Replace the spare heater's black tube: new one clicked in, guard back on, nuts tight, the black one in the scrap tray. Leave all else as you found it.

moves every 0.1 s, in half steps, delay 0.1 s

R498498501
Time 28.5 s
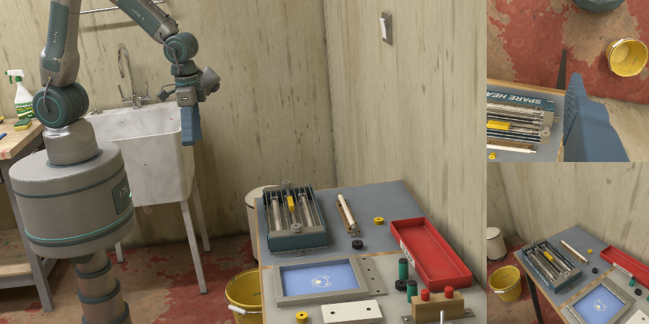C520 R448617617499600500511500599090e380489642

B503499500
B512496500
B524491500
B537487500
B547483501
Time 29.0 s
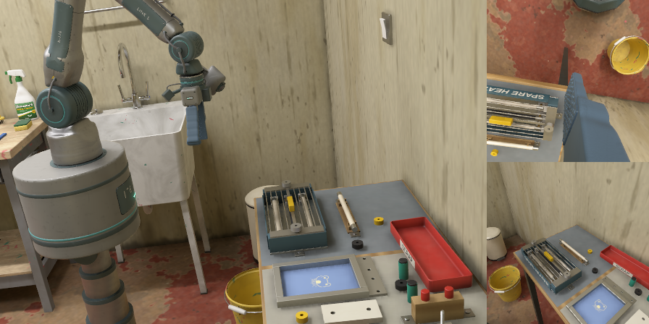C520 R456617614499600500511500599090e389489637

B555480501
B560478501
B562477500
B562477500
B560478500
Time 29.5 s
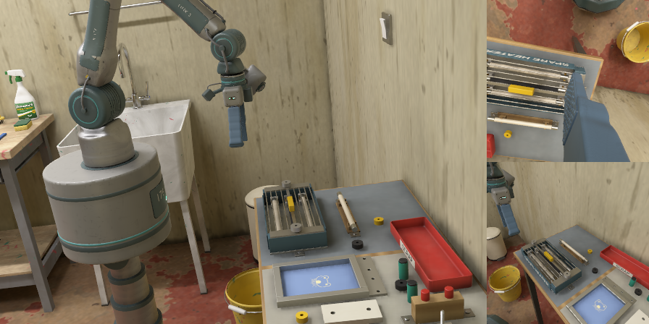C520 R485617599499600500511500599090e418489623

B556481501
B548483501
B538487500
B526490500
B514495500
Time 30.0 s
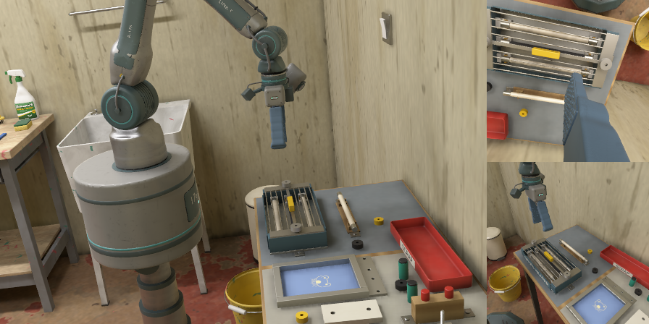C520 R507617588499600501511499599090e439489613

hold
hold
hold
hold
hold
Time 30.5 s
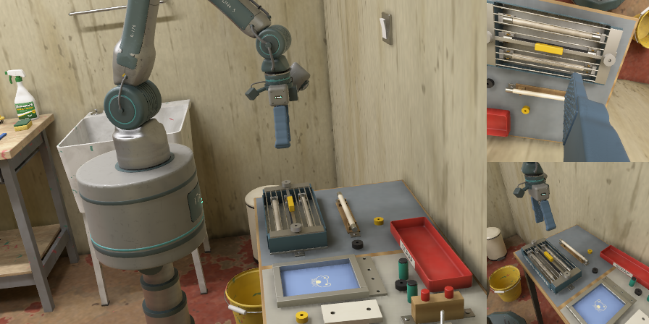C520 R508617588499600500511500599090e440489612

hold
hold
R500502490500518500464
R501506476500540500500
R504512461500566500500
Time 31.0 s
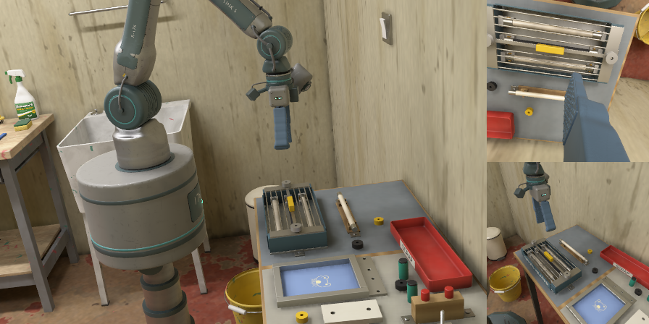C520 R508618586499600501524500597087e442490611

R503514451500582500500
R504516445499592498500
R502516443499596498500
R502516443499596498500
R502516443499596498500
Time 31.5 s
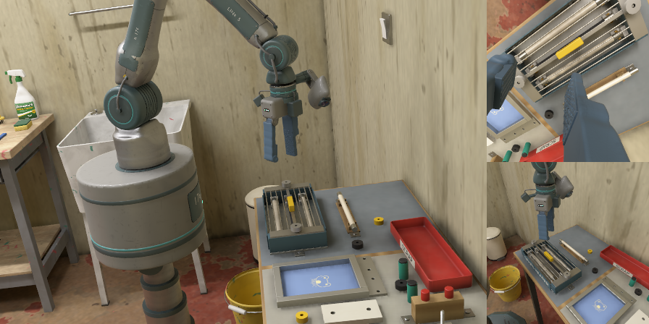C520 R510622572500600501587500550054e447493604

R505516444499596498500
R505518444500596500500
R505516444500596500500
R504516445497596500500
R502518446497596500500
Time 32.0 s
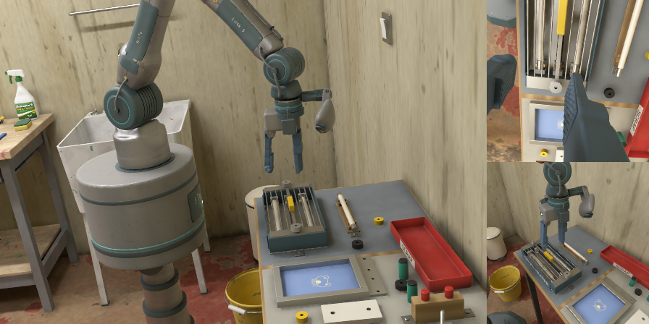C520 R511627557500600501594500466054e452498595

R503520448497598500500
R503524453500598500500
R504530461500590500500
R502550467500562500500
R501568473498532501500
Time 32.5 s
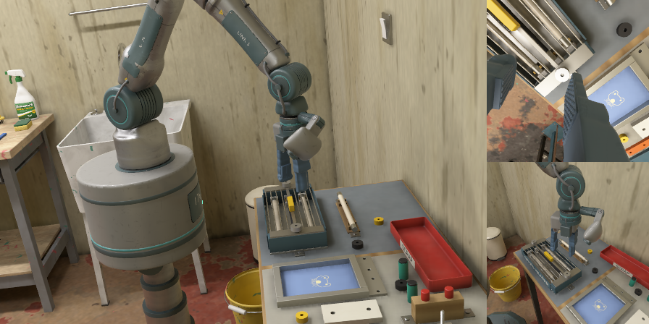C520 R512636545500600501543501409054e458505586

R502566483497512500500
R501548494
R497524503
hold
hold
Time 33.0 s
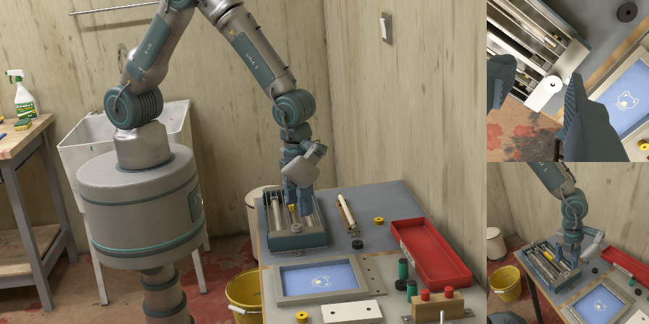C520 R513647542500600500538500407054e463510581

R498496501
hold
hold
R497496503
R497494503
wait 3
R489510499500500500484
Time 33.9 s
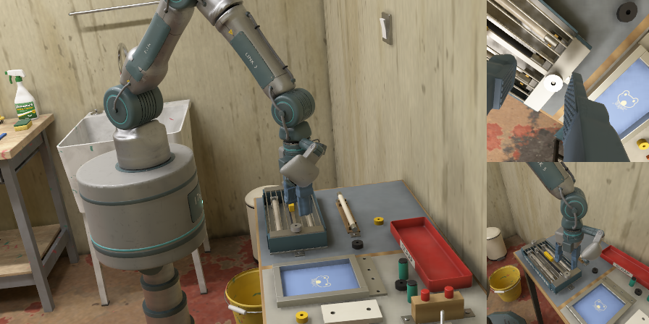C520 R512647542500600500538500407054e462510582

R479524494
R475534492
R481536495
R489534499500498500500
R494528502500498500496
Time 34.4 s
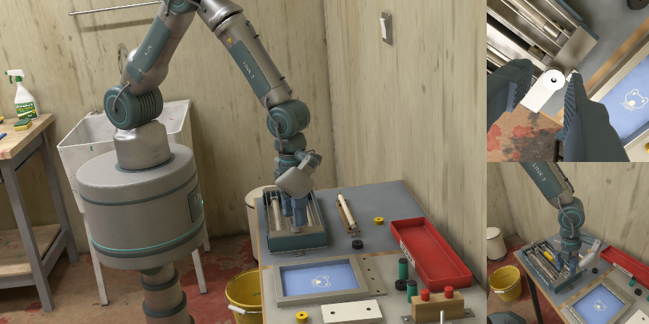C520 R508654541500600500538500407038e464514577

R497514505
R495504509
hold
hold
R498496504500500500482
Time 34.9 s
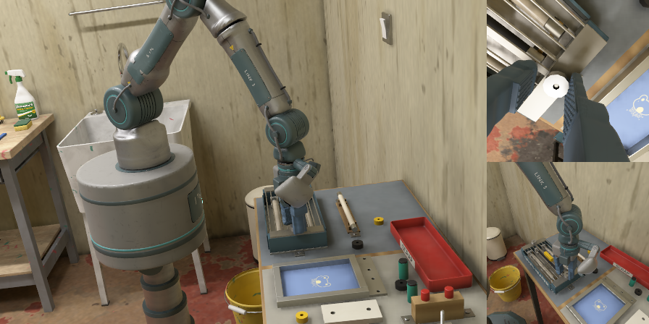C520 R508658541500600500538500408034e465515577

hold
hold
hold
hold
R497496503503500500490
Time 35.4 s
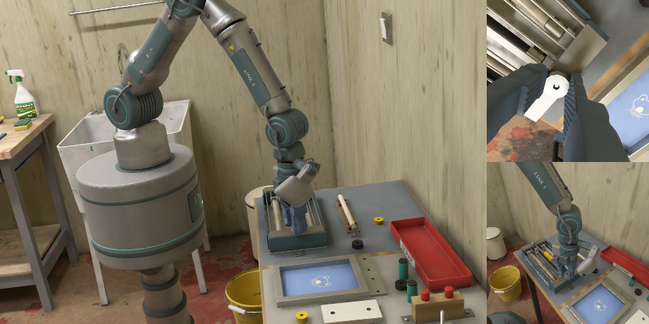C520 R508658541500600500538500408024e465515577

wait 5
R497496505
hold
hold
R498496504501482502500
R499496506501458502500
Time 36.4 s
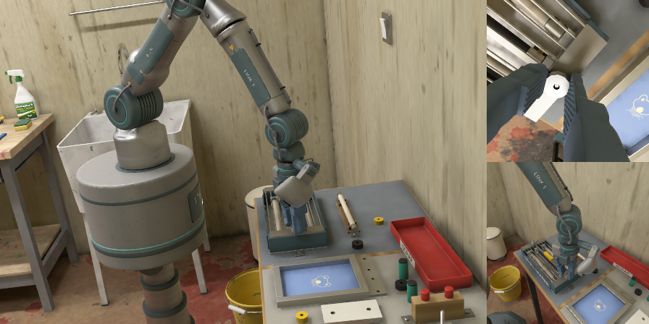C520 R508658541501600500538500408024e465515577

R502498509501424502500
R505498512498396501500
R503496513498382501500
R502498514498380501500
R500498516501380502500
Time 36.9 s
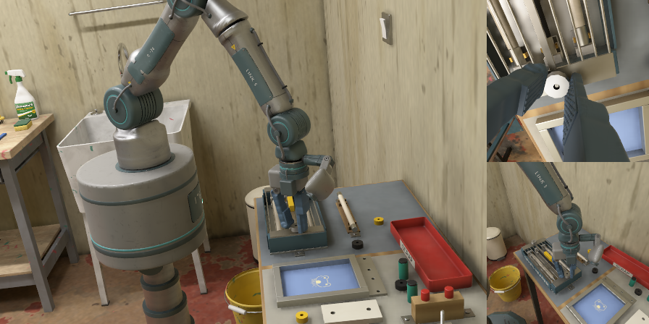C520 R509658543501600500593499464024e466515578

R497498515500380503500
R494498515498382501500
R493498514498382501500
R490498513498382501500
R489498512498382501500
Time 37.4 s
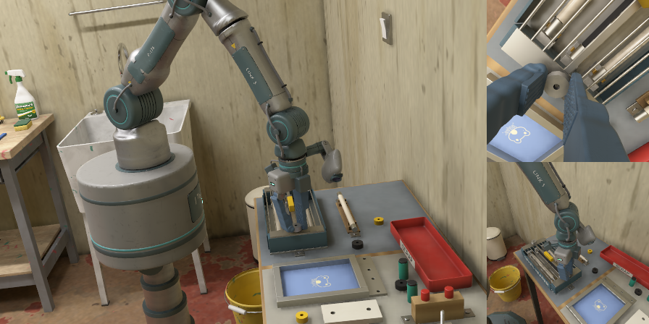C520 R509658546501600500576499565024e465514579

R486498509498382501500
R487498506497380503500
R485498504497380503500
R486498502496382501500
R487498500497382500500
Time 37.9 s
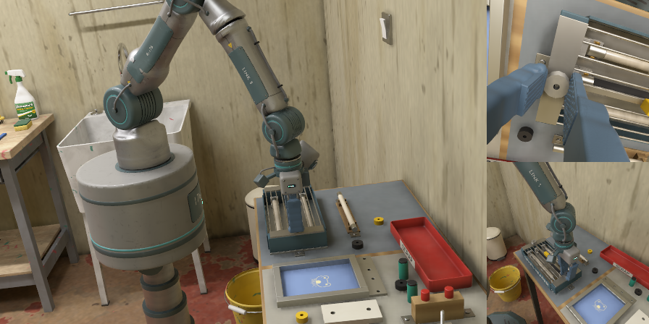C520 R506658547500600501480499598024e464513579

R489498496497382500500
R491496495496380501500
R492496494497380500500
R494496492497380500500
R496496493497382500500
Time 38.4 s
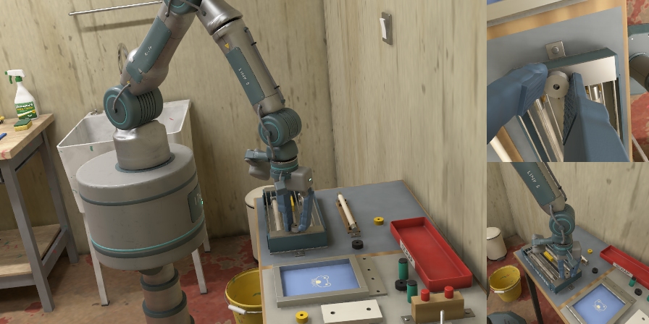C520 R504658545500600501405499530024e463513578

R499496493497382500500
R501496494496388498511
R499498496497428497500
R494498499499478498500
R491500505499542498500
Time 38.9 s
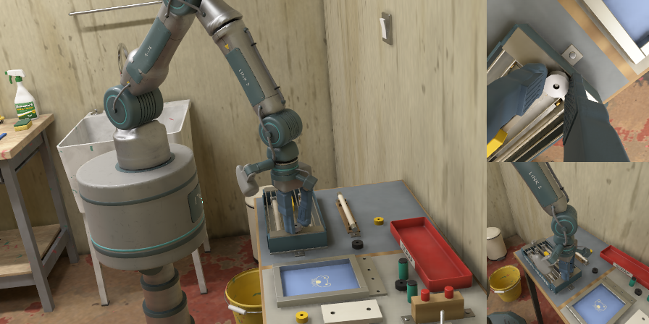C520 R503657543500600501414501449035e463513577

R492498509500590500500
R494496515500614500500
R497496518500618500500
R503498519500618500500
R506498516502618499500
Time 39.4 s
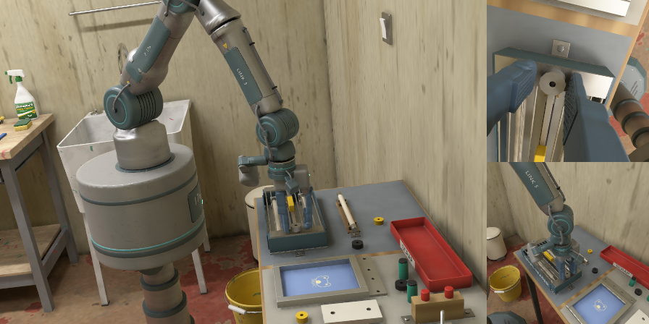C520 R502658546500600500404500530035e463512579

R510498515502618499500
R510496512502618499500
R513496510502618499500
R514498507500618500500
R515498503500618500500
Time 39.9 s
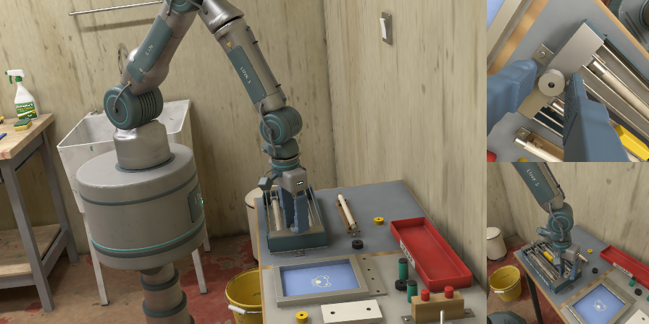C520 R506657548500600501479500598035e465513580

R516498500502616499500
R515496496500616497500
R512496493499618498500
R508496491500618500500
R507498489500618500500
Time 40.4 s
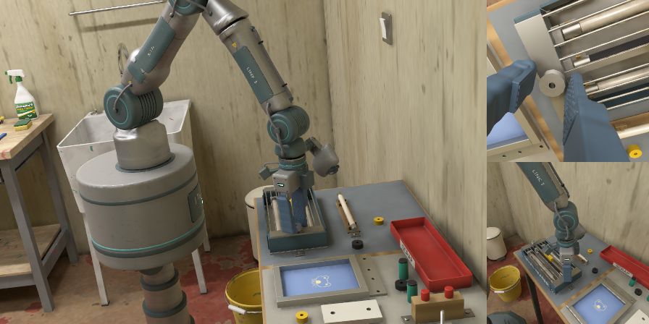C520 R510658547500600500575500566035e466514580

R504498486500618500500
R501498486499618498500
R498496486499616498500
R494496487499616498500
R490496488502618499500
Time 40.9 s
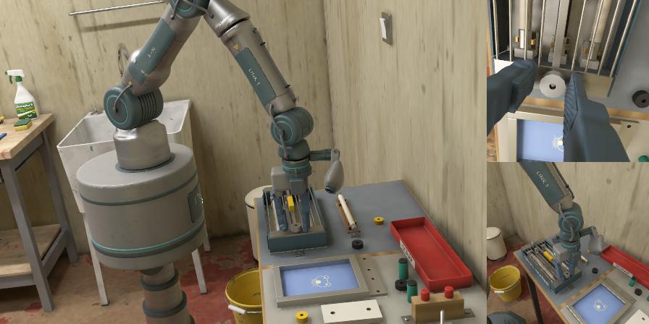C520 R510658543500600500595500468035e466515578

R487498490502618499500
R485498492500618500500
R485498494500616500500
R483496498500616500500
R483496501500610500485
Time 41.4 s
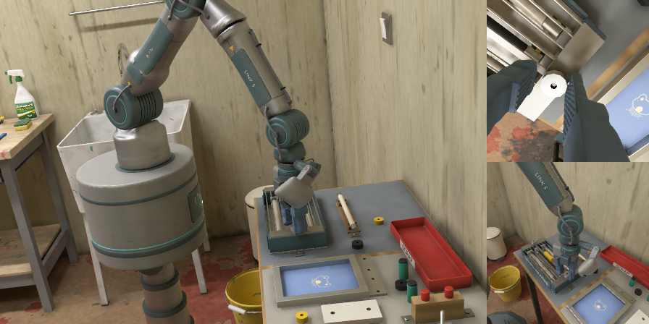C520 R507658540501600501518500402035e464515576

R489498506500572500500
R495498509
R498502507
hold
hold
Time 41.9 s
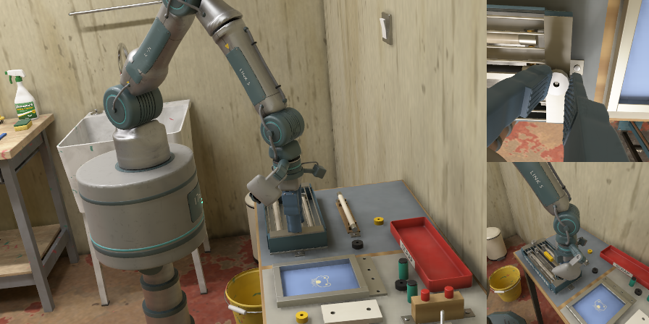C520 R506656541501600501476501403019e463514577

hold
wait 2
R498498501500500500500
hold
hold
R498498504
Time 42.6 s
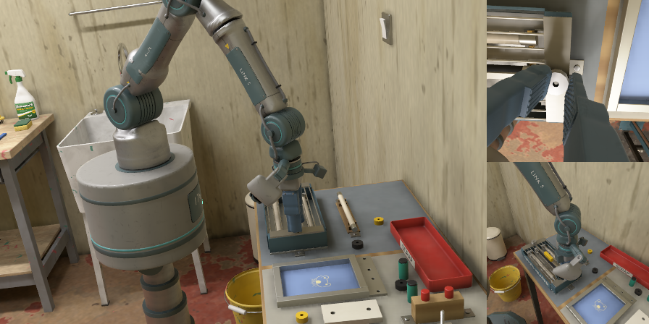C520 R506656541501600501476501403019e463514577

hold
R498498501500500500500
hold
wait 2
R498498501500500500515
hold
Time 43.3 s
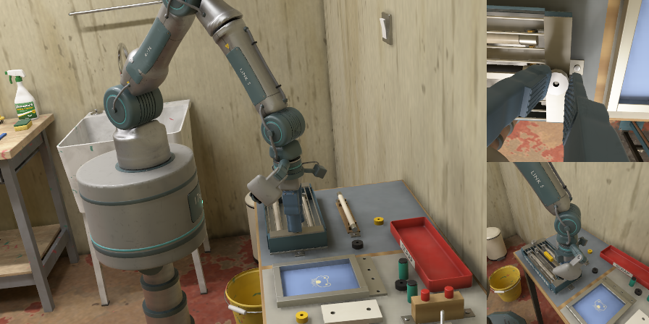C520 R506656541501600502476502403020e463514577

hold
hold
hold
R497502503497500500500
R498508504497498500500
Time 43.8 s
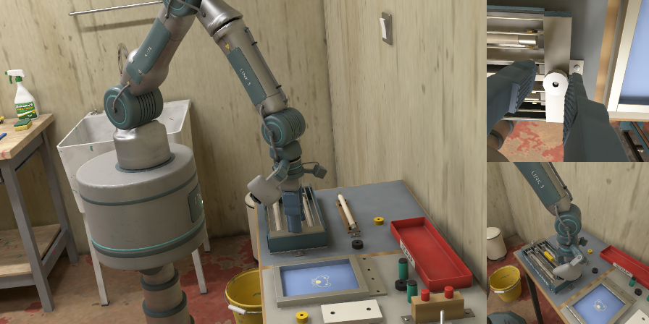C520 R506657541500600501476501403035e463514577

R498508504
R498502504498498501497
hold
R498498504500500500500
hold
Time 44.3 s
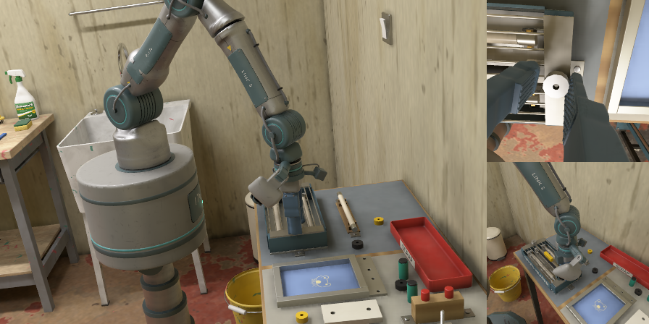C520 R506658541500600500477500403032e464514577

R498498504500500500488
hold
hold
hold
R498498504502500499495
hold
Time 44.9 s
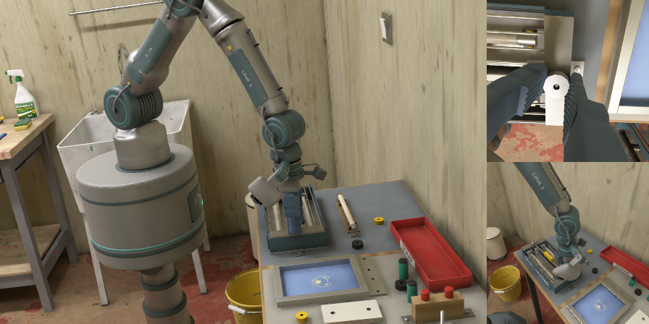C520 R506658541500600500477500403024e464514577

hold
R503498503501454502500
R508498504501408502500
R509498505500384500500
R509498508500382500500
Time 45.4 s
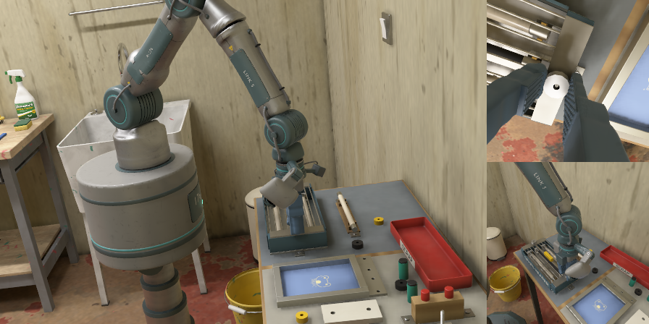C520 R507658541500600500528500404024e465515577

R509498511500380500500
R506498513500380500500
R504498515500382500500
R503498516500382500500
R500498516500382500500
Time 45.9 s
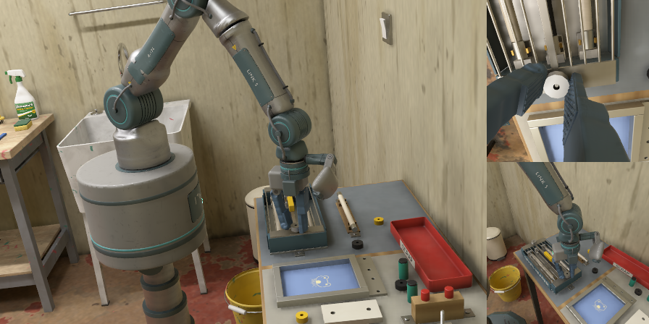C520 R509658543500600500597500478024e466515578

R497498515500382500500
R494498515500382500500
R492498515498382501500
R490498513498382501500
R488498510498382501500
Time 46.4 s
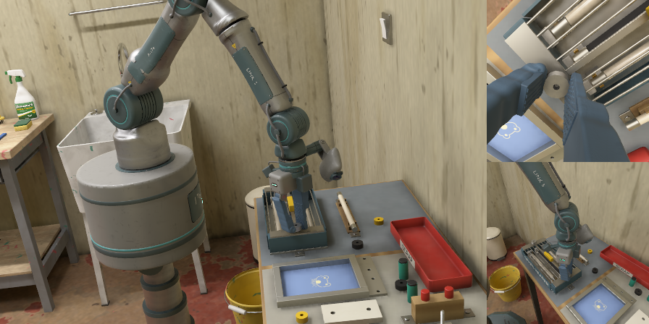C520 R509658546501600500567500574024e466514579

R486498509500382503500
R485498507498382501500
R485498504498384501500
R486498502498384501500
R486498499498382501500
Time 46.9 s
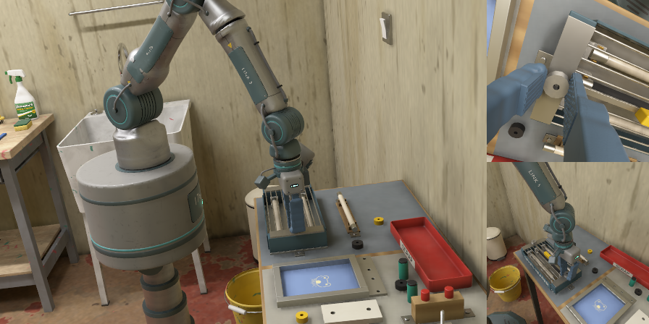C520 R506658547501600501469500595024e464513579

R488498495497382503500
R489498493497382503500
R491498492497382500500
R495498491497382500500
R497498490497382500500
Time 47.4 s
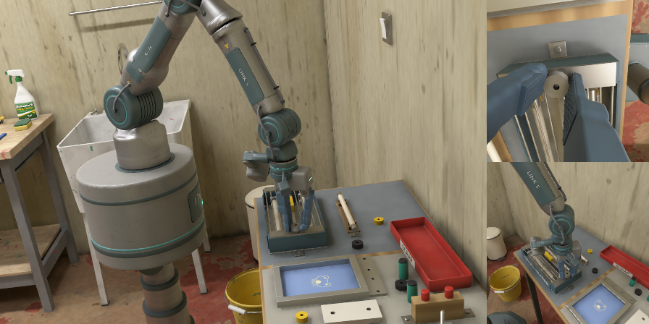C520 R504658545500600501402500519024e463513578

R500498490497382500500
R501498492497390500511
R499498496497430500500
R494498499497480500500
R491498505499542498500
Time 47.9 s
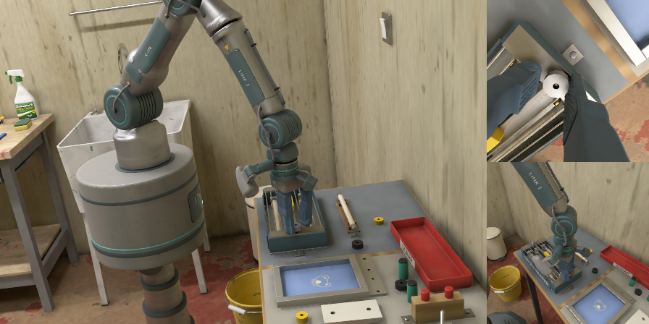C520 R503658543500600501414500449035e463513577

R492496509499590498500
R494496515500614500500
R497496518500618500500
R501498517502618499500
R506498516502618499500
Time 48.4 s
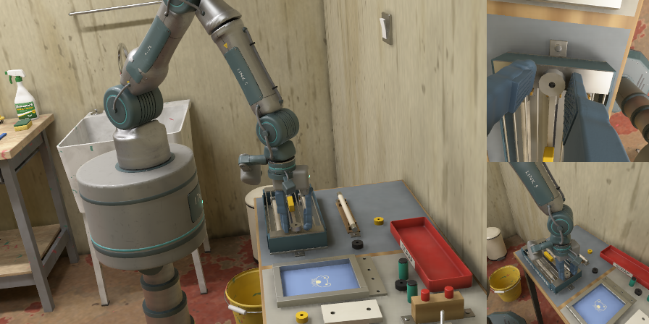C520 R503658546500600500408500539035e463512579

R510498515502618499500
R512498514500618500500
R513498510502618499500
R514498507502618499500
R514496501502618499500
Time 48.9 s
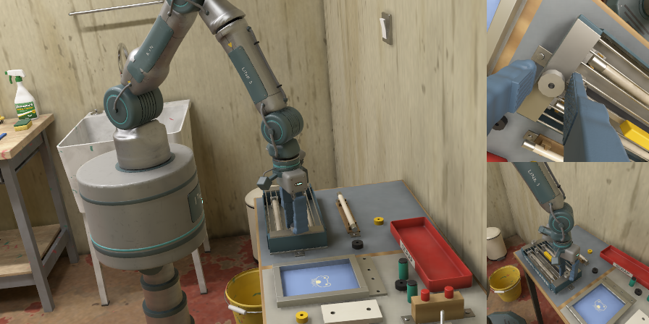C520 R506658548500600501489499599035e465513580

R516496500500618500500
R515496496500618500500
R513498494499618498500
R508498491499618498500
R507498489499616498500
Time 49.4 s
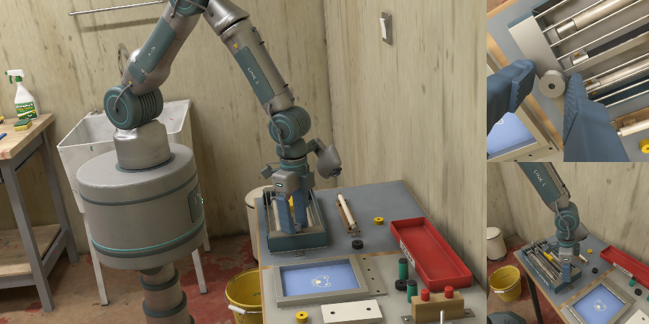C520 R510658547500600500582500558035e467514580

R504496486502616499500
R501496486502618499500
R496496485500618500500
R494498487500616500500
R490498488500616500500
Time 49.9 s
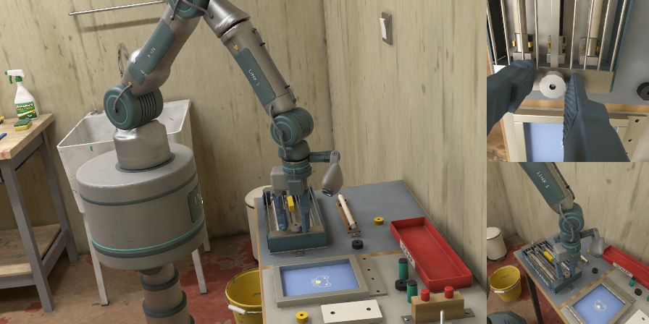C520 R510658543500600501591500458035e466515577

R488498489500618500500
R485496492500618500500
R483496496500618500500
R483496498498618501500
R483498501498610501485
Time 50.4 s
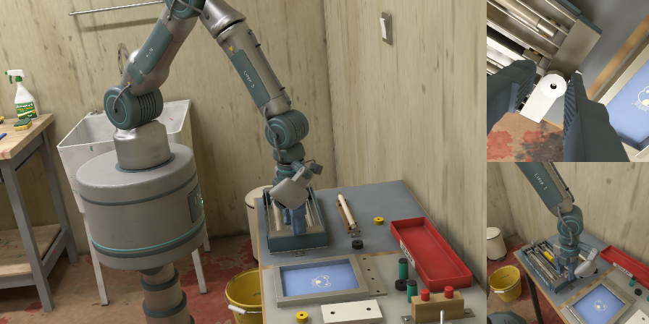C520 R507658541500600501518501402035e465515576

R489498506500570500500
R495498509
R499498508500504500500
hold
hold
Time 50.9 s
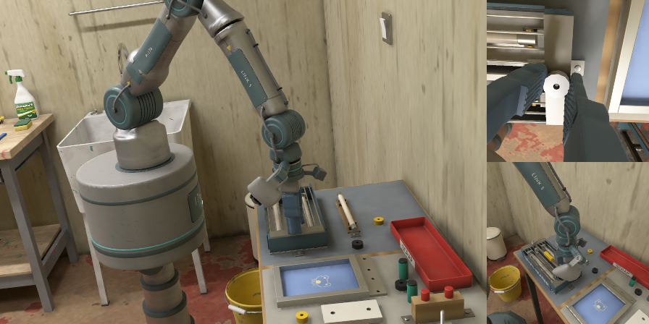C520 R506658541500600500476500403024e464514577

R500496503500498500495
hold
hold
R505496503500454500500
R510496502500406500500
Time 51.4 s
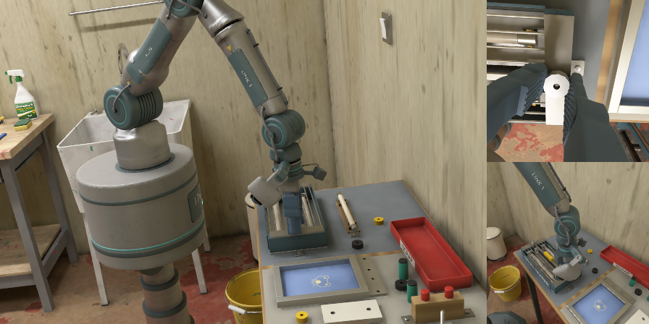C520 R506658541500600500479500402024e464514577

R512496505500384500500
R512496508500382500500
R509496511500380500500
R509496514500380500500
R506496516500382500500
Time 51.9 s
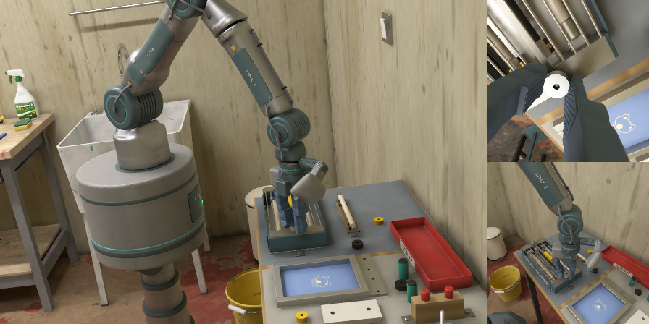C520 R509658542500600500580500440024e466515577

R504496517500382500500
R501496517500380500500
R497496518500380500500
R496496517500382500500
R493496516500382500500
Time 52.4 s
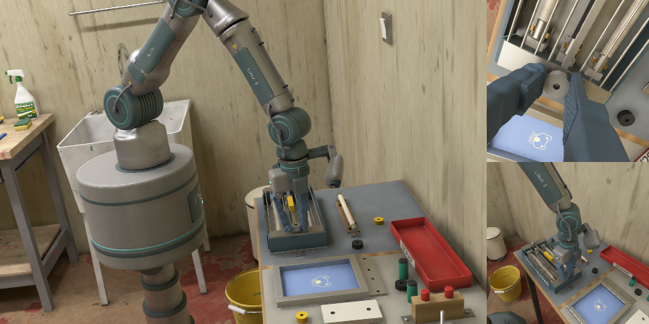C520 R509658545500600500592500540024e466514579

R489496515498382501500
R487496513498380501500
R485498510500380503500
R485498507500382503500
R484498503498382501500
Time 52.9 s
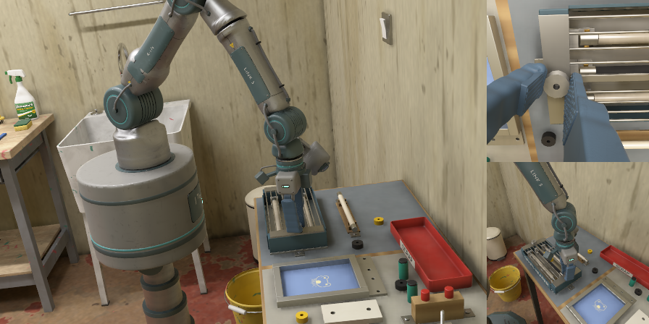C520 R507658547501600500511500599024e465513580

R484498500498380501500
R486498499497382503500
R486498496497382503500
R489498493498382501500
R491498492498382501500
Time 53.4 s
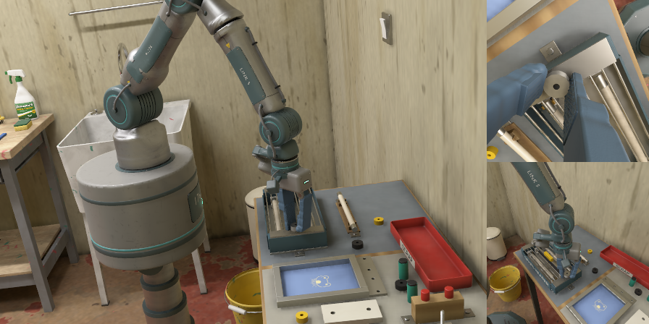C520 R504658546500600501418500558024e464513579

R494498489497382500500
R497496490497382500500
R500496490497382500500
R502496490497390500511
R499498493497430500500
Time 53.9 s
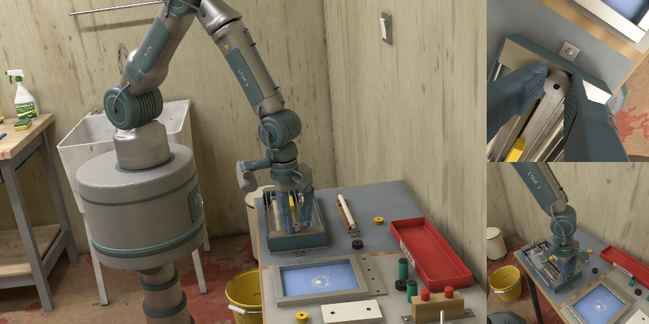C520 R504658543500600501409500459024e463513577

R496498498497480500500
R491498505499544498500
R491496510499592498500
R494496515499614498500
R498498520500616500500
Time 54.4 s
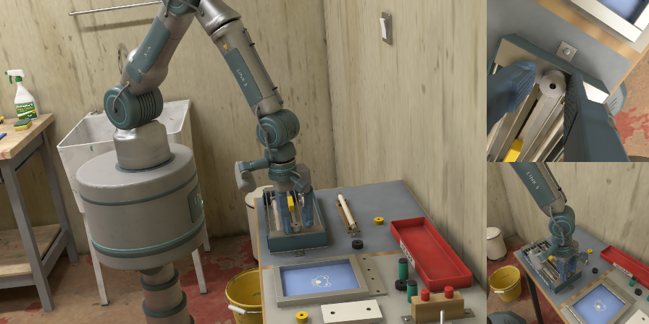C520 R503658544500600500400500498035e463512578

R503498519502618499500
R506498516502618499500
R509496514502618499500
R510498512502618499500
R513498510502618499500
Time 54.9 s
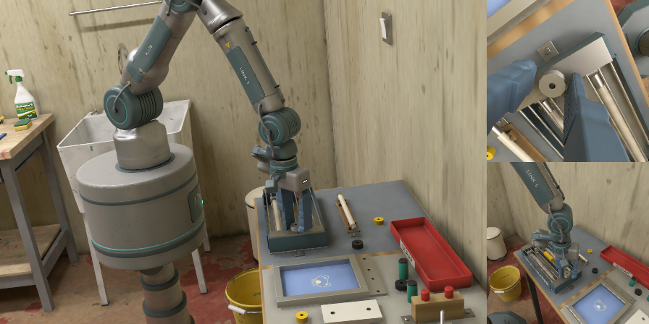C520 R505658548500600500449500586035e464512580

R514498507502618499500
R514496504500618500500
R514496501500618500500
R513496497502616499500
R512498493500616497500
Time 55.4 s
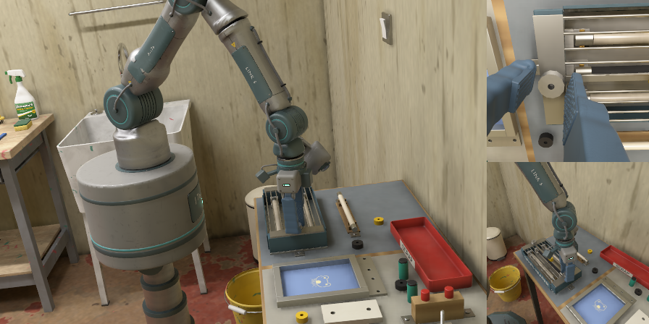C520 R509658548500600501550500586035e466514580

R509498490499618498500
R508498488500618500500
R505496488500618500500
R500498487500618500500
R497496487499618498500
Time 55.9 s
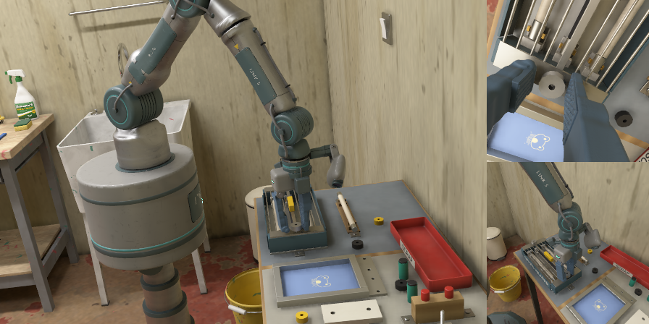C520 R511658544499600500600501498035e467515578

R493496485499616498500
R491496486499616498500
R488498489502618499500
R485498492502618499500
R482498494500618500500
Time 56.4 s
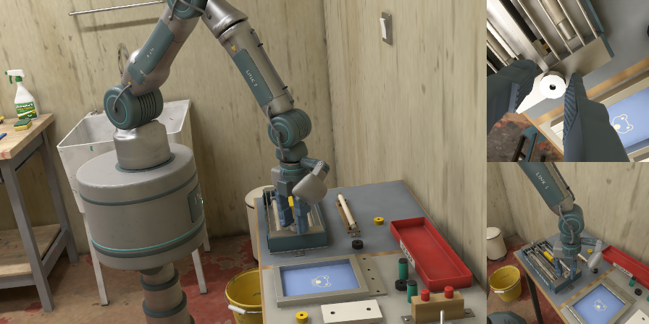C520 R508658541500600501548500412035e465515576

R483496498500616500500
R484496503500610500485
R489498506500570500500
R495498509500528500500
R501496504500504500500
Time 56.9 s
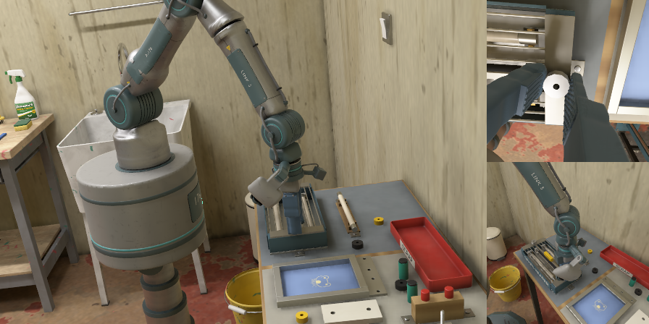C520 R506658541500600500476500403024e464514577

hold
R500496503500498500495
hold
hold
hold
R505496503500454500500
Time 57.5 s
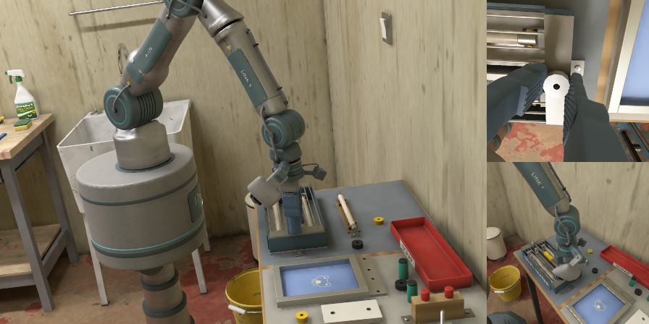C520 R506658541500600500476500403024e464514577

R511496504500406500500
R512496505500382500500
R512496508500382500500
R510496509500382500500
R509496514500382500500
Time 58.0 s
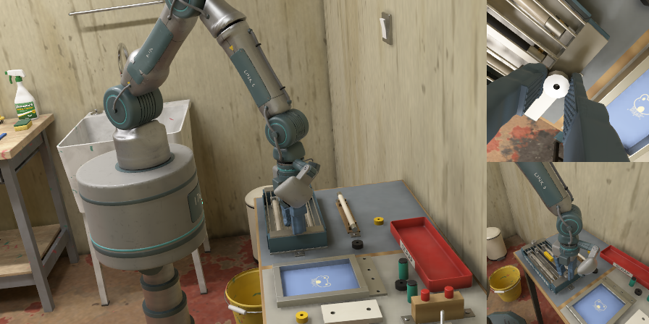C520 R508658542500600500557500418024e465515577

R507496515500380500500
R504496517500380500500
R501496517500382500500
R498496517500382500500
R496496517500382500500
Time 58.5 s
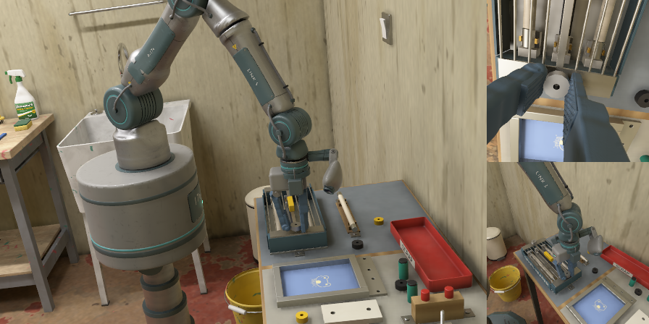C520 R510658544500600500600500509024e466514579

R493498516500380500500
R490498513498380501500
R487498513498382501500
R486498509498382501500
R485498507500382503500
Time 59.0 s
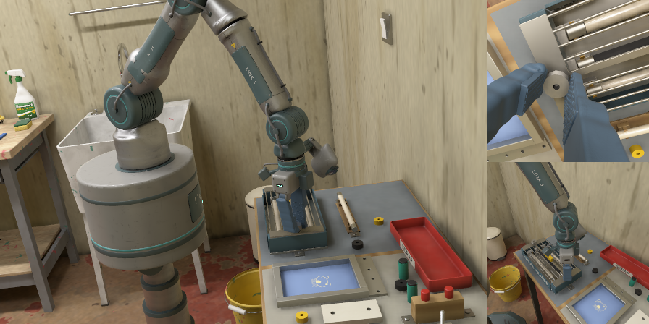C520 R508658547501600500541500591024e465513580

R485498504498382501500
R486498502498382501500
R486498499498382501500
R488498495497382503500
R489498493497382503500
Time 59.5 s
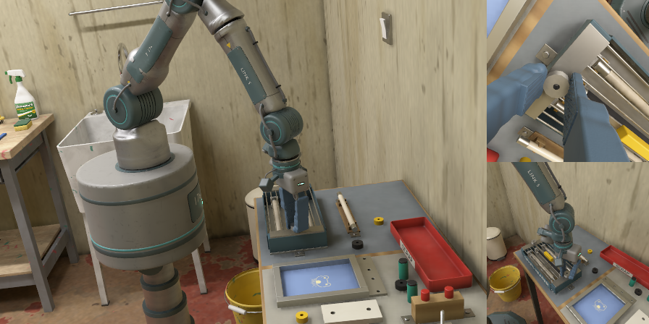C520 R505658547501600501449500586024e464513579

R492498491497382500500
R494498489497382500500
R497498490497382500500
R501498489497384500500
R502496490497392500511
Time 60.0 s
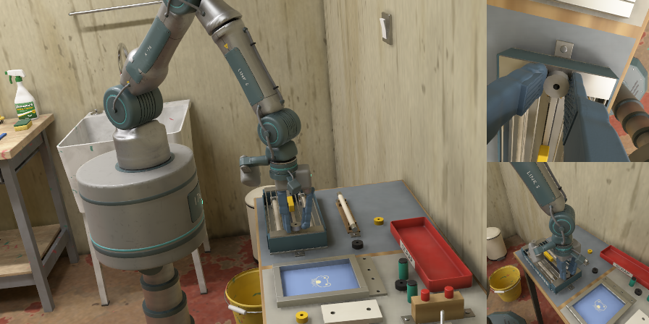C520 R503658544500600501401500487024e463513577

R499496493497430500500
R497496497497480500500
R494496505499542498500
R489496512499592498500
R492496515500616500500
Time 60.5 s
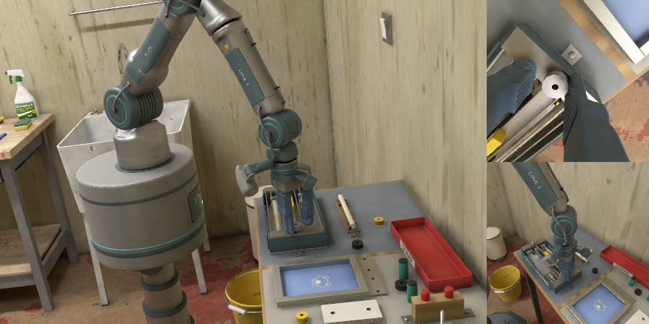C520 R503657543500600501409500459035e463513577

R497496518500620500500
R503498519502620499500
R507498518502618499500
R510498515502618499500
R512498514500620500500
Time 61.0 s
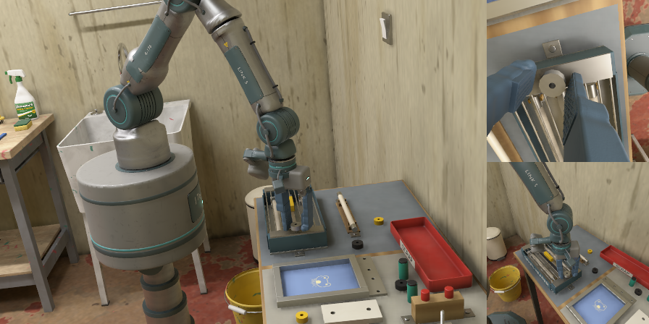C520 R504657547500600500426500567035e464512580

R513496510502620499500
R514496507502620499500
R514498501502618499500
R514498498500618500500
R515496496499618498500
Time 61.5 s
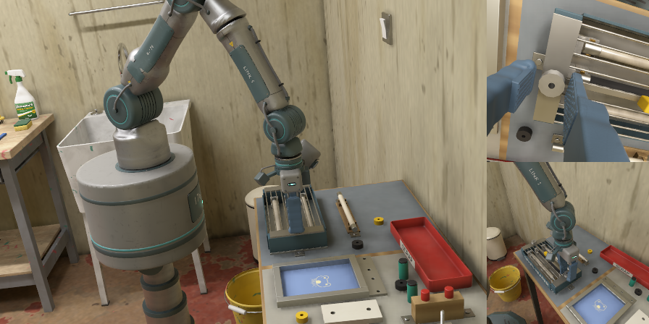C520 R507657548500600501524499597035e466513580

R513496494499620498500
R508498491500620497500
R505498488502620499500
R503496485500618500500
R501496486500618500500
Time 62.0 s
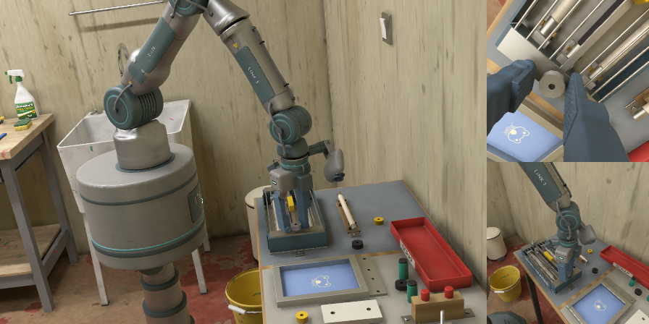C520 R510657546500600501594500535035e466514579

R497498487499618498500
R491498486499620498500
R488498486500620500500
R488496489500612500485
R489498499500570500500
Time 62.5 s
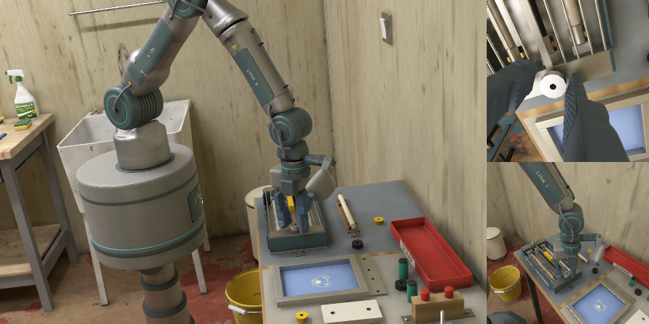C520 R509657541500600500569500427035e465515577

R491496508500526500500
R496496508500504500500
R498496504
hold
R498496504500500500495
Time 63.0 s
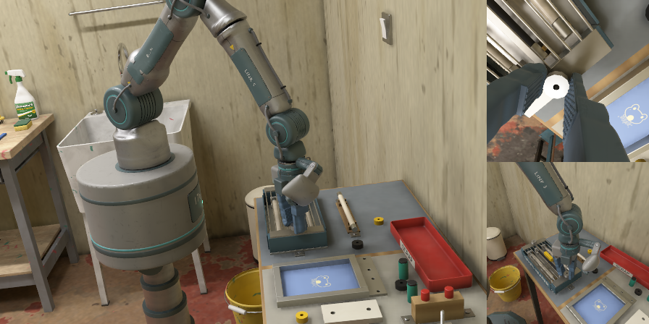C520 R508657542500600500552500414024e465515577

hold
hold
R504496507500450500500
R506496511500402500500
R506496513498378501500
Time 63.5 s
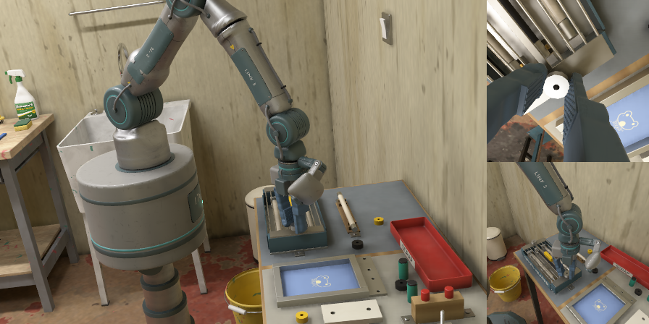C520 R509657542500600500577500436024e465515578

R504496515498378501500
R500496516500378500500
R498496517501376502500
R496496517501376502500
R492496515501378502500
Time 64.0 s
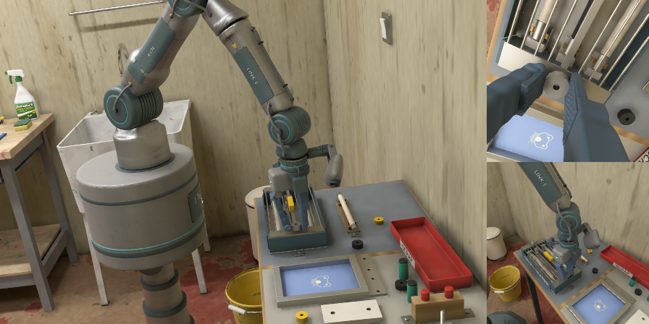C520 R509657545500600500592500539024e466514579

R490496513498380501500
R488496510498378501500
R486496509498378501500
R487496506500378503500
R487496503500378503500
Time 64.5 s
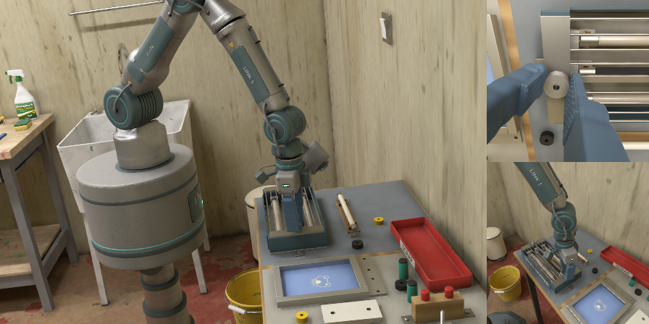C520 R507657547501600500508499600024e465513580

R487496500498378501500
R487496497498378501500
R488496495498378501500
R491496492497378500500
R492496491497378500500
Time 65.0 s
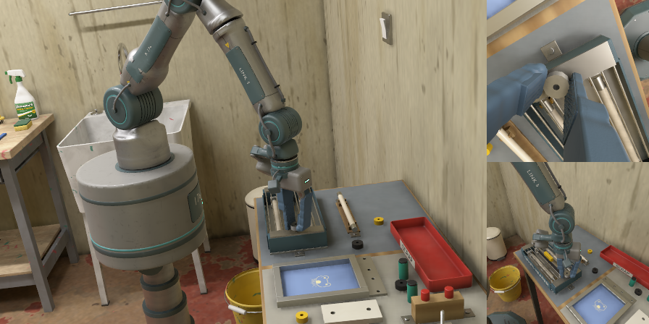C520 R504657546500600501415499552024e463512579

R497496490497378500500
R498496491497386500500
R498494494497426500500
R499492498
hold
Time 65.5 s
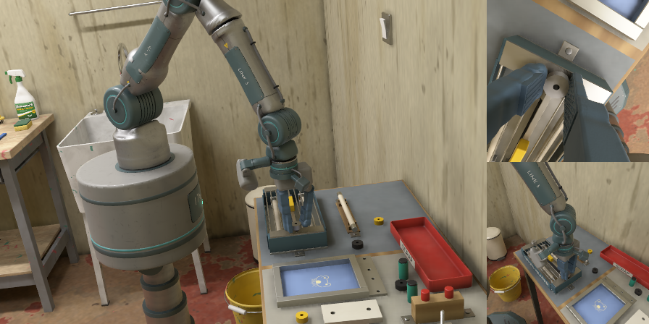C520 R504657544500600500402500479024e463512578

R498496501500500500500
hold
hold
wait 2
R497488503
R498476504
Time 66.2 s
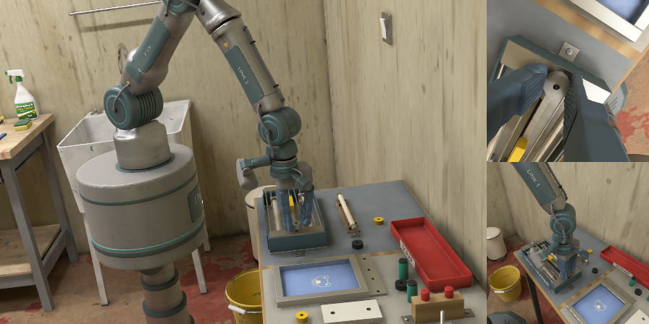C520 R504656544500600500402500479024e463512578

R502462506
R508452509500506500500
R520458517500536500500
R533472527500570500500
R545486538502592499500
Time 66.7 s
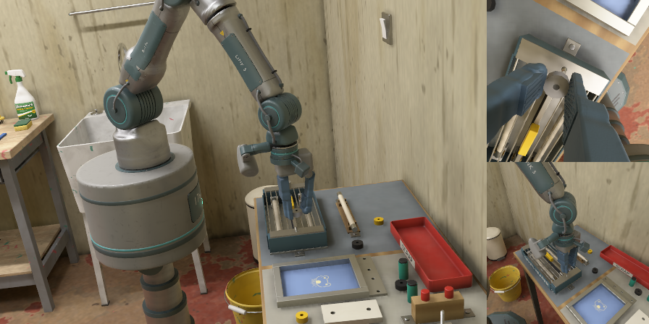C520 R507647546500600500400500496024e461508584

R551494543502598499500
R551498543502600499500
R551498543502600499500
R547500541500600497500
R546504540500600497500
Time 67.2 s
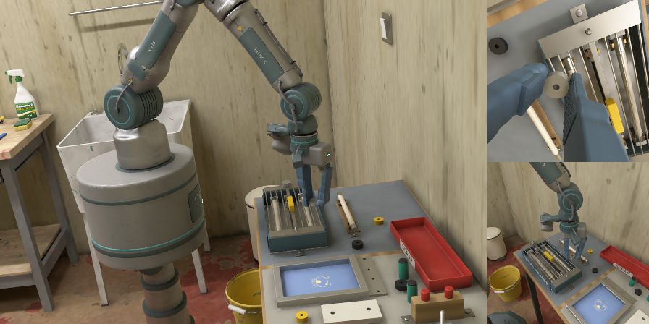C520 R520647556499600500433500574024e467510589

R539514535502602499500
R534524529502594499500
R530552527500562497500
R528576524499526498500
R516582516
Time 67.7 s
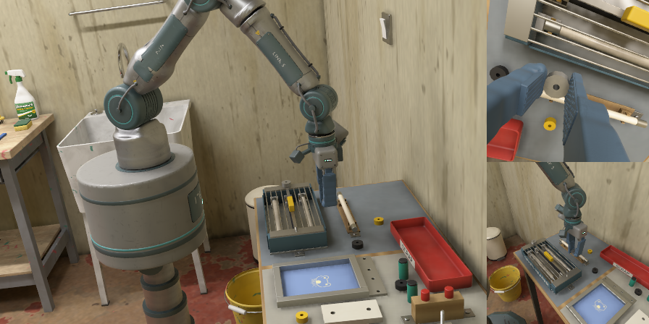C520 R530656564499600500500500600024e477518590

R505570506
R497548503500500497500
R497530503
R498514501
R498504501500500500514
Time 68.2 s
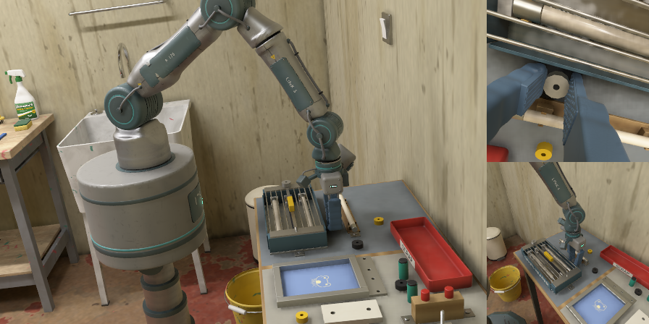C520 R531670565500600500500500600024e483526588

hold
hold
hold
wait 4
R500498500
hold
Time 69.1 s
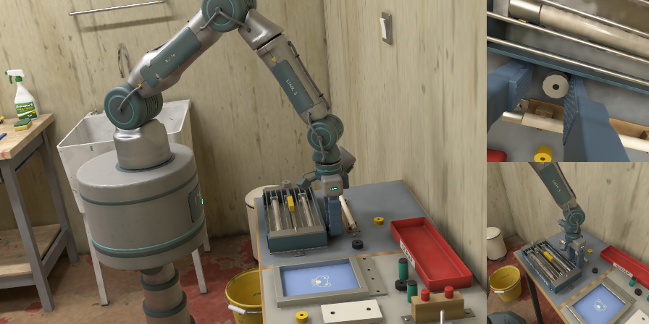C520 R532671565500600500500500600038e483526588

hold
hold
R498496507
R499490508
R498472507
R497452505
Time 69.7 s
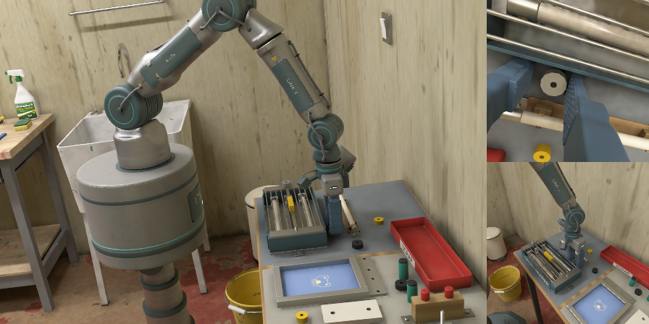C520 R532669565500600500500500600038e483525589

R495424507
R492410512500504500500
R486416524500524500500
R480438535500548500500
R479460541500572500500
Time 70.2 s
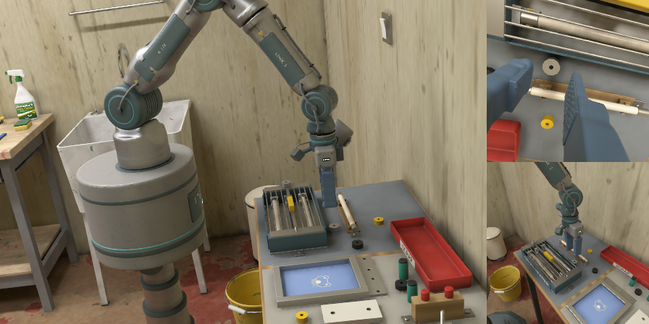C520 R529650570500600500517500599038e473512595

R478476542501590502500
R475488545503598500500
R473492549502598499500
R470494551500598500500
R468496555500598500500
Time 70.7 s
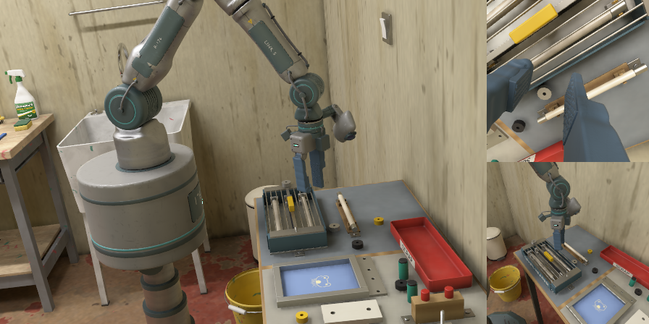C520 R523647581500600500585500553038e468506602

R469500554502598499500
R469500554502598499500
R469498554500598500500
R469498554501598502500
R469498554503598500500
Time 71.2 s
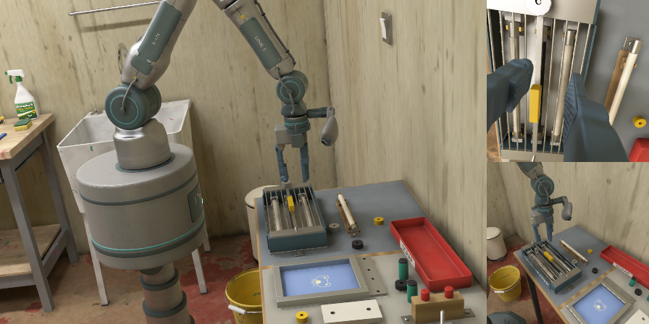C520 R516647595500600499595500468038e465502609

R468498552503598500500
R470498551502596499500
R473500546500588500500
R480510535501564502500
R488516520501538502500
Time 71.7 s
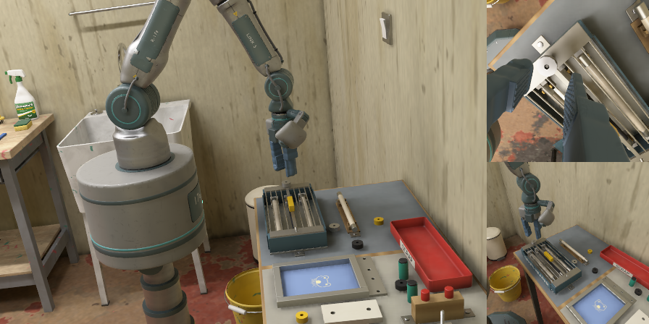C520 R509648607500600500545499410038e463500615

R494512508
R497504503500504500500
hold
hold
hold
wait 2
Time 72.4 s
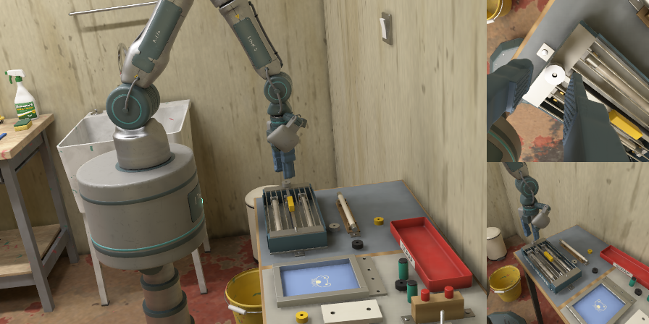C520 R509650608500600500538500408038e464501615

R499498498
hold
R497498500
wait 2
R496516501
R496534501
R496542501
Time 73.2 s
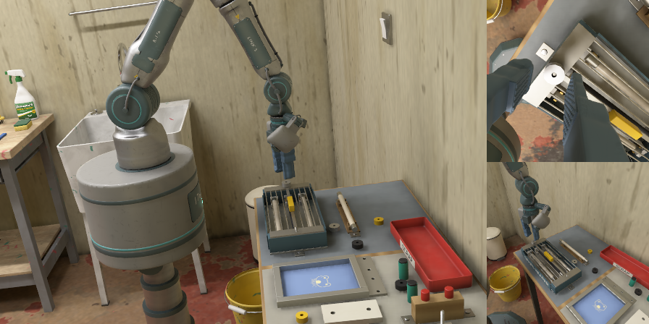C520 R508652608500600500538500408038e467503615

R497534503502500499496
R497518505
R495504507
hold
R497498503
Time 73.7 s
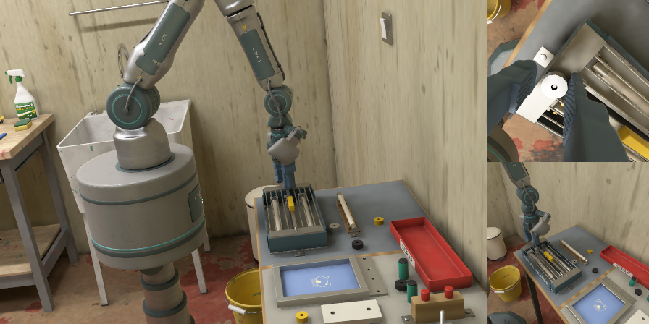C520 R508658609500600500538500408034e471505614

hold
R497498503500500500482
hold
hold
hold
hold
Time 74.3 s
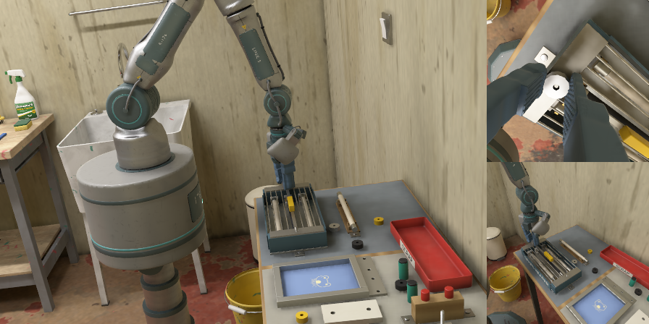C520 R508658609500600500538500408024e471505615

hold
hold
R497498500500500500490
hold
hold
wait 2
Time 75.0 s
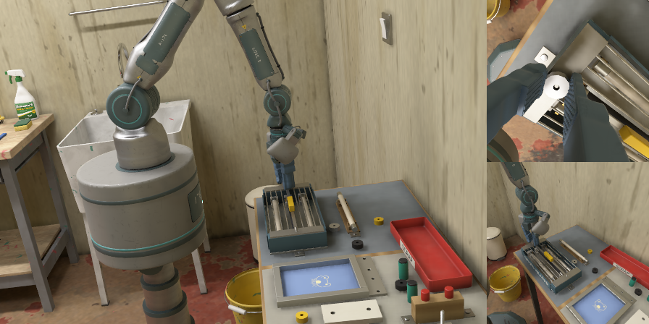C520 R508658609500600500538499408024e471505615

hold
R500498503501480502500
R503496503501456502500
R505496506500422500500
R505496509500396500500
R505496512500384500500
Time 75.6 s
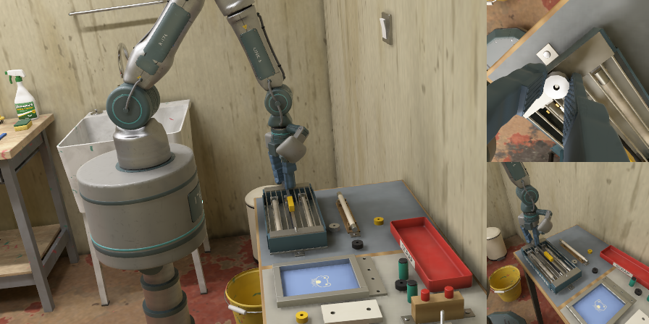C520 R509658610500600500571500430024e471506615

R503496513500380500500
R500496513498380501500
R497496513497378500500
R495496512500378500500
R492496512500380500500
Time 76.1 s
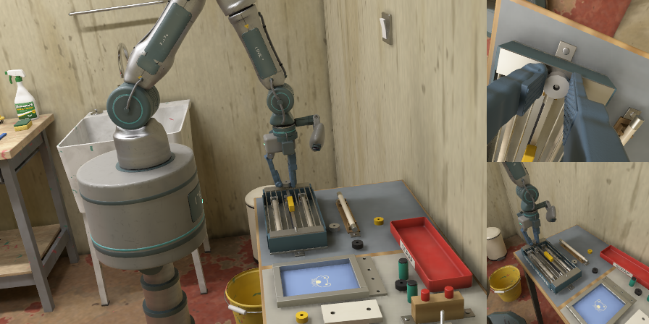C520 R509658613500600500595500530024e471506617

R491496510500380500500
R488496510498380501500
R487496506498380501500
R485496504498380501500
R486496502498380501500
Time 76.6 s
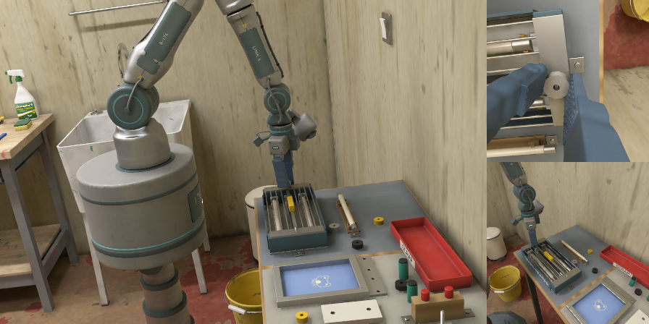C520 R507658615500600500518499598024e470505618

R486496499497378500500
R486496496497378500500
R489496493497380500500
R490496491497380500500
R491496489496378498500
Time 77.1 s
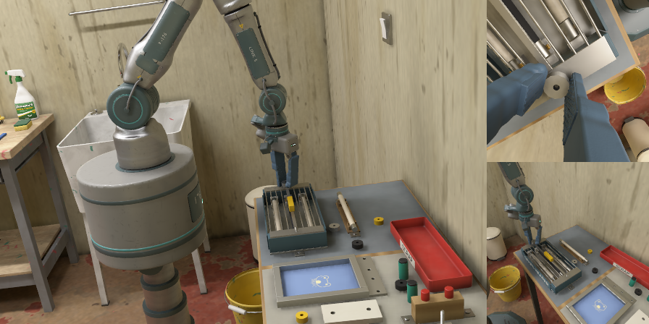C520 R504658614500600501422499562024e470504617

R495496488496378498500
R498496488496380498500
R501496489496380498500
R504496489497378497500
R505496491497378497500
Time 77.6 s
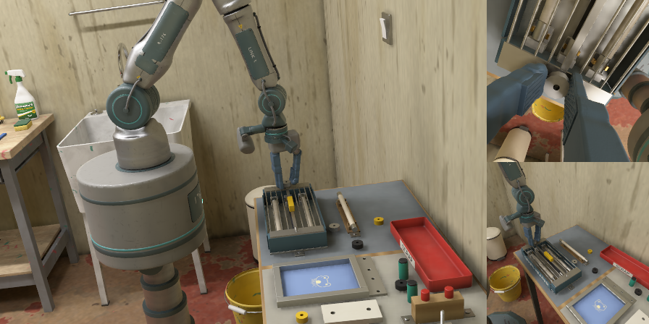C520 R504658611499600501408500460024e469504615

R506496492497388497511
R503496495497428497500
R497498497499480498500
R492498499500542497500
R487498503500590497500
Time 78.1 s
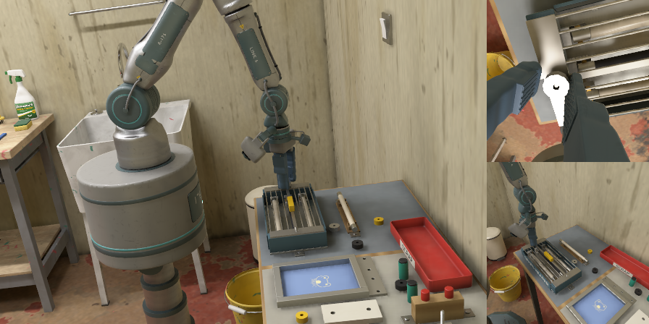C520 R505658609499600500448500415035e469504614

R486498509500614500500
R489498515500618500500
R493498516502618499500
R497498518502618499500
R500498516503618500500
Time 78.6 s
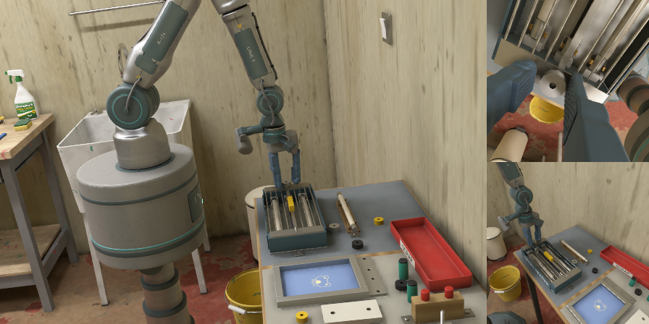C520 R502658612500600500400500499035e469504617

R503498516503618500500
R507498515503618500500
R510498512502618499500
R512498508500618500500
R514498507502618499500
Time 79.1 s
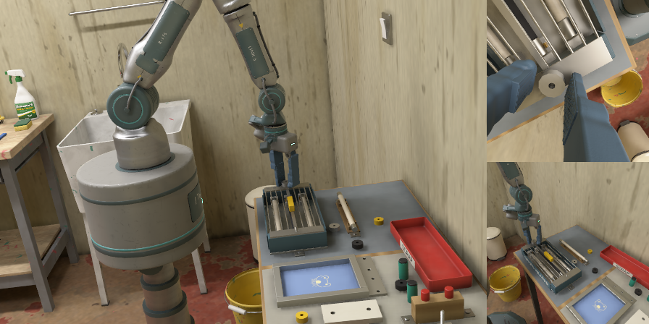C520 R504658615500600500441500581035e470504618

R515498503502618499500
R513496500502616499500
R515496496502616499500
R512498493502618499500
R511498488500618500500
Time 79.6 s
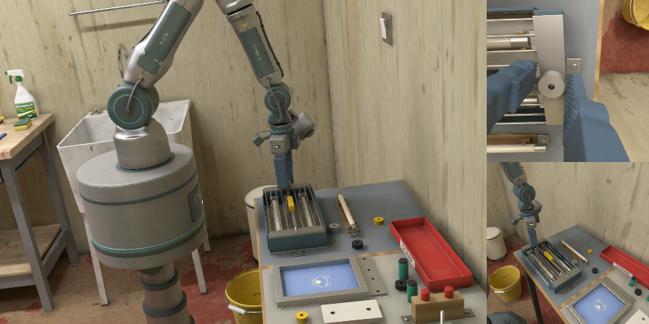C520 R509658615500600500551500586035e471505618

R508498488500618500500
R507498486500618500500
R503498485502618499500
R499498483502616499500
R493498482500616500500
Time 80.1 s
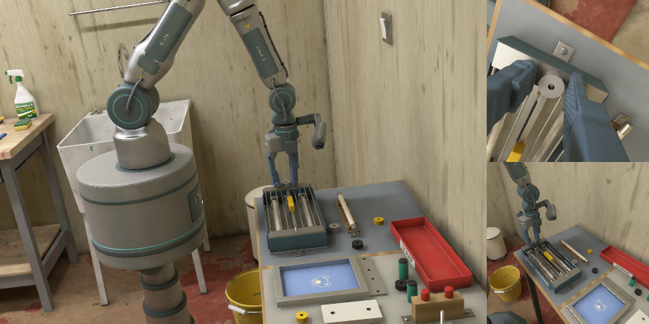C520 R511658612500600501600500497035e472506616

R490498485500616500500
R488498486500618500500
R487498490500618500500
R486498493500610500485
R489498499500570500500
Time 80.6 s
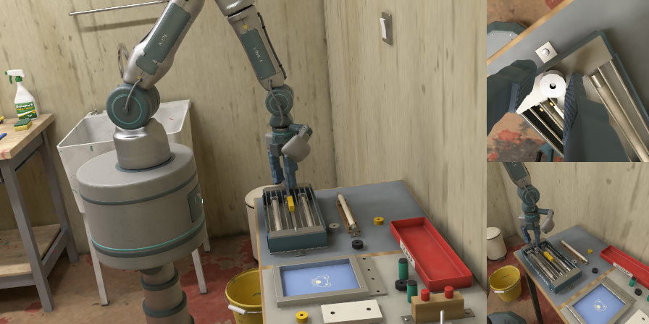C520 R508658608500600500547500412035e471505614

R492496506500528500500
hold
hold
hold
R498496501500498500495
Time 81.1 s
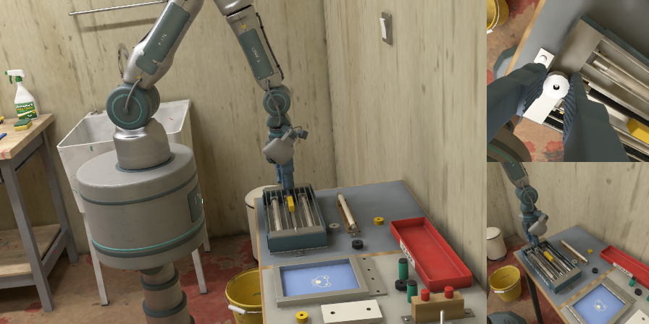C520 R507658609500600500527500404024e470505615

hold
hold
R504496505500454500500
R508496506500406500500
R508496509500384500500
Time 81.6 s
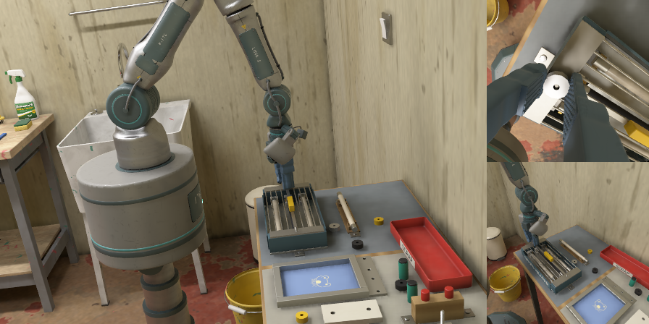C520 R508658609500600500547500412024e471505615

R507496512500382500500
R503496513500382500500
R502496514500382500500
R499496514500382500500
R496496514500382500500
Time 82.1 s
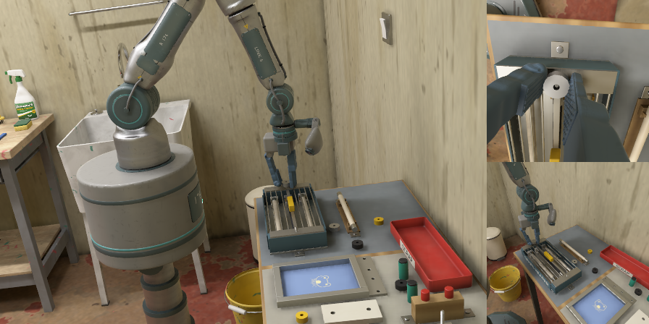C520 R510658612500600500600500498024e471506617

R493496514500382500500
R492496512500382500500
R489496512497380500500
R486496509497380500500
R487496506498382501500
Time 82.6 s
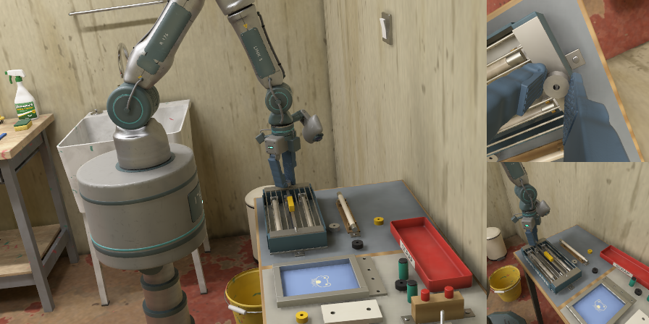C520 R508658614501600500551500586024e471505618

R485496504500384503500
R484496500498382501500
R485496497498382501500
R488496495498382501500
R488496492497382500500
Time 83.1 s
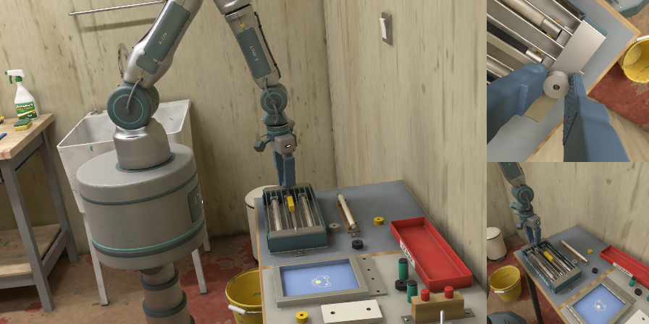C520 R505658614500600501450499587024e470504618

R490496491497382500500
R493496488497382500500
R495496488497382500500
R498496488496382498500
R501496489496382498500
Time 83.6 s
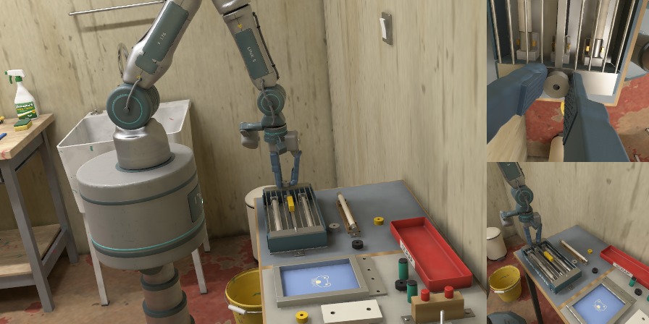C520 R504658612500600501400500499024e469504616

R504496489496382498500
R507496489497382500500
R506496492499390498511
R505496493499430498500
R499496496499480498500
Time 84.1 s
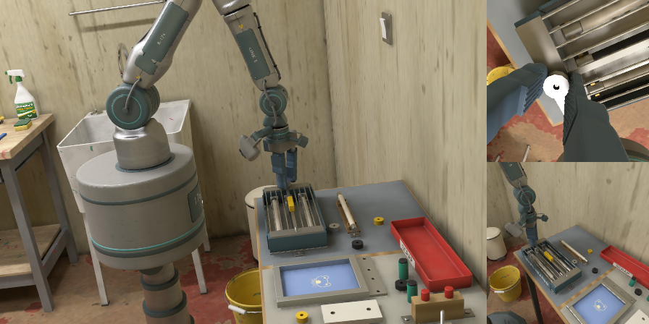C520 R505658609499600501448501415024e470505614

R492496499499544498500
R485498504500592500500
R485498510500614500500
R489498515500618500500
R493498516500618500500
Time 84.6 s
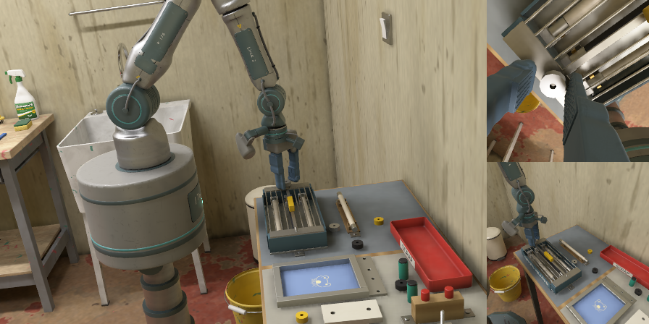C520 R503657610500600500409500458035e469504616

R496500517502618499500
R501498517502618499500
R503498516503618500500
R507498515503618500500
R509498511502618499500
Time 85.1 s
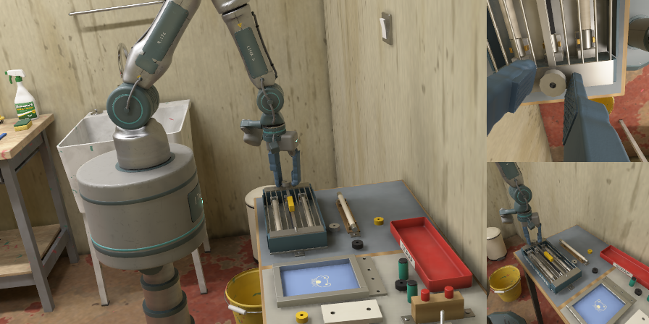C520 R503658614500600500419500559035e469504618

R513498510502618499500
R514498507502618499500
R515498503502618499500
R514496498502616499500
R513496497502616499500
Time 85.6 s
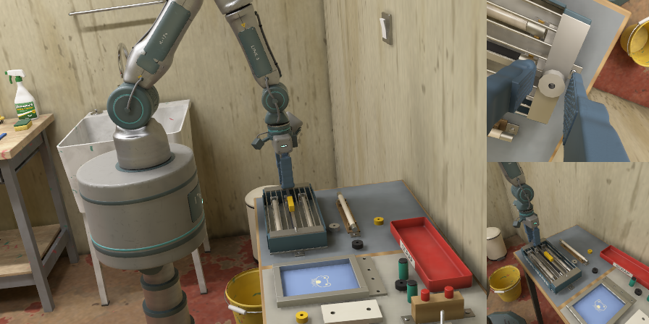C520 R507658616500600500512500599035e470505619

R512498493502618499500
R509498490500618500500
R510498487501618502500
R506498485502616499500
R502498483502618499500
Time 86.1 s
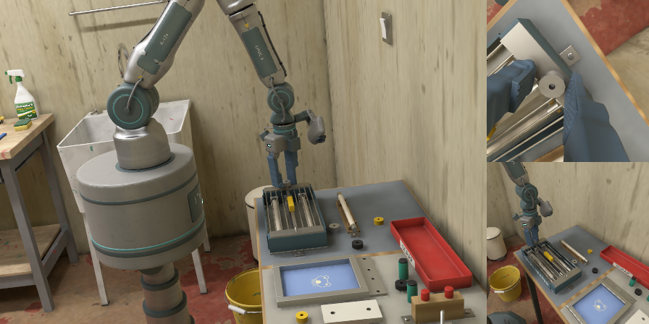C520 R511658614500600500592500539035e472506617

R497498484500618500500
R496498485500616500500
R491498486500616500500
R488498486500618500500
R487498487500618500500
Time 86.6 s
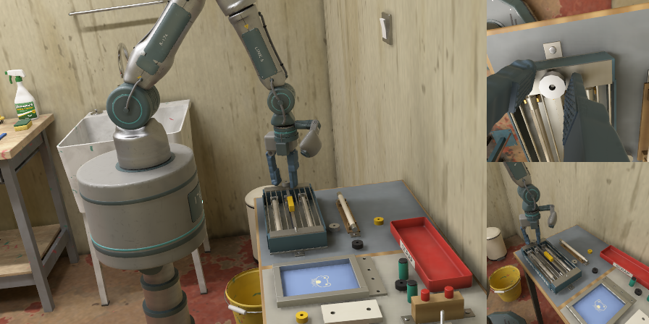C520 R510658610500600500579500439035e471506615

R485498492500610500485
R489496499500570500500
R492498506500528500500
R496498508
hold
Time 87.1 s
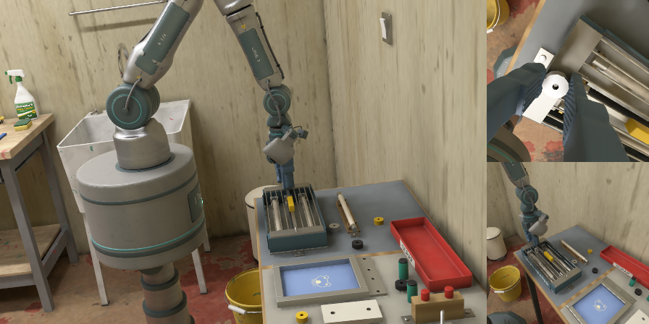C520 R507658609500600500527500404024e470505615

hold
R498496501500498500495
hold
hold
hold
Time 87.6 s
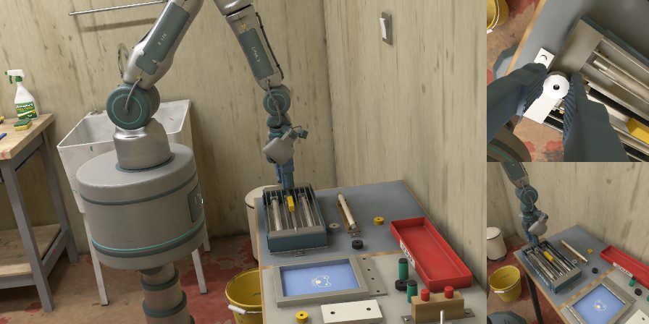C520 R507658609500600500528499404024e470505615

hold
R500496503
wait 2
R504494505500454500500
R508494506500406500500
R509494511500382500500
R507494512500382500500
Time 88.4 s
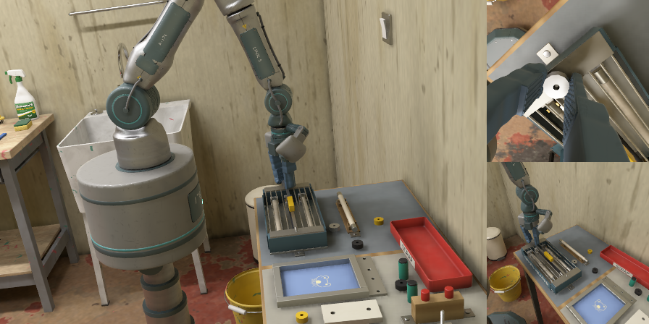C520 R508658609500600500565500424024e471505615

R504494515500382500500
R502494514500382500500
R500494516500382500500
R497494515500382500500
R494494515500380500500
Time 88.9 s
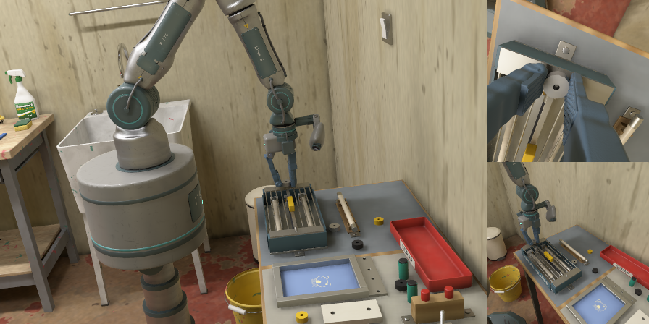C520 R510658612500600500598500518024e471505617

R490494513500380500500
R489494512500382500500
R488494510498382501500
R487494506498382501500
R485494504498382501500
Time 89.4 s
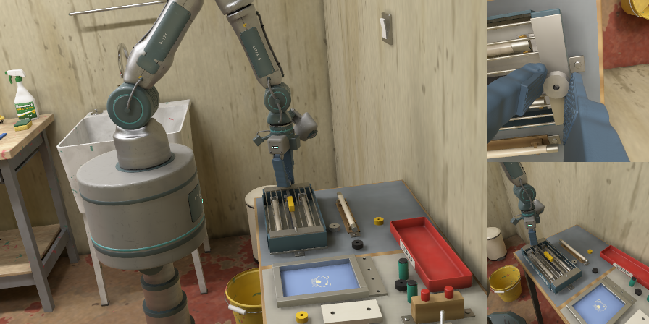C520 R507658615500600500522500598024e470505618

R486496502500382500500
R486496499500382500500
R486496496497382500500
R489496493497382500500
R491496492497382500500
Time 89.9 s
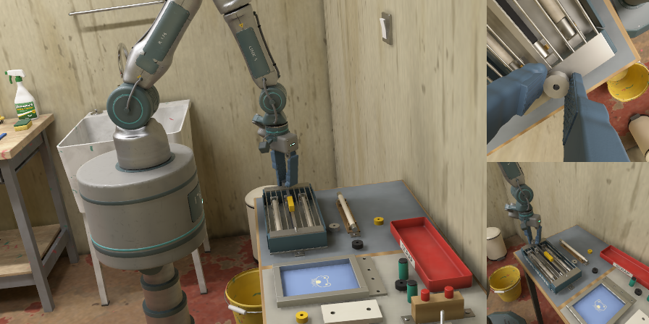C520 R504658614500600501425500567024e469504617

R494496489497382500500
R495496488497382500500
R498496488497382500500
R501496489496382498500
R504496489496382498500
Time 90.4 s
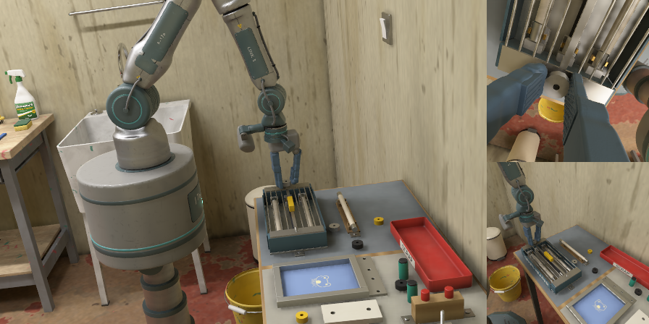C520 R504658611499600501402500478024e469504616

R506496492499382498500
R508496494499390498511
R503496495499430498500
R499496496499480498500
R493496501499542498500
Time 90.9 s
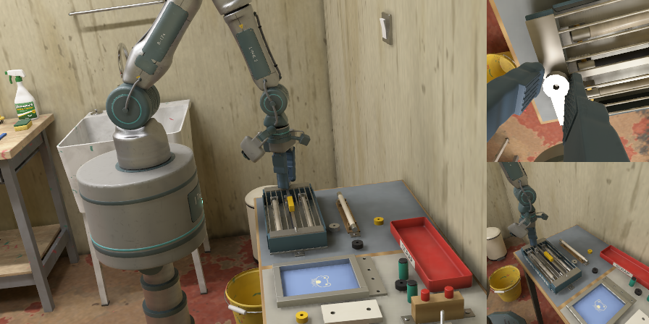C520 R505657609500600501450500413035e469504614

R485498504499590498500
R485498510500614500500
R489498515502618499500
R494498518502618499500
R496498517503618500500
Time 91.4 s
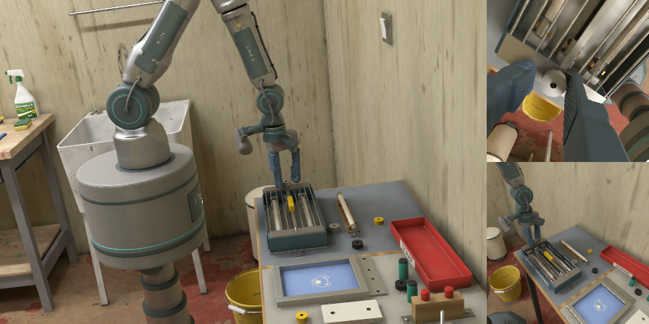C520 R503657612500600500401500489035e468503616

R500498516503618500500
R504498515503618500500
R507498515500618500500
R509498514500618500500
R512498511502618499500
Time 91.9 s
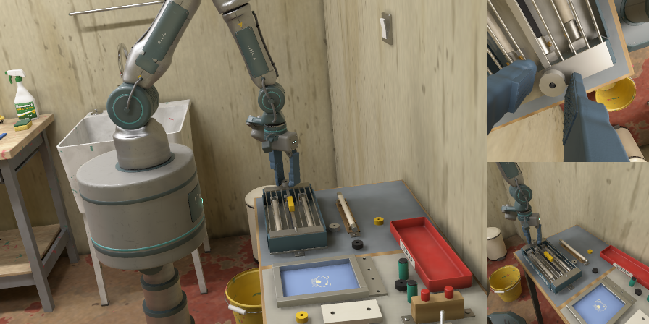C520 R504657615500600499441500581035e469504619

R514498507502618499500
R514498501502616499500
R514498498502616499500
R515496496502618499500
R514496491502618499500
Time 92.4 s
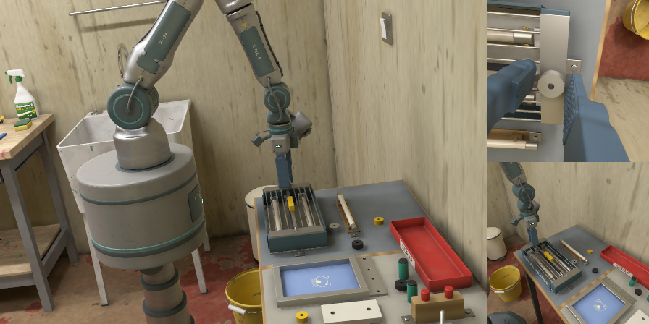C520 R508657616500600500542500591035e471505619

R511498488502618499500
R508498488500618500500
R504498486500616500500
R503498485500616500500
R499498483502618499500
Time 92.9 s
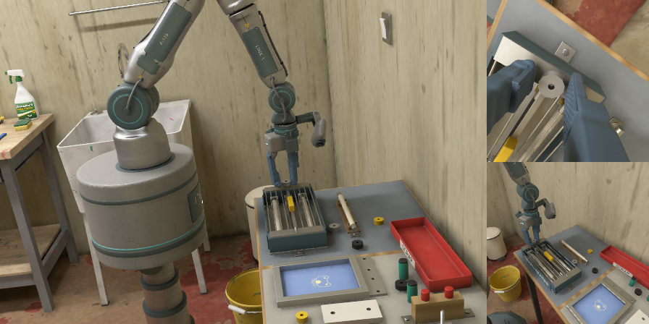C520 R511657613500600500598500519035e471506617

R494498484500618500500
R490498485500616500500
R488498486500616500500
R487498487500618500500
R486498493500610500485
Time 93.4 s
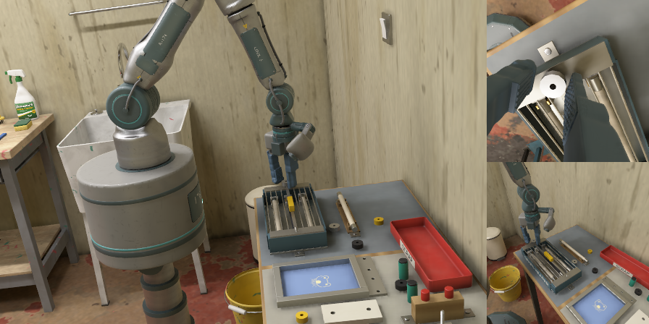C520 R509657609500600500565500424035e471505615

R488498502500570500500
R492496506500528500500
hold
R500496503
hold
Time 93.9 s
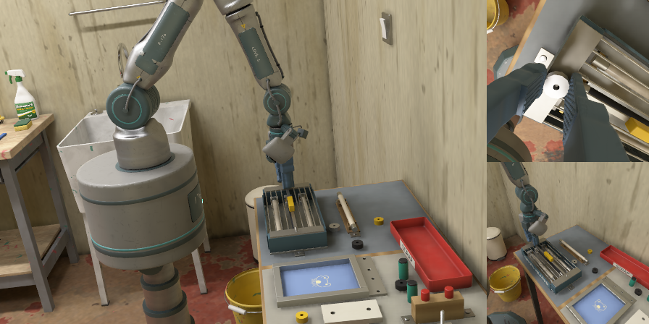C520 R507657609500600500527500404024e470505615

R500496503502498499495
hold
hold
R504496505500454500500
R506498508500406500500
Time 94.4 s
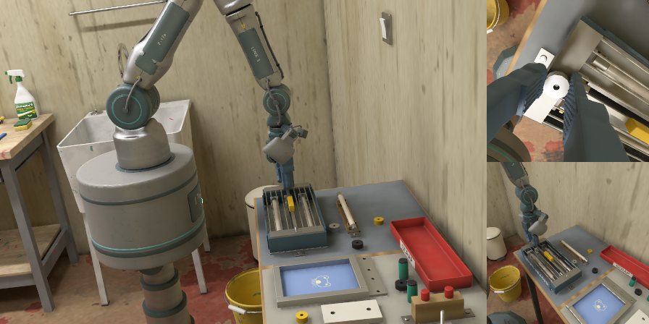C520 R507657609500600500530500405024e470505615

R508498509500382500500
R507496512500382500500
R503496513500382500500
R502496514500382500500
R499498514500380500500
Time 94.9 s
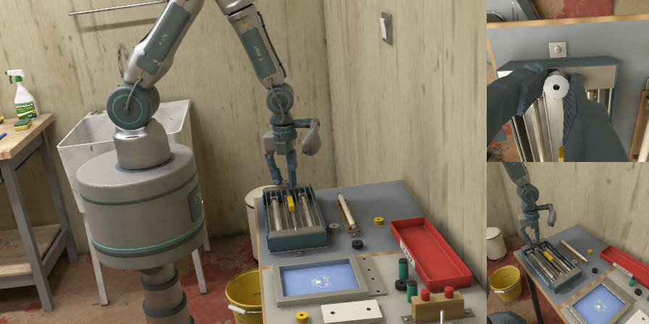C520 R510657611500600500599500487024e471505616

R496498514500380500500
R493498514500382500500
R492498512498382501500
R489498512498382501500
R489498509500382500500
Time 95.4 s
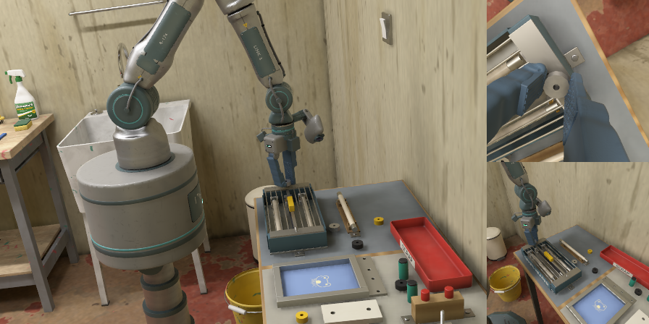C520 R508657614500600500560500580024e471505618

R487498506500382500500
R487498503500382500500
R486498502498382501500
R486498499497382500500
R488498495497382500500
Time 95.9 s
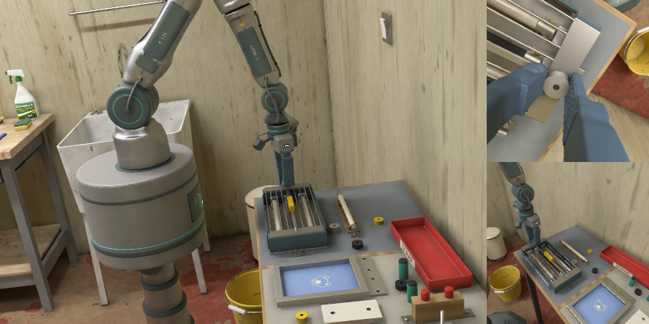C520 R505657615500600500459500591024e469504618

R489498493498384501500
R491498492497382500500
R494498489497382500500
R497498490497382500500
R498498488497382500500
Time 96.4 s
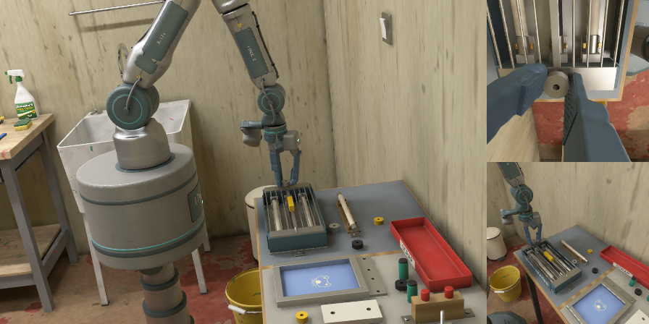C520 R504657612500600501400500510024e469504616

R501498489497382500500
R504498489497382500500
R506498492497382500500
R508496494497390497511
R503496495497430497500
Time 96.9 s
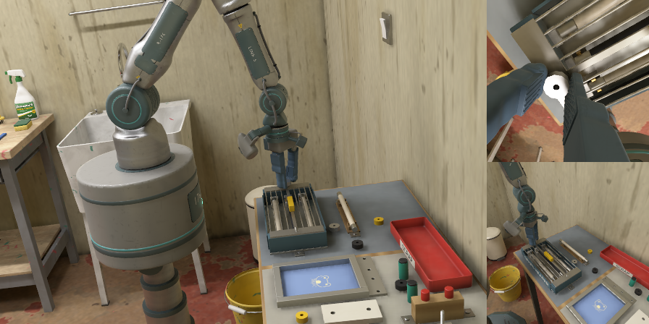C520 R505657609499600501441500419024e469504615

R499496496499480498500
R491496502500544500500
R487498506500592500500
R485498510500616500500
R489498515500622500500
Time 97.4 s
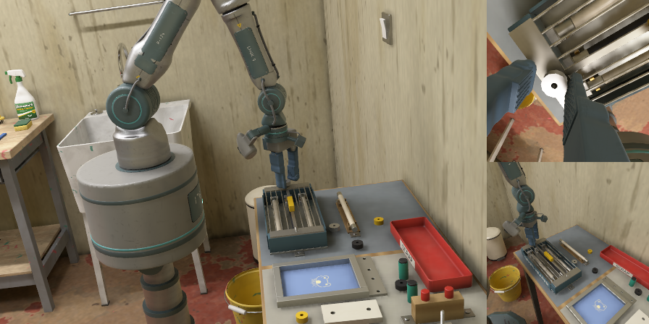C520 R503657610500600500414500450035e468503615

R493498516502622499500
R497498518502622499500
R501496517503622500500
R506496516503622500500
R509498514502622499500
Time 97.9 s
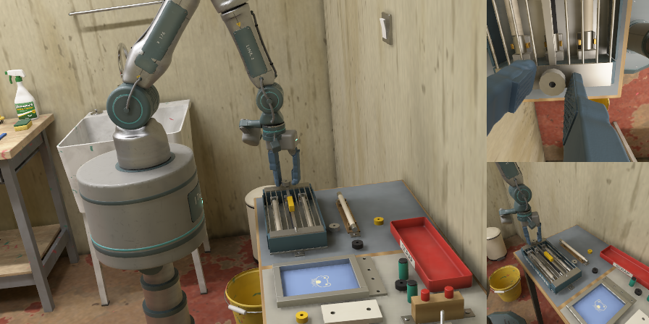C520 R503657614500600500416500554035e468503618

R510498512500622500500
R512498508503622500500
R515498506502620499500
R514498501502620499500
R514498498500622500500
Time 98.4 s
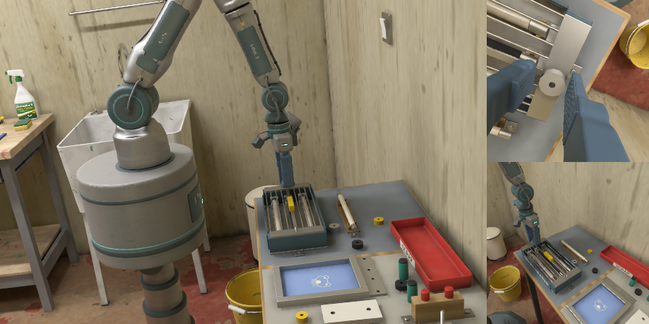C520 R507657616500600500498500600035e469504619

R513498494502622499500
R514498491502622499500
R510498487502620499500
R507496486500612500485
R500496490500572500500
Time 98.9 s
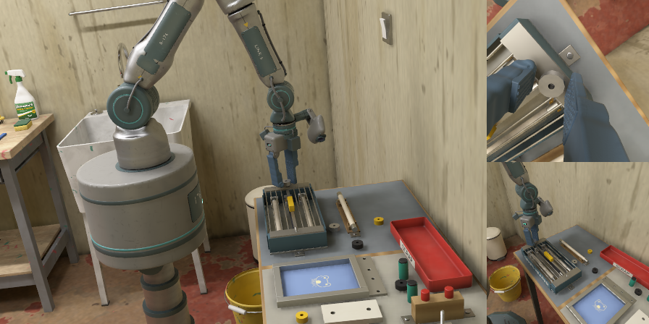C520 R510657614500600500592500540035e471505618

R492498494500528500500
hold
R497498500499500498500
hold
R498498501500498500495
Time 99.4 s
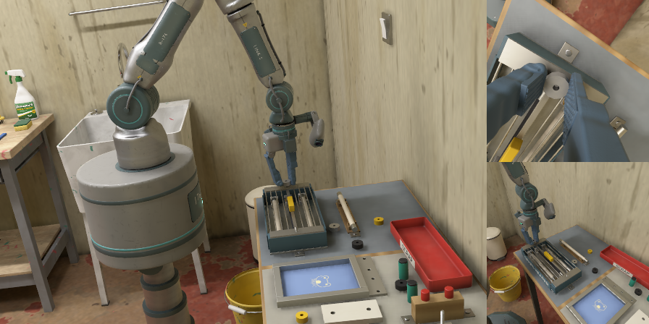C520 R509657613500600500596499527024e470505617

hold
hold
R495498504498454501500
R494498508498406501500
R492498509498382501500
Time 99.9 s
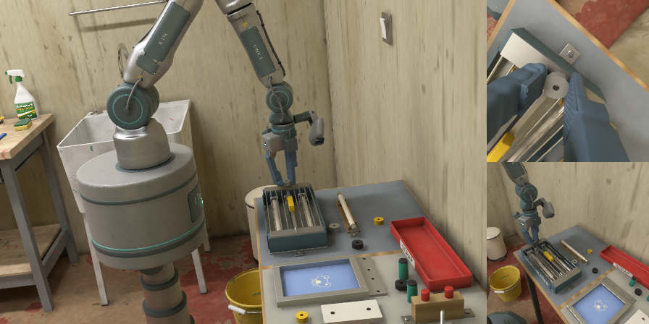C520 R509657614500600500582500557024e470505618

R491498508500380500500
R488498505500380500500
R488498502498382501500
R487498500497382500500
R489498499497380500500
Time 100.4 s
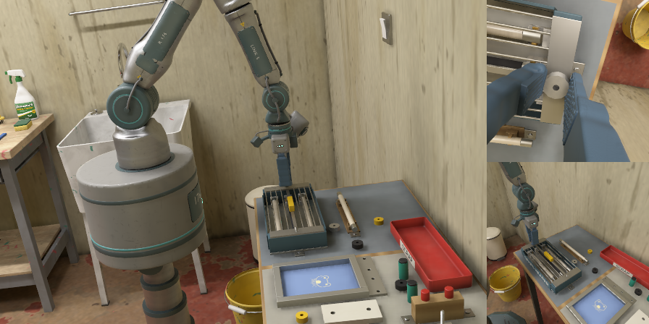C520 R506657615500600500490500599024e469504618

R489498496497380500500
R491498495498380501500
R492498494497380500500
R495498491497380500500
R497498490497380500500
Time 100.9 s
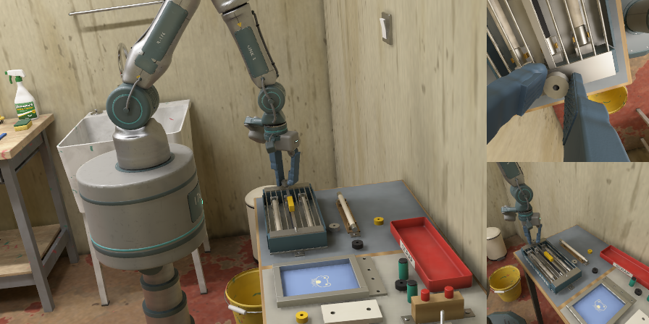C520 R504657613500600501408500538024e468503617

R500498490497380500500
R501498492497380500500
R504498492497380500500
R505498493499380498500
R505498493499388498500
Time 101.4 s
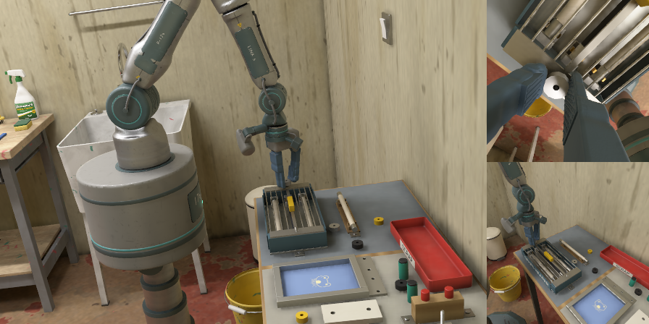C520 R504657610500600500422500437024e469504615

R503496497499430498500
R500492500499472498500
hold
hold
hold
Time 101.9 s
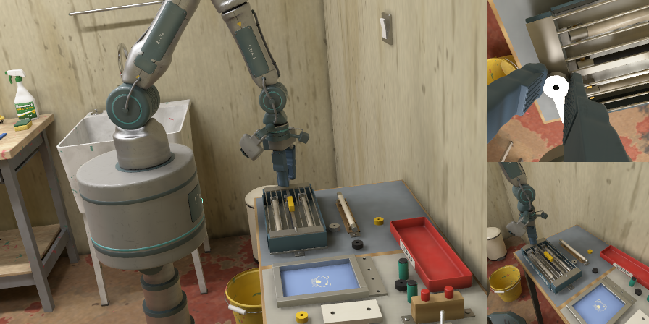C520 R505656609500600500446500416024e468503615

R498490501
R498478501
R501464502
R508456504500506500500
R535460510500536500500
R564472517501568502500
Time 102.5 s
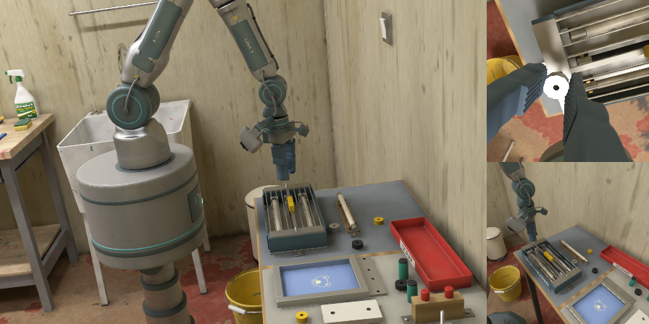C520 R506650610501600500445500417024e463500616

R586488522501588502500
R591500526502594499500
R582514523500594497500
R568530519500588497500
R550558513502556499500
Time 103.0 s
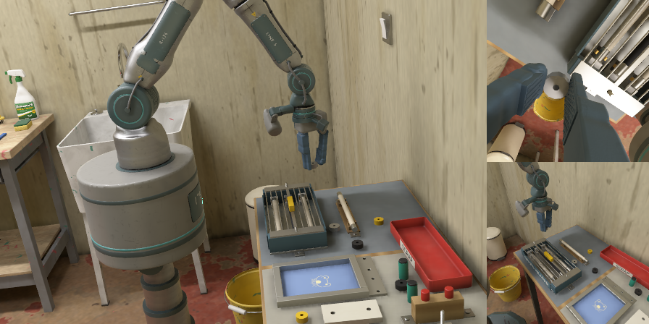C520 R528649615499600499401499483024e474508620

R536580509502522499500
R517582504
R504566502
R497546500
R497530500
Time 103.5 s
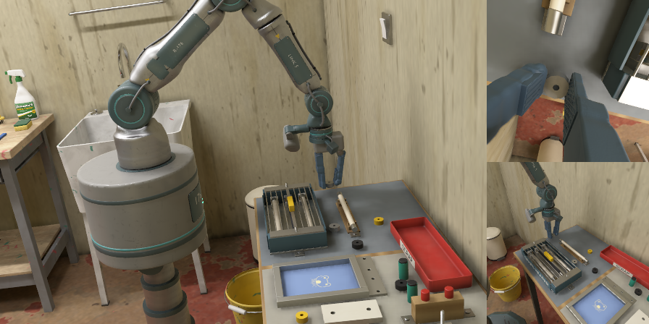C520 R535667617499600500400499500024e487521620

R497514500
R497504500500500500514
hold
hold
hold
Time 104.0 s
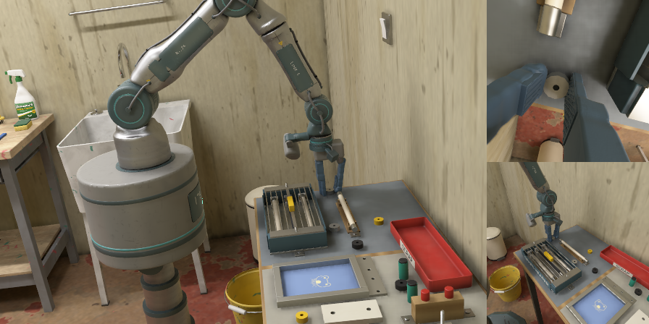C520 R535670617500600500400500500034e488522620

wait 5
R499498498
hold
hold
R497498500
hold
R494496499
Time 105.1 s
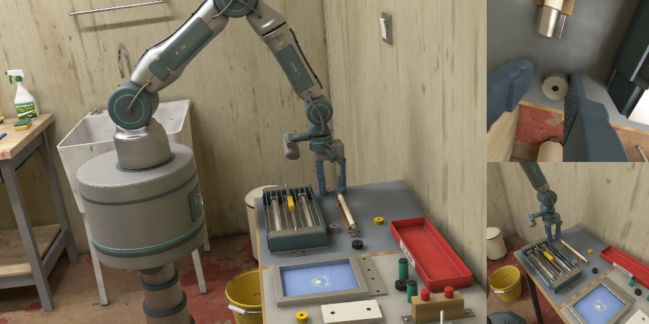C520 R534671617499600500400499500038e488522620

R493490501
R493470501
R494448499
R495418494
R490402488497500500489
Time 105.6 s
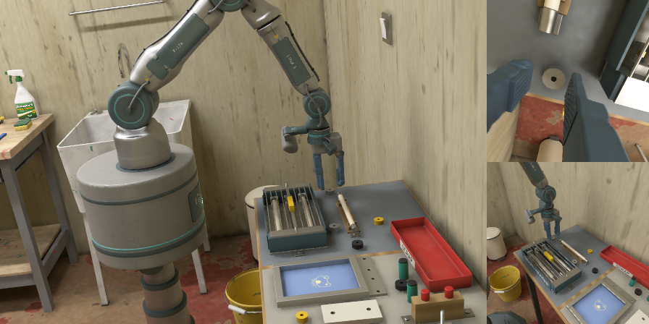C520 R533661616500600500400500500038e482515620

R475406466486500499500
R458428444472500500500
R442458421457502502500
R433480407449502501500
R428492401445502499500
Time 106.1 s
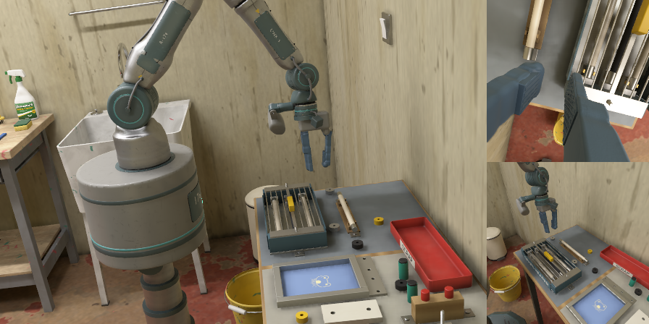C520 R522645601500596474400500501027e469504621

R428494398445502499500
R430494400446502501500
R433496407449502501500
R450504430462500501500
R467510454474500500500
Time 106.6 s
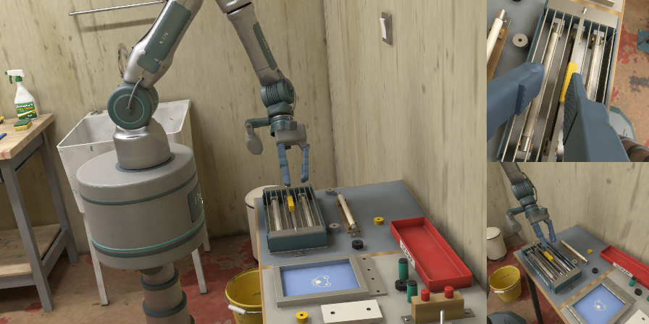C520 R506645578499577436400500501027e472506621

R482508478
R492504494494500499500
hold
hold
hold
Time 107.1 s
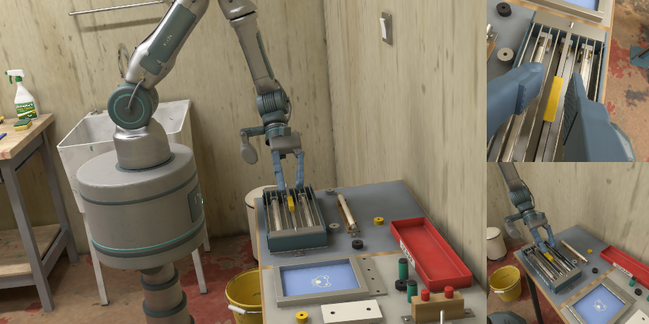C520 R504646575499573432400501501027e474508621

hold
R497516500
R496536501
R497544500
R498536501500500500495
R500518500
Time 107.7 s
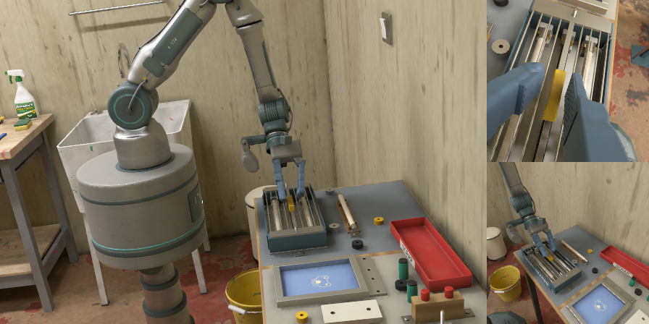C520 R504654575499573432400500502027e481514621

R506504501
hold
hold
hold
R500498500500500500485
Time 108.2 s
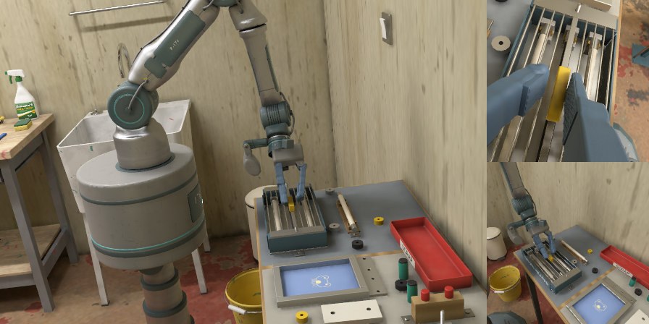C520 R504655575499573432400500502022e482515621

hold
hold
R497498500
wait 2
R497488500
R497478500
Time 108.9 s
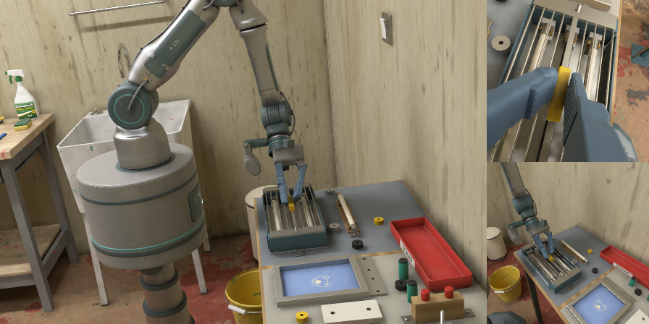C520 R505655575499573432400500502013e481514621

R497468500
R498462501
R505456503
R517458512
R546472524
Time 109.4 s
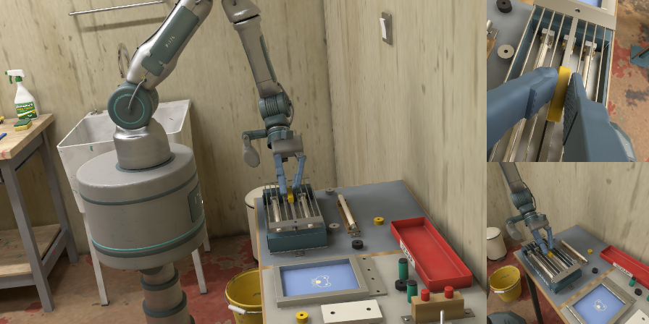C520 R505646575499573432400500501013e474508621

R573486538
R591496547
R593496550
R592496548
R592496548
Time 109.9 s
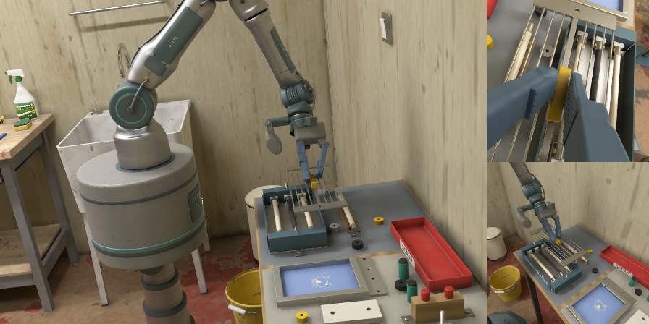C520 R526644586498573432400499502013e481514628

R592496548
R592496548
R592496545
R592500545
R588514544
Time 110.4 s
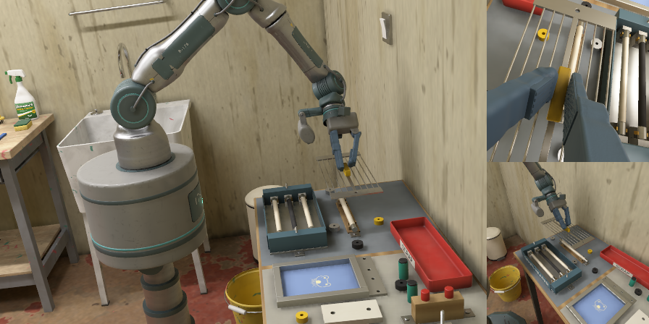C520 R551644598498573432400499502013e490526635

R580532540
R558558530
R535578517
R514574507
R503556500
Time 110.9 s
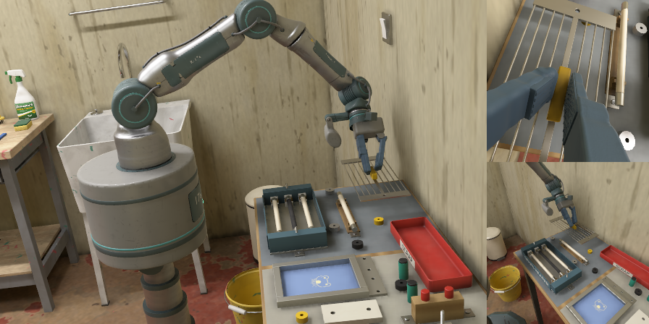C520 R567658606498573431400500502013e500545640

R497538497
R496528498
R497514500
R497504500500500500514
hold
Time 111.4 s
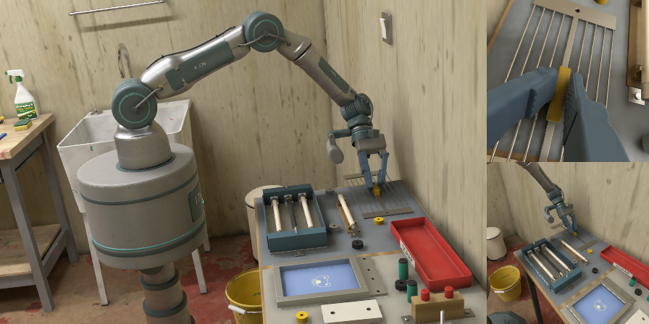C520 R567666606499573432400500501013e502550640

hold
hold
hold
hold
R495494497
R493490498
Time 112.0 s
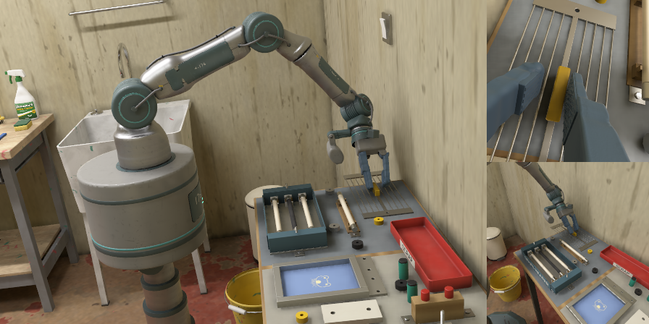C520 R567667606499573432400500502027e502550640

R493472498
R493452498
R488426495
R474412488500500500495
R450418474
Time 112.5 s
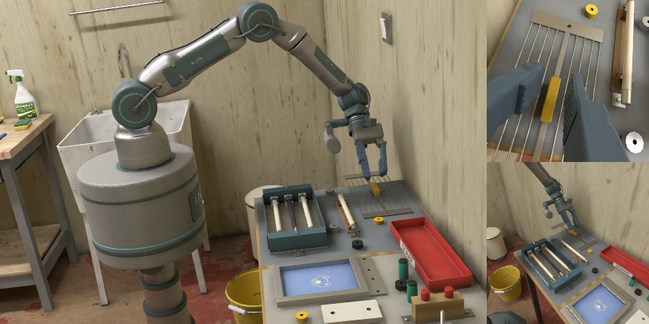C520 R564653605499573432400500501027e497538639

R427440462
R411468452
R404488450
R400498448
R399498451
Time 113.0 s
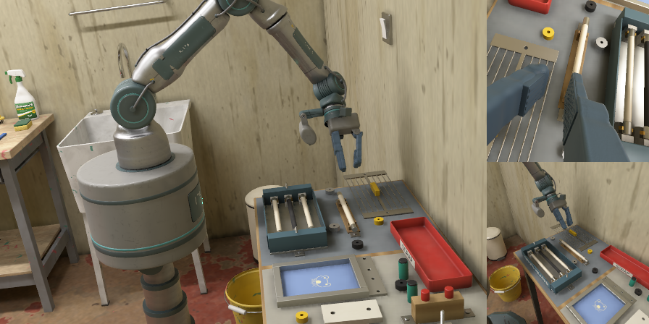C520 R542645594500573432400501501022e486520633

R398498449
R399498451
R401500450
R402500451
R405502451
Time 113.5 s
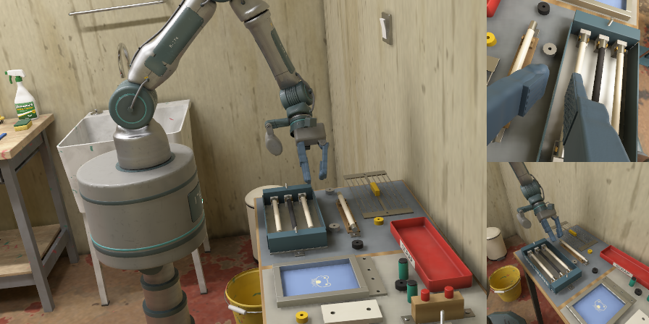C520 R517645581500573432400500501022e478511625

R412508456
R439522470
R469530484
R489524496
hold
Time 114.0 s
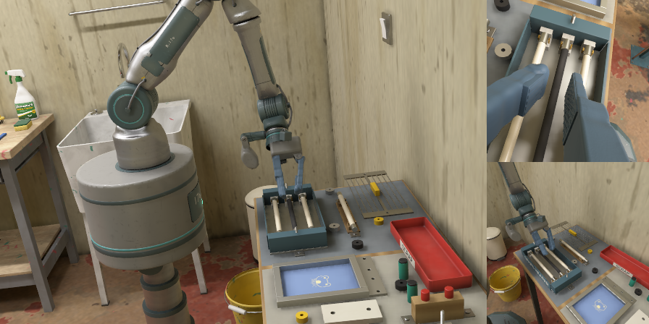C520 R503651575499573432400500501022e478512621

hold
hold
R500516500
R500536500
R500550500
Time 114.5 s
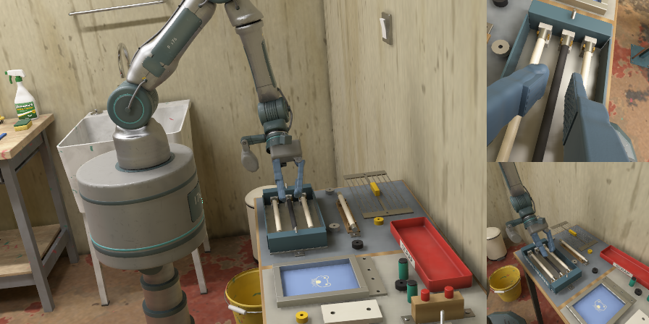C520 R503654575499573432400500502022e481515621

R498552501
R498546501
R498534501502500499496
R503516500
R504504499
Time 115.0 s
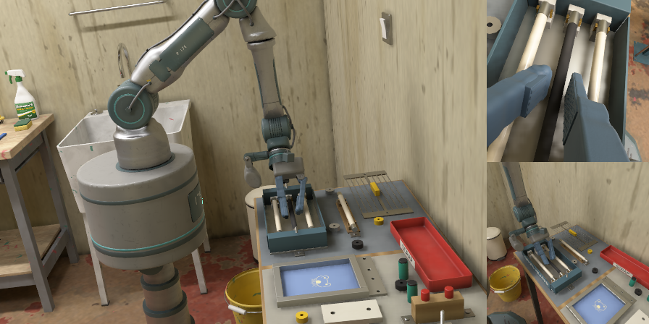C520 R504665575499573432400500502018e489523620

hold
hold
hold
R498498501500500500489
hold
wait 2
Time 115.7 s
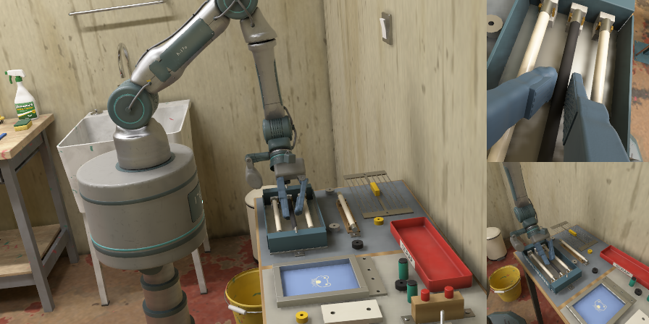C520 R505665575499573432400500502012e489524620

R497496500
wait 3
R497494500
R497490500
R497486500
R497480500
R497480500
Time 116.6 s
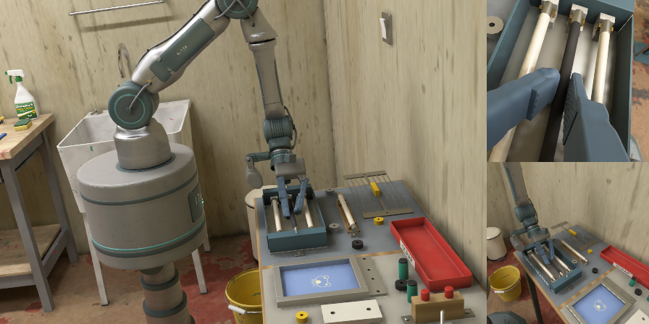C520 R505664575499573432400500502011e488522620

R497480500
R497466500
R502448499
R516428484
R534420469
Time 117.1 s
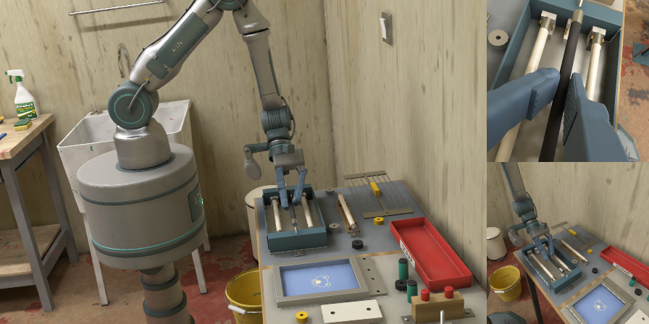C520 R505655575499573432400500501011e480513620

R559440449
R576468435498498501500
R588490427
R588496427
R586496428
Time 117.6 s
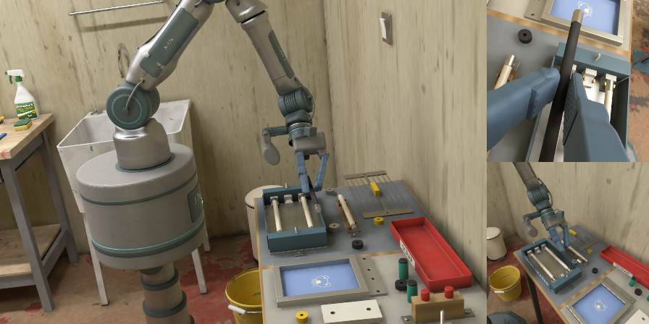C520 R523645560498574432400499501011e480514611

R586496428497496497500
R588496427
R586498428
R586498428
R586498428499498498500
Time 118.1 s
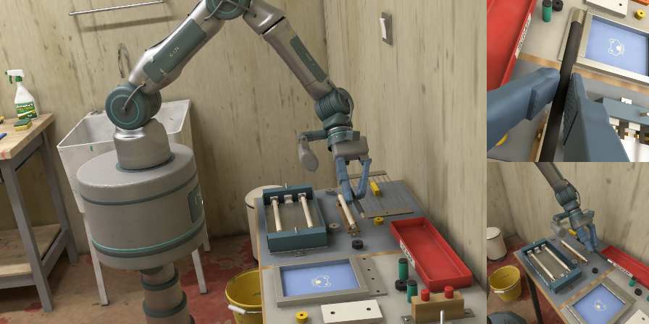C520 R546645540499573432400499500011e487525601

R588496427
R589496429499496498500
R586496431
R580498436
R561506452
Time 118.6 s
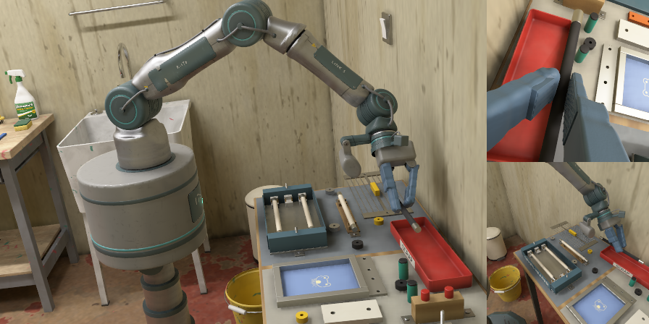C520 R566644523500574432400499499011e494539593

R538512468
R515508487
R504502499
hold
hold
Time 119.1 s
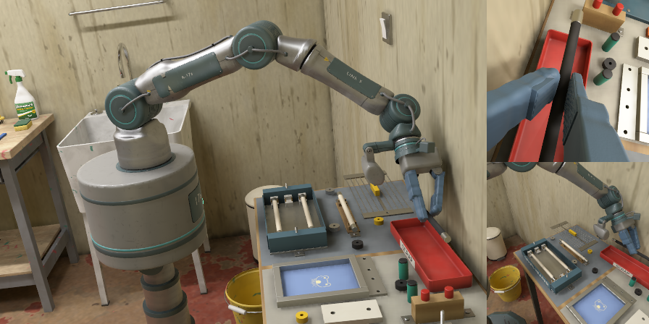C520 R576647515501573432400500498011e498551589

hold
hold
R498496504
hold
R498496504
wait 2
R497512503
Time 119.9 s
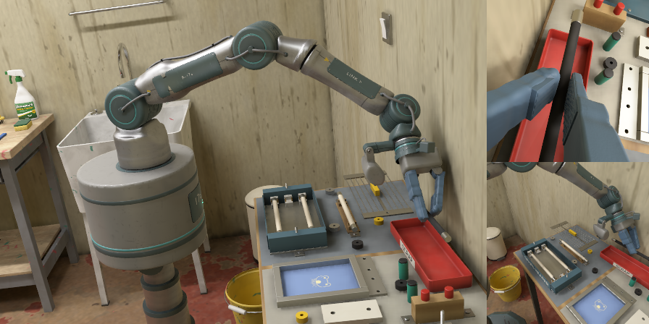C520 R576647515501573432400500498011e498551590

R495532504
R495556504
R495568504499498498500
R497564503
R497552503
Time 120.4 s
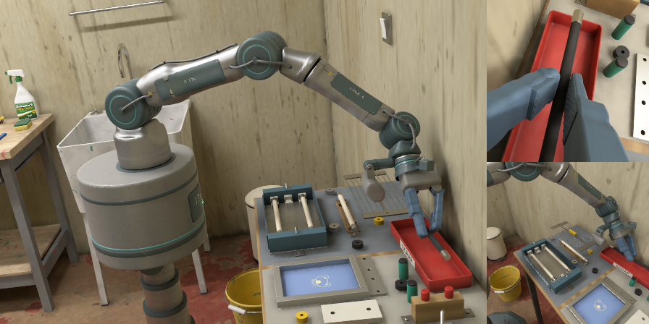C520 R575661516502573432400500498011e500559589

R497536503
R497526503
hold
R498500501500500500511
hold
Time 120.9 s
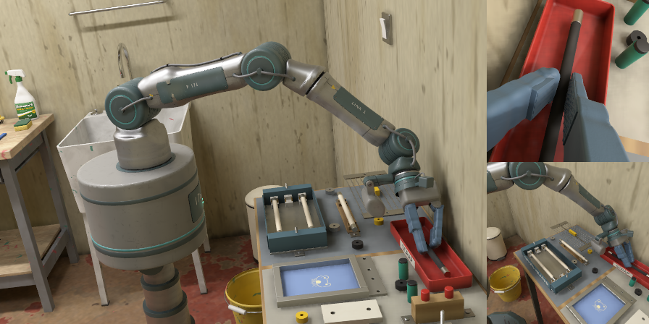C520 R575667516502573432400500498011e501564588

hold
hold
hold
hold
hold
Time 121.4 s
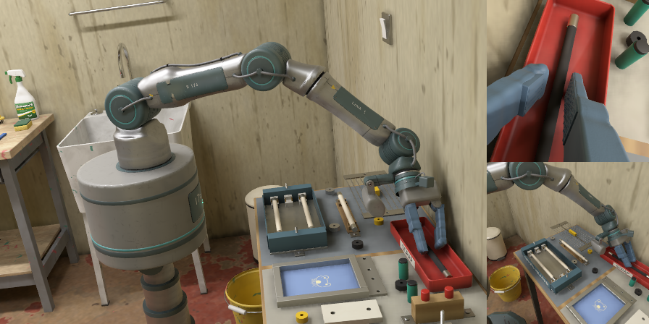C520 R575667516502573432400500498022e501564588

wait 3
R495496504
R493490504
R494472502
R494448502
R492422509
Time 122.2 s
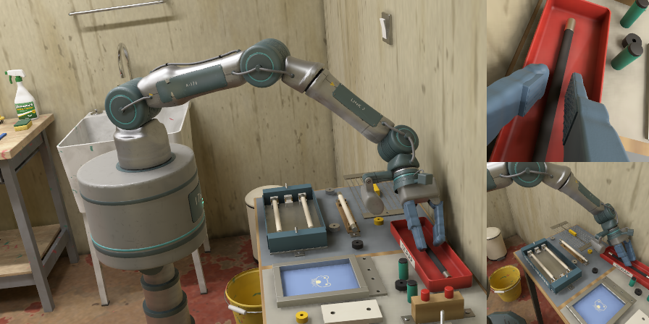C520 R575662516502573432400500497022e500560589

R487406521
R471414547
R455438571498502501500
R446468589
R444488596498504501500
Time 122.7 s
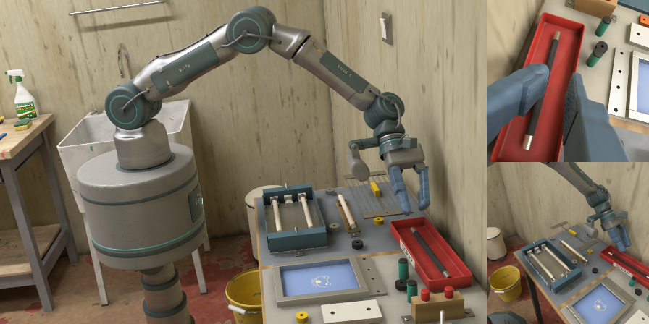C520 R567645529502572431400500498022e494538597

R441498595
R440498597
R440498597498502501500
R441500598498504501500
R441502598
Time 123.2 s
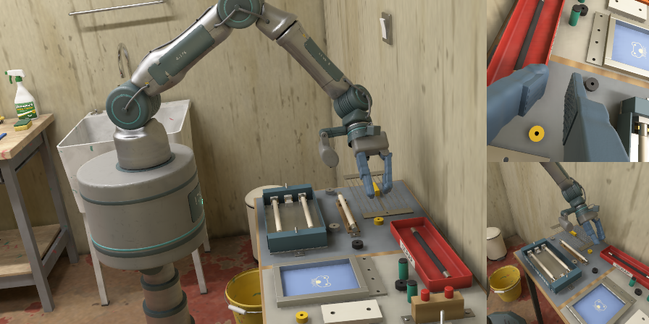C520 R552645554501571430400500499022e490526610

R443502597500504500500
R445510593
R448522582498502501500
R467536554
R484540524
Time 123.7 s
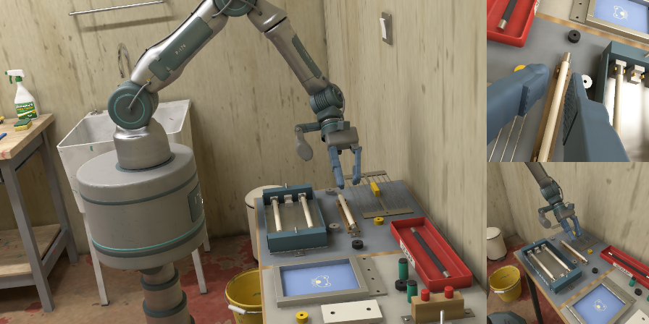C520 R540649575500570429400500501022e488523622

R494528505
hold
R497498500
hold
hold
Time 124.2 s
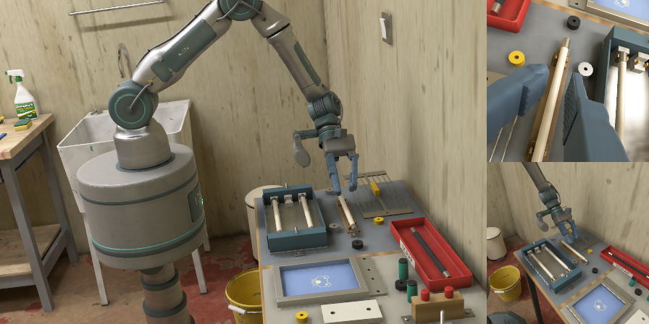C520 R540652576499570429400500501022e490525623

hold
R499498498
hold
R499498498
R499498498
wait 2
R497514500
R499534498
R499548498
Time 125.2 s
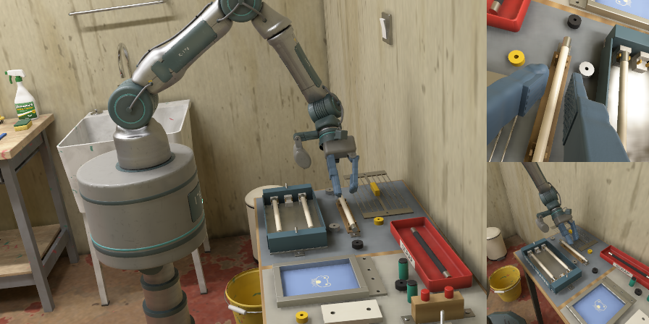C520 R540656575499570429400500501022e492528622

R499550498
R497544500
R497534500502500499495
R502516499
R506504498
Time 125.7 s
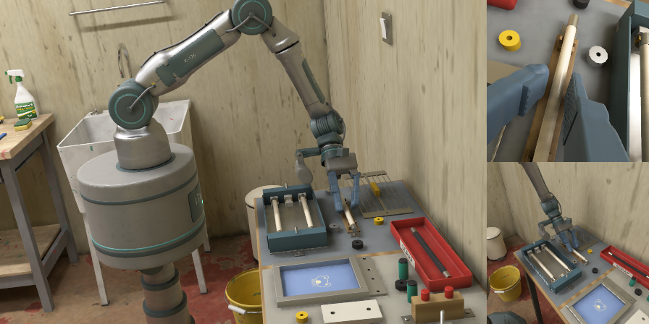C520 R540666575499571429400500501022e496535622

R506498501
hold
hold
R497496500500500500489
hold
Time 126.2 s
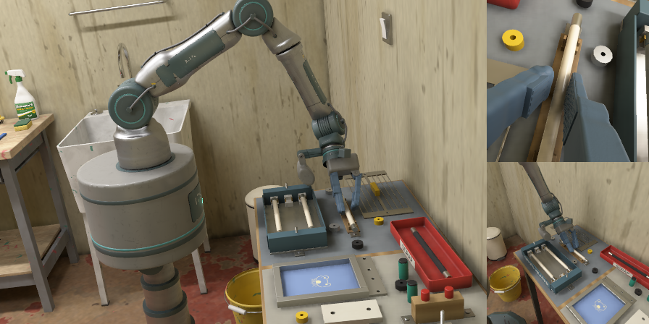C520 R541666575499571429400500501012e497536622

hold
R497498500
hold
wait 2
R497476500
R494452499
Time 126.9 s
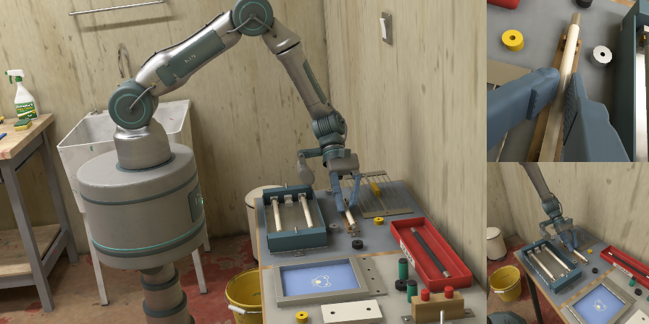C520 R541665575499571429400500501011e496535622

R482426500
R463416499
R432430499
R403456500
R388480500
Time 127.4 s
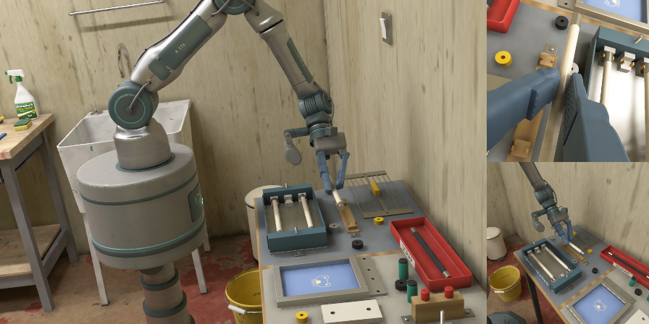C520 R531649575500571430400501501011e487521622

R387496498
R398524499
R415546498
R449554501
R477548501
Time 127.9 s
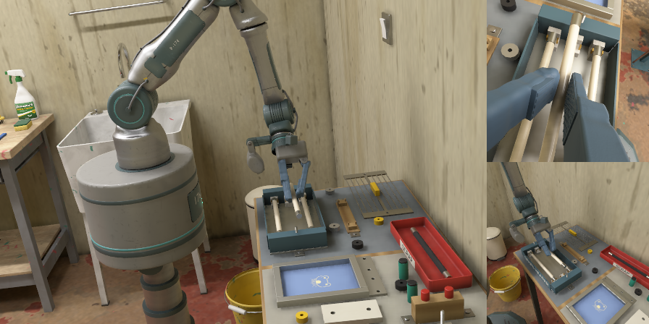C520 R506654575499571429400500501011e482515622

R493528501
R497510500500500500500
hold
hold
hold
hold
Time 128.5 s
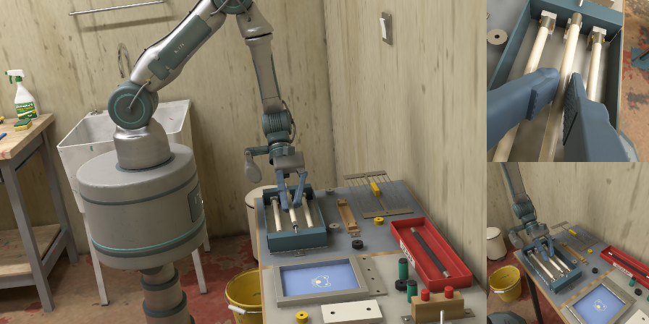C520 R505659575499571429400500501011e486520622

R498500501
R498504501500502500500
R498508501
R499508498
R499508498
R497510500
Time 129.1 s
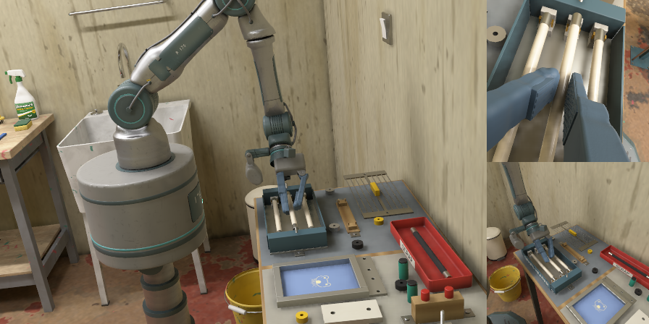C520 R505661575498571429400500502011e488522622

R498510501
R498510501
R498508501
R497504500
hold
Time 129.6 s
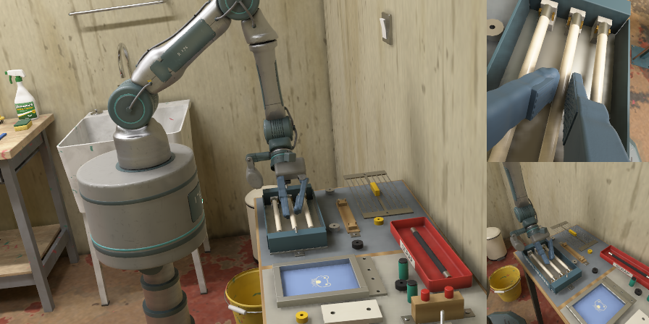C520 R505664575498571429400500502011e490525622

hold
hold
R497502500
R497508500
R497510500
R497514500
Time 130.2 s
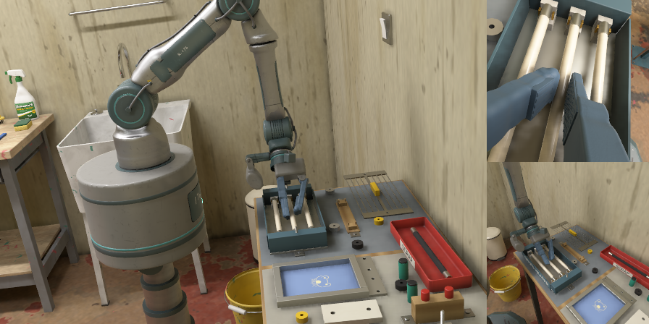C520 R505664575499571429400500502011e490525622

hold
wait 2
R497508500
R497502500
R497498500
R497494500
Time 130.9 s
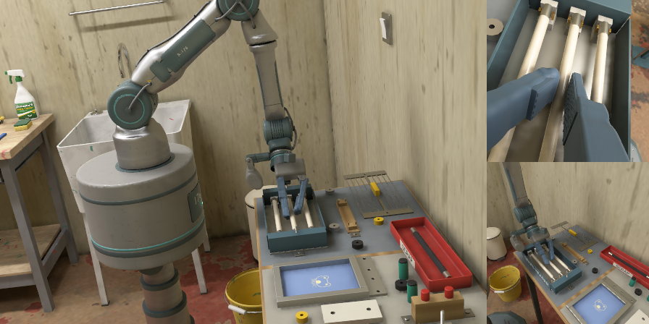C520 R505664575498571429400500502011e490525622

R497494500
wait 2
R494496499500500500510
R493496501500500500507
R492498499
hold
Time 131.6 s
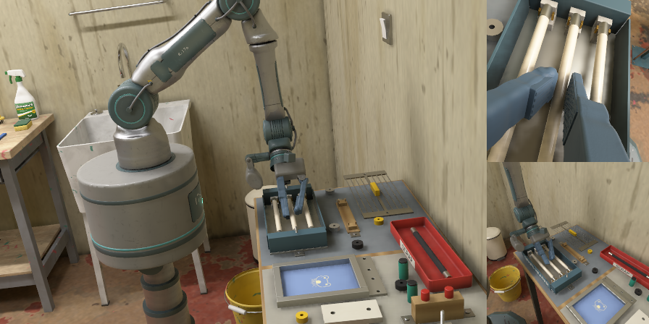C520 R504664575499571429400500502019e490524622

hold
R500498500
hold
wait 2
R497496500
R496490501
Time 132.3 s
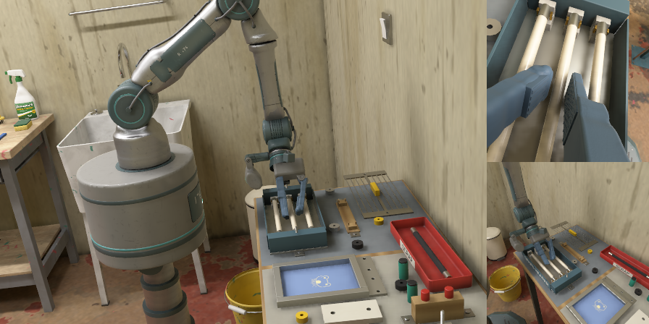C520 R504664575498571429400500502019e490524622

R496472501
R498452501500500500509
R509426505
R524412514
R553428529
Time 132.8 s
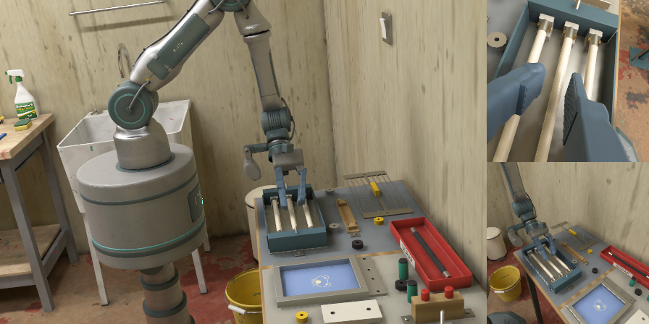C520 R505653576499571429400500502028e480513623

R579458541497500500500
R596482547
R600494552
R597496552
R596496550
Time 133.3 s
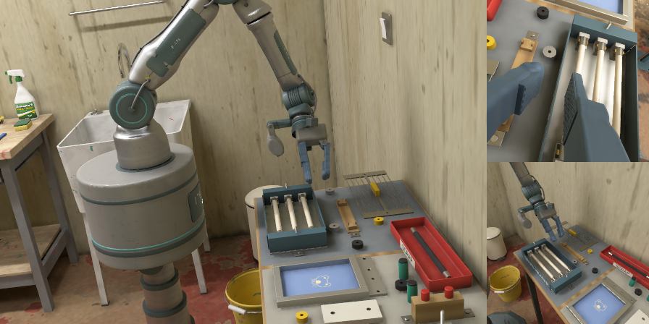C520 R525645585498570429400500502028e482515629

R598496549499498498500
R599498550
R596500550
R595504549499498498500
R584526542
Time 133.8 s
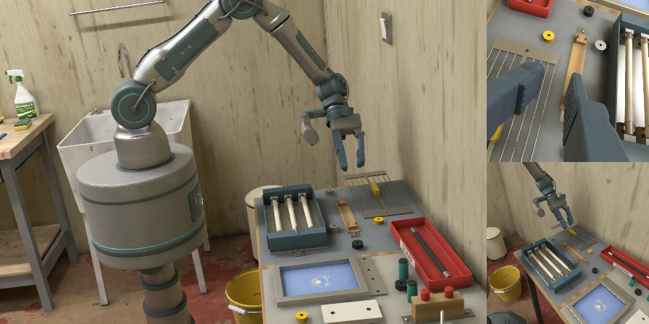C520 R553645600498569428400499502028e493530638

R567550533
R538558518
R515548506
R502526499
hold
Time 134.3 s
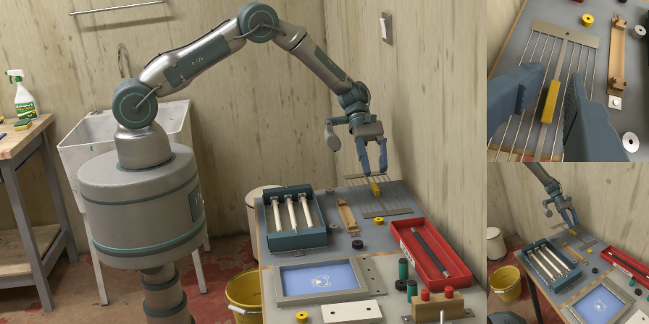C520 R566657606499569427400500502028e500545641

hold
hold
R497498497500500500500
hold
R497508497
R499526498
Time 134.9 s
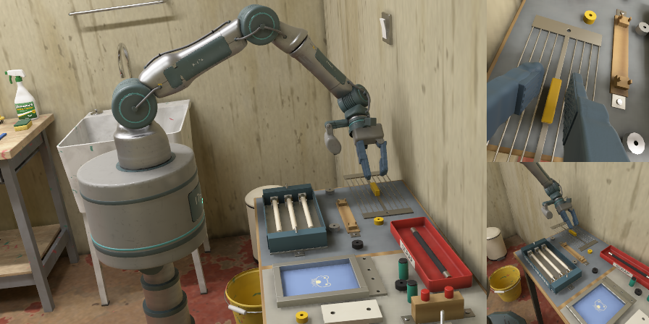C520 R566657606499569427400500501028e500545641

R499540498
R499540498
R500526500500500500495
R503512500
R504500499
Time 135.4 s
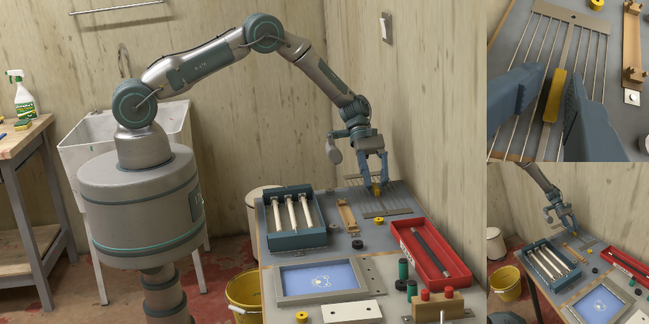C520 R566666606499569427400499501028e503552642

hold
hold
R499498498500500500484
hold
hold
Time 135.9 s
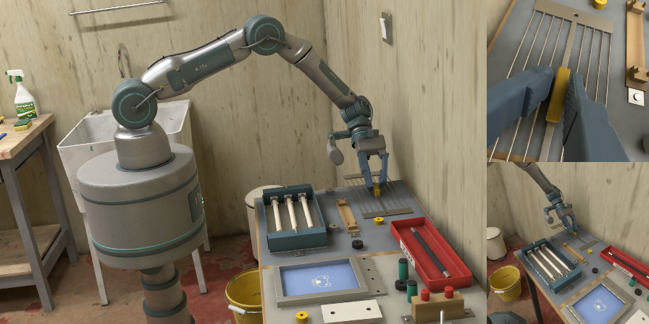C520 R567666606499569427400499501014e503553642

hold
R497498497500500497500
hold
hold
R496478498
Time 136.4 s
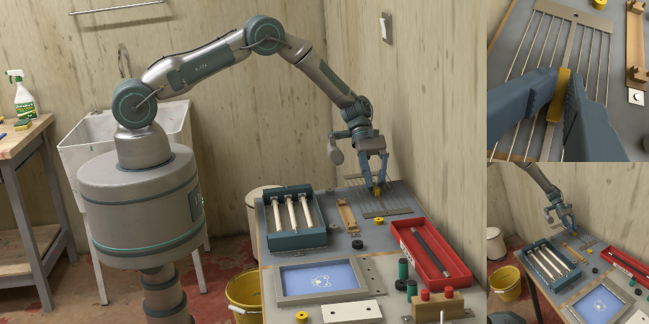C520 R567666606499569427400499502013e503552642

R496454498
R492422496
R482404491
R458408478
R432428465
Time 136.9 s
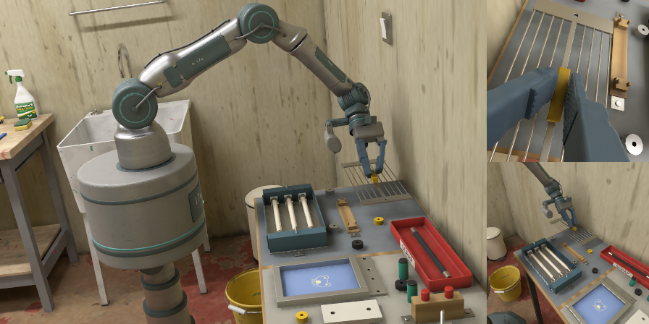C520 R565651605500569428400500501013e496537640

R412460454
R404482450
R400496448
R398496449
R397496451
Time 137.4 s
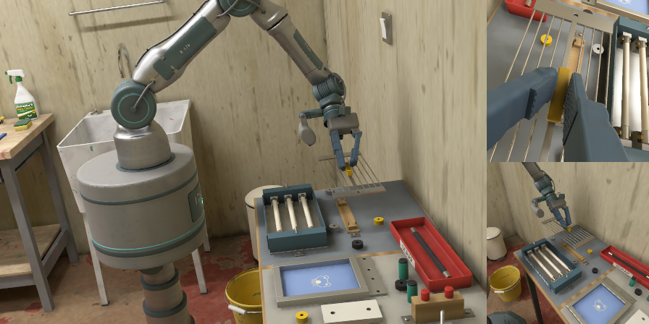C520 R542644593500569427400501501013e486520633

R397496448
R397498448
R398498449
R402500451
R408502455
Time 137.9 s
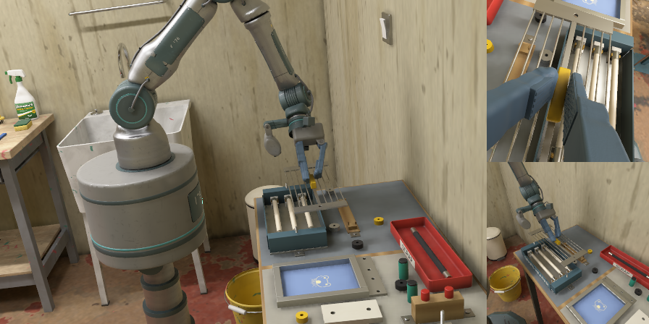C520 R516644580500569428400501501013e477511626

R435516468
R466526484
R489522496
hold
hold
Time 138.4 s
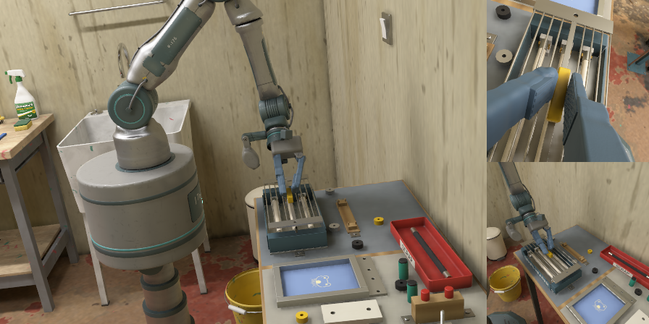C520 R504649574499569427400500502013e479512623

hold
hold
R500500500
R498504501
R498506501
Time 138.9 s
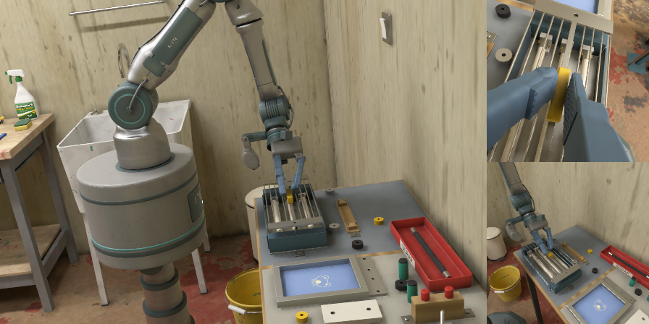C520 R504649575499569428400500502013e479513623

R498506501
R498506501
R498508501
R498508501
R497508500
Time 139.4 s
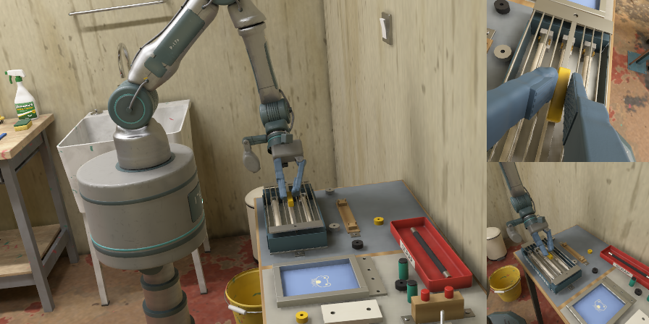C520 R504652575499569428400500502013e482515623

R497508500
R497508500
R498506501
R498504501
R498502501
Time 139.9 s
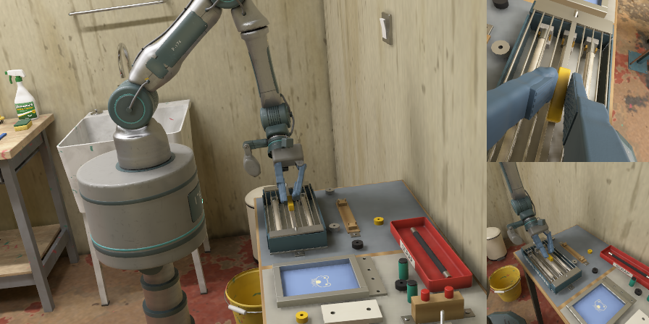C520 R504654575499569427400500502013e483517623

hold
hold
R498496501500500500500
hold
R497496500
hold
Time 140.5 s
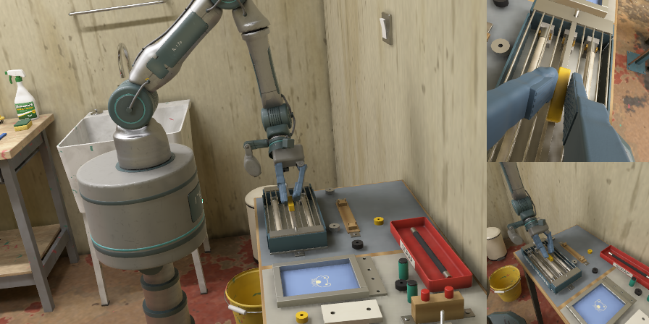C520 R504654575498569427400499501013e484517623

hold
hold
R497498500500500500514
hold
hold
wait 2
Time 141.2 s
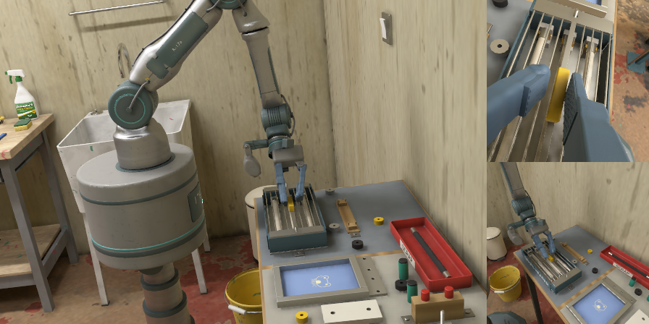C520 R504654575498569427400499502027e484517623

hold
R497498500
R494494499500500497500
R493474501
R499456506504500499511
R518454532518500500500
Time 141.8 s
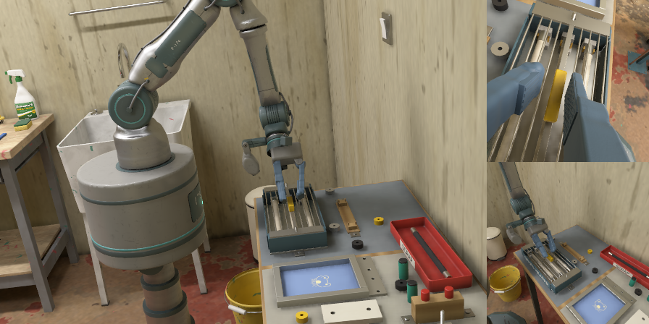C520 R504650575499570428400500501028e480513623

R539468559534500500500
R556484583544498500500
R565498594552498501500
R569502599557498500500
R569504599558500498500
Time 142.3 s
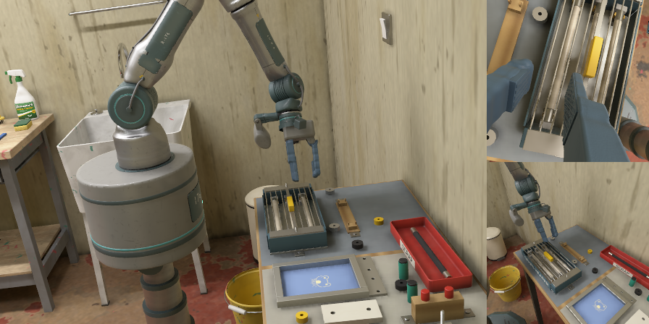C520 R518646596499591460400499501038e470505623

R562510594557498500500
R559520586556498498500
R549542568543498498500
R537564550527500498500
R518568532514500498500
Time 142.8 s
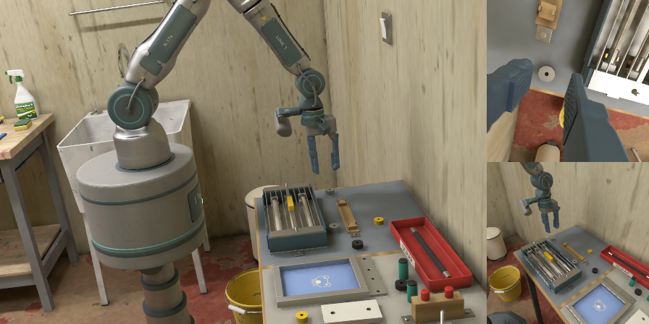C520 R532655615500600497400500500038e478511620

R504554515
R498528504
R496510501
hold
hold
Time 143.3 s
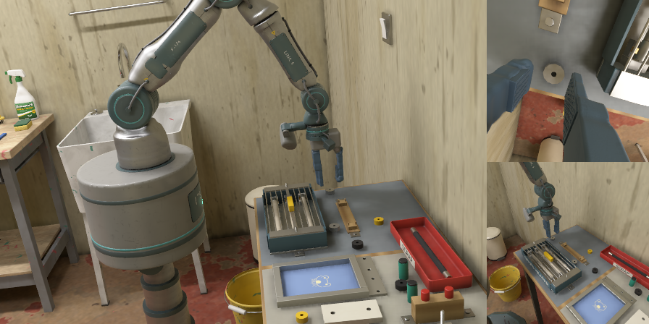C520 R533662617501600500400501500038e483516620

R500516500
R500534500
R500542500
R500534500500500500495
R501520502
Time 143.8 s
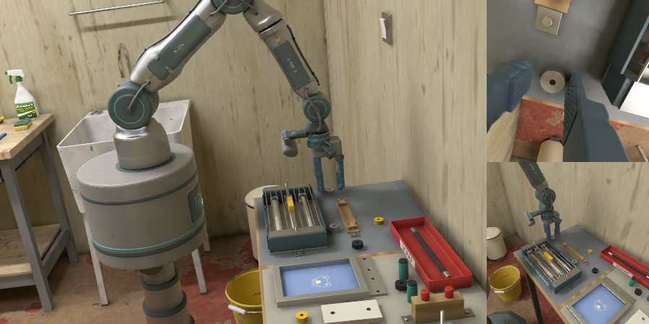C520 R533670617500600500400500500038e487521620

R506506501
R506498501
hold
R498498501500500500487
hold
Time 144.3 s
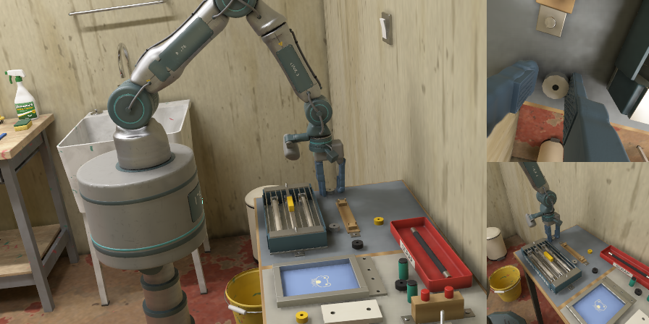C520 R535671617500600500400500500024e488522620

R497498500
hold
R497498500500500500495
hold
hold
R497480500
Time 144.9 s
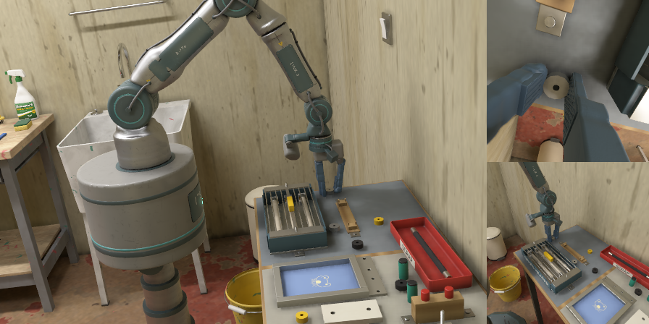C520 R534671617500600500400500500024e488522620

R497458500
R496432498
R492416496500498500500
R476412494500488500500
R458422490500470500500
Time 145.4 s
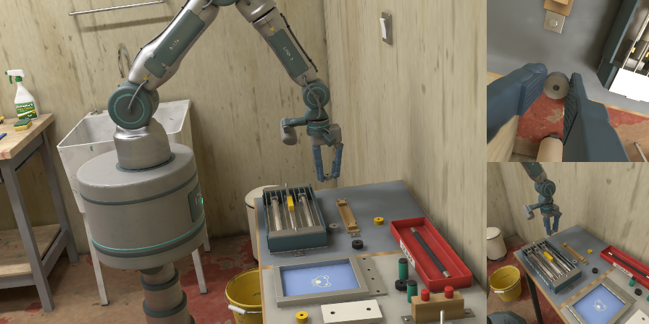C520 R533655616500600500400500497024e478511620

R443446485500444500500
R432468481498420501500
R421486477498408501500
R416496477498408501500
R417508478498414501500
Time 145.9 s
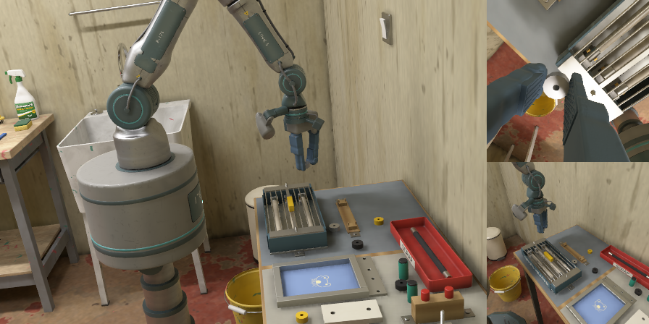C520 R515647612501600501424501435024e465501617

R429518481498426501500
R457528489498454501500
R481532495
R494524499
hold
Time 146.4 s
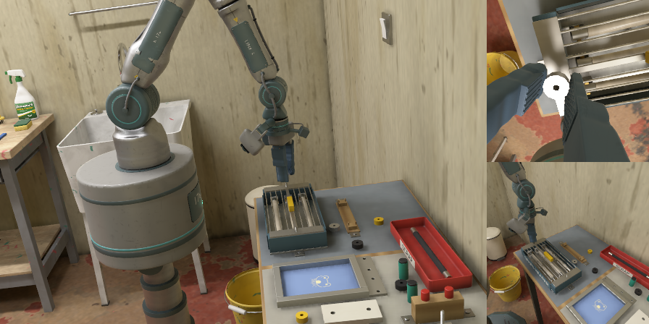C520 R505654609500600500452500412024e466502615

hold
hold
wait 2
R498500501
R498502501
R498506501
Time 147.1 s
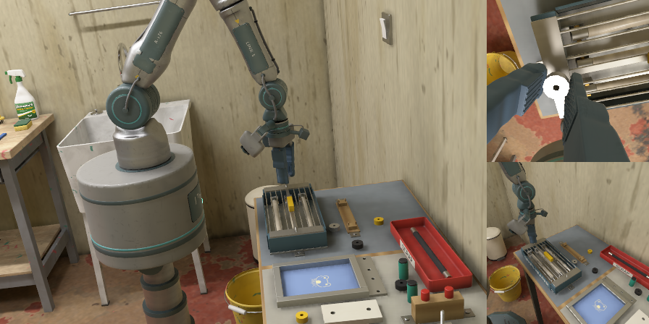C520 R505654609500600500451500413024e466502615

R498508501
R498508501
R498508501
R498508501
R498508501
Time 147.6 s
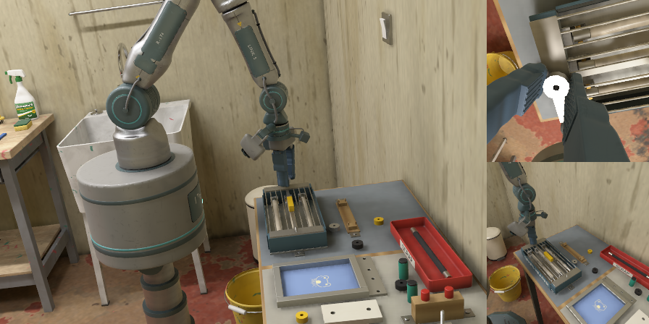C520 R505656609500600500451500413024e469504615

hold
R498500501
R498498501
hold
hold
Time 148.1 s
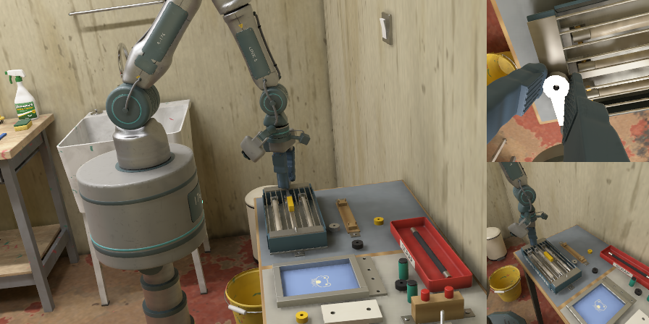C520 R505657609500600500451500413024e469504615

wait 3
R494500505500546500500
R491500510502594499500
R490500513502616499500
R492500515503616500500
R494500515503618500500
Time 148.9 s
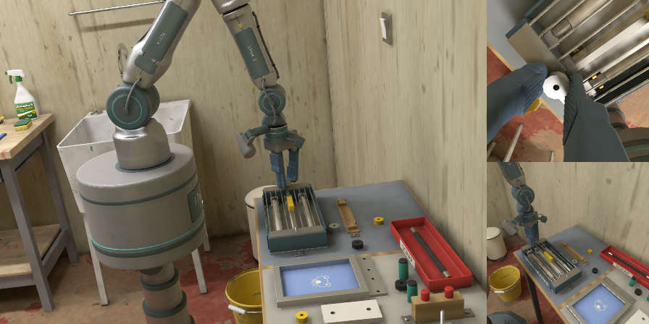C520 R504657610500600499409500458024e469504616

R497500515503618500500
R500500516503618497500
R502500514503618497500
R506500513503618497500
R507500512502618499500
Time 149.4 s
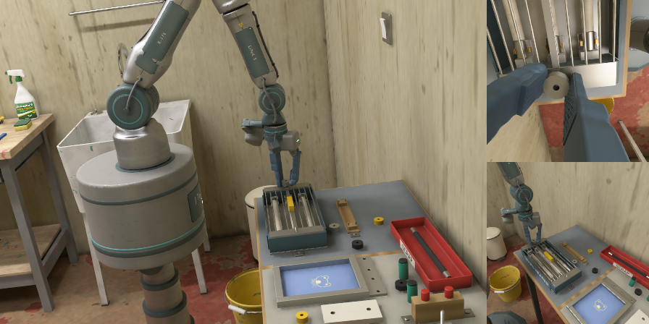C520 R504657613500600499413500549024e469504618

R508500509502620499500
R509500508503620497500
R509500505503618497500
R510500502502618499500
R509500498502618499500
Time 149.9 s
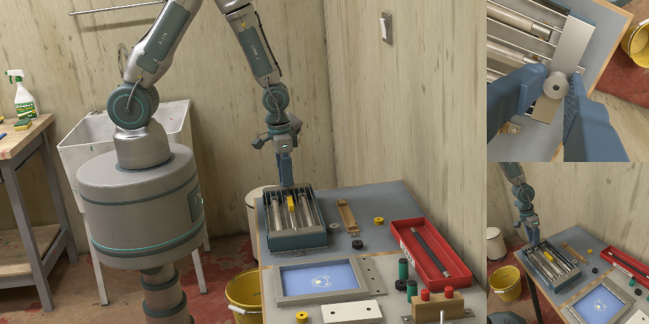C520 R507657615500600500511500599024e470505618

R507500496502618499500
R506500495502618499500
R505500493502620499500
R502500490502620499500
R500500490500620500500
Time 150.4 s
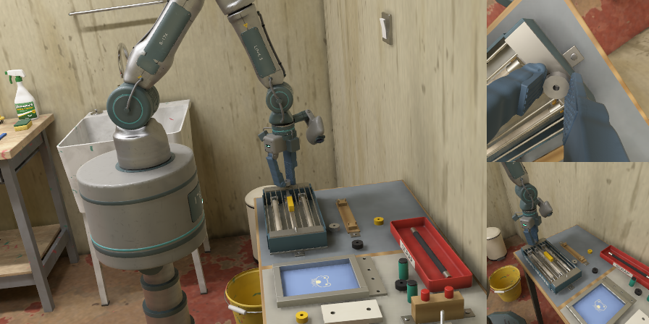C520 R509657613500600501592500540024e471505617

R497500490500618500500
R495500491500618500500
R492500491500620500500
R489500493500620500500
R488500495501618502500
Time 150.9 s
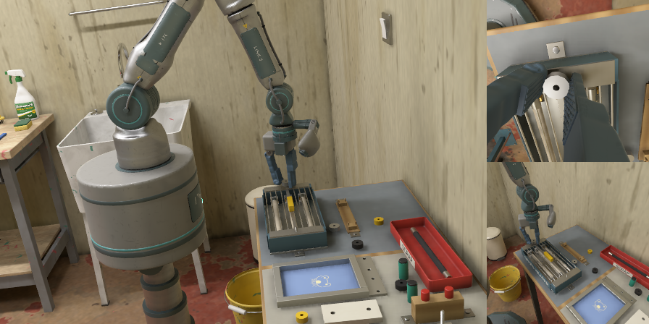C520 R509657610500600500579500439024e471505615

R486500496501610502511
R490500498500572500500
R496498498500522500500
R504498499500458500500
R511498501500410500500
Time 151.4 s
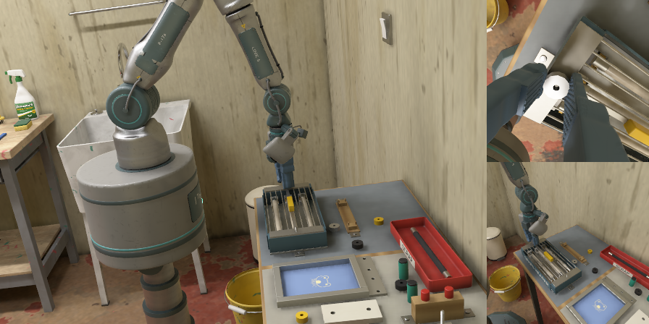C520 R508657609500600500532500405026e470505615

R512498508500386500500
R510498512498382501500
R506498516497382500500
R503498516500382500500
R498496517500382500500
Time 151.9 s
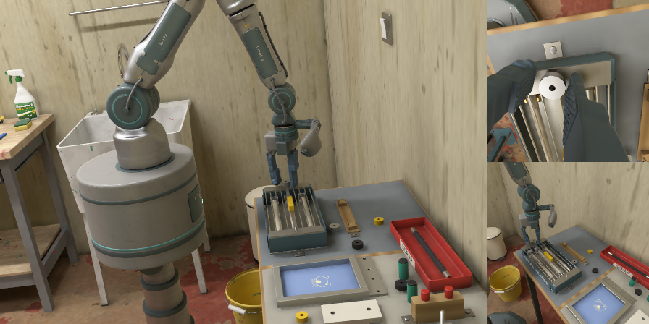C520 R510658611500600499597500477035e471506617

R496498517500384500500
R492498515500384500500
R487498513500382500500
R486498512500382500500
R485498510500382500500
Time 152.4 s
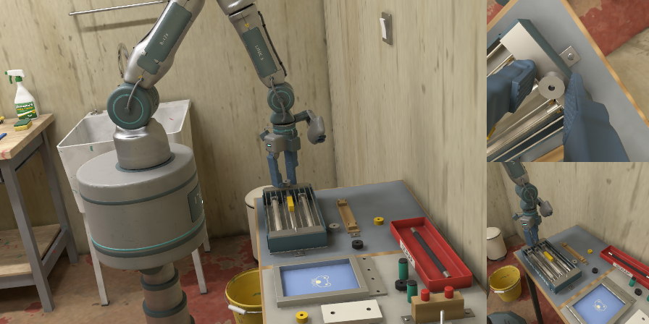C520 R509658615500600500567500574035e471505619

R484498506500384500500
R483498501500384500500
R483498498500382500500
R482498497500382500500
R484498493500382500500
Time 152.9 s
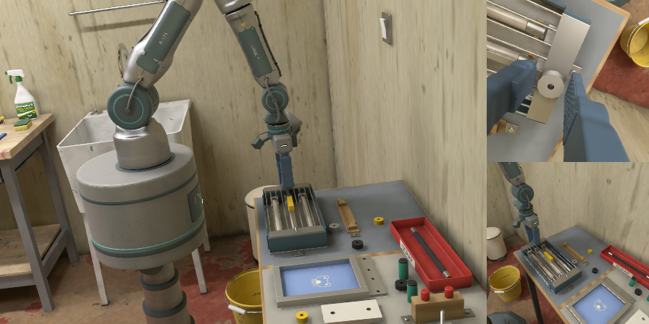C520 R505658616500600500469500595035e469504619

R485498489500382500500
R488498486497382500500
R490498485497384500500
R493498485498384501500
R497498484498382501500
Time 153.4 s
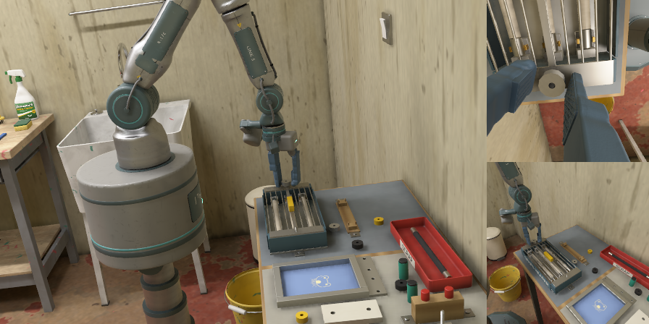C520 R502658613501600500402501520035e469504617

R502498483498382501500
R504498483498382501500
R507498486498382501500
R509498490499390498485
R509496498499430498500
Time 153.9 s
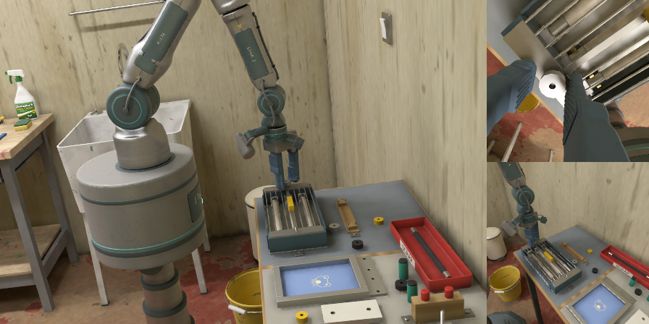C520 R504658609500600500434500425035e469504614

R504496505499472498500
R501498507
hold
hold
R497498503500502500495
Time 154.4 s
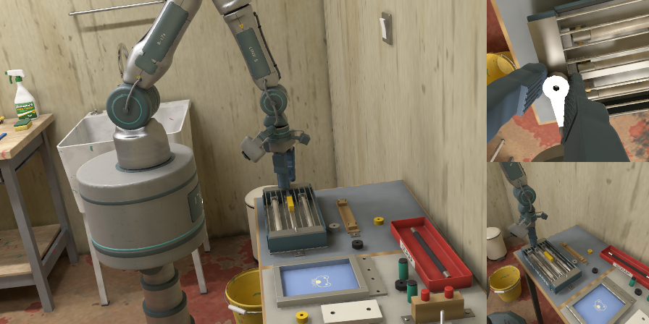C520 R505657609500600500452500412024e469504615

hold
hold
R492498506503548500500
R488498510503594500500
R487498513502616499500
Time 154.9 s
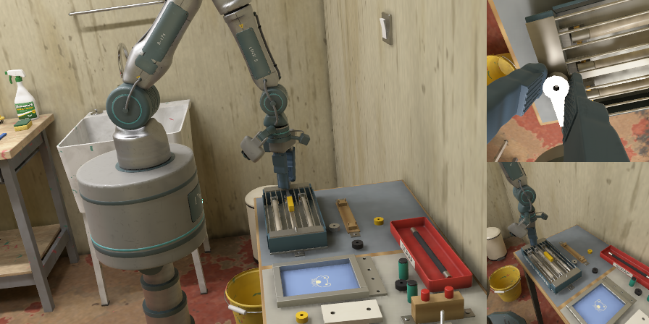C520 R505657609500600500434500425024e469504615

R492498515503618500500
R493498516503620500500
R496498517504620499500
R498498517503618497500
R502498514502618499500
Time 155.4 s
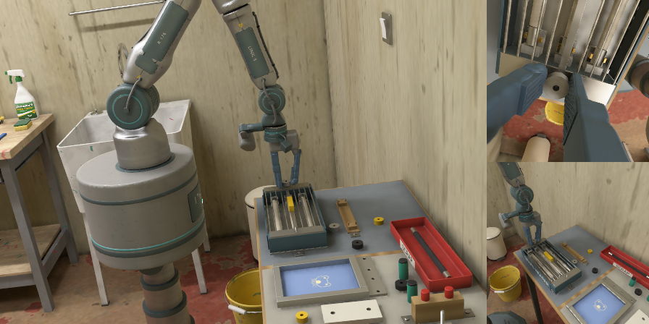C520 R504658612500600500402500520024e469504617

R504498515502620499500
R506498513503620497500
R508498509503618497500
R509498508502618499500
R509498505502620499500
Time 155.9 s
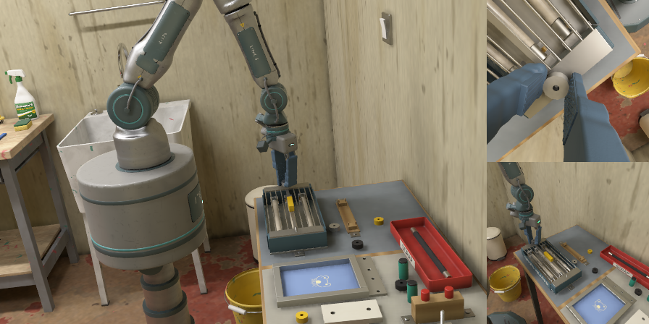C520 R506658615500600500469500595024e470504618

R510498502502620499500
R510498500502618499500
R507498496502618499500
R506498495502618499500
R505498493502618499500
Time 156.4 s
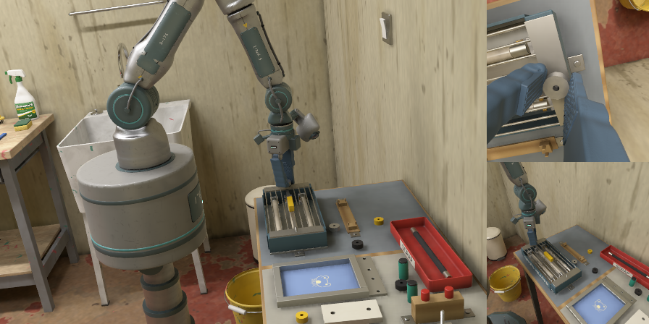C520 R509658614499600500568500574024e471505618

R502498490500618500500
R500498490500620500500
R497498490500620500500
R494498489500618500500
R491498492500616500500
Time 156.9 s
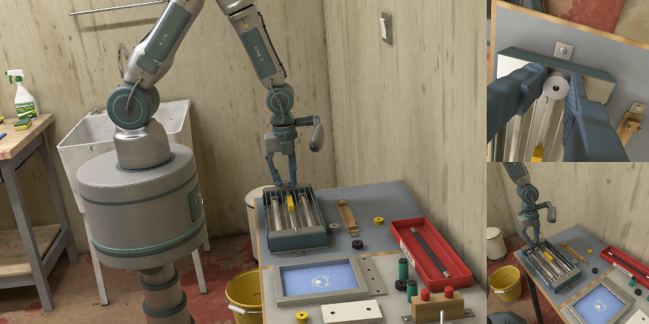C520 R510658611500600501597500476024e471505616

R488498492500616500500
R486498493501618502500
R486498496501610502511
R489498496501572502500
R495498497500520500500
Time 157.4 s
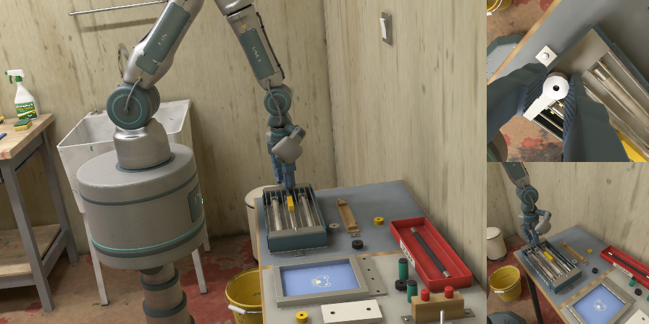C520 R508658609500600500533500405026e470505615

R503496500500458500500
R511496504498408501500
R512498508498386501500
R510498512500382500500
R507498515500382500500
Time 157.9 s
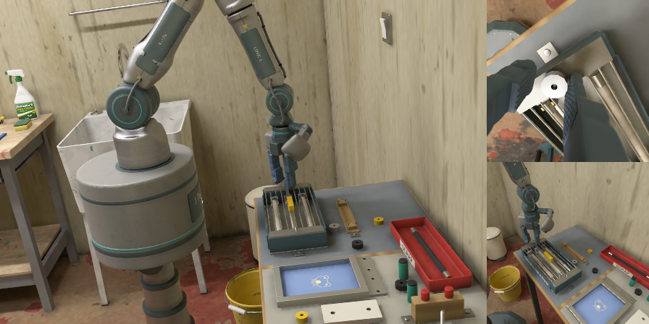C520 R509658610500600500579500439035e471506615

R503498516499382498500
R498498517499382498500
R496498517500382500500
R492498515500384500500
R490498513500384500500
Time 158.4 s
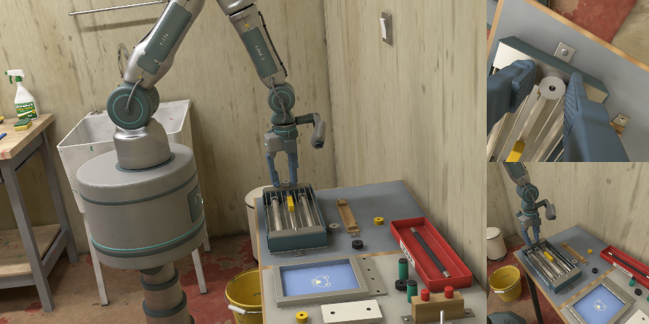C520 R510658614500600500592500540035e471506618

R486498512500382500500
R485498510500382500500
R482498507500382500500
R481498503500384500500
R483498498500384500500
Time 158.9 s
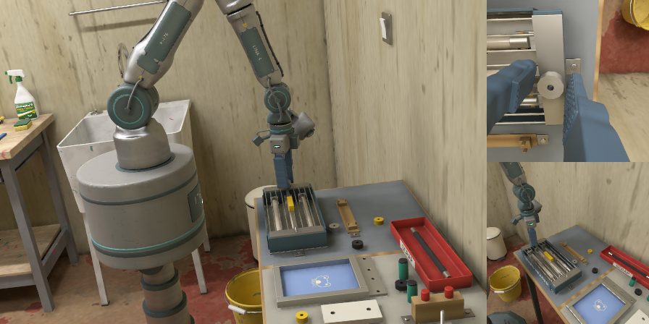C520 R507658616500600500511500599035e470505619

R483498496500382500500
R484498493500382500500
R485498489499382498500
R488498486497382500500
R490498485498382501500
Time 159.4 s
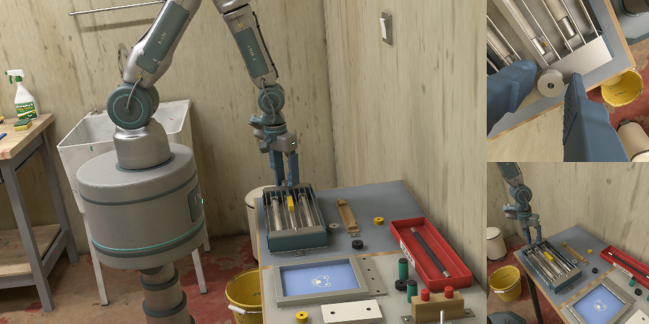C520 R503658614501600500419500558035e469504618

R493498485498384501500
R496498483498384501500
R500498484498382501500
R506498485500382500500
R507498486499382498500
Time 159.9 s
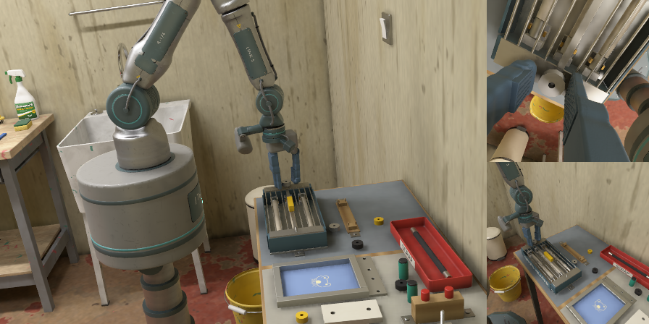C520 R503658610500600500409500458035e469504615

R509496490499390498485
R509496498497428500500
R505498503
R499498506
R497498503
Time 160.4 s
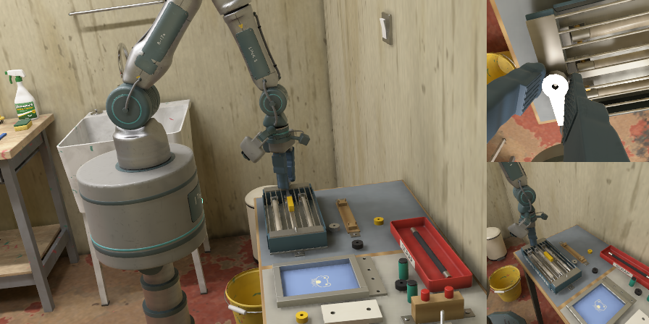C520 R505658609500600500452500412024e469504615

hold
R497498503502500499495
hold
hold
hold
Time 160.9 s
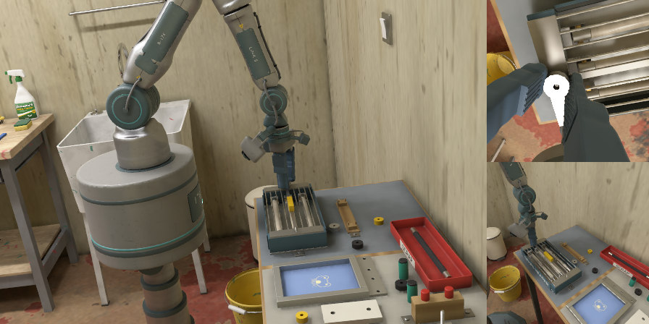C520 R505658609500600500452500412024e469504615

R494498505500548500500
R491498508500594500500
R491498510502616499500
R493498514503618500500
R494498515503618500500
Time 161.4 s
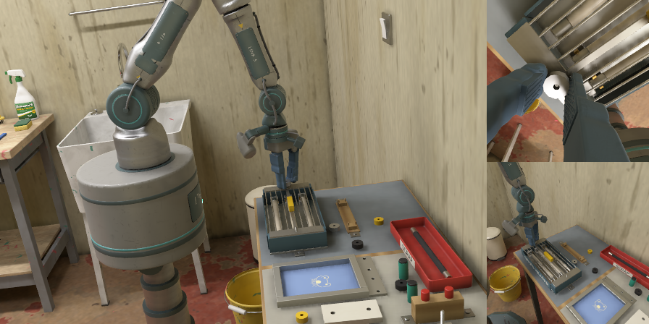C520 R504658610500600499414499449024e469504616

R497498515503618497500
R499498514503618497500
R502498514503618497500
R505498512502618499500
R506498511502618499500
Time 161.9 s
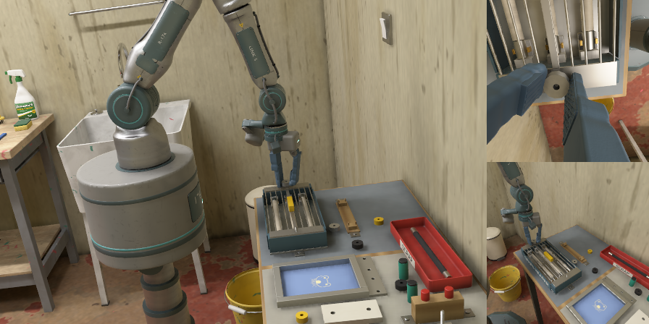C520 R504658614499600499419500559024e469504618

R506498508502618499500
R508498506502618499500
R508498504500618497500
R508498501500618497500
R507498499500618497500
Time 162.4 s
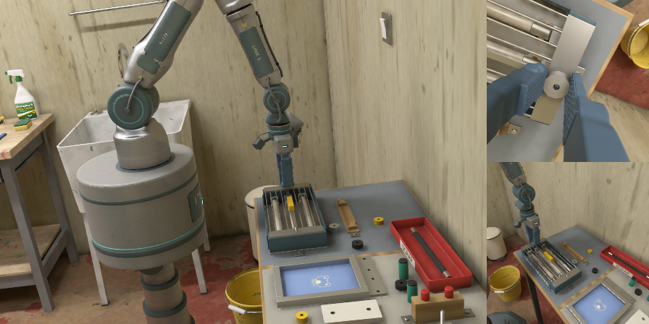C520 R507658615499600500511501599024e471505618

R506498498502618499500
R505498496502618499500
R502498493502618499500
R501498492500618500500
R498498491500620500500
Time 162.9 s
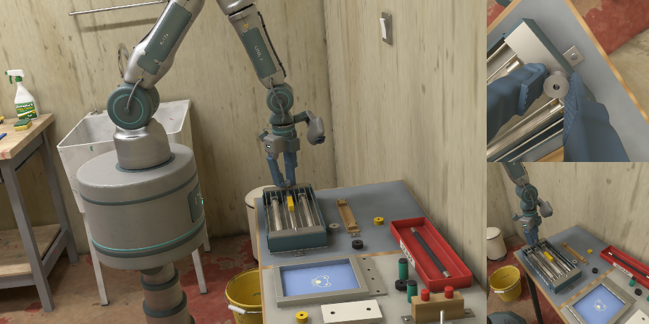C520 R509658613500600500592500540024e471505617

R495498491500620500500
R494498492500618500500
R491498492500618500500
R489498493500618500500
R488498495500618500500
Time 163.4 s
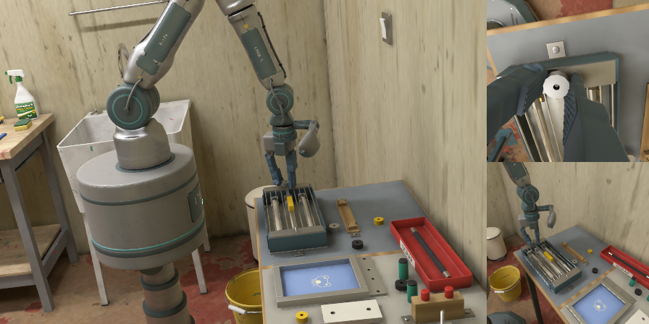C520 R509658610500600500585500448024e471505616

R487498497502610499511
R490498498502572499500
R496498498501522502500
R504498499500458503500
R511498504500410500500
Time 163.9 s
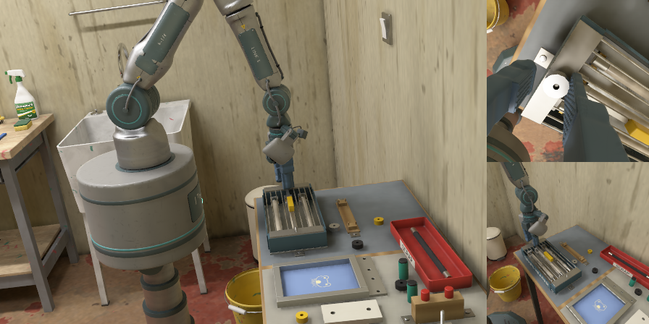C520 R507658609500600500532500405035e471505614

R512498508500386500500
R510498512499382498500
R507496515499382498500
R503496516500382500500
R498498517500382500500
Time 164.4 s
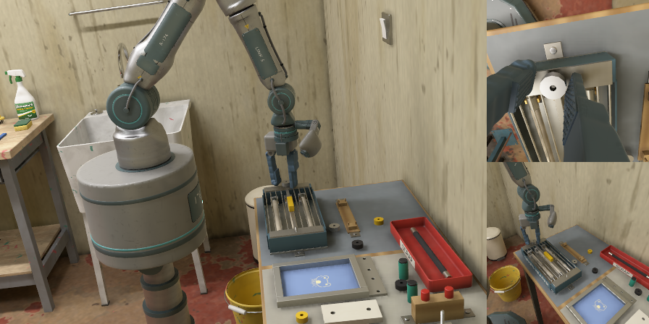C520 R510658611500600500597500477035e471506616

R496500517500382500500
R492498515499382498500
R489496515500384500500
R486498512500384500500
R486498509500382500500
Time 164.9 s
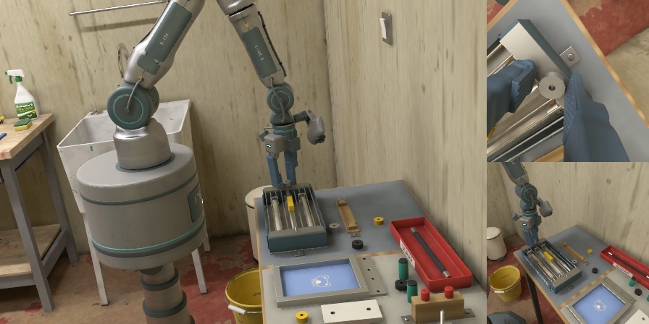C520 R509658615500600500568500573035e471505619

R484498506500382500500
R481498503500382500500
R482498500500382500500
R483498496500384500500
R484498493500384500500
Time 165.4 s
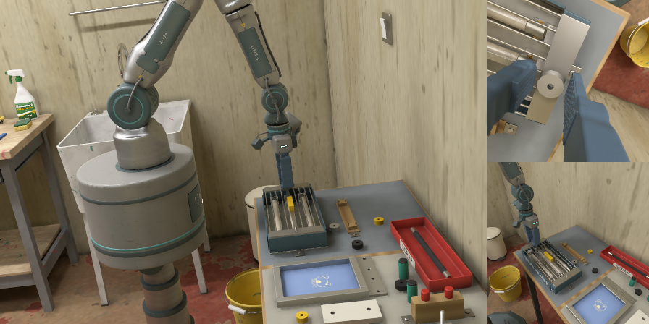C520 R505658616500600500469500595035e470504619

R485498489498382501500
R487498487498382501500
R490498485498382501500
R494498484500382500500
R496498483500382500500
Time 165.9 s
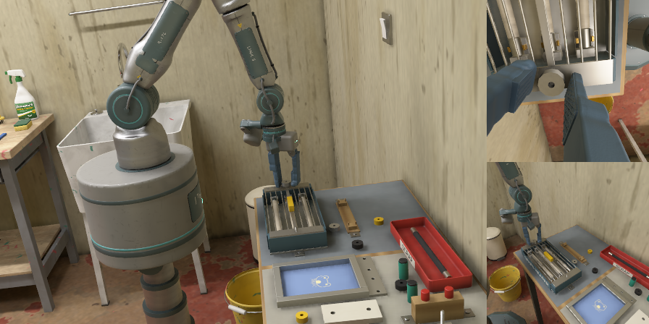C520 R503658613500600500405500530035e469504617

R500498484499382498500
R503498485497382500500
R507498486497384500500
R509498490498390501485
R509498498500430500500
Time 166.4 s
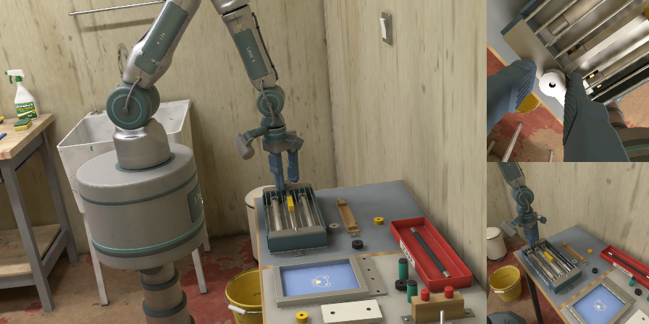C520 R504658609500600500434500425035e469504614

R507498505500472500500
hold
hold
R497496503
R497496503499500498495
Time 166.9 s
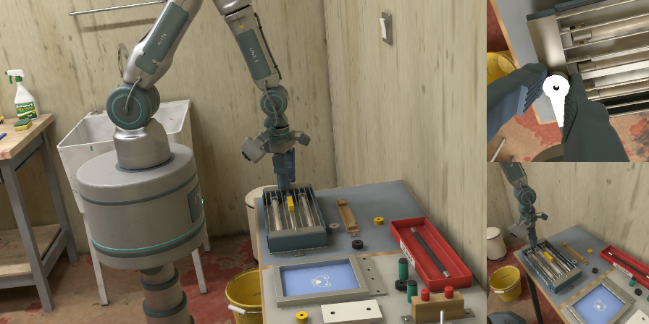C520 R505658609500600500452500412024e470505615

hold
hold
R494496505500548500500
R491496508502596499500
R491496510502618499500
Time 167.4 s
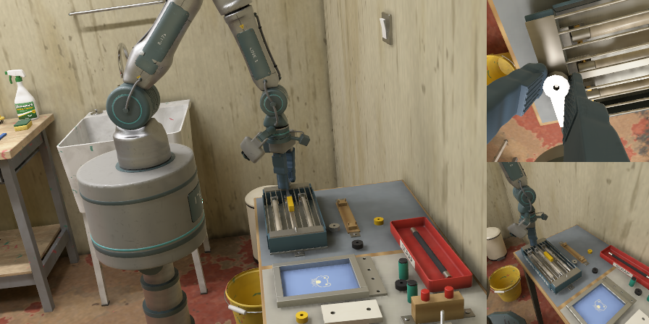C520 R504658610500600499434499425024e469504615

R492496512502618499500
R496496514502618499500
R497496515503618497500
R499496514503618497500
R502496514503618497500
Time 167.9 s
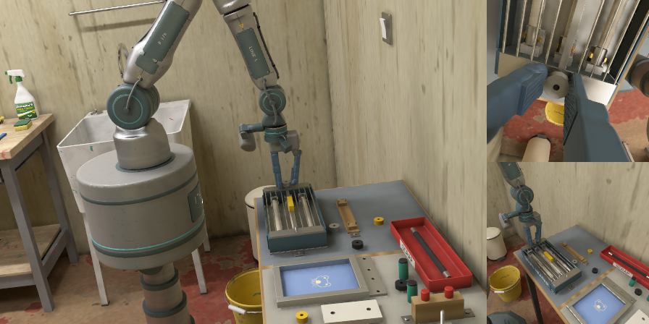C520 R504658612499600499402500521024e469504617

R505496512503618497500
R506496511503618497500
R506496508502618499500
R508496506502618499500
R508496504502618499500
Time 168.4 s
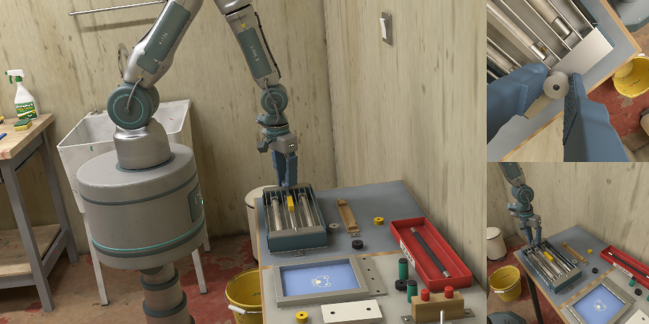C520 R505658615499600500460500592024e470505618

R508496501502618499500
R507496499502618499500
R507496496502618499500
R505496493502618499500
R502496493500618500500
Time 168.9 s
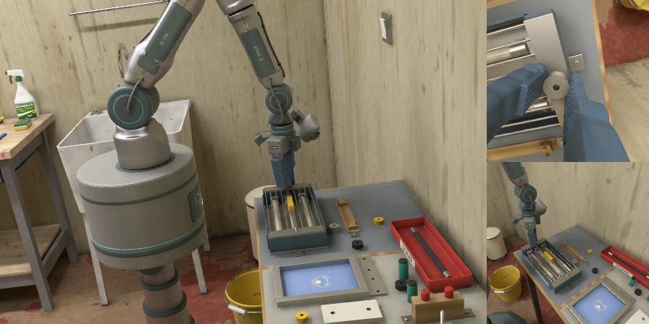C520 R509658614499600500568500573024e471506618

R501496492500618500500
R498496491500620500500
R497496490500620500500
R495496491500618500500
R491496492500618500500
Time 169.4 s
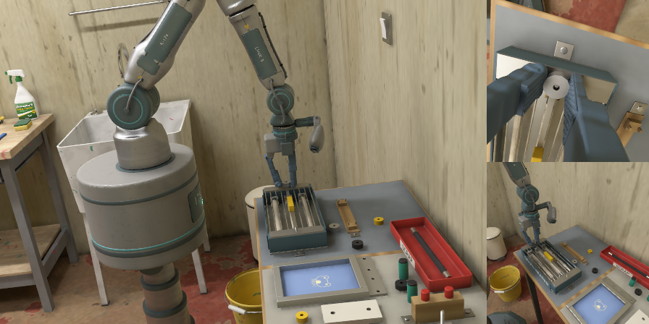C520 R509658611500600500597500477024e471506616

R489496493500618500500
R488496495500618500500
R487496497500610500511
R490496498500572500500
R496496498500522500500
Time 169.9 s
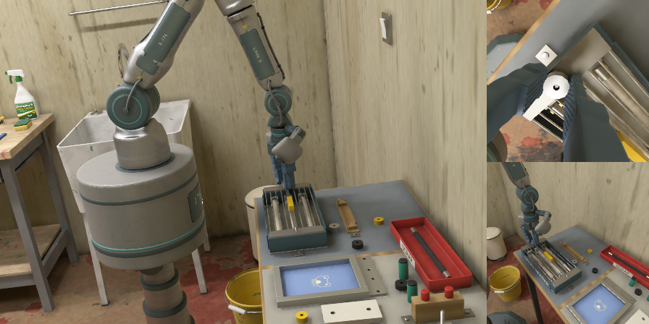C520 R507658609500600500533500406024e471505615

R504496499500456500500
R511496504500406500500
R512498508500382500500
R510498512500380500500
R507498515500380500500
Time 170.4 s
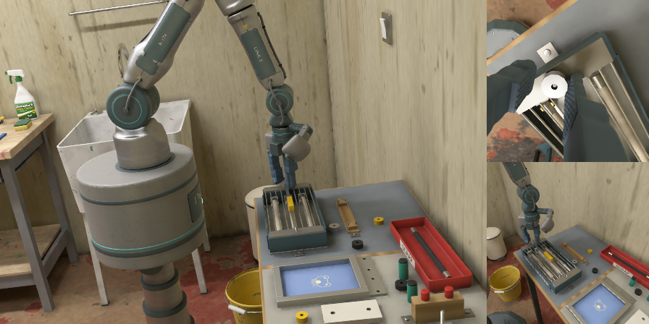C520 R510658610500600500581500441035e471506615

R503498516500378500500
R497498518499378498500
R494498518499378498500
R490496516500380500500
R490498513500380500500
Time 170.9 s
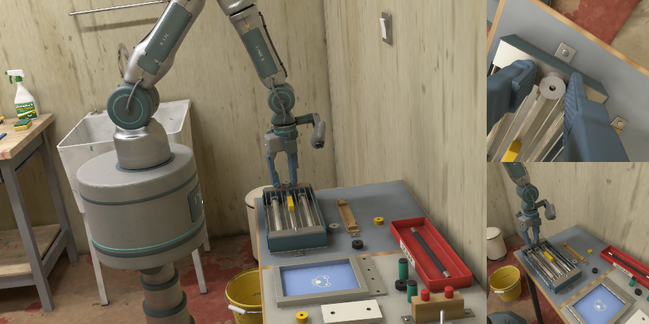C520 R510658614500600500590500544035e471506618

R486498512500378500500
R484498508500378500500
R483498504500380500500
R482498500500380500500
R482498497500378500500
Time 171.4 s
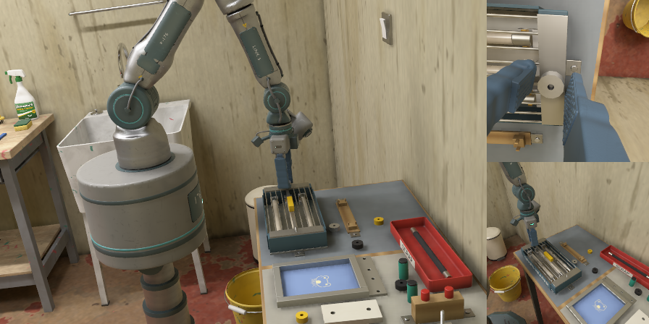C520 R507658616500600500503500600035e470505619

R482496494498378501500
R485498492498378501500
R488498489500388500481
R494498489500428500500
R502498493500472500500
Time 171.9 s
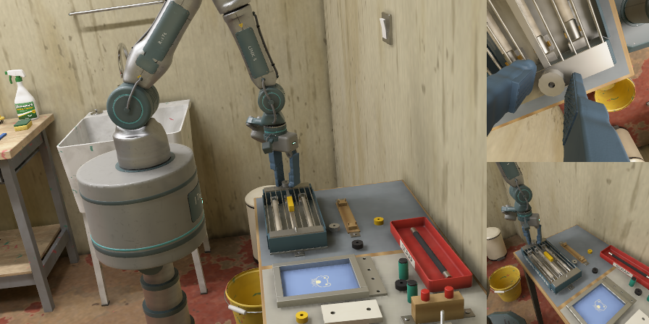C520 R503658614500600500415500553035e469504618

R503498497
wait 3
R496498501499500498490
hold
hold
R498498504499548498500
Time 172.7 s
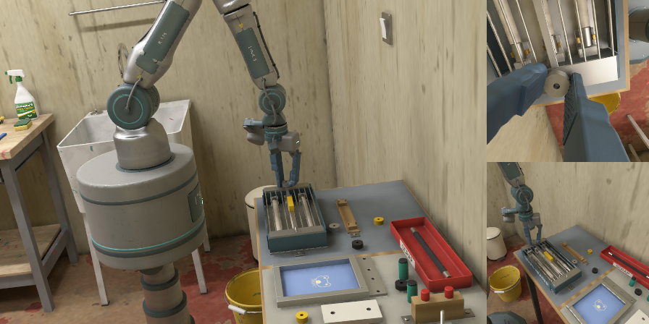C520 R504658613500600501412499548024e469504617

R502500509500594500500
R505500509500618500500
R506498508500618500500
R507498505500620500500
R507498502500620500500
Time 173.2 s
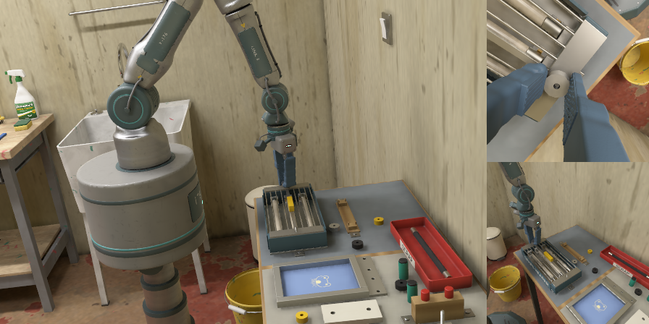C520 R506658615500600500488500599024e470505618

R507498499500620500500
R506498498500620500500
R505498496500620500500
R503498495502618499500
R502498493502620499500
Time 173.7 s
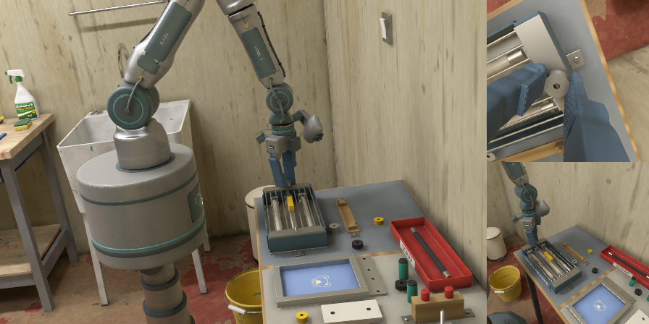C520 R509658613500600500580500560024e471505617

R499498493500616500500
R498498494500588500500
R496498498500558500500
R497498500500544500500
R497498500500542500500
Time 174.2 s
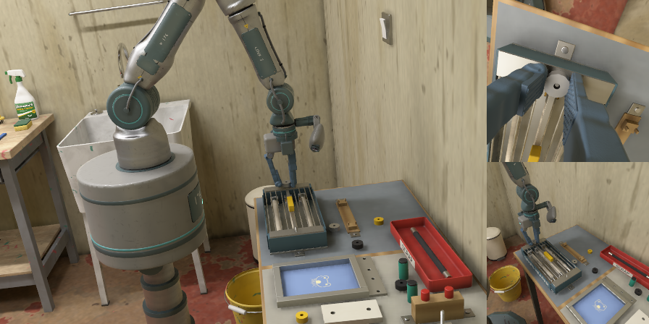C520 R510658611500600500600500494024e471506616

R496498501500540500500
R496498501500540500500
R496498501500540500500
R496498501500540500500
R494498499500540500500
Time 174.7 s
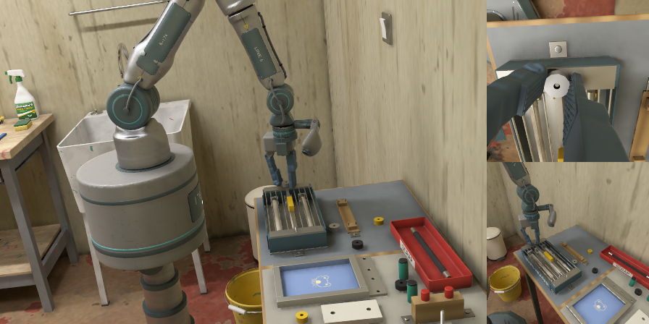C520 R509658610500600500592500461024e471506616

R494498499500540500500
R494498499500540500500
R496498501500540500500
R496498501500532500500
R498498501500492500500
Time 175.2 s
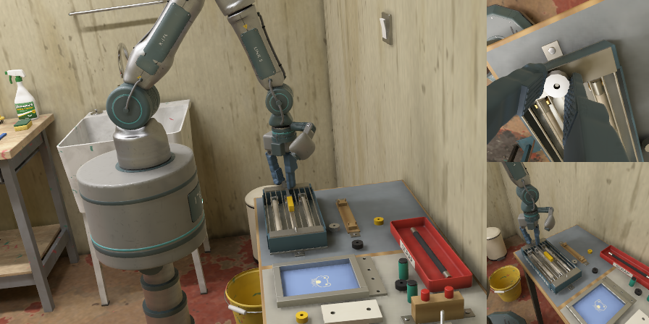C520 R509658610500600500576500435024e471505615

hold
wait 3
R498498501500498500514
hold
R500498500
hold
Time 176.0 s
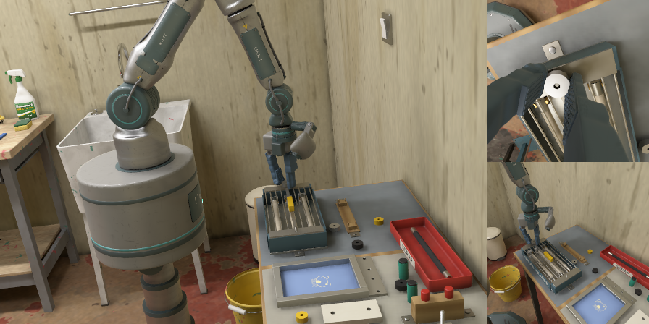C520 R509658610500600500581500441035e471506615

hold
hold
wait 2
R502496499
R503490497
R500472497
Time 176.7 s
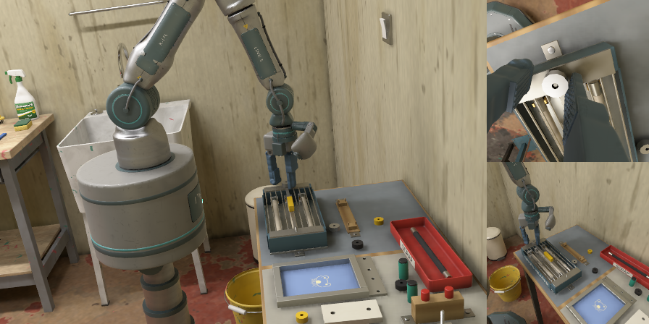C520 R510657609500600500581500441038e471505615

R499454496500496500500
R507446481500472500500
R518452462500446500500
R528470446500420500500
R533488436498406501500
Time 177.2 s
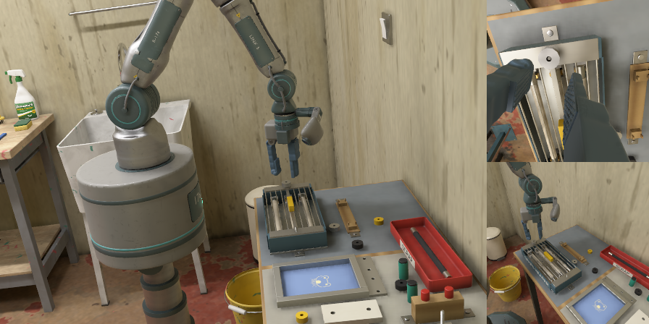C520 R513647602500600500596500472038e464501612

R533498431498398501500
R533498431499398498500
R533496431499398498500
R532496432497398500500
R532500432497396500500
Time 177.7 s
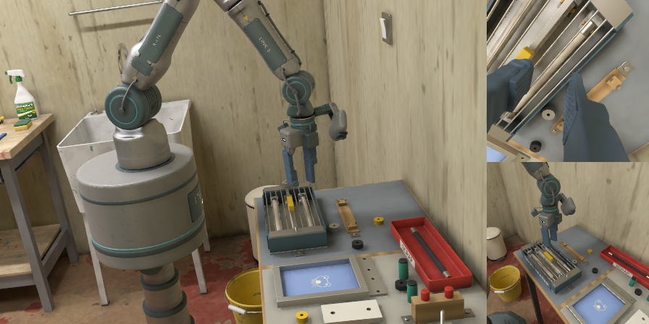C520 R522647584500600500581500559038e468505603

R532502435500396500500
R530508442500398500500
R527518449497402500500
R521540457497426500500
R518560462499456498500
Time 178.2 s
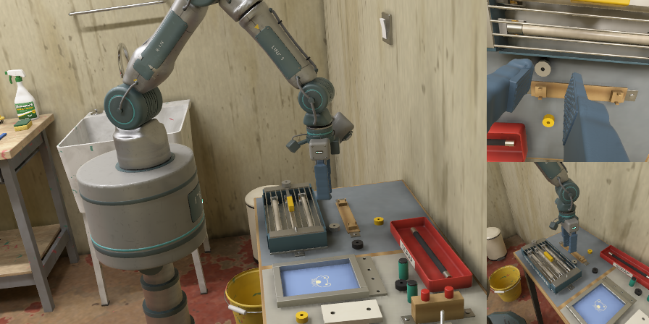C520 R530651569500600500509500600038e474513594

R511564475500480500500
R505550491
R498526501
hold
hold
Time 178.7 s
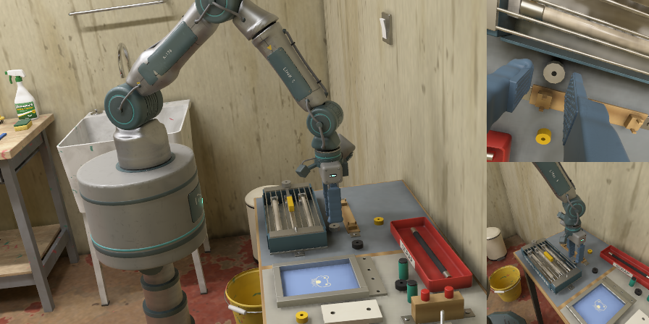C520 R531663566499600500500500600038e480521590

hold
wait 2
R500496503
R499496506
hold
hold
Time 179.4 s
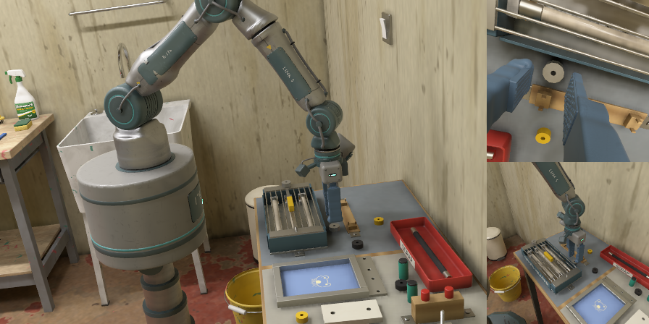C520 R532662566500600500500500600038e480521591

hold
R497516500
R497534497
R496540498
R497532500499500498496
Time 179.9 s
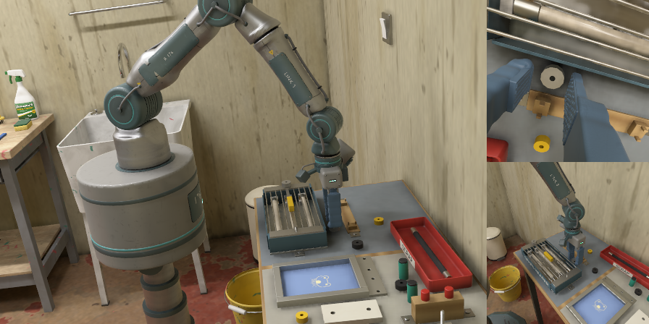C520 R532668566499600500500500600038e482525589

R497518497
R498506494
hold
hold
R498496501500502500486
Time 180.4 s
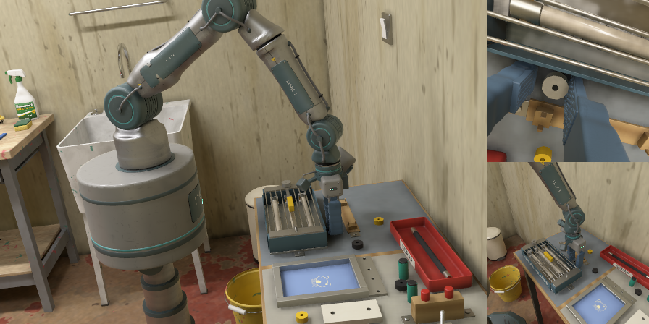C520 R531671565500600500500500600034e483526588

hold
R498496501500500500500
hold
R498498501500500500495
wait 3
R497474503
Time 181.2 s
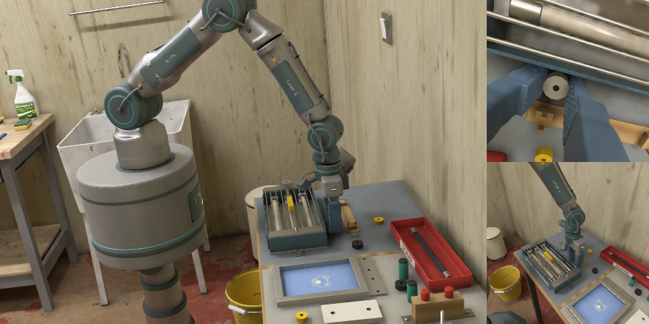C520 R531671565500600500501500600024e483527588

R497450503
R494418499
R488404495500496500500
R477412485500472500500
R468436477498444501500
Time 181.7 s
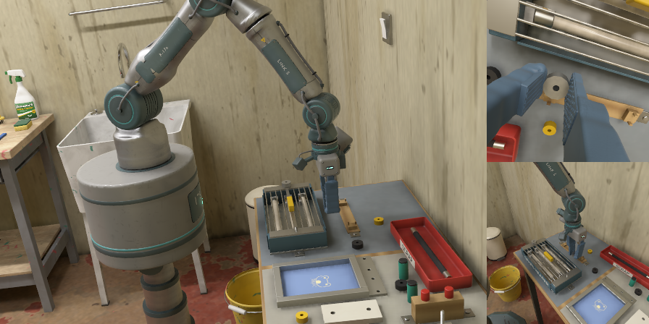C520 R530654563501600500498500600024e476517590

R463460474498418501500
R464474473498404501500
R460488471498396501500
R456492466498394501500
R452496464498394501500
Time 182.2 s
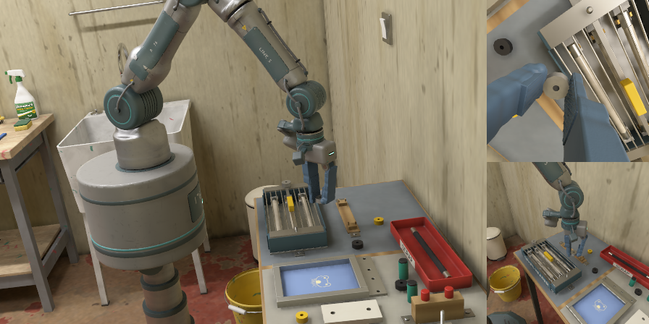C520 R520647555501600500421501561024e466509588

R449496464497394503500
R451498463497394503500
R452498464498394501500
R458504468498398501500
R461512472498408501500
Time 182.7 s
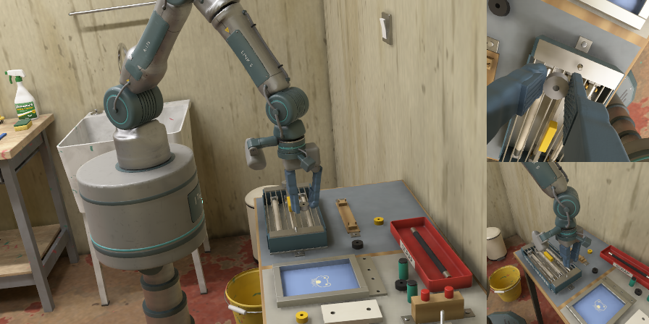C520 R509647546501600501402501480024e461508584

R473528483498442501500
R485538492
R494526499497496500500
R497508503
hold
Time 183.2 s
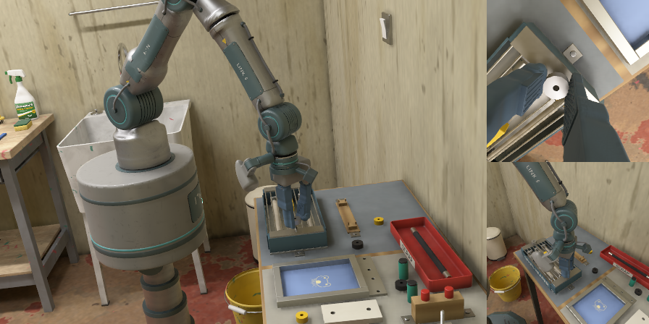C520 R504654543500600500415500448024e461511579

R498496501
hold
hold
R498498501
R498500501
R500502500
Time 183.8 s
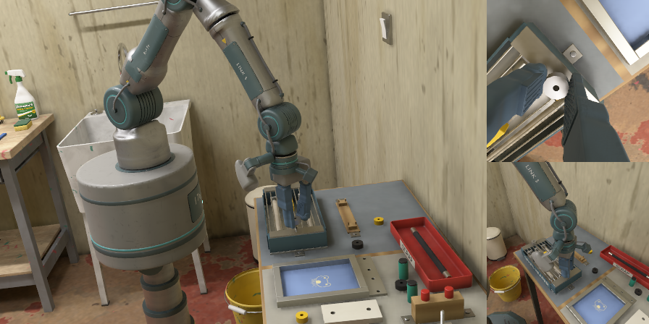C520 R504654543500600500415500448024e462511579

R500504500
R498506501
R498508504
R498510504
R498510501
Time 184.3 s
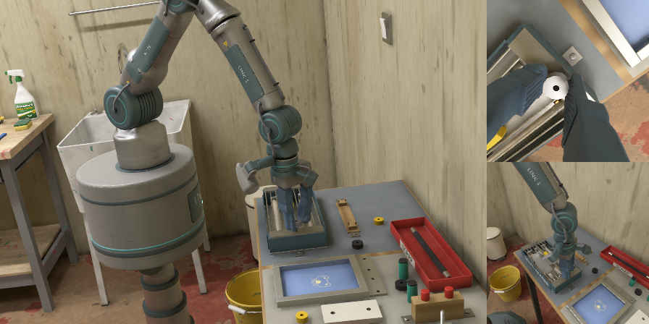C520 R504656543500600500415500448024e463512578

R498508501
hold
hold
R498500507502548499500
R496500511502594499500
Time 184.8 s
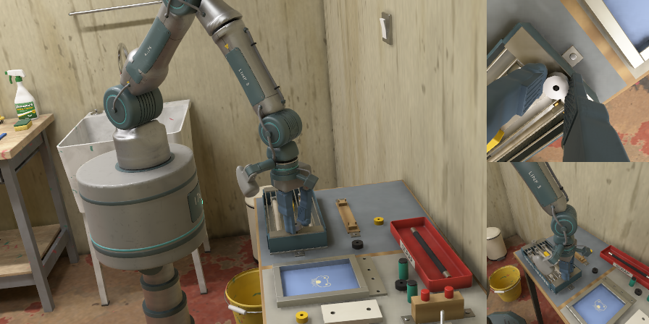C520 R504657542500600500415500448024e463513577

R497500513502616499500
R499500514502618499500
R503500513500620497500
R505500512500618497500
R506500511500618497500
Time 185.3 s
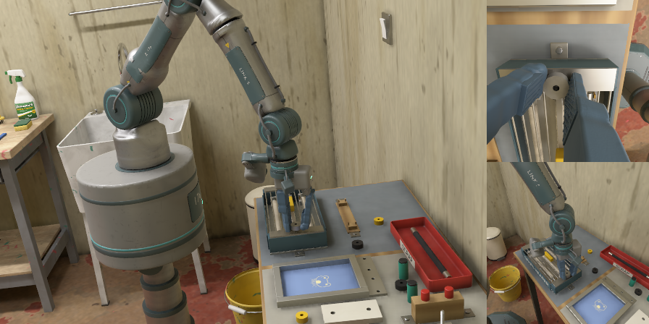C520 R504657546499600500413499549024e464513579

R508500509502618496500
R511500507502620496500
R512500505500620497500
R513500503500618497500
R511500501500618497500
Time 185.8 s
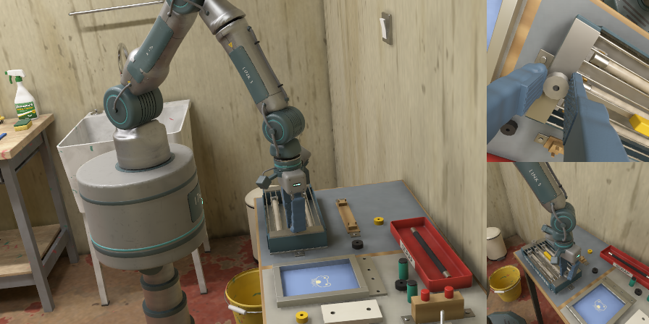C520 R506657547499600500489500599024e465513580

R510500497500618497500
R509500495499618498500
R508500494499620498500
R506500492499620498500
R504500489499618498500
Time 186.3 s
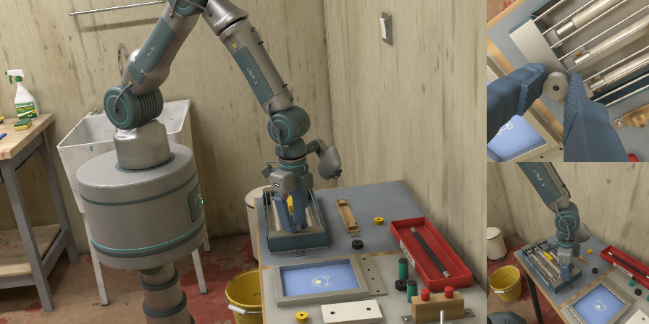C520 R509658546499600501587500549024e466514579

R501500489499618498500
R498500488499618498500
R497500490499620498500
R494500489499620498500
R491500492499618498500
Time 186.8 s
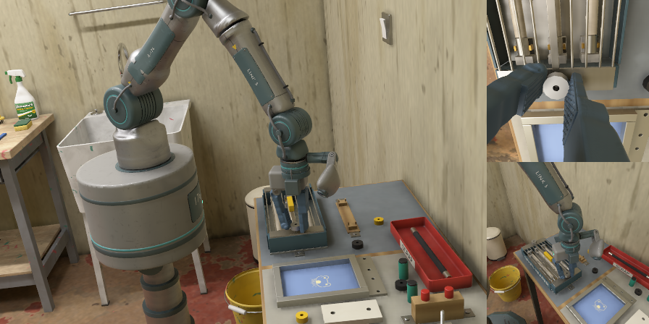C520 R509658543500600501586500448024e466515577

R489500493499618498500
R489500496500618500500
R487500497500620500500
R487500500500612500511
R490498500500572500500
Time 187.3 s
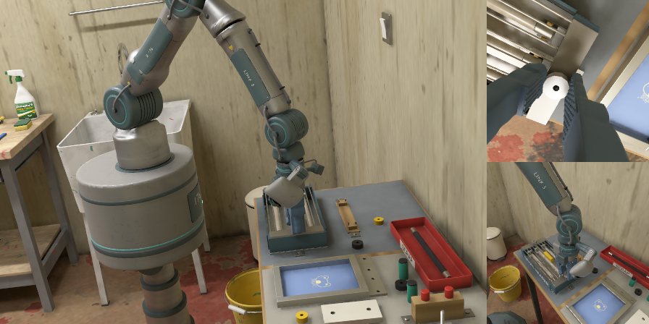C520 R507658541500600500498500400024e464514577

R495498497500522500500
R502498496500458500500
R509496498500410500500
R513496503500386500500
R514496507498382501500
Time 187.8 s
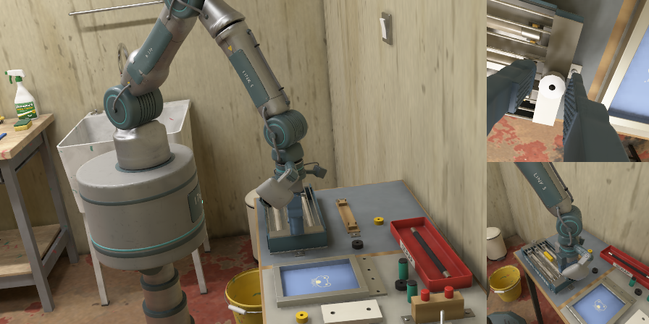C520 R507658540500600500518500402035e465515576

R512498511497382500500
R510498515499382498500
R508496516500382500500
R506496516500384500500
R501496517500384500500
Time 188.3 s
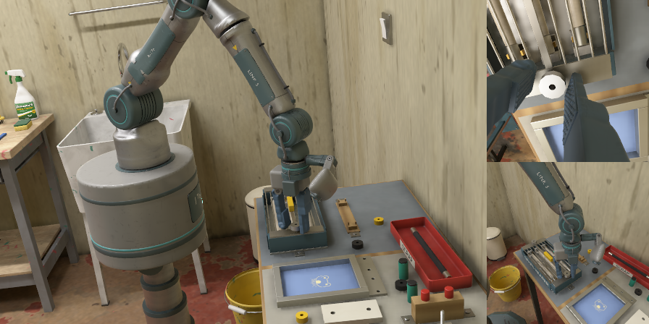C520 R511658543500600500595500468035e467515578

R497498518500382500500
R494498518500382500500
R491498518500382500500
R487498516500382500500
R485498513500382500500
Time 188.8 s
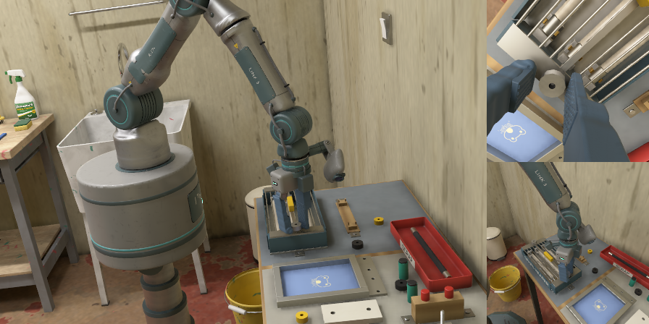C520 R510658547500600500574500567035e466514580

R484496508498384501500
R484496506498384501500
R484496503500382500500
R482498500500382500500
R481498495500382500500
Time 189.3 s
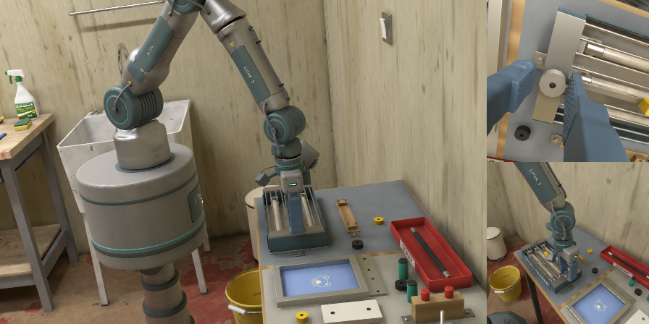C520 R506657548500600500478500598035e464512580

R484498493498382501500
R488498489498384501500
R490498488498384501500
R493498488498382501500
R496496485498382501500
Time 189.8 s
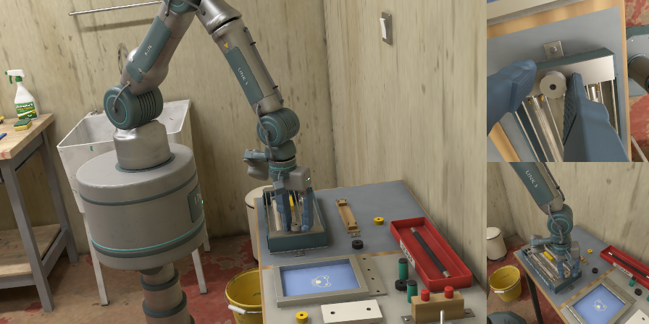C520 R503658545500600500405500530035e463512578

R498496486498382501500
R503498487498390501485
R505498496500430500500
R507496502500472500500
R504496505
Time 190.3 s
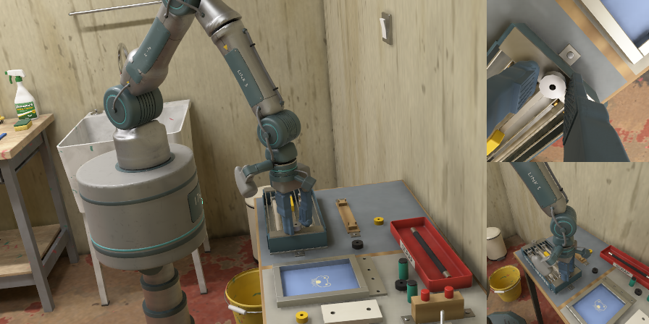C520 R504658542500600501414501448025e463513577

hold
hold
R498496504499502498495
hold
R498496504500500500500
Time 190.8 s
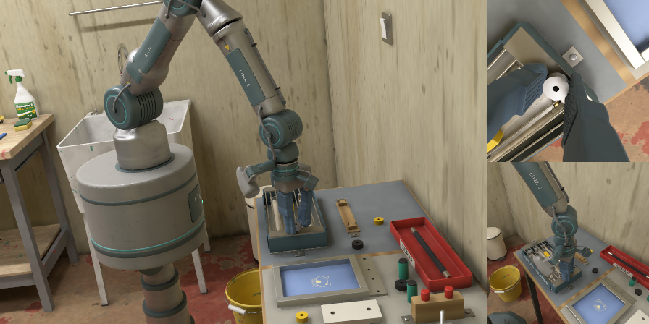C520 R504658542500600500414500448024e463513577

hold
hold
R496496508500548500500
R495496512502594499500
R497496515502616499500
R500496516502618499500
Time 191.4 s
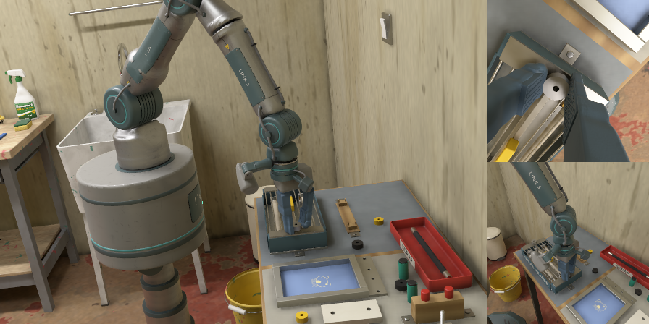C520 R504658544500600500401500488024e464513578

R503496516500618497500
R504496515500618497500
R509496514502618496500
R509496511502618496500
R512496508502618496500
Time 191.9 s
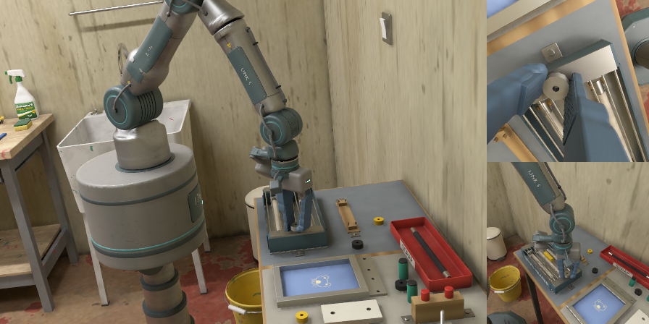C520 R505658546499600500441500580024e464513579

R512496505500618497500
R513496503500618497500
R513496500500618497500
R513496497500618497500
R511496494500618497500
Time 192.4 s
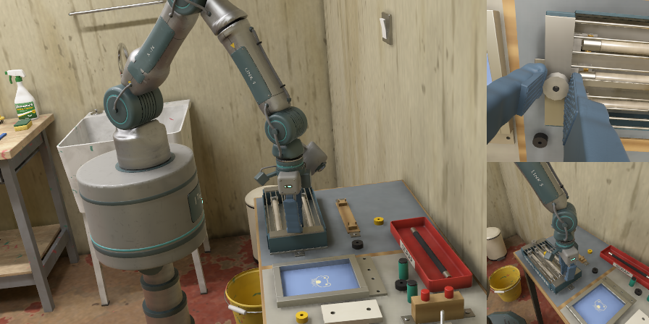C520 R508658547499600500541500591024e466514579

R509496492497616497500
R507496489497616497500
R504496489499618498500
R501496489499618498500
R498496488499618498500
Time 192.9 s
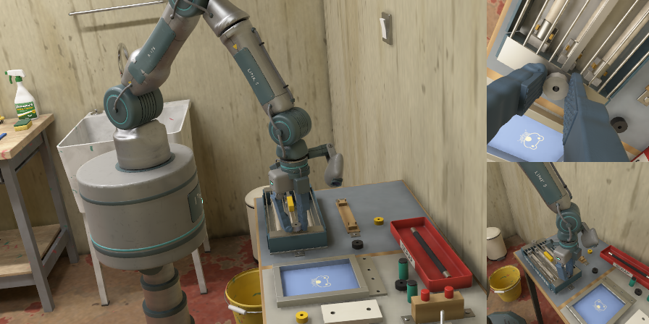C520 R509658545499600500598500519024e466515579

R495496488499618498500
R492496491499618498500
R491496492499616498500
R488496495499616498500
R486496496500618500500
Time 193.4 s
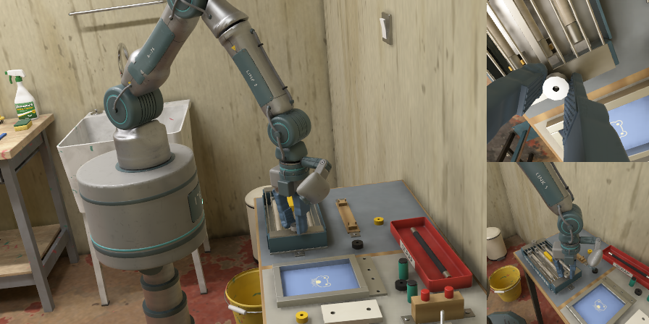C520 R508658542500600500557500418024e465515577

R486496499500618500500
R486496502500610500511
R490496500502570499500
R493496498500520500500
R502496496500458500500
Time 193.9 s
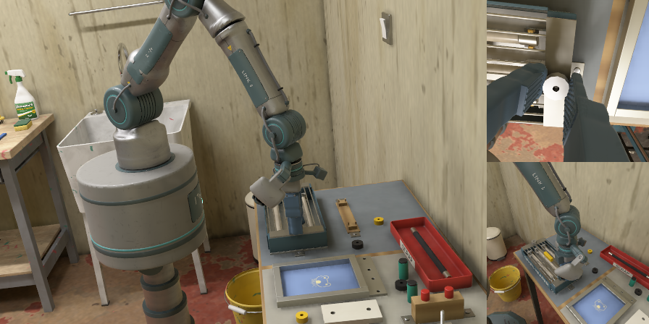C520 R506658541501600500477500403032e464514576

R510496497498410501500
R514498501498386501500
R514498507498382501500
R512496511500382500500
R512496514500382500500
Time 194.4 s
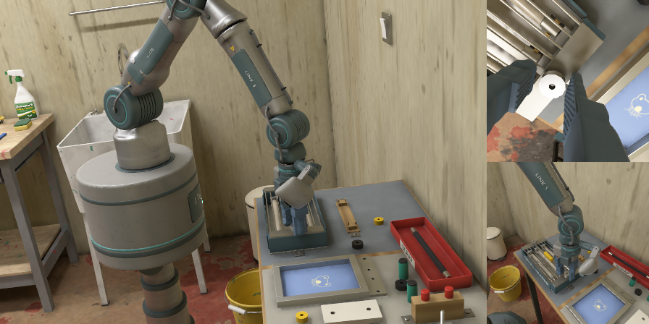C520 R509658541500600500557500418035e466515577

R508496516500382500500
R505498519498382501500
R500498518500382500500
R497498518500382500500
R494496515499384498500
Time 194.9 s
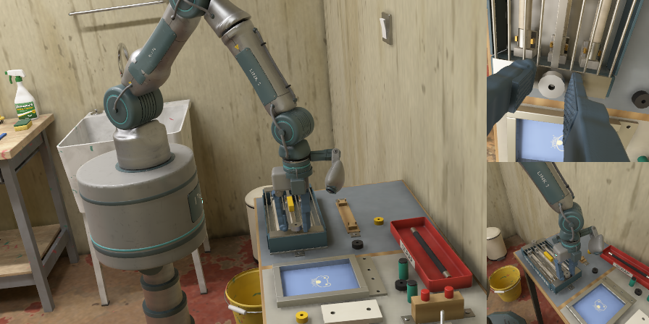C520 R511658545500600500600500510035e467515579

R493496516499384498500
R487498516500382500500
R485498513498382501500
R484498508498382501500
R482496507498382501500
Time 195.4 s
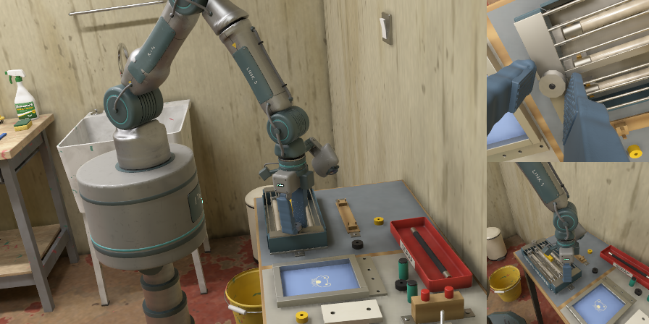C520 R508658548500600499541500591035e466513580

R481496503501384502500
R482498500501384502500
R483498496498382501500
R485498494498382501500
R487496490498382501500
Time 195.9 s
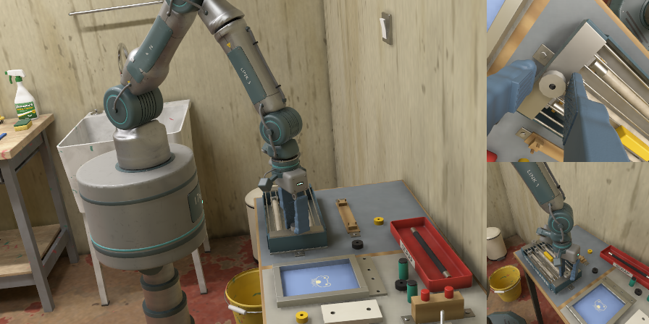C520 R504658547500600500440500580035e464512580

R490498488498382501500
R493498485498382501500
R496498485498384501500
R500496484498384501500
R503496487498390501485
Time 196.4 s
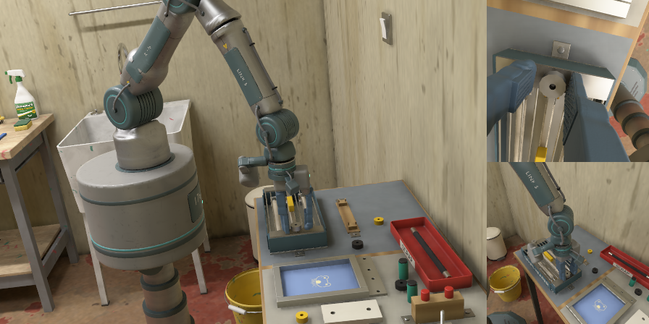C520 R503658544500600500400500498035e463513578

R505498496500428500500
R505498503500472500500
R504496505
R500496503
hold
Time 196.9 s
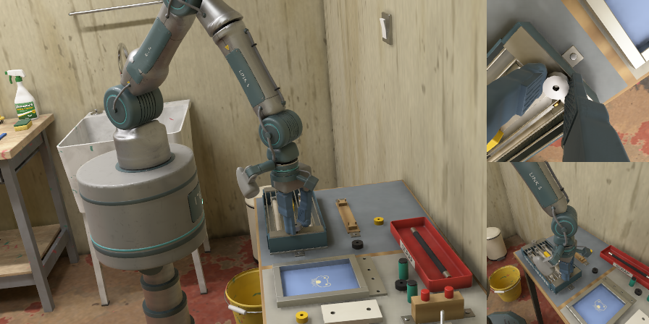C520 R504658543500600500415500448024e463514577

R500496503499500498495
hold
hold
R498496507500548500500
R496496511502594499500
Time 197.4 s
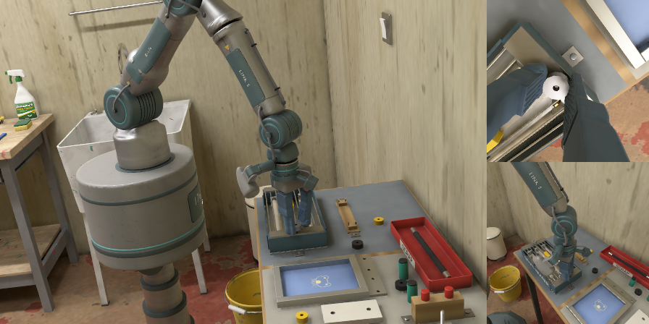C520 R504658543500600500413500450024e464513577

R497496515500618497500
R500496516502618499500
R502496514502618499500
R506496513500618497500
R507496512500618497500
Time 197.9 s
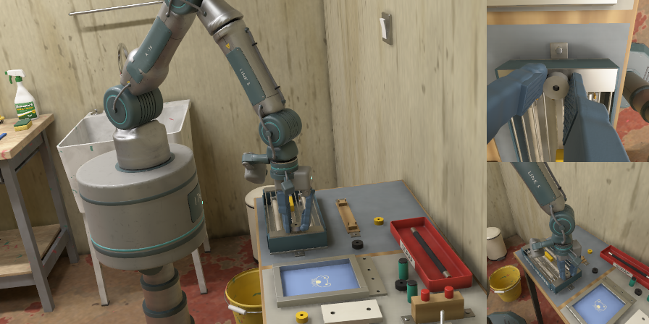C520 R504658546499600500413499549024e464513579

R509496511500616497500
R511496507500616497500
R512496505500618497500
R513496503499618496500
R513496500499618496500
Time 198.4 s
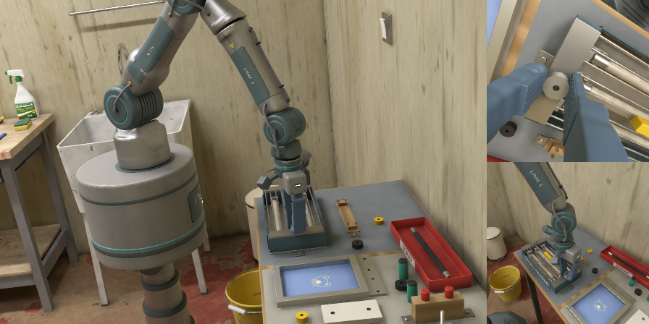C520 R506658547499600500500500600024e466513580

R510496497499618496500
R509496495500618497500
R508496494500616497500
R505496491499616498500
R502496490499618498500
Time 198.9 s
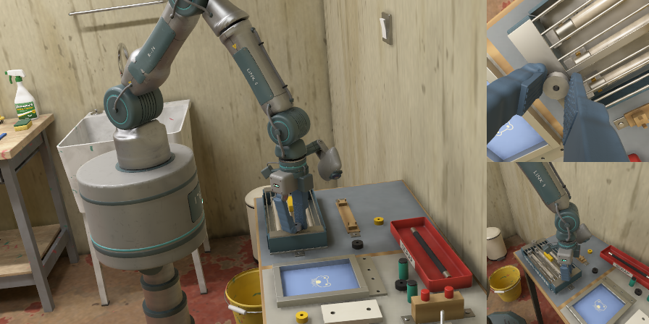C520 R509658546500600501582500558024e466514579

R501496489499618498500
R497496490499618498500
R495496491499618498500
R492496491499618498500
R491496492500616500500
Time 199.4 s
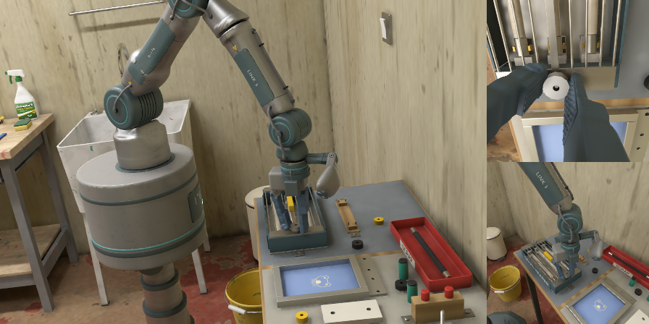C520 R509658543500600500585500448024e466515577

R488496495500616500500
R487496497500618500500
R486496499502618499500
R486496502502610499511
R490496500500570500500
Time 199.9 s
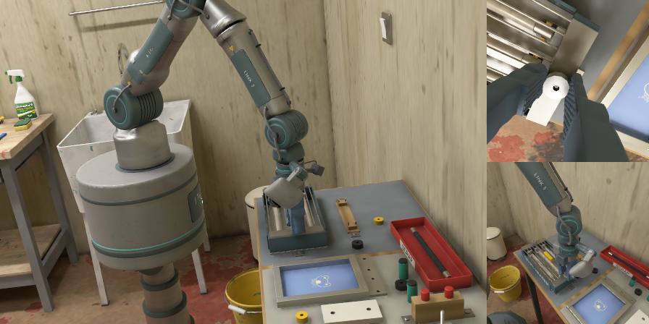C520 R507658541500600500507500400024e465515577

R496494498500520500500
R503496497500458500500
R510498497501410502500
R513498503500386503500
R514498507498382501500
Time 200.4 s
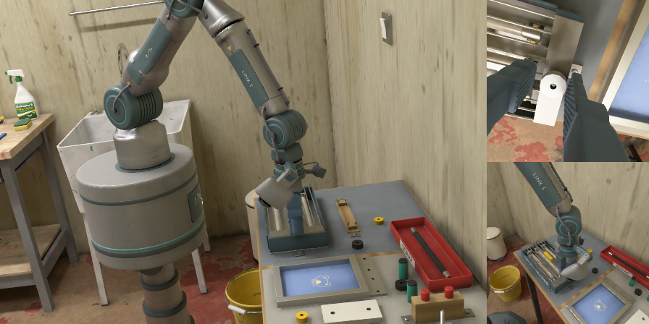C520 R507658540500600501518501402035e465515576

R512496511499382498500
R510496512499382498500
R508496516500382500500
R505498519498382501500
R501498517500382500500
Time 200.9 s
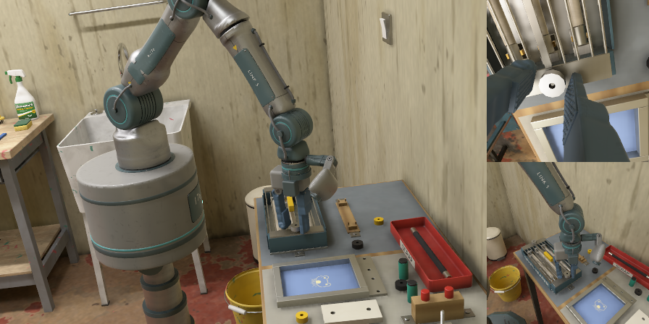C520 R511658543500600500595500468035e467515578

R497496518500382500500
R494496518500384500500
R491498518500384500500
R487498516500382500500
R485498513500382500500
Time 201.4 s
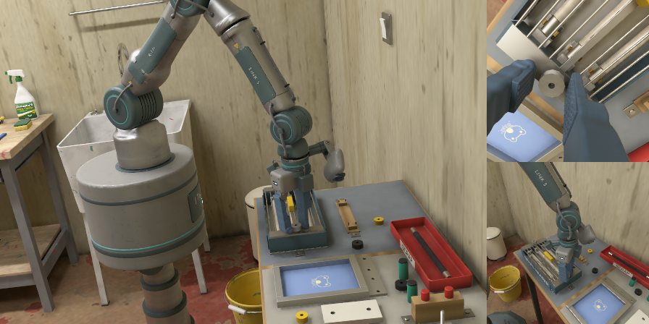C520 R510658547500600500575500566035e466514580

R484498508500382500500
R483498504500384500500
R483496501498384501500
R482496500498382501500
R482498497498382501500
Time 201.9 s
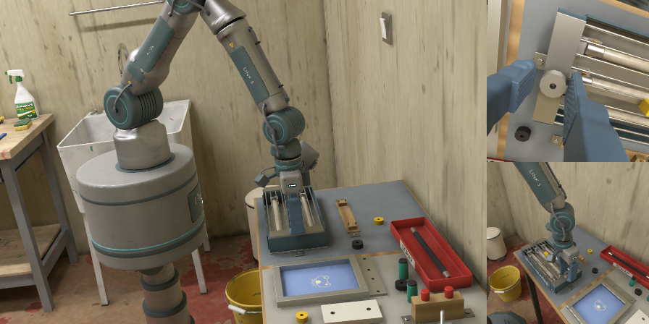C520 R506658548500600500479500598035e464512580

R484498493500382500500
R488498489498382501500
R490498488498382501500
R494498487498382501500
R496496485498384501500
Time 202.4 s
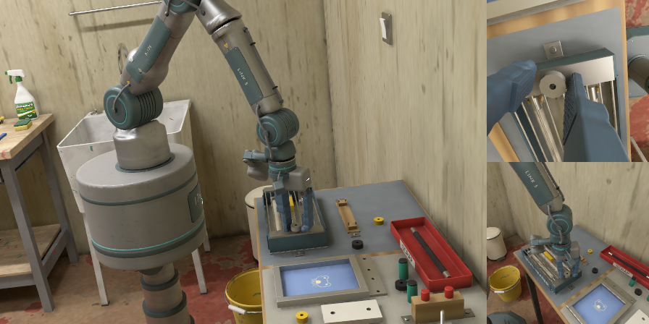C520 R503658546500600500408500539035e463512579

R498496486498384501500
R501498489498390501485
R505498496498428501500
R507496502
R504496505500496500500
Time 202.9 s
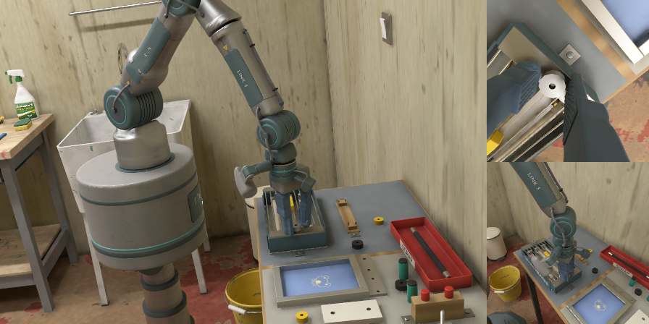C520 R503658542500600500414500450027e463513577

R498496504
hold
R498496504500500500495
hold
hold
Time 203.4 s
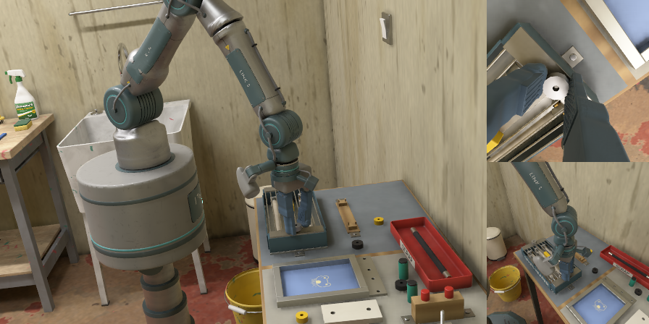C520 R504658542500600500415500448024e464514577

R496496508500548500500
R495496512502596499500
R497496515500618497500
R500496516500618497500
R503496516502618499500
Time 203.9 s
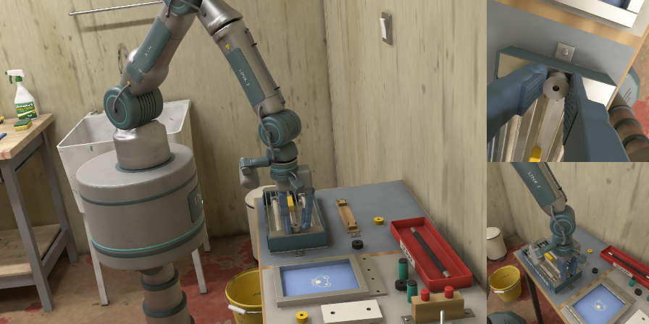C520 R503658545499600499402500520024e464513578

R504496515503618497500
R509496514502618496500
R509496511500618497500
R512496508500616497500
R512496505500616497500
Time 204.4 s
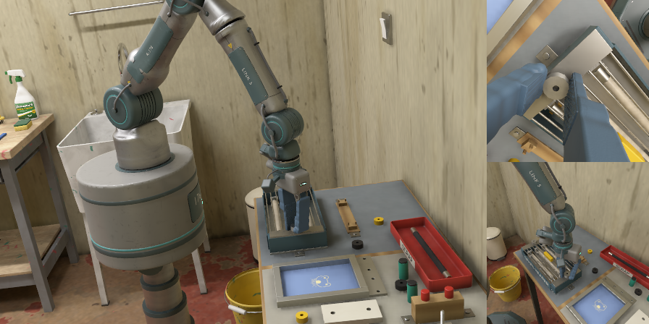C520 R505658547499600500469500595024e465513579

R513496503499618496500
R513496500499618496500
R513496497499618496500
R511496494500618497500
R509496492500618497500
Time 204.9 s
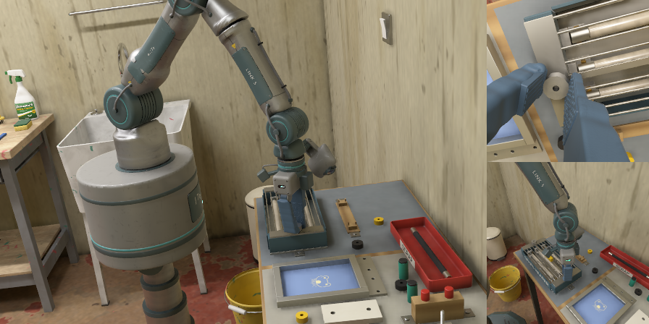C520 R508658547499600500568500573024e466514579

R505496491499616498500
R504496489499616498500
R501496489499618498500
R498496488499618498500
R495496488499618498500
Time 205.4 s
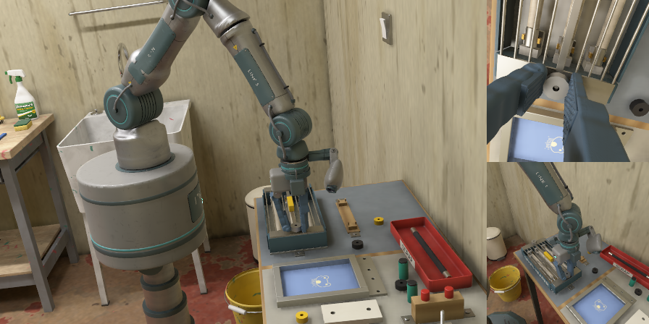C520 R510658544500600500597500477024e466515578

R492496491499618498500
R491496492499616498500
R488496495500616500500
R486496496500618500500
R486496499500618500500
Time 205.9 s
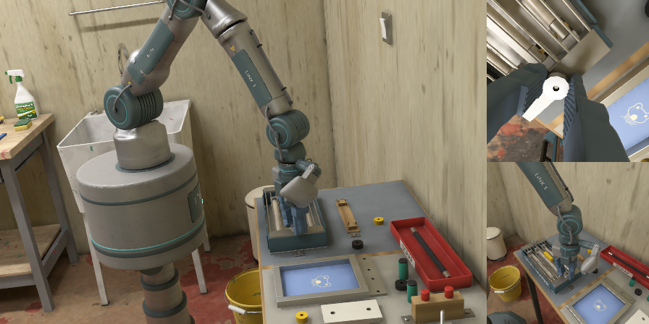C520 R508658541500600500528500404024e465515577

R486496502500610500511
R490496500500570500500
R494494499500520500500
R503496497500456500500
R510498497500406500500
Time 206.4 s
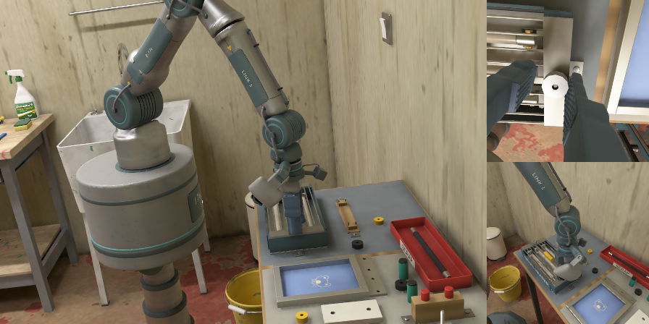C520 R506658541500600500488500401035e464514576

R514498501500382500500
R514498507498378501500
R512496511498378501500
R510496515498378501500
R508496516500380500500
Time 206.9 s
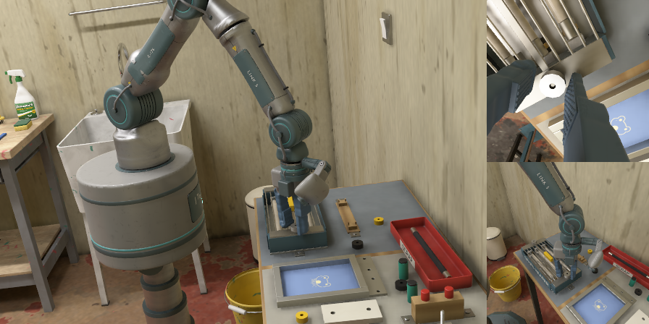C520 R510658542499600500582500443035e466516577

R504498517500380500500
R500498518500380500500
R495496519500378500500
R494496518500378500500
R490498516500378500500
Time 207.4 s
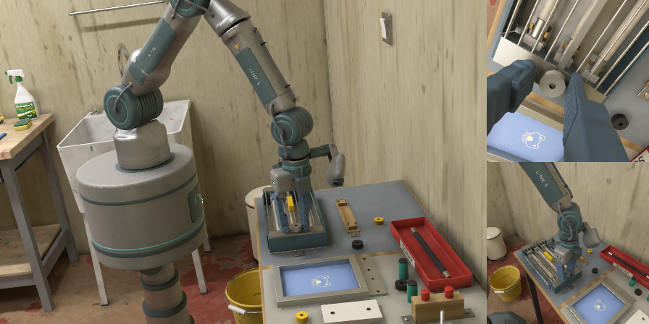C520 R510658546500600500589500546035e467514579

R486498514500380500500
R485498513500380500500
R484498508500378500500
R481498505498378501500
R482496500498378501500
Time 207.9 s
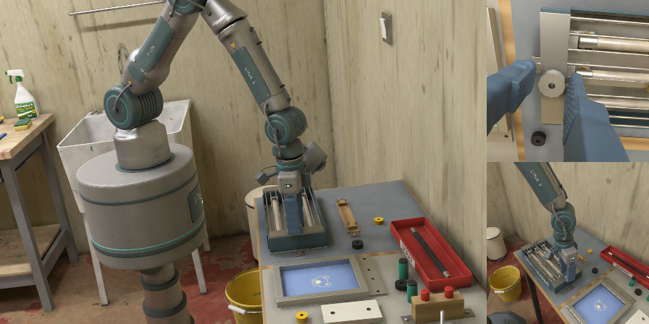C520 R507658548500600500511500599035e466513580

R483496498498388501481
R491498495500428500500
R498498494500472500500
R502498496
hold
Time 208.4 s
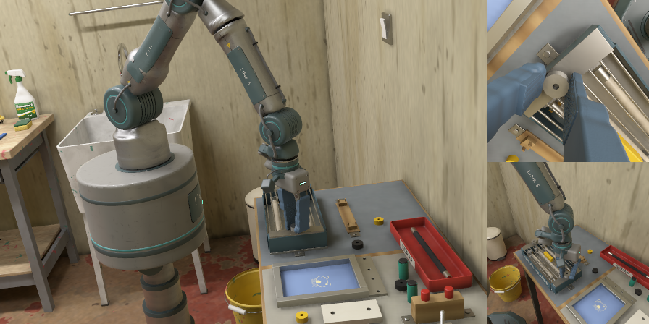C520 R505658547500600500448500586024e464513579

hold
hold
R498498501497500500490
hold
hold
R503498503499546498500
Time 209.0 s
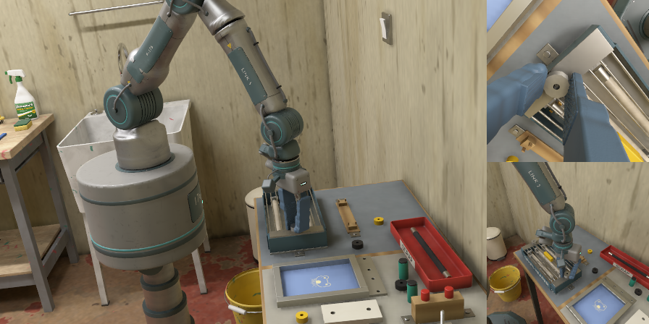C520 R505658547500600501448499586024e464513579

R507498505499594498500
R510498502499616498500
R510498502499616498500
R510498500499616498500
R509498498499618498500
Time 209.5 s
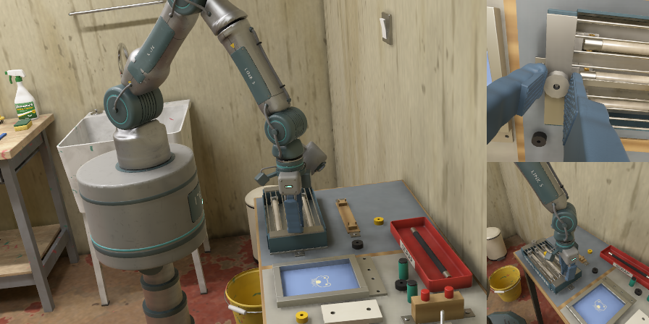C520 R508658547500600500539500592024e466514580

R506498495499618498500
R505498493499618498500
R504498492499618498500
R501498492499618498500
R498498491499616498500
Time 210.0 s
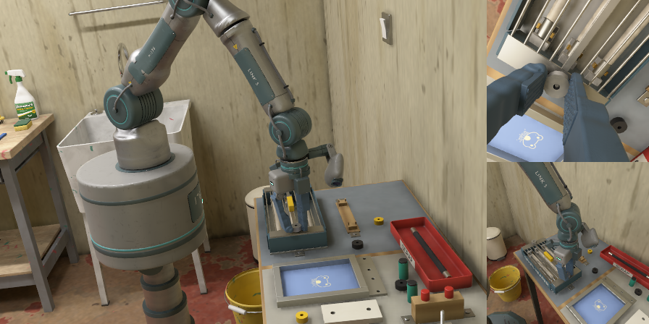C520 R509658544499600500599501511024e466515578

R496498493500612497500
R496498495499586498500
R496498498499558498500
R497498500500542500500
R497498500500538500500
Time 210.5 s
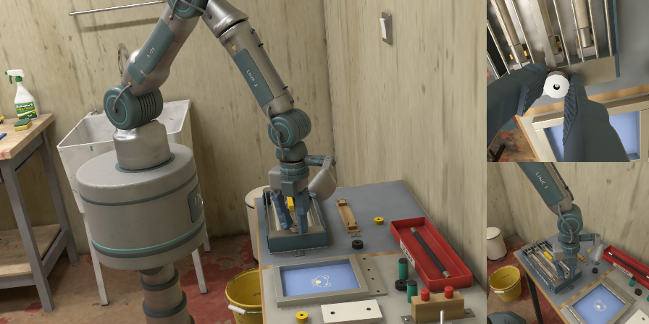C520 R509658542500600500583500444024e466515577

R497498500500538500500
R497498500500538500500
R497498500500538500500
R496496501500538500500
R496496501500538500500
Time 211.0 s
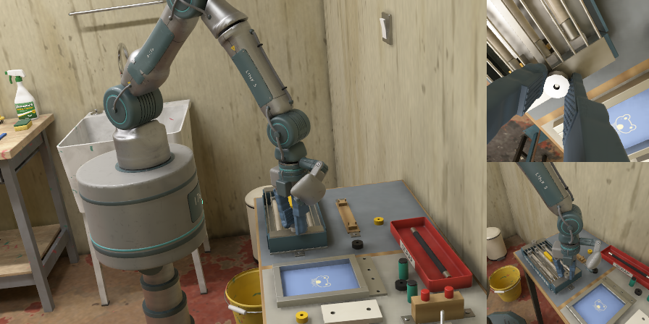C520 R508658542500600500559500419024e466515577

R496496501500538500500
R496496501500538500500
R496496501500536500500
R496496501500528500500
R497496503502520499500
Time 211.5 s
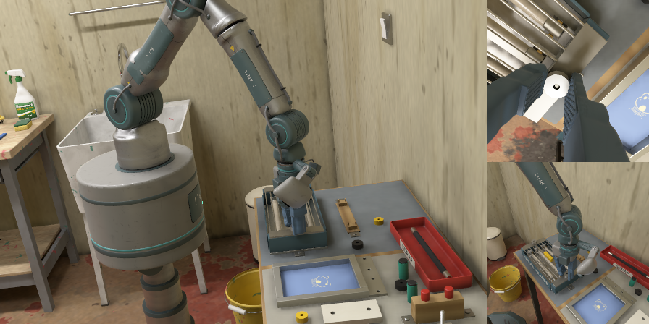C520 R507658541500600500532500405024e465515577

R497496503502516499500
R498498501500494500500
hold
hold
R498498501500498500500
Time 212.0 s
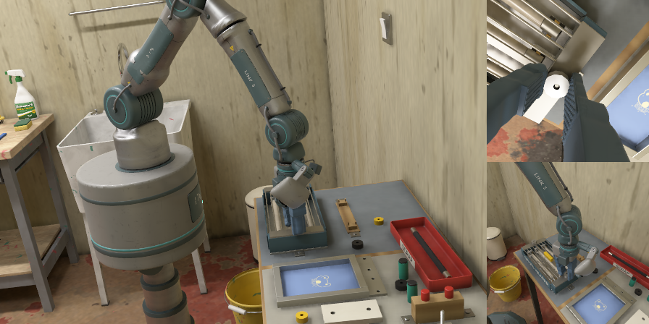C520 R507658541500600500532500405024e465515577

hold
R498498501500498500514
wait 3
R498496501
hold
hold
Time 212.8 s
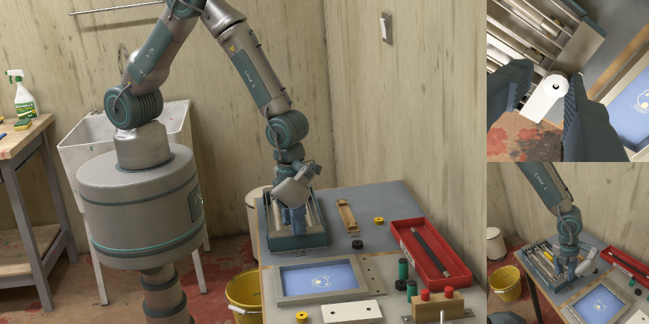C520 R507658541500600500532500405038e465515577

hold
R500496500
R500490497
R499474498
R497456500
R490432500
R479416499500500500540
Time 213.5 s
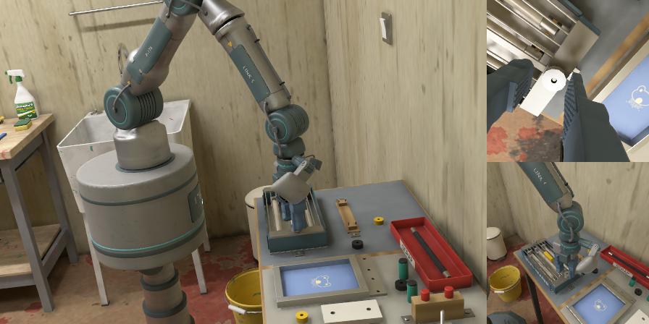C520 R507652540500600500532500405038e461510579

R455414496500500500540
R434426492500500500540
R422442487500500500540
R420456488501500502521
R433468491
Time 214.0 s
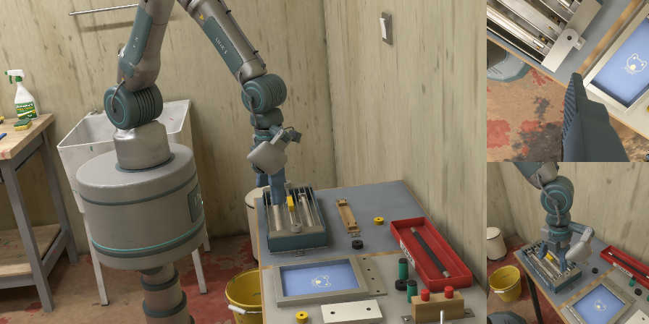C520 R493634538501600500532500405078e445499585

R454476494
R476486499
hold
hold
hold
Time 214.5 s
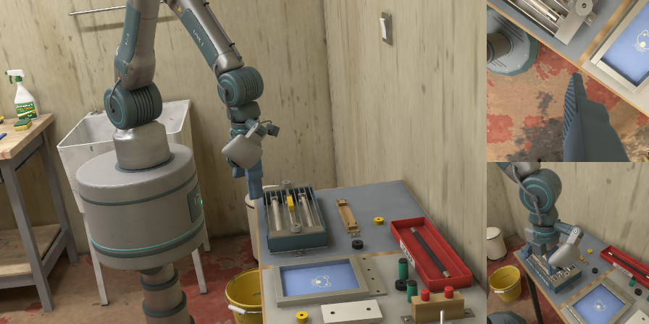C520 R485630537500600500533500405090e441496586

hold
hold
hold
hold
hold
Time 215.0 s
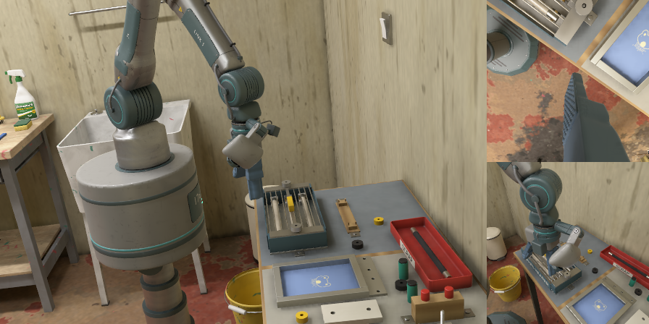C520 R485630537500600500532500405090e441496586

hold
hold
hold
hold
hold
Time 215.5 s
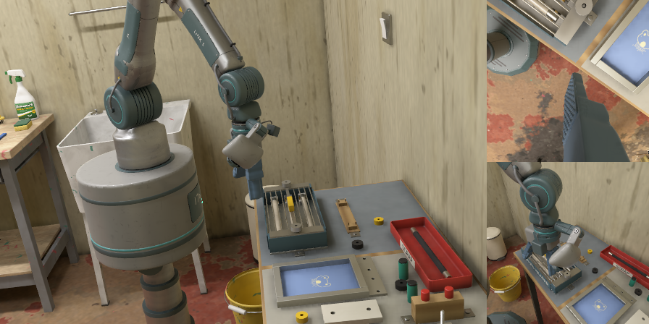C520 R485630537500600500532500405090e441496586

done
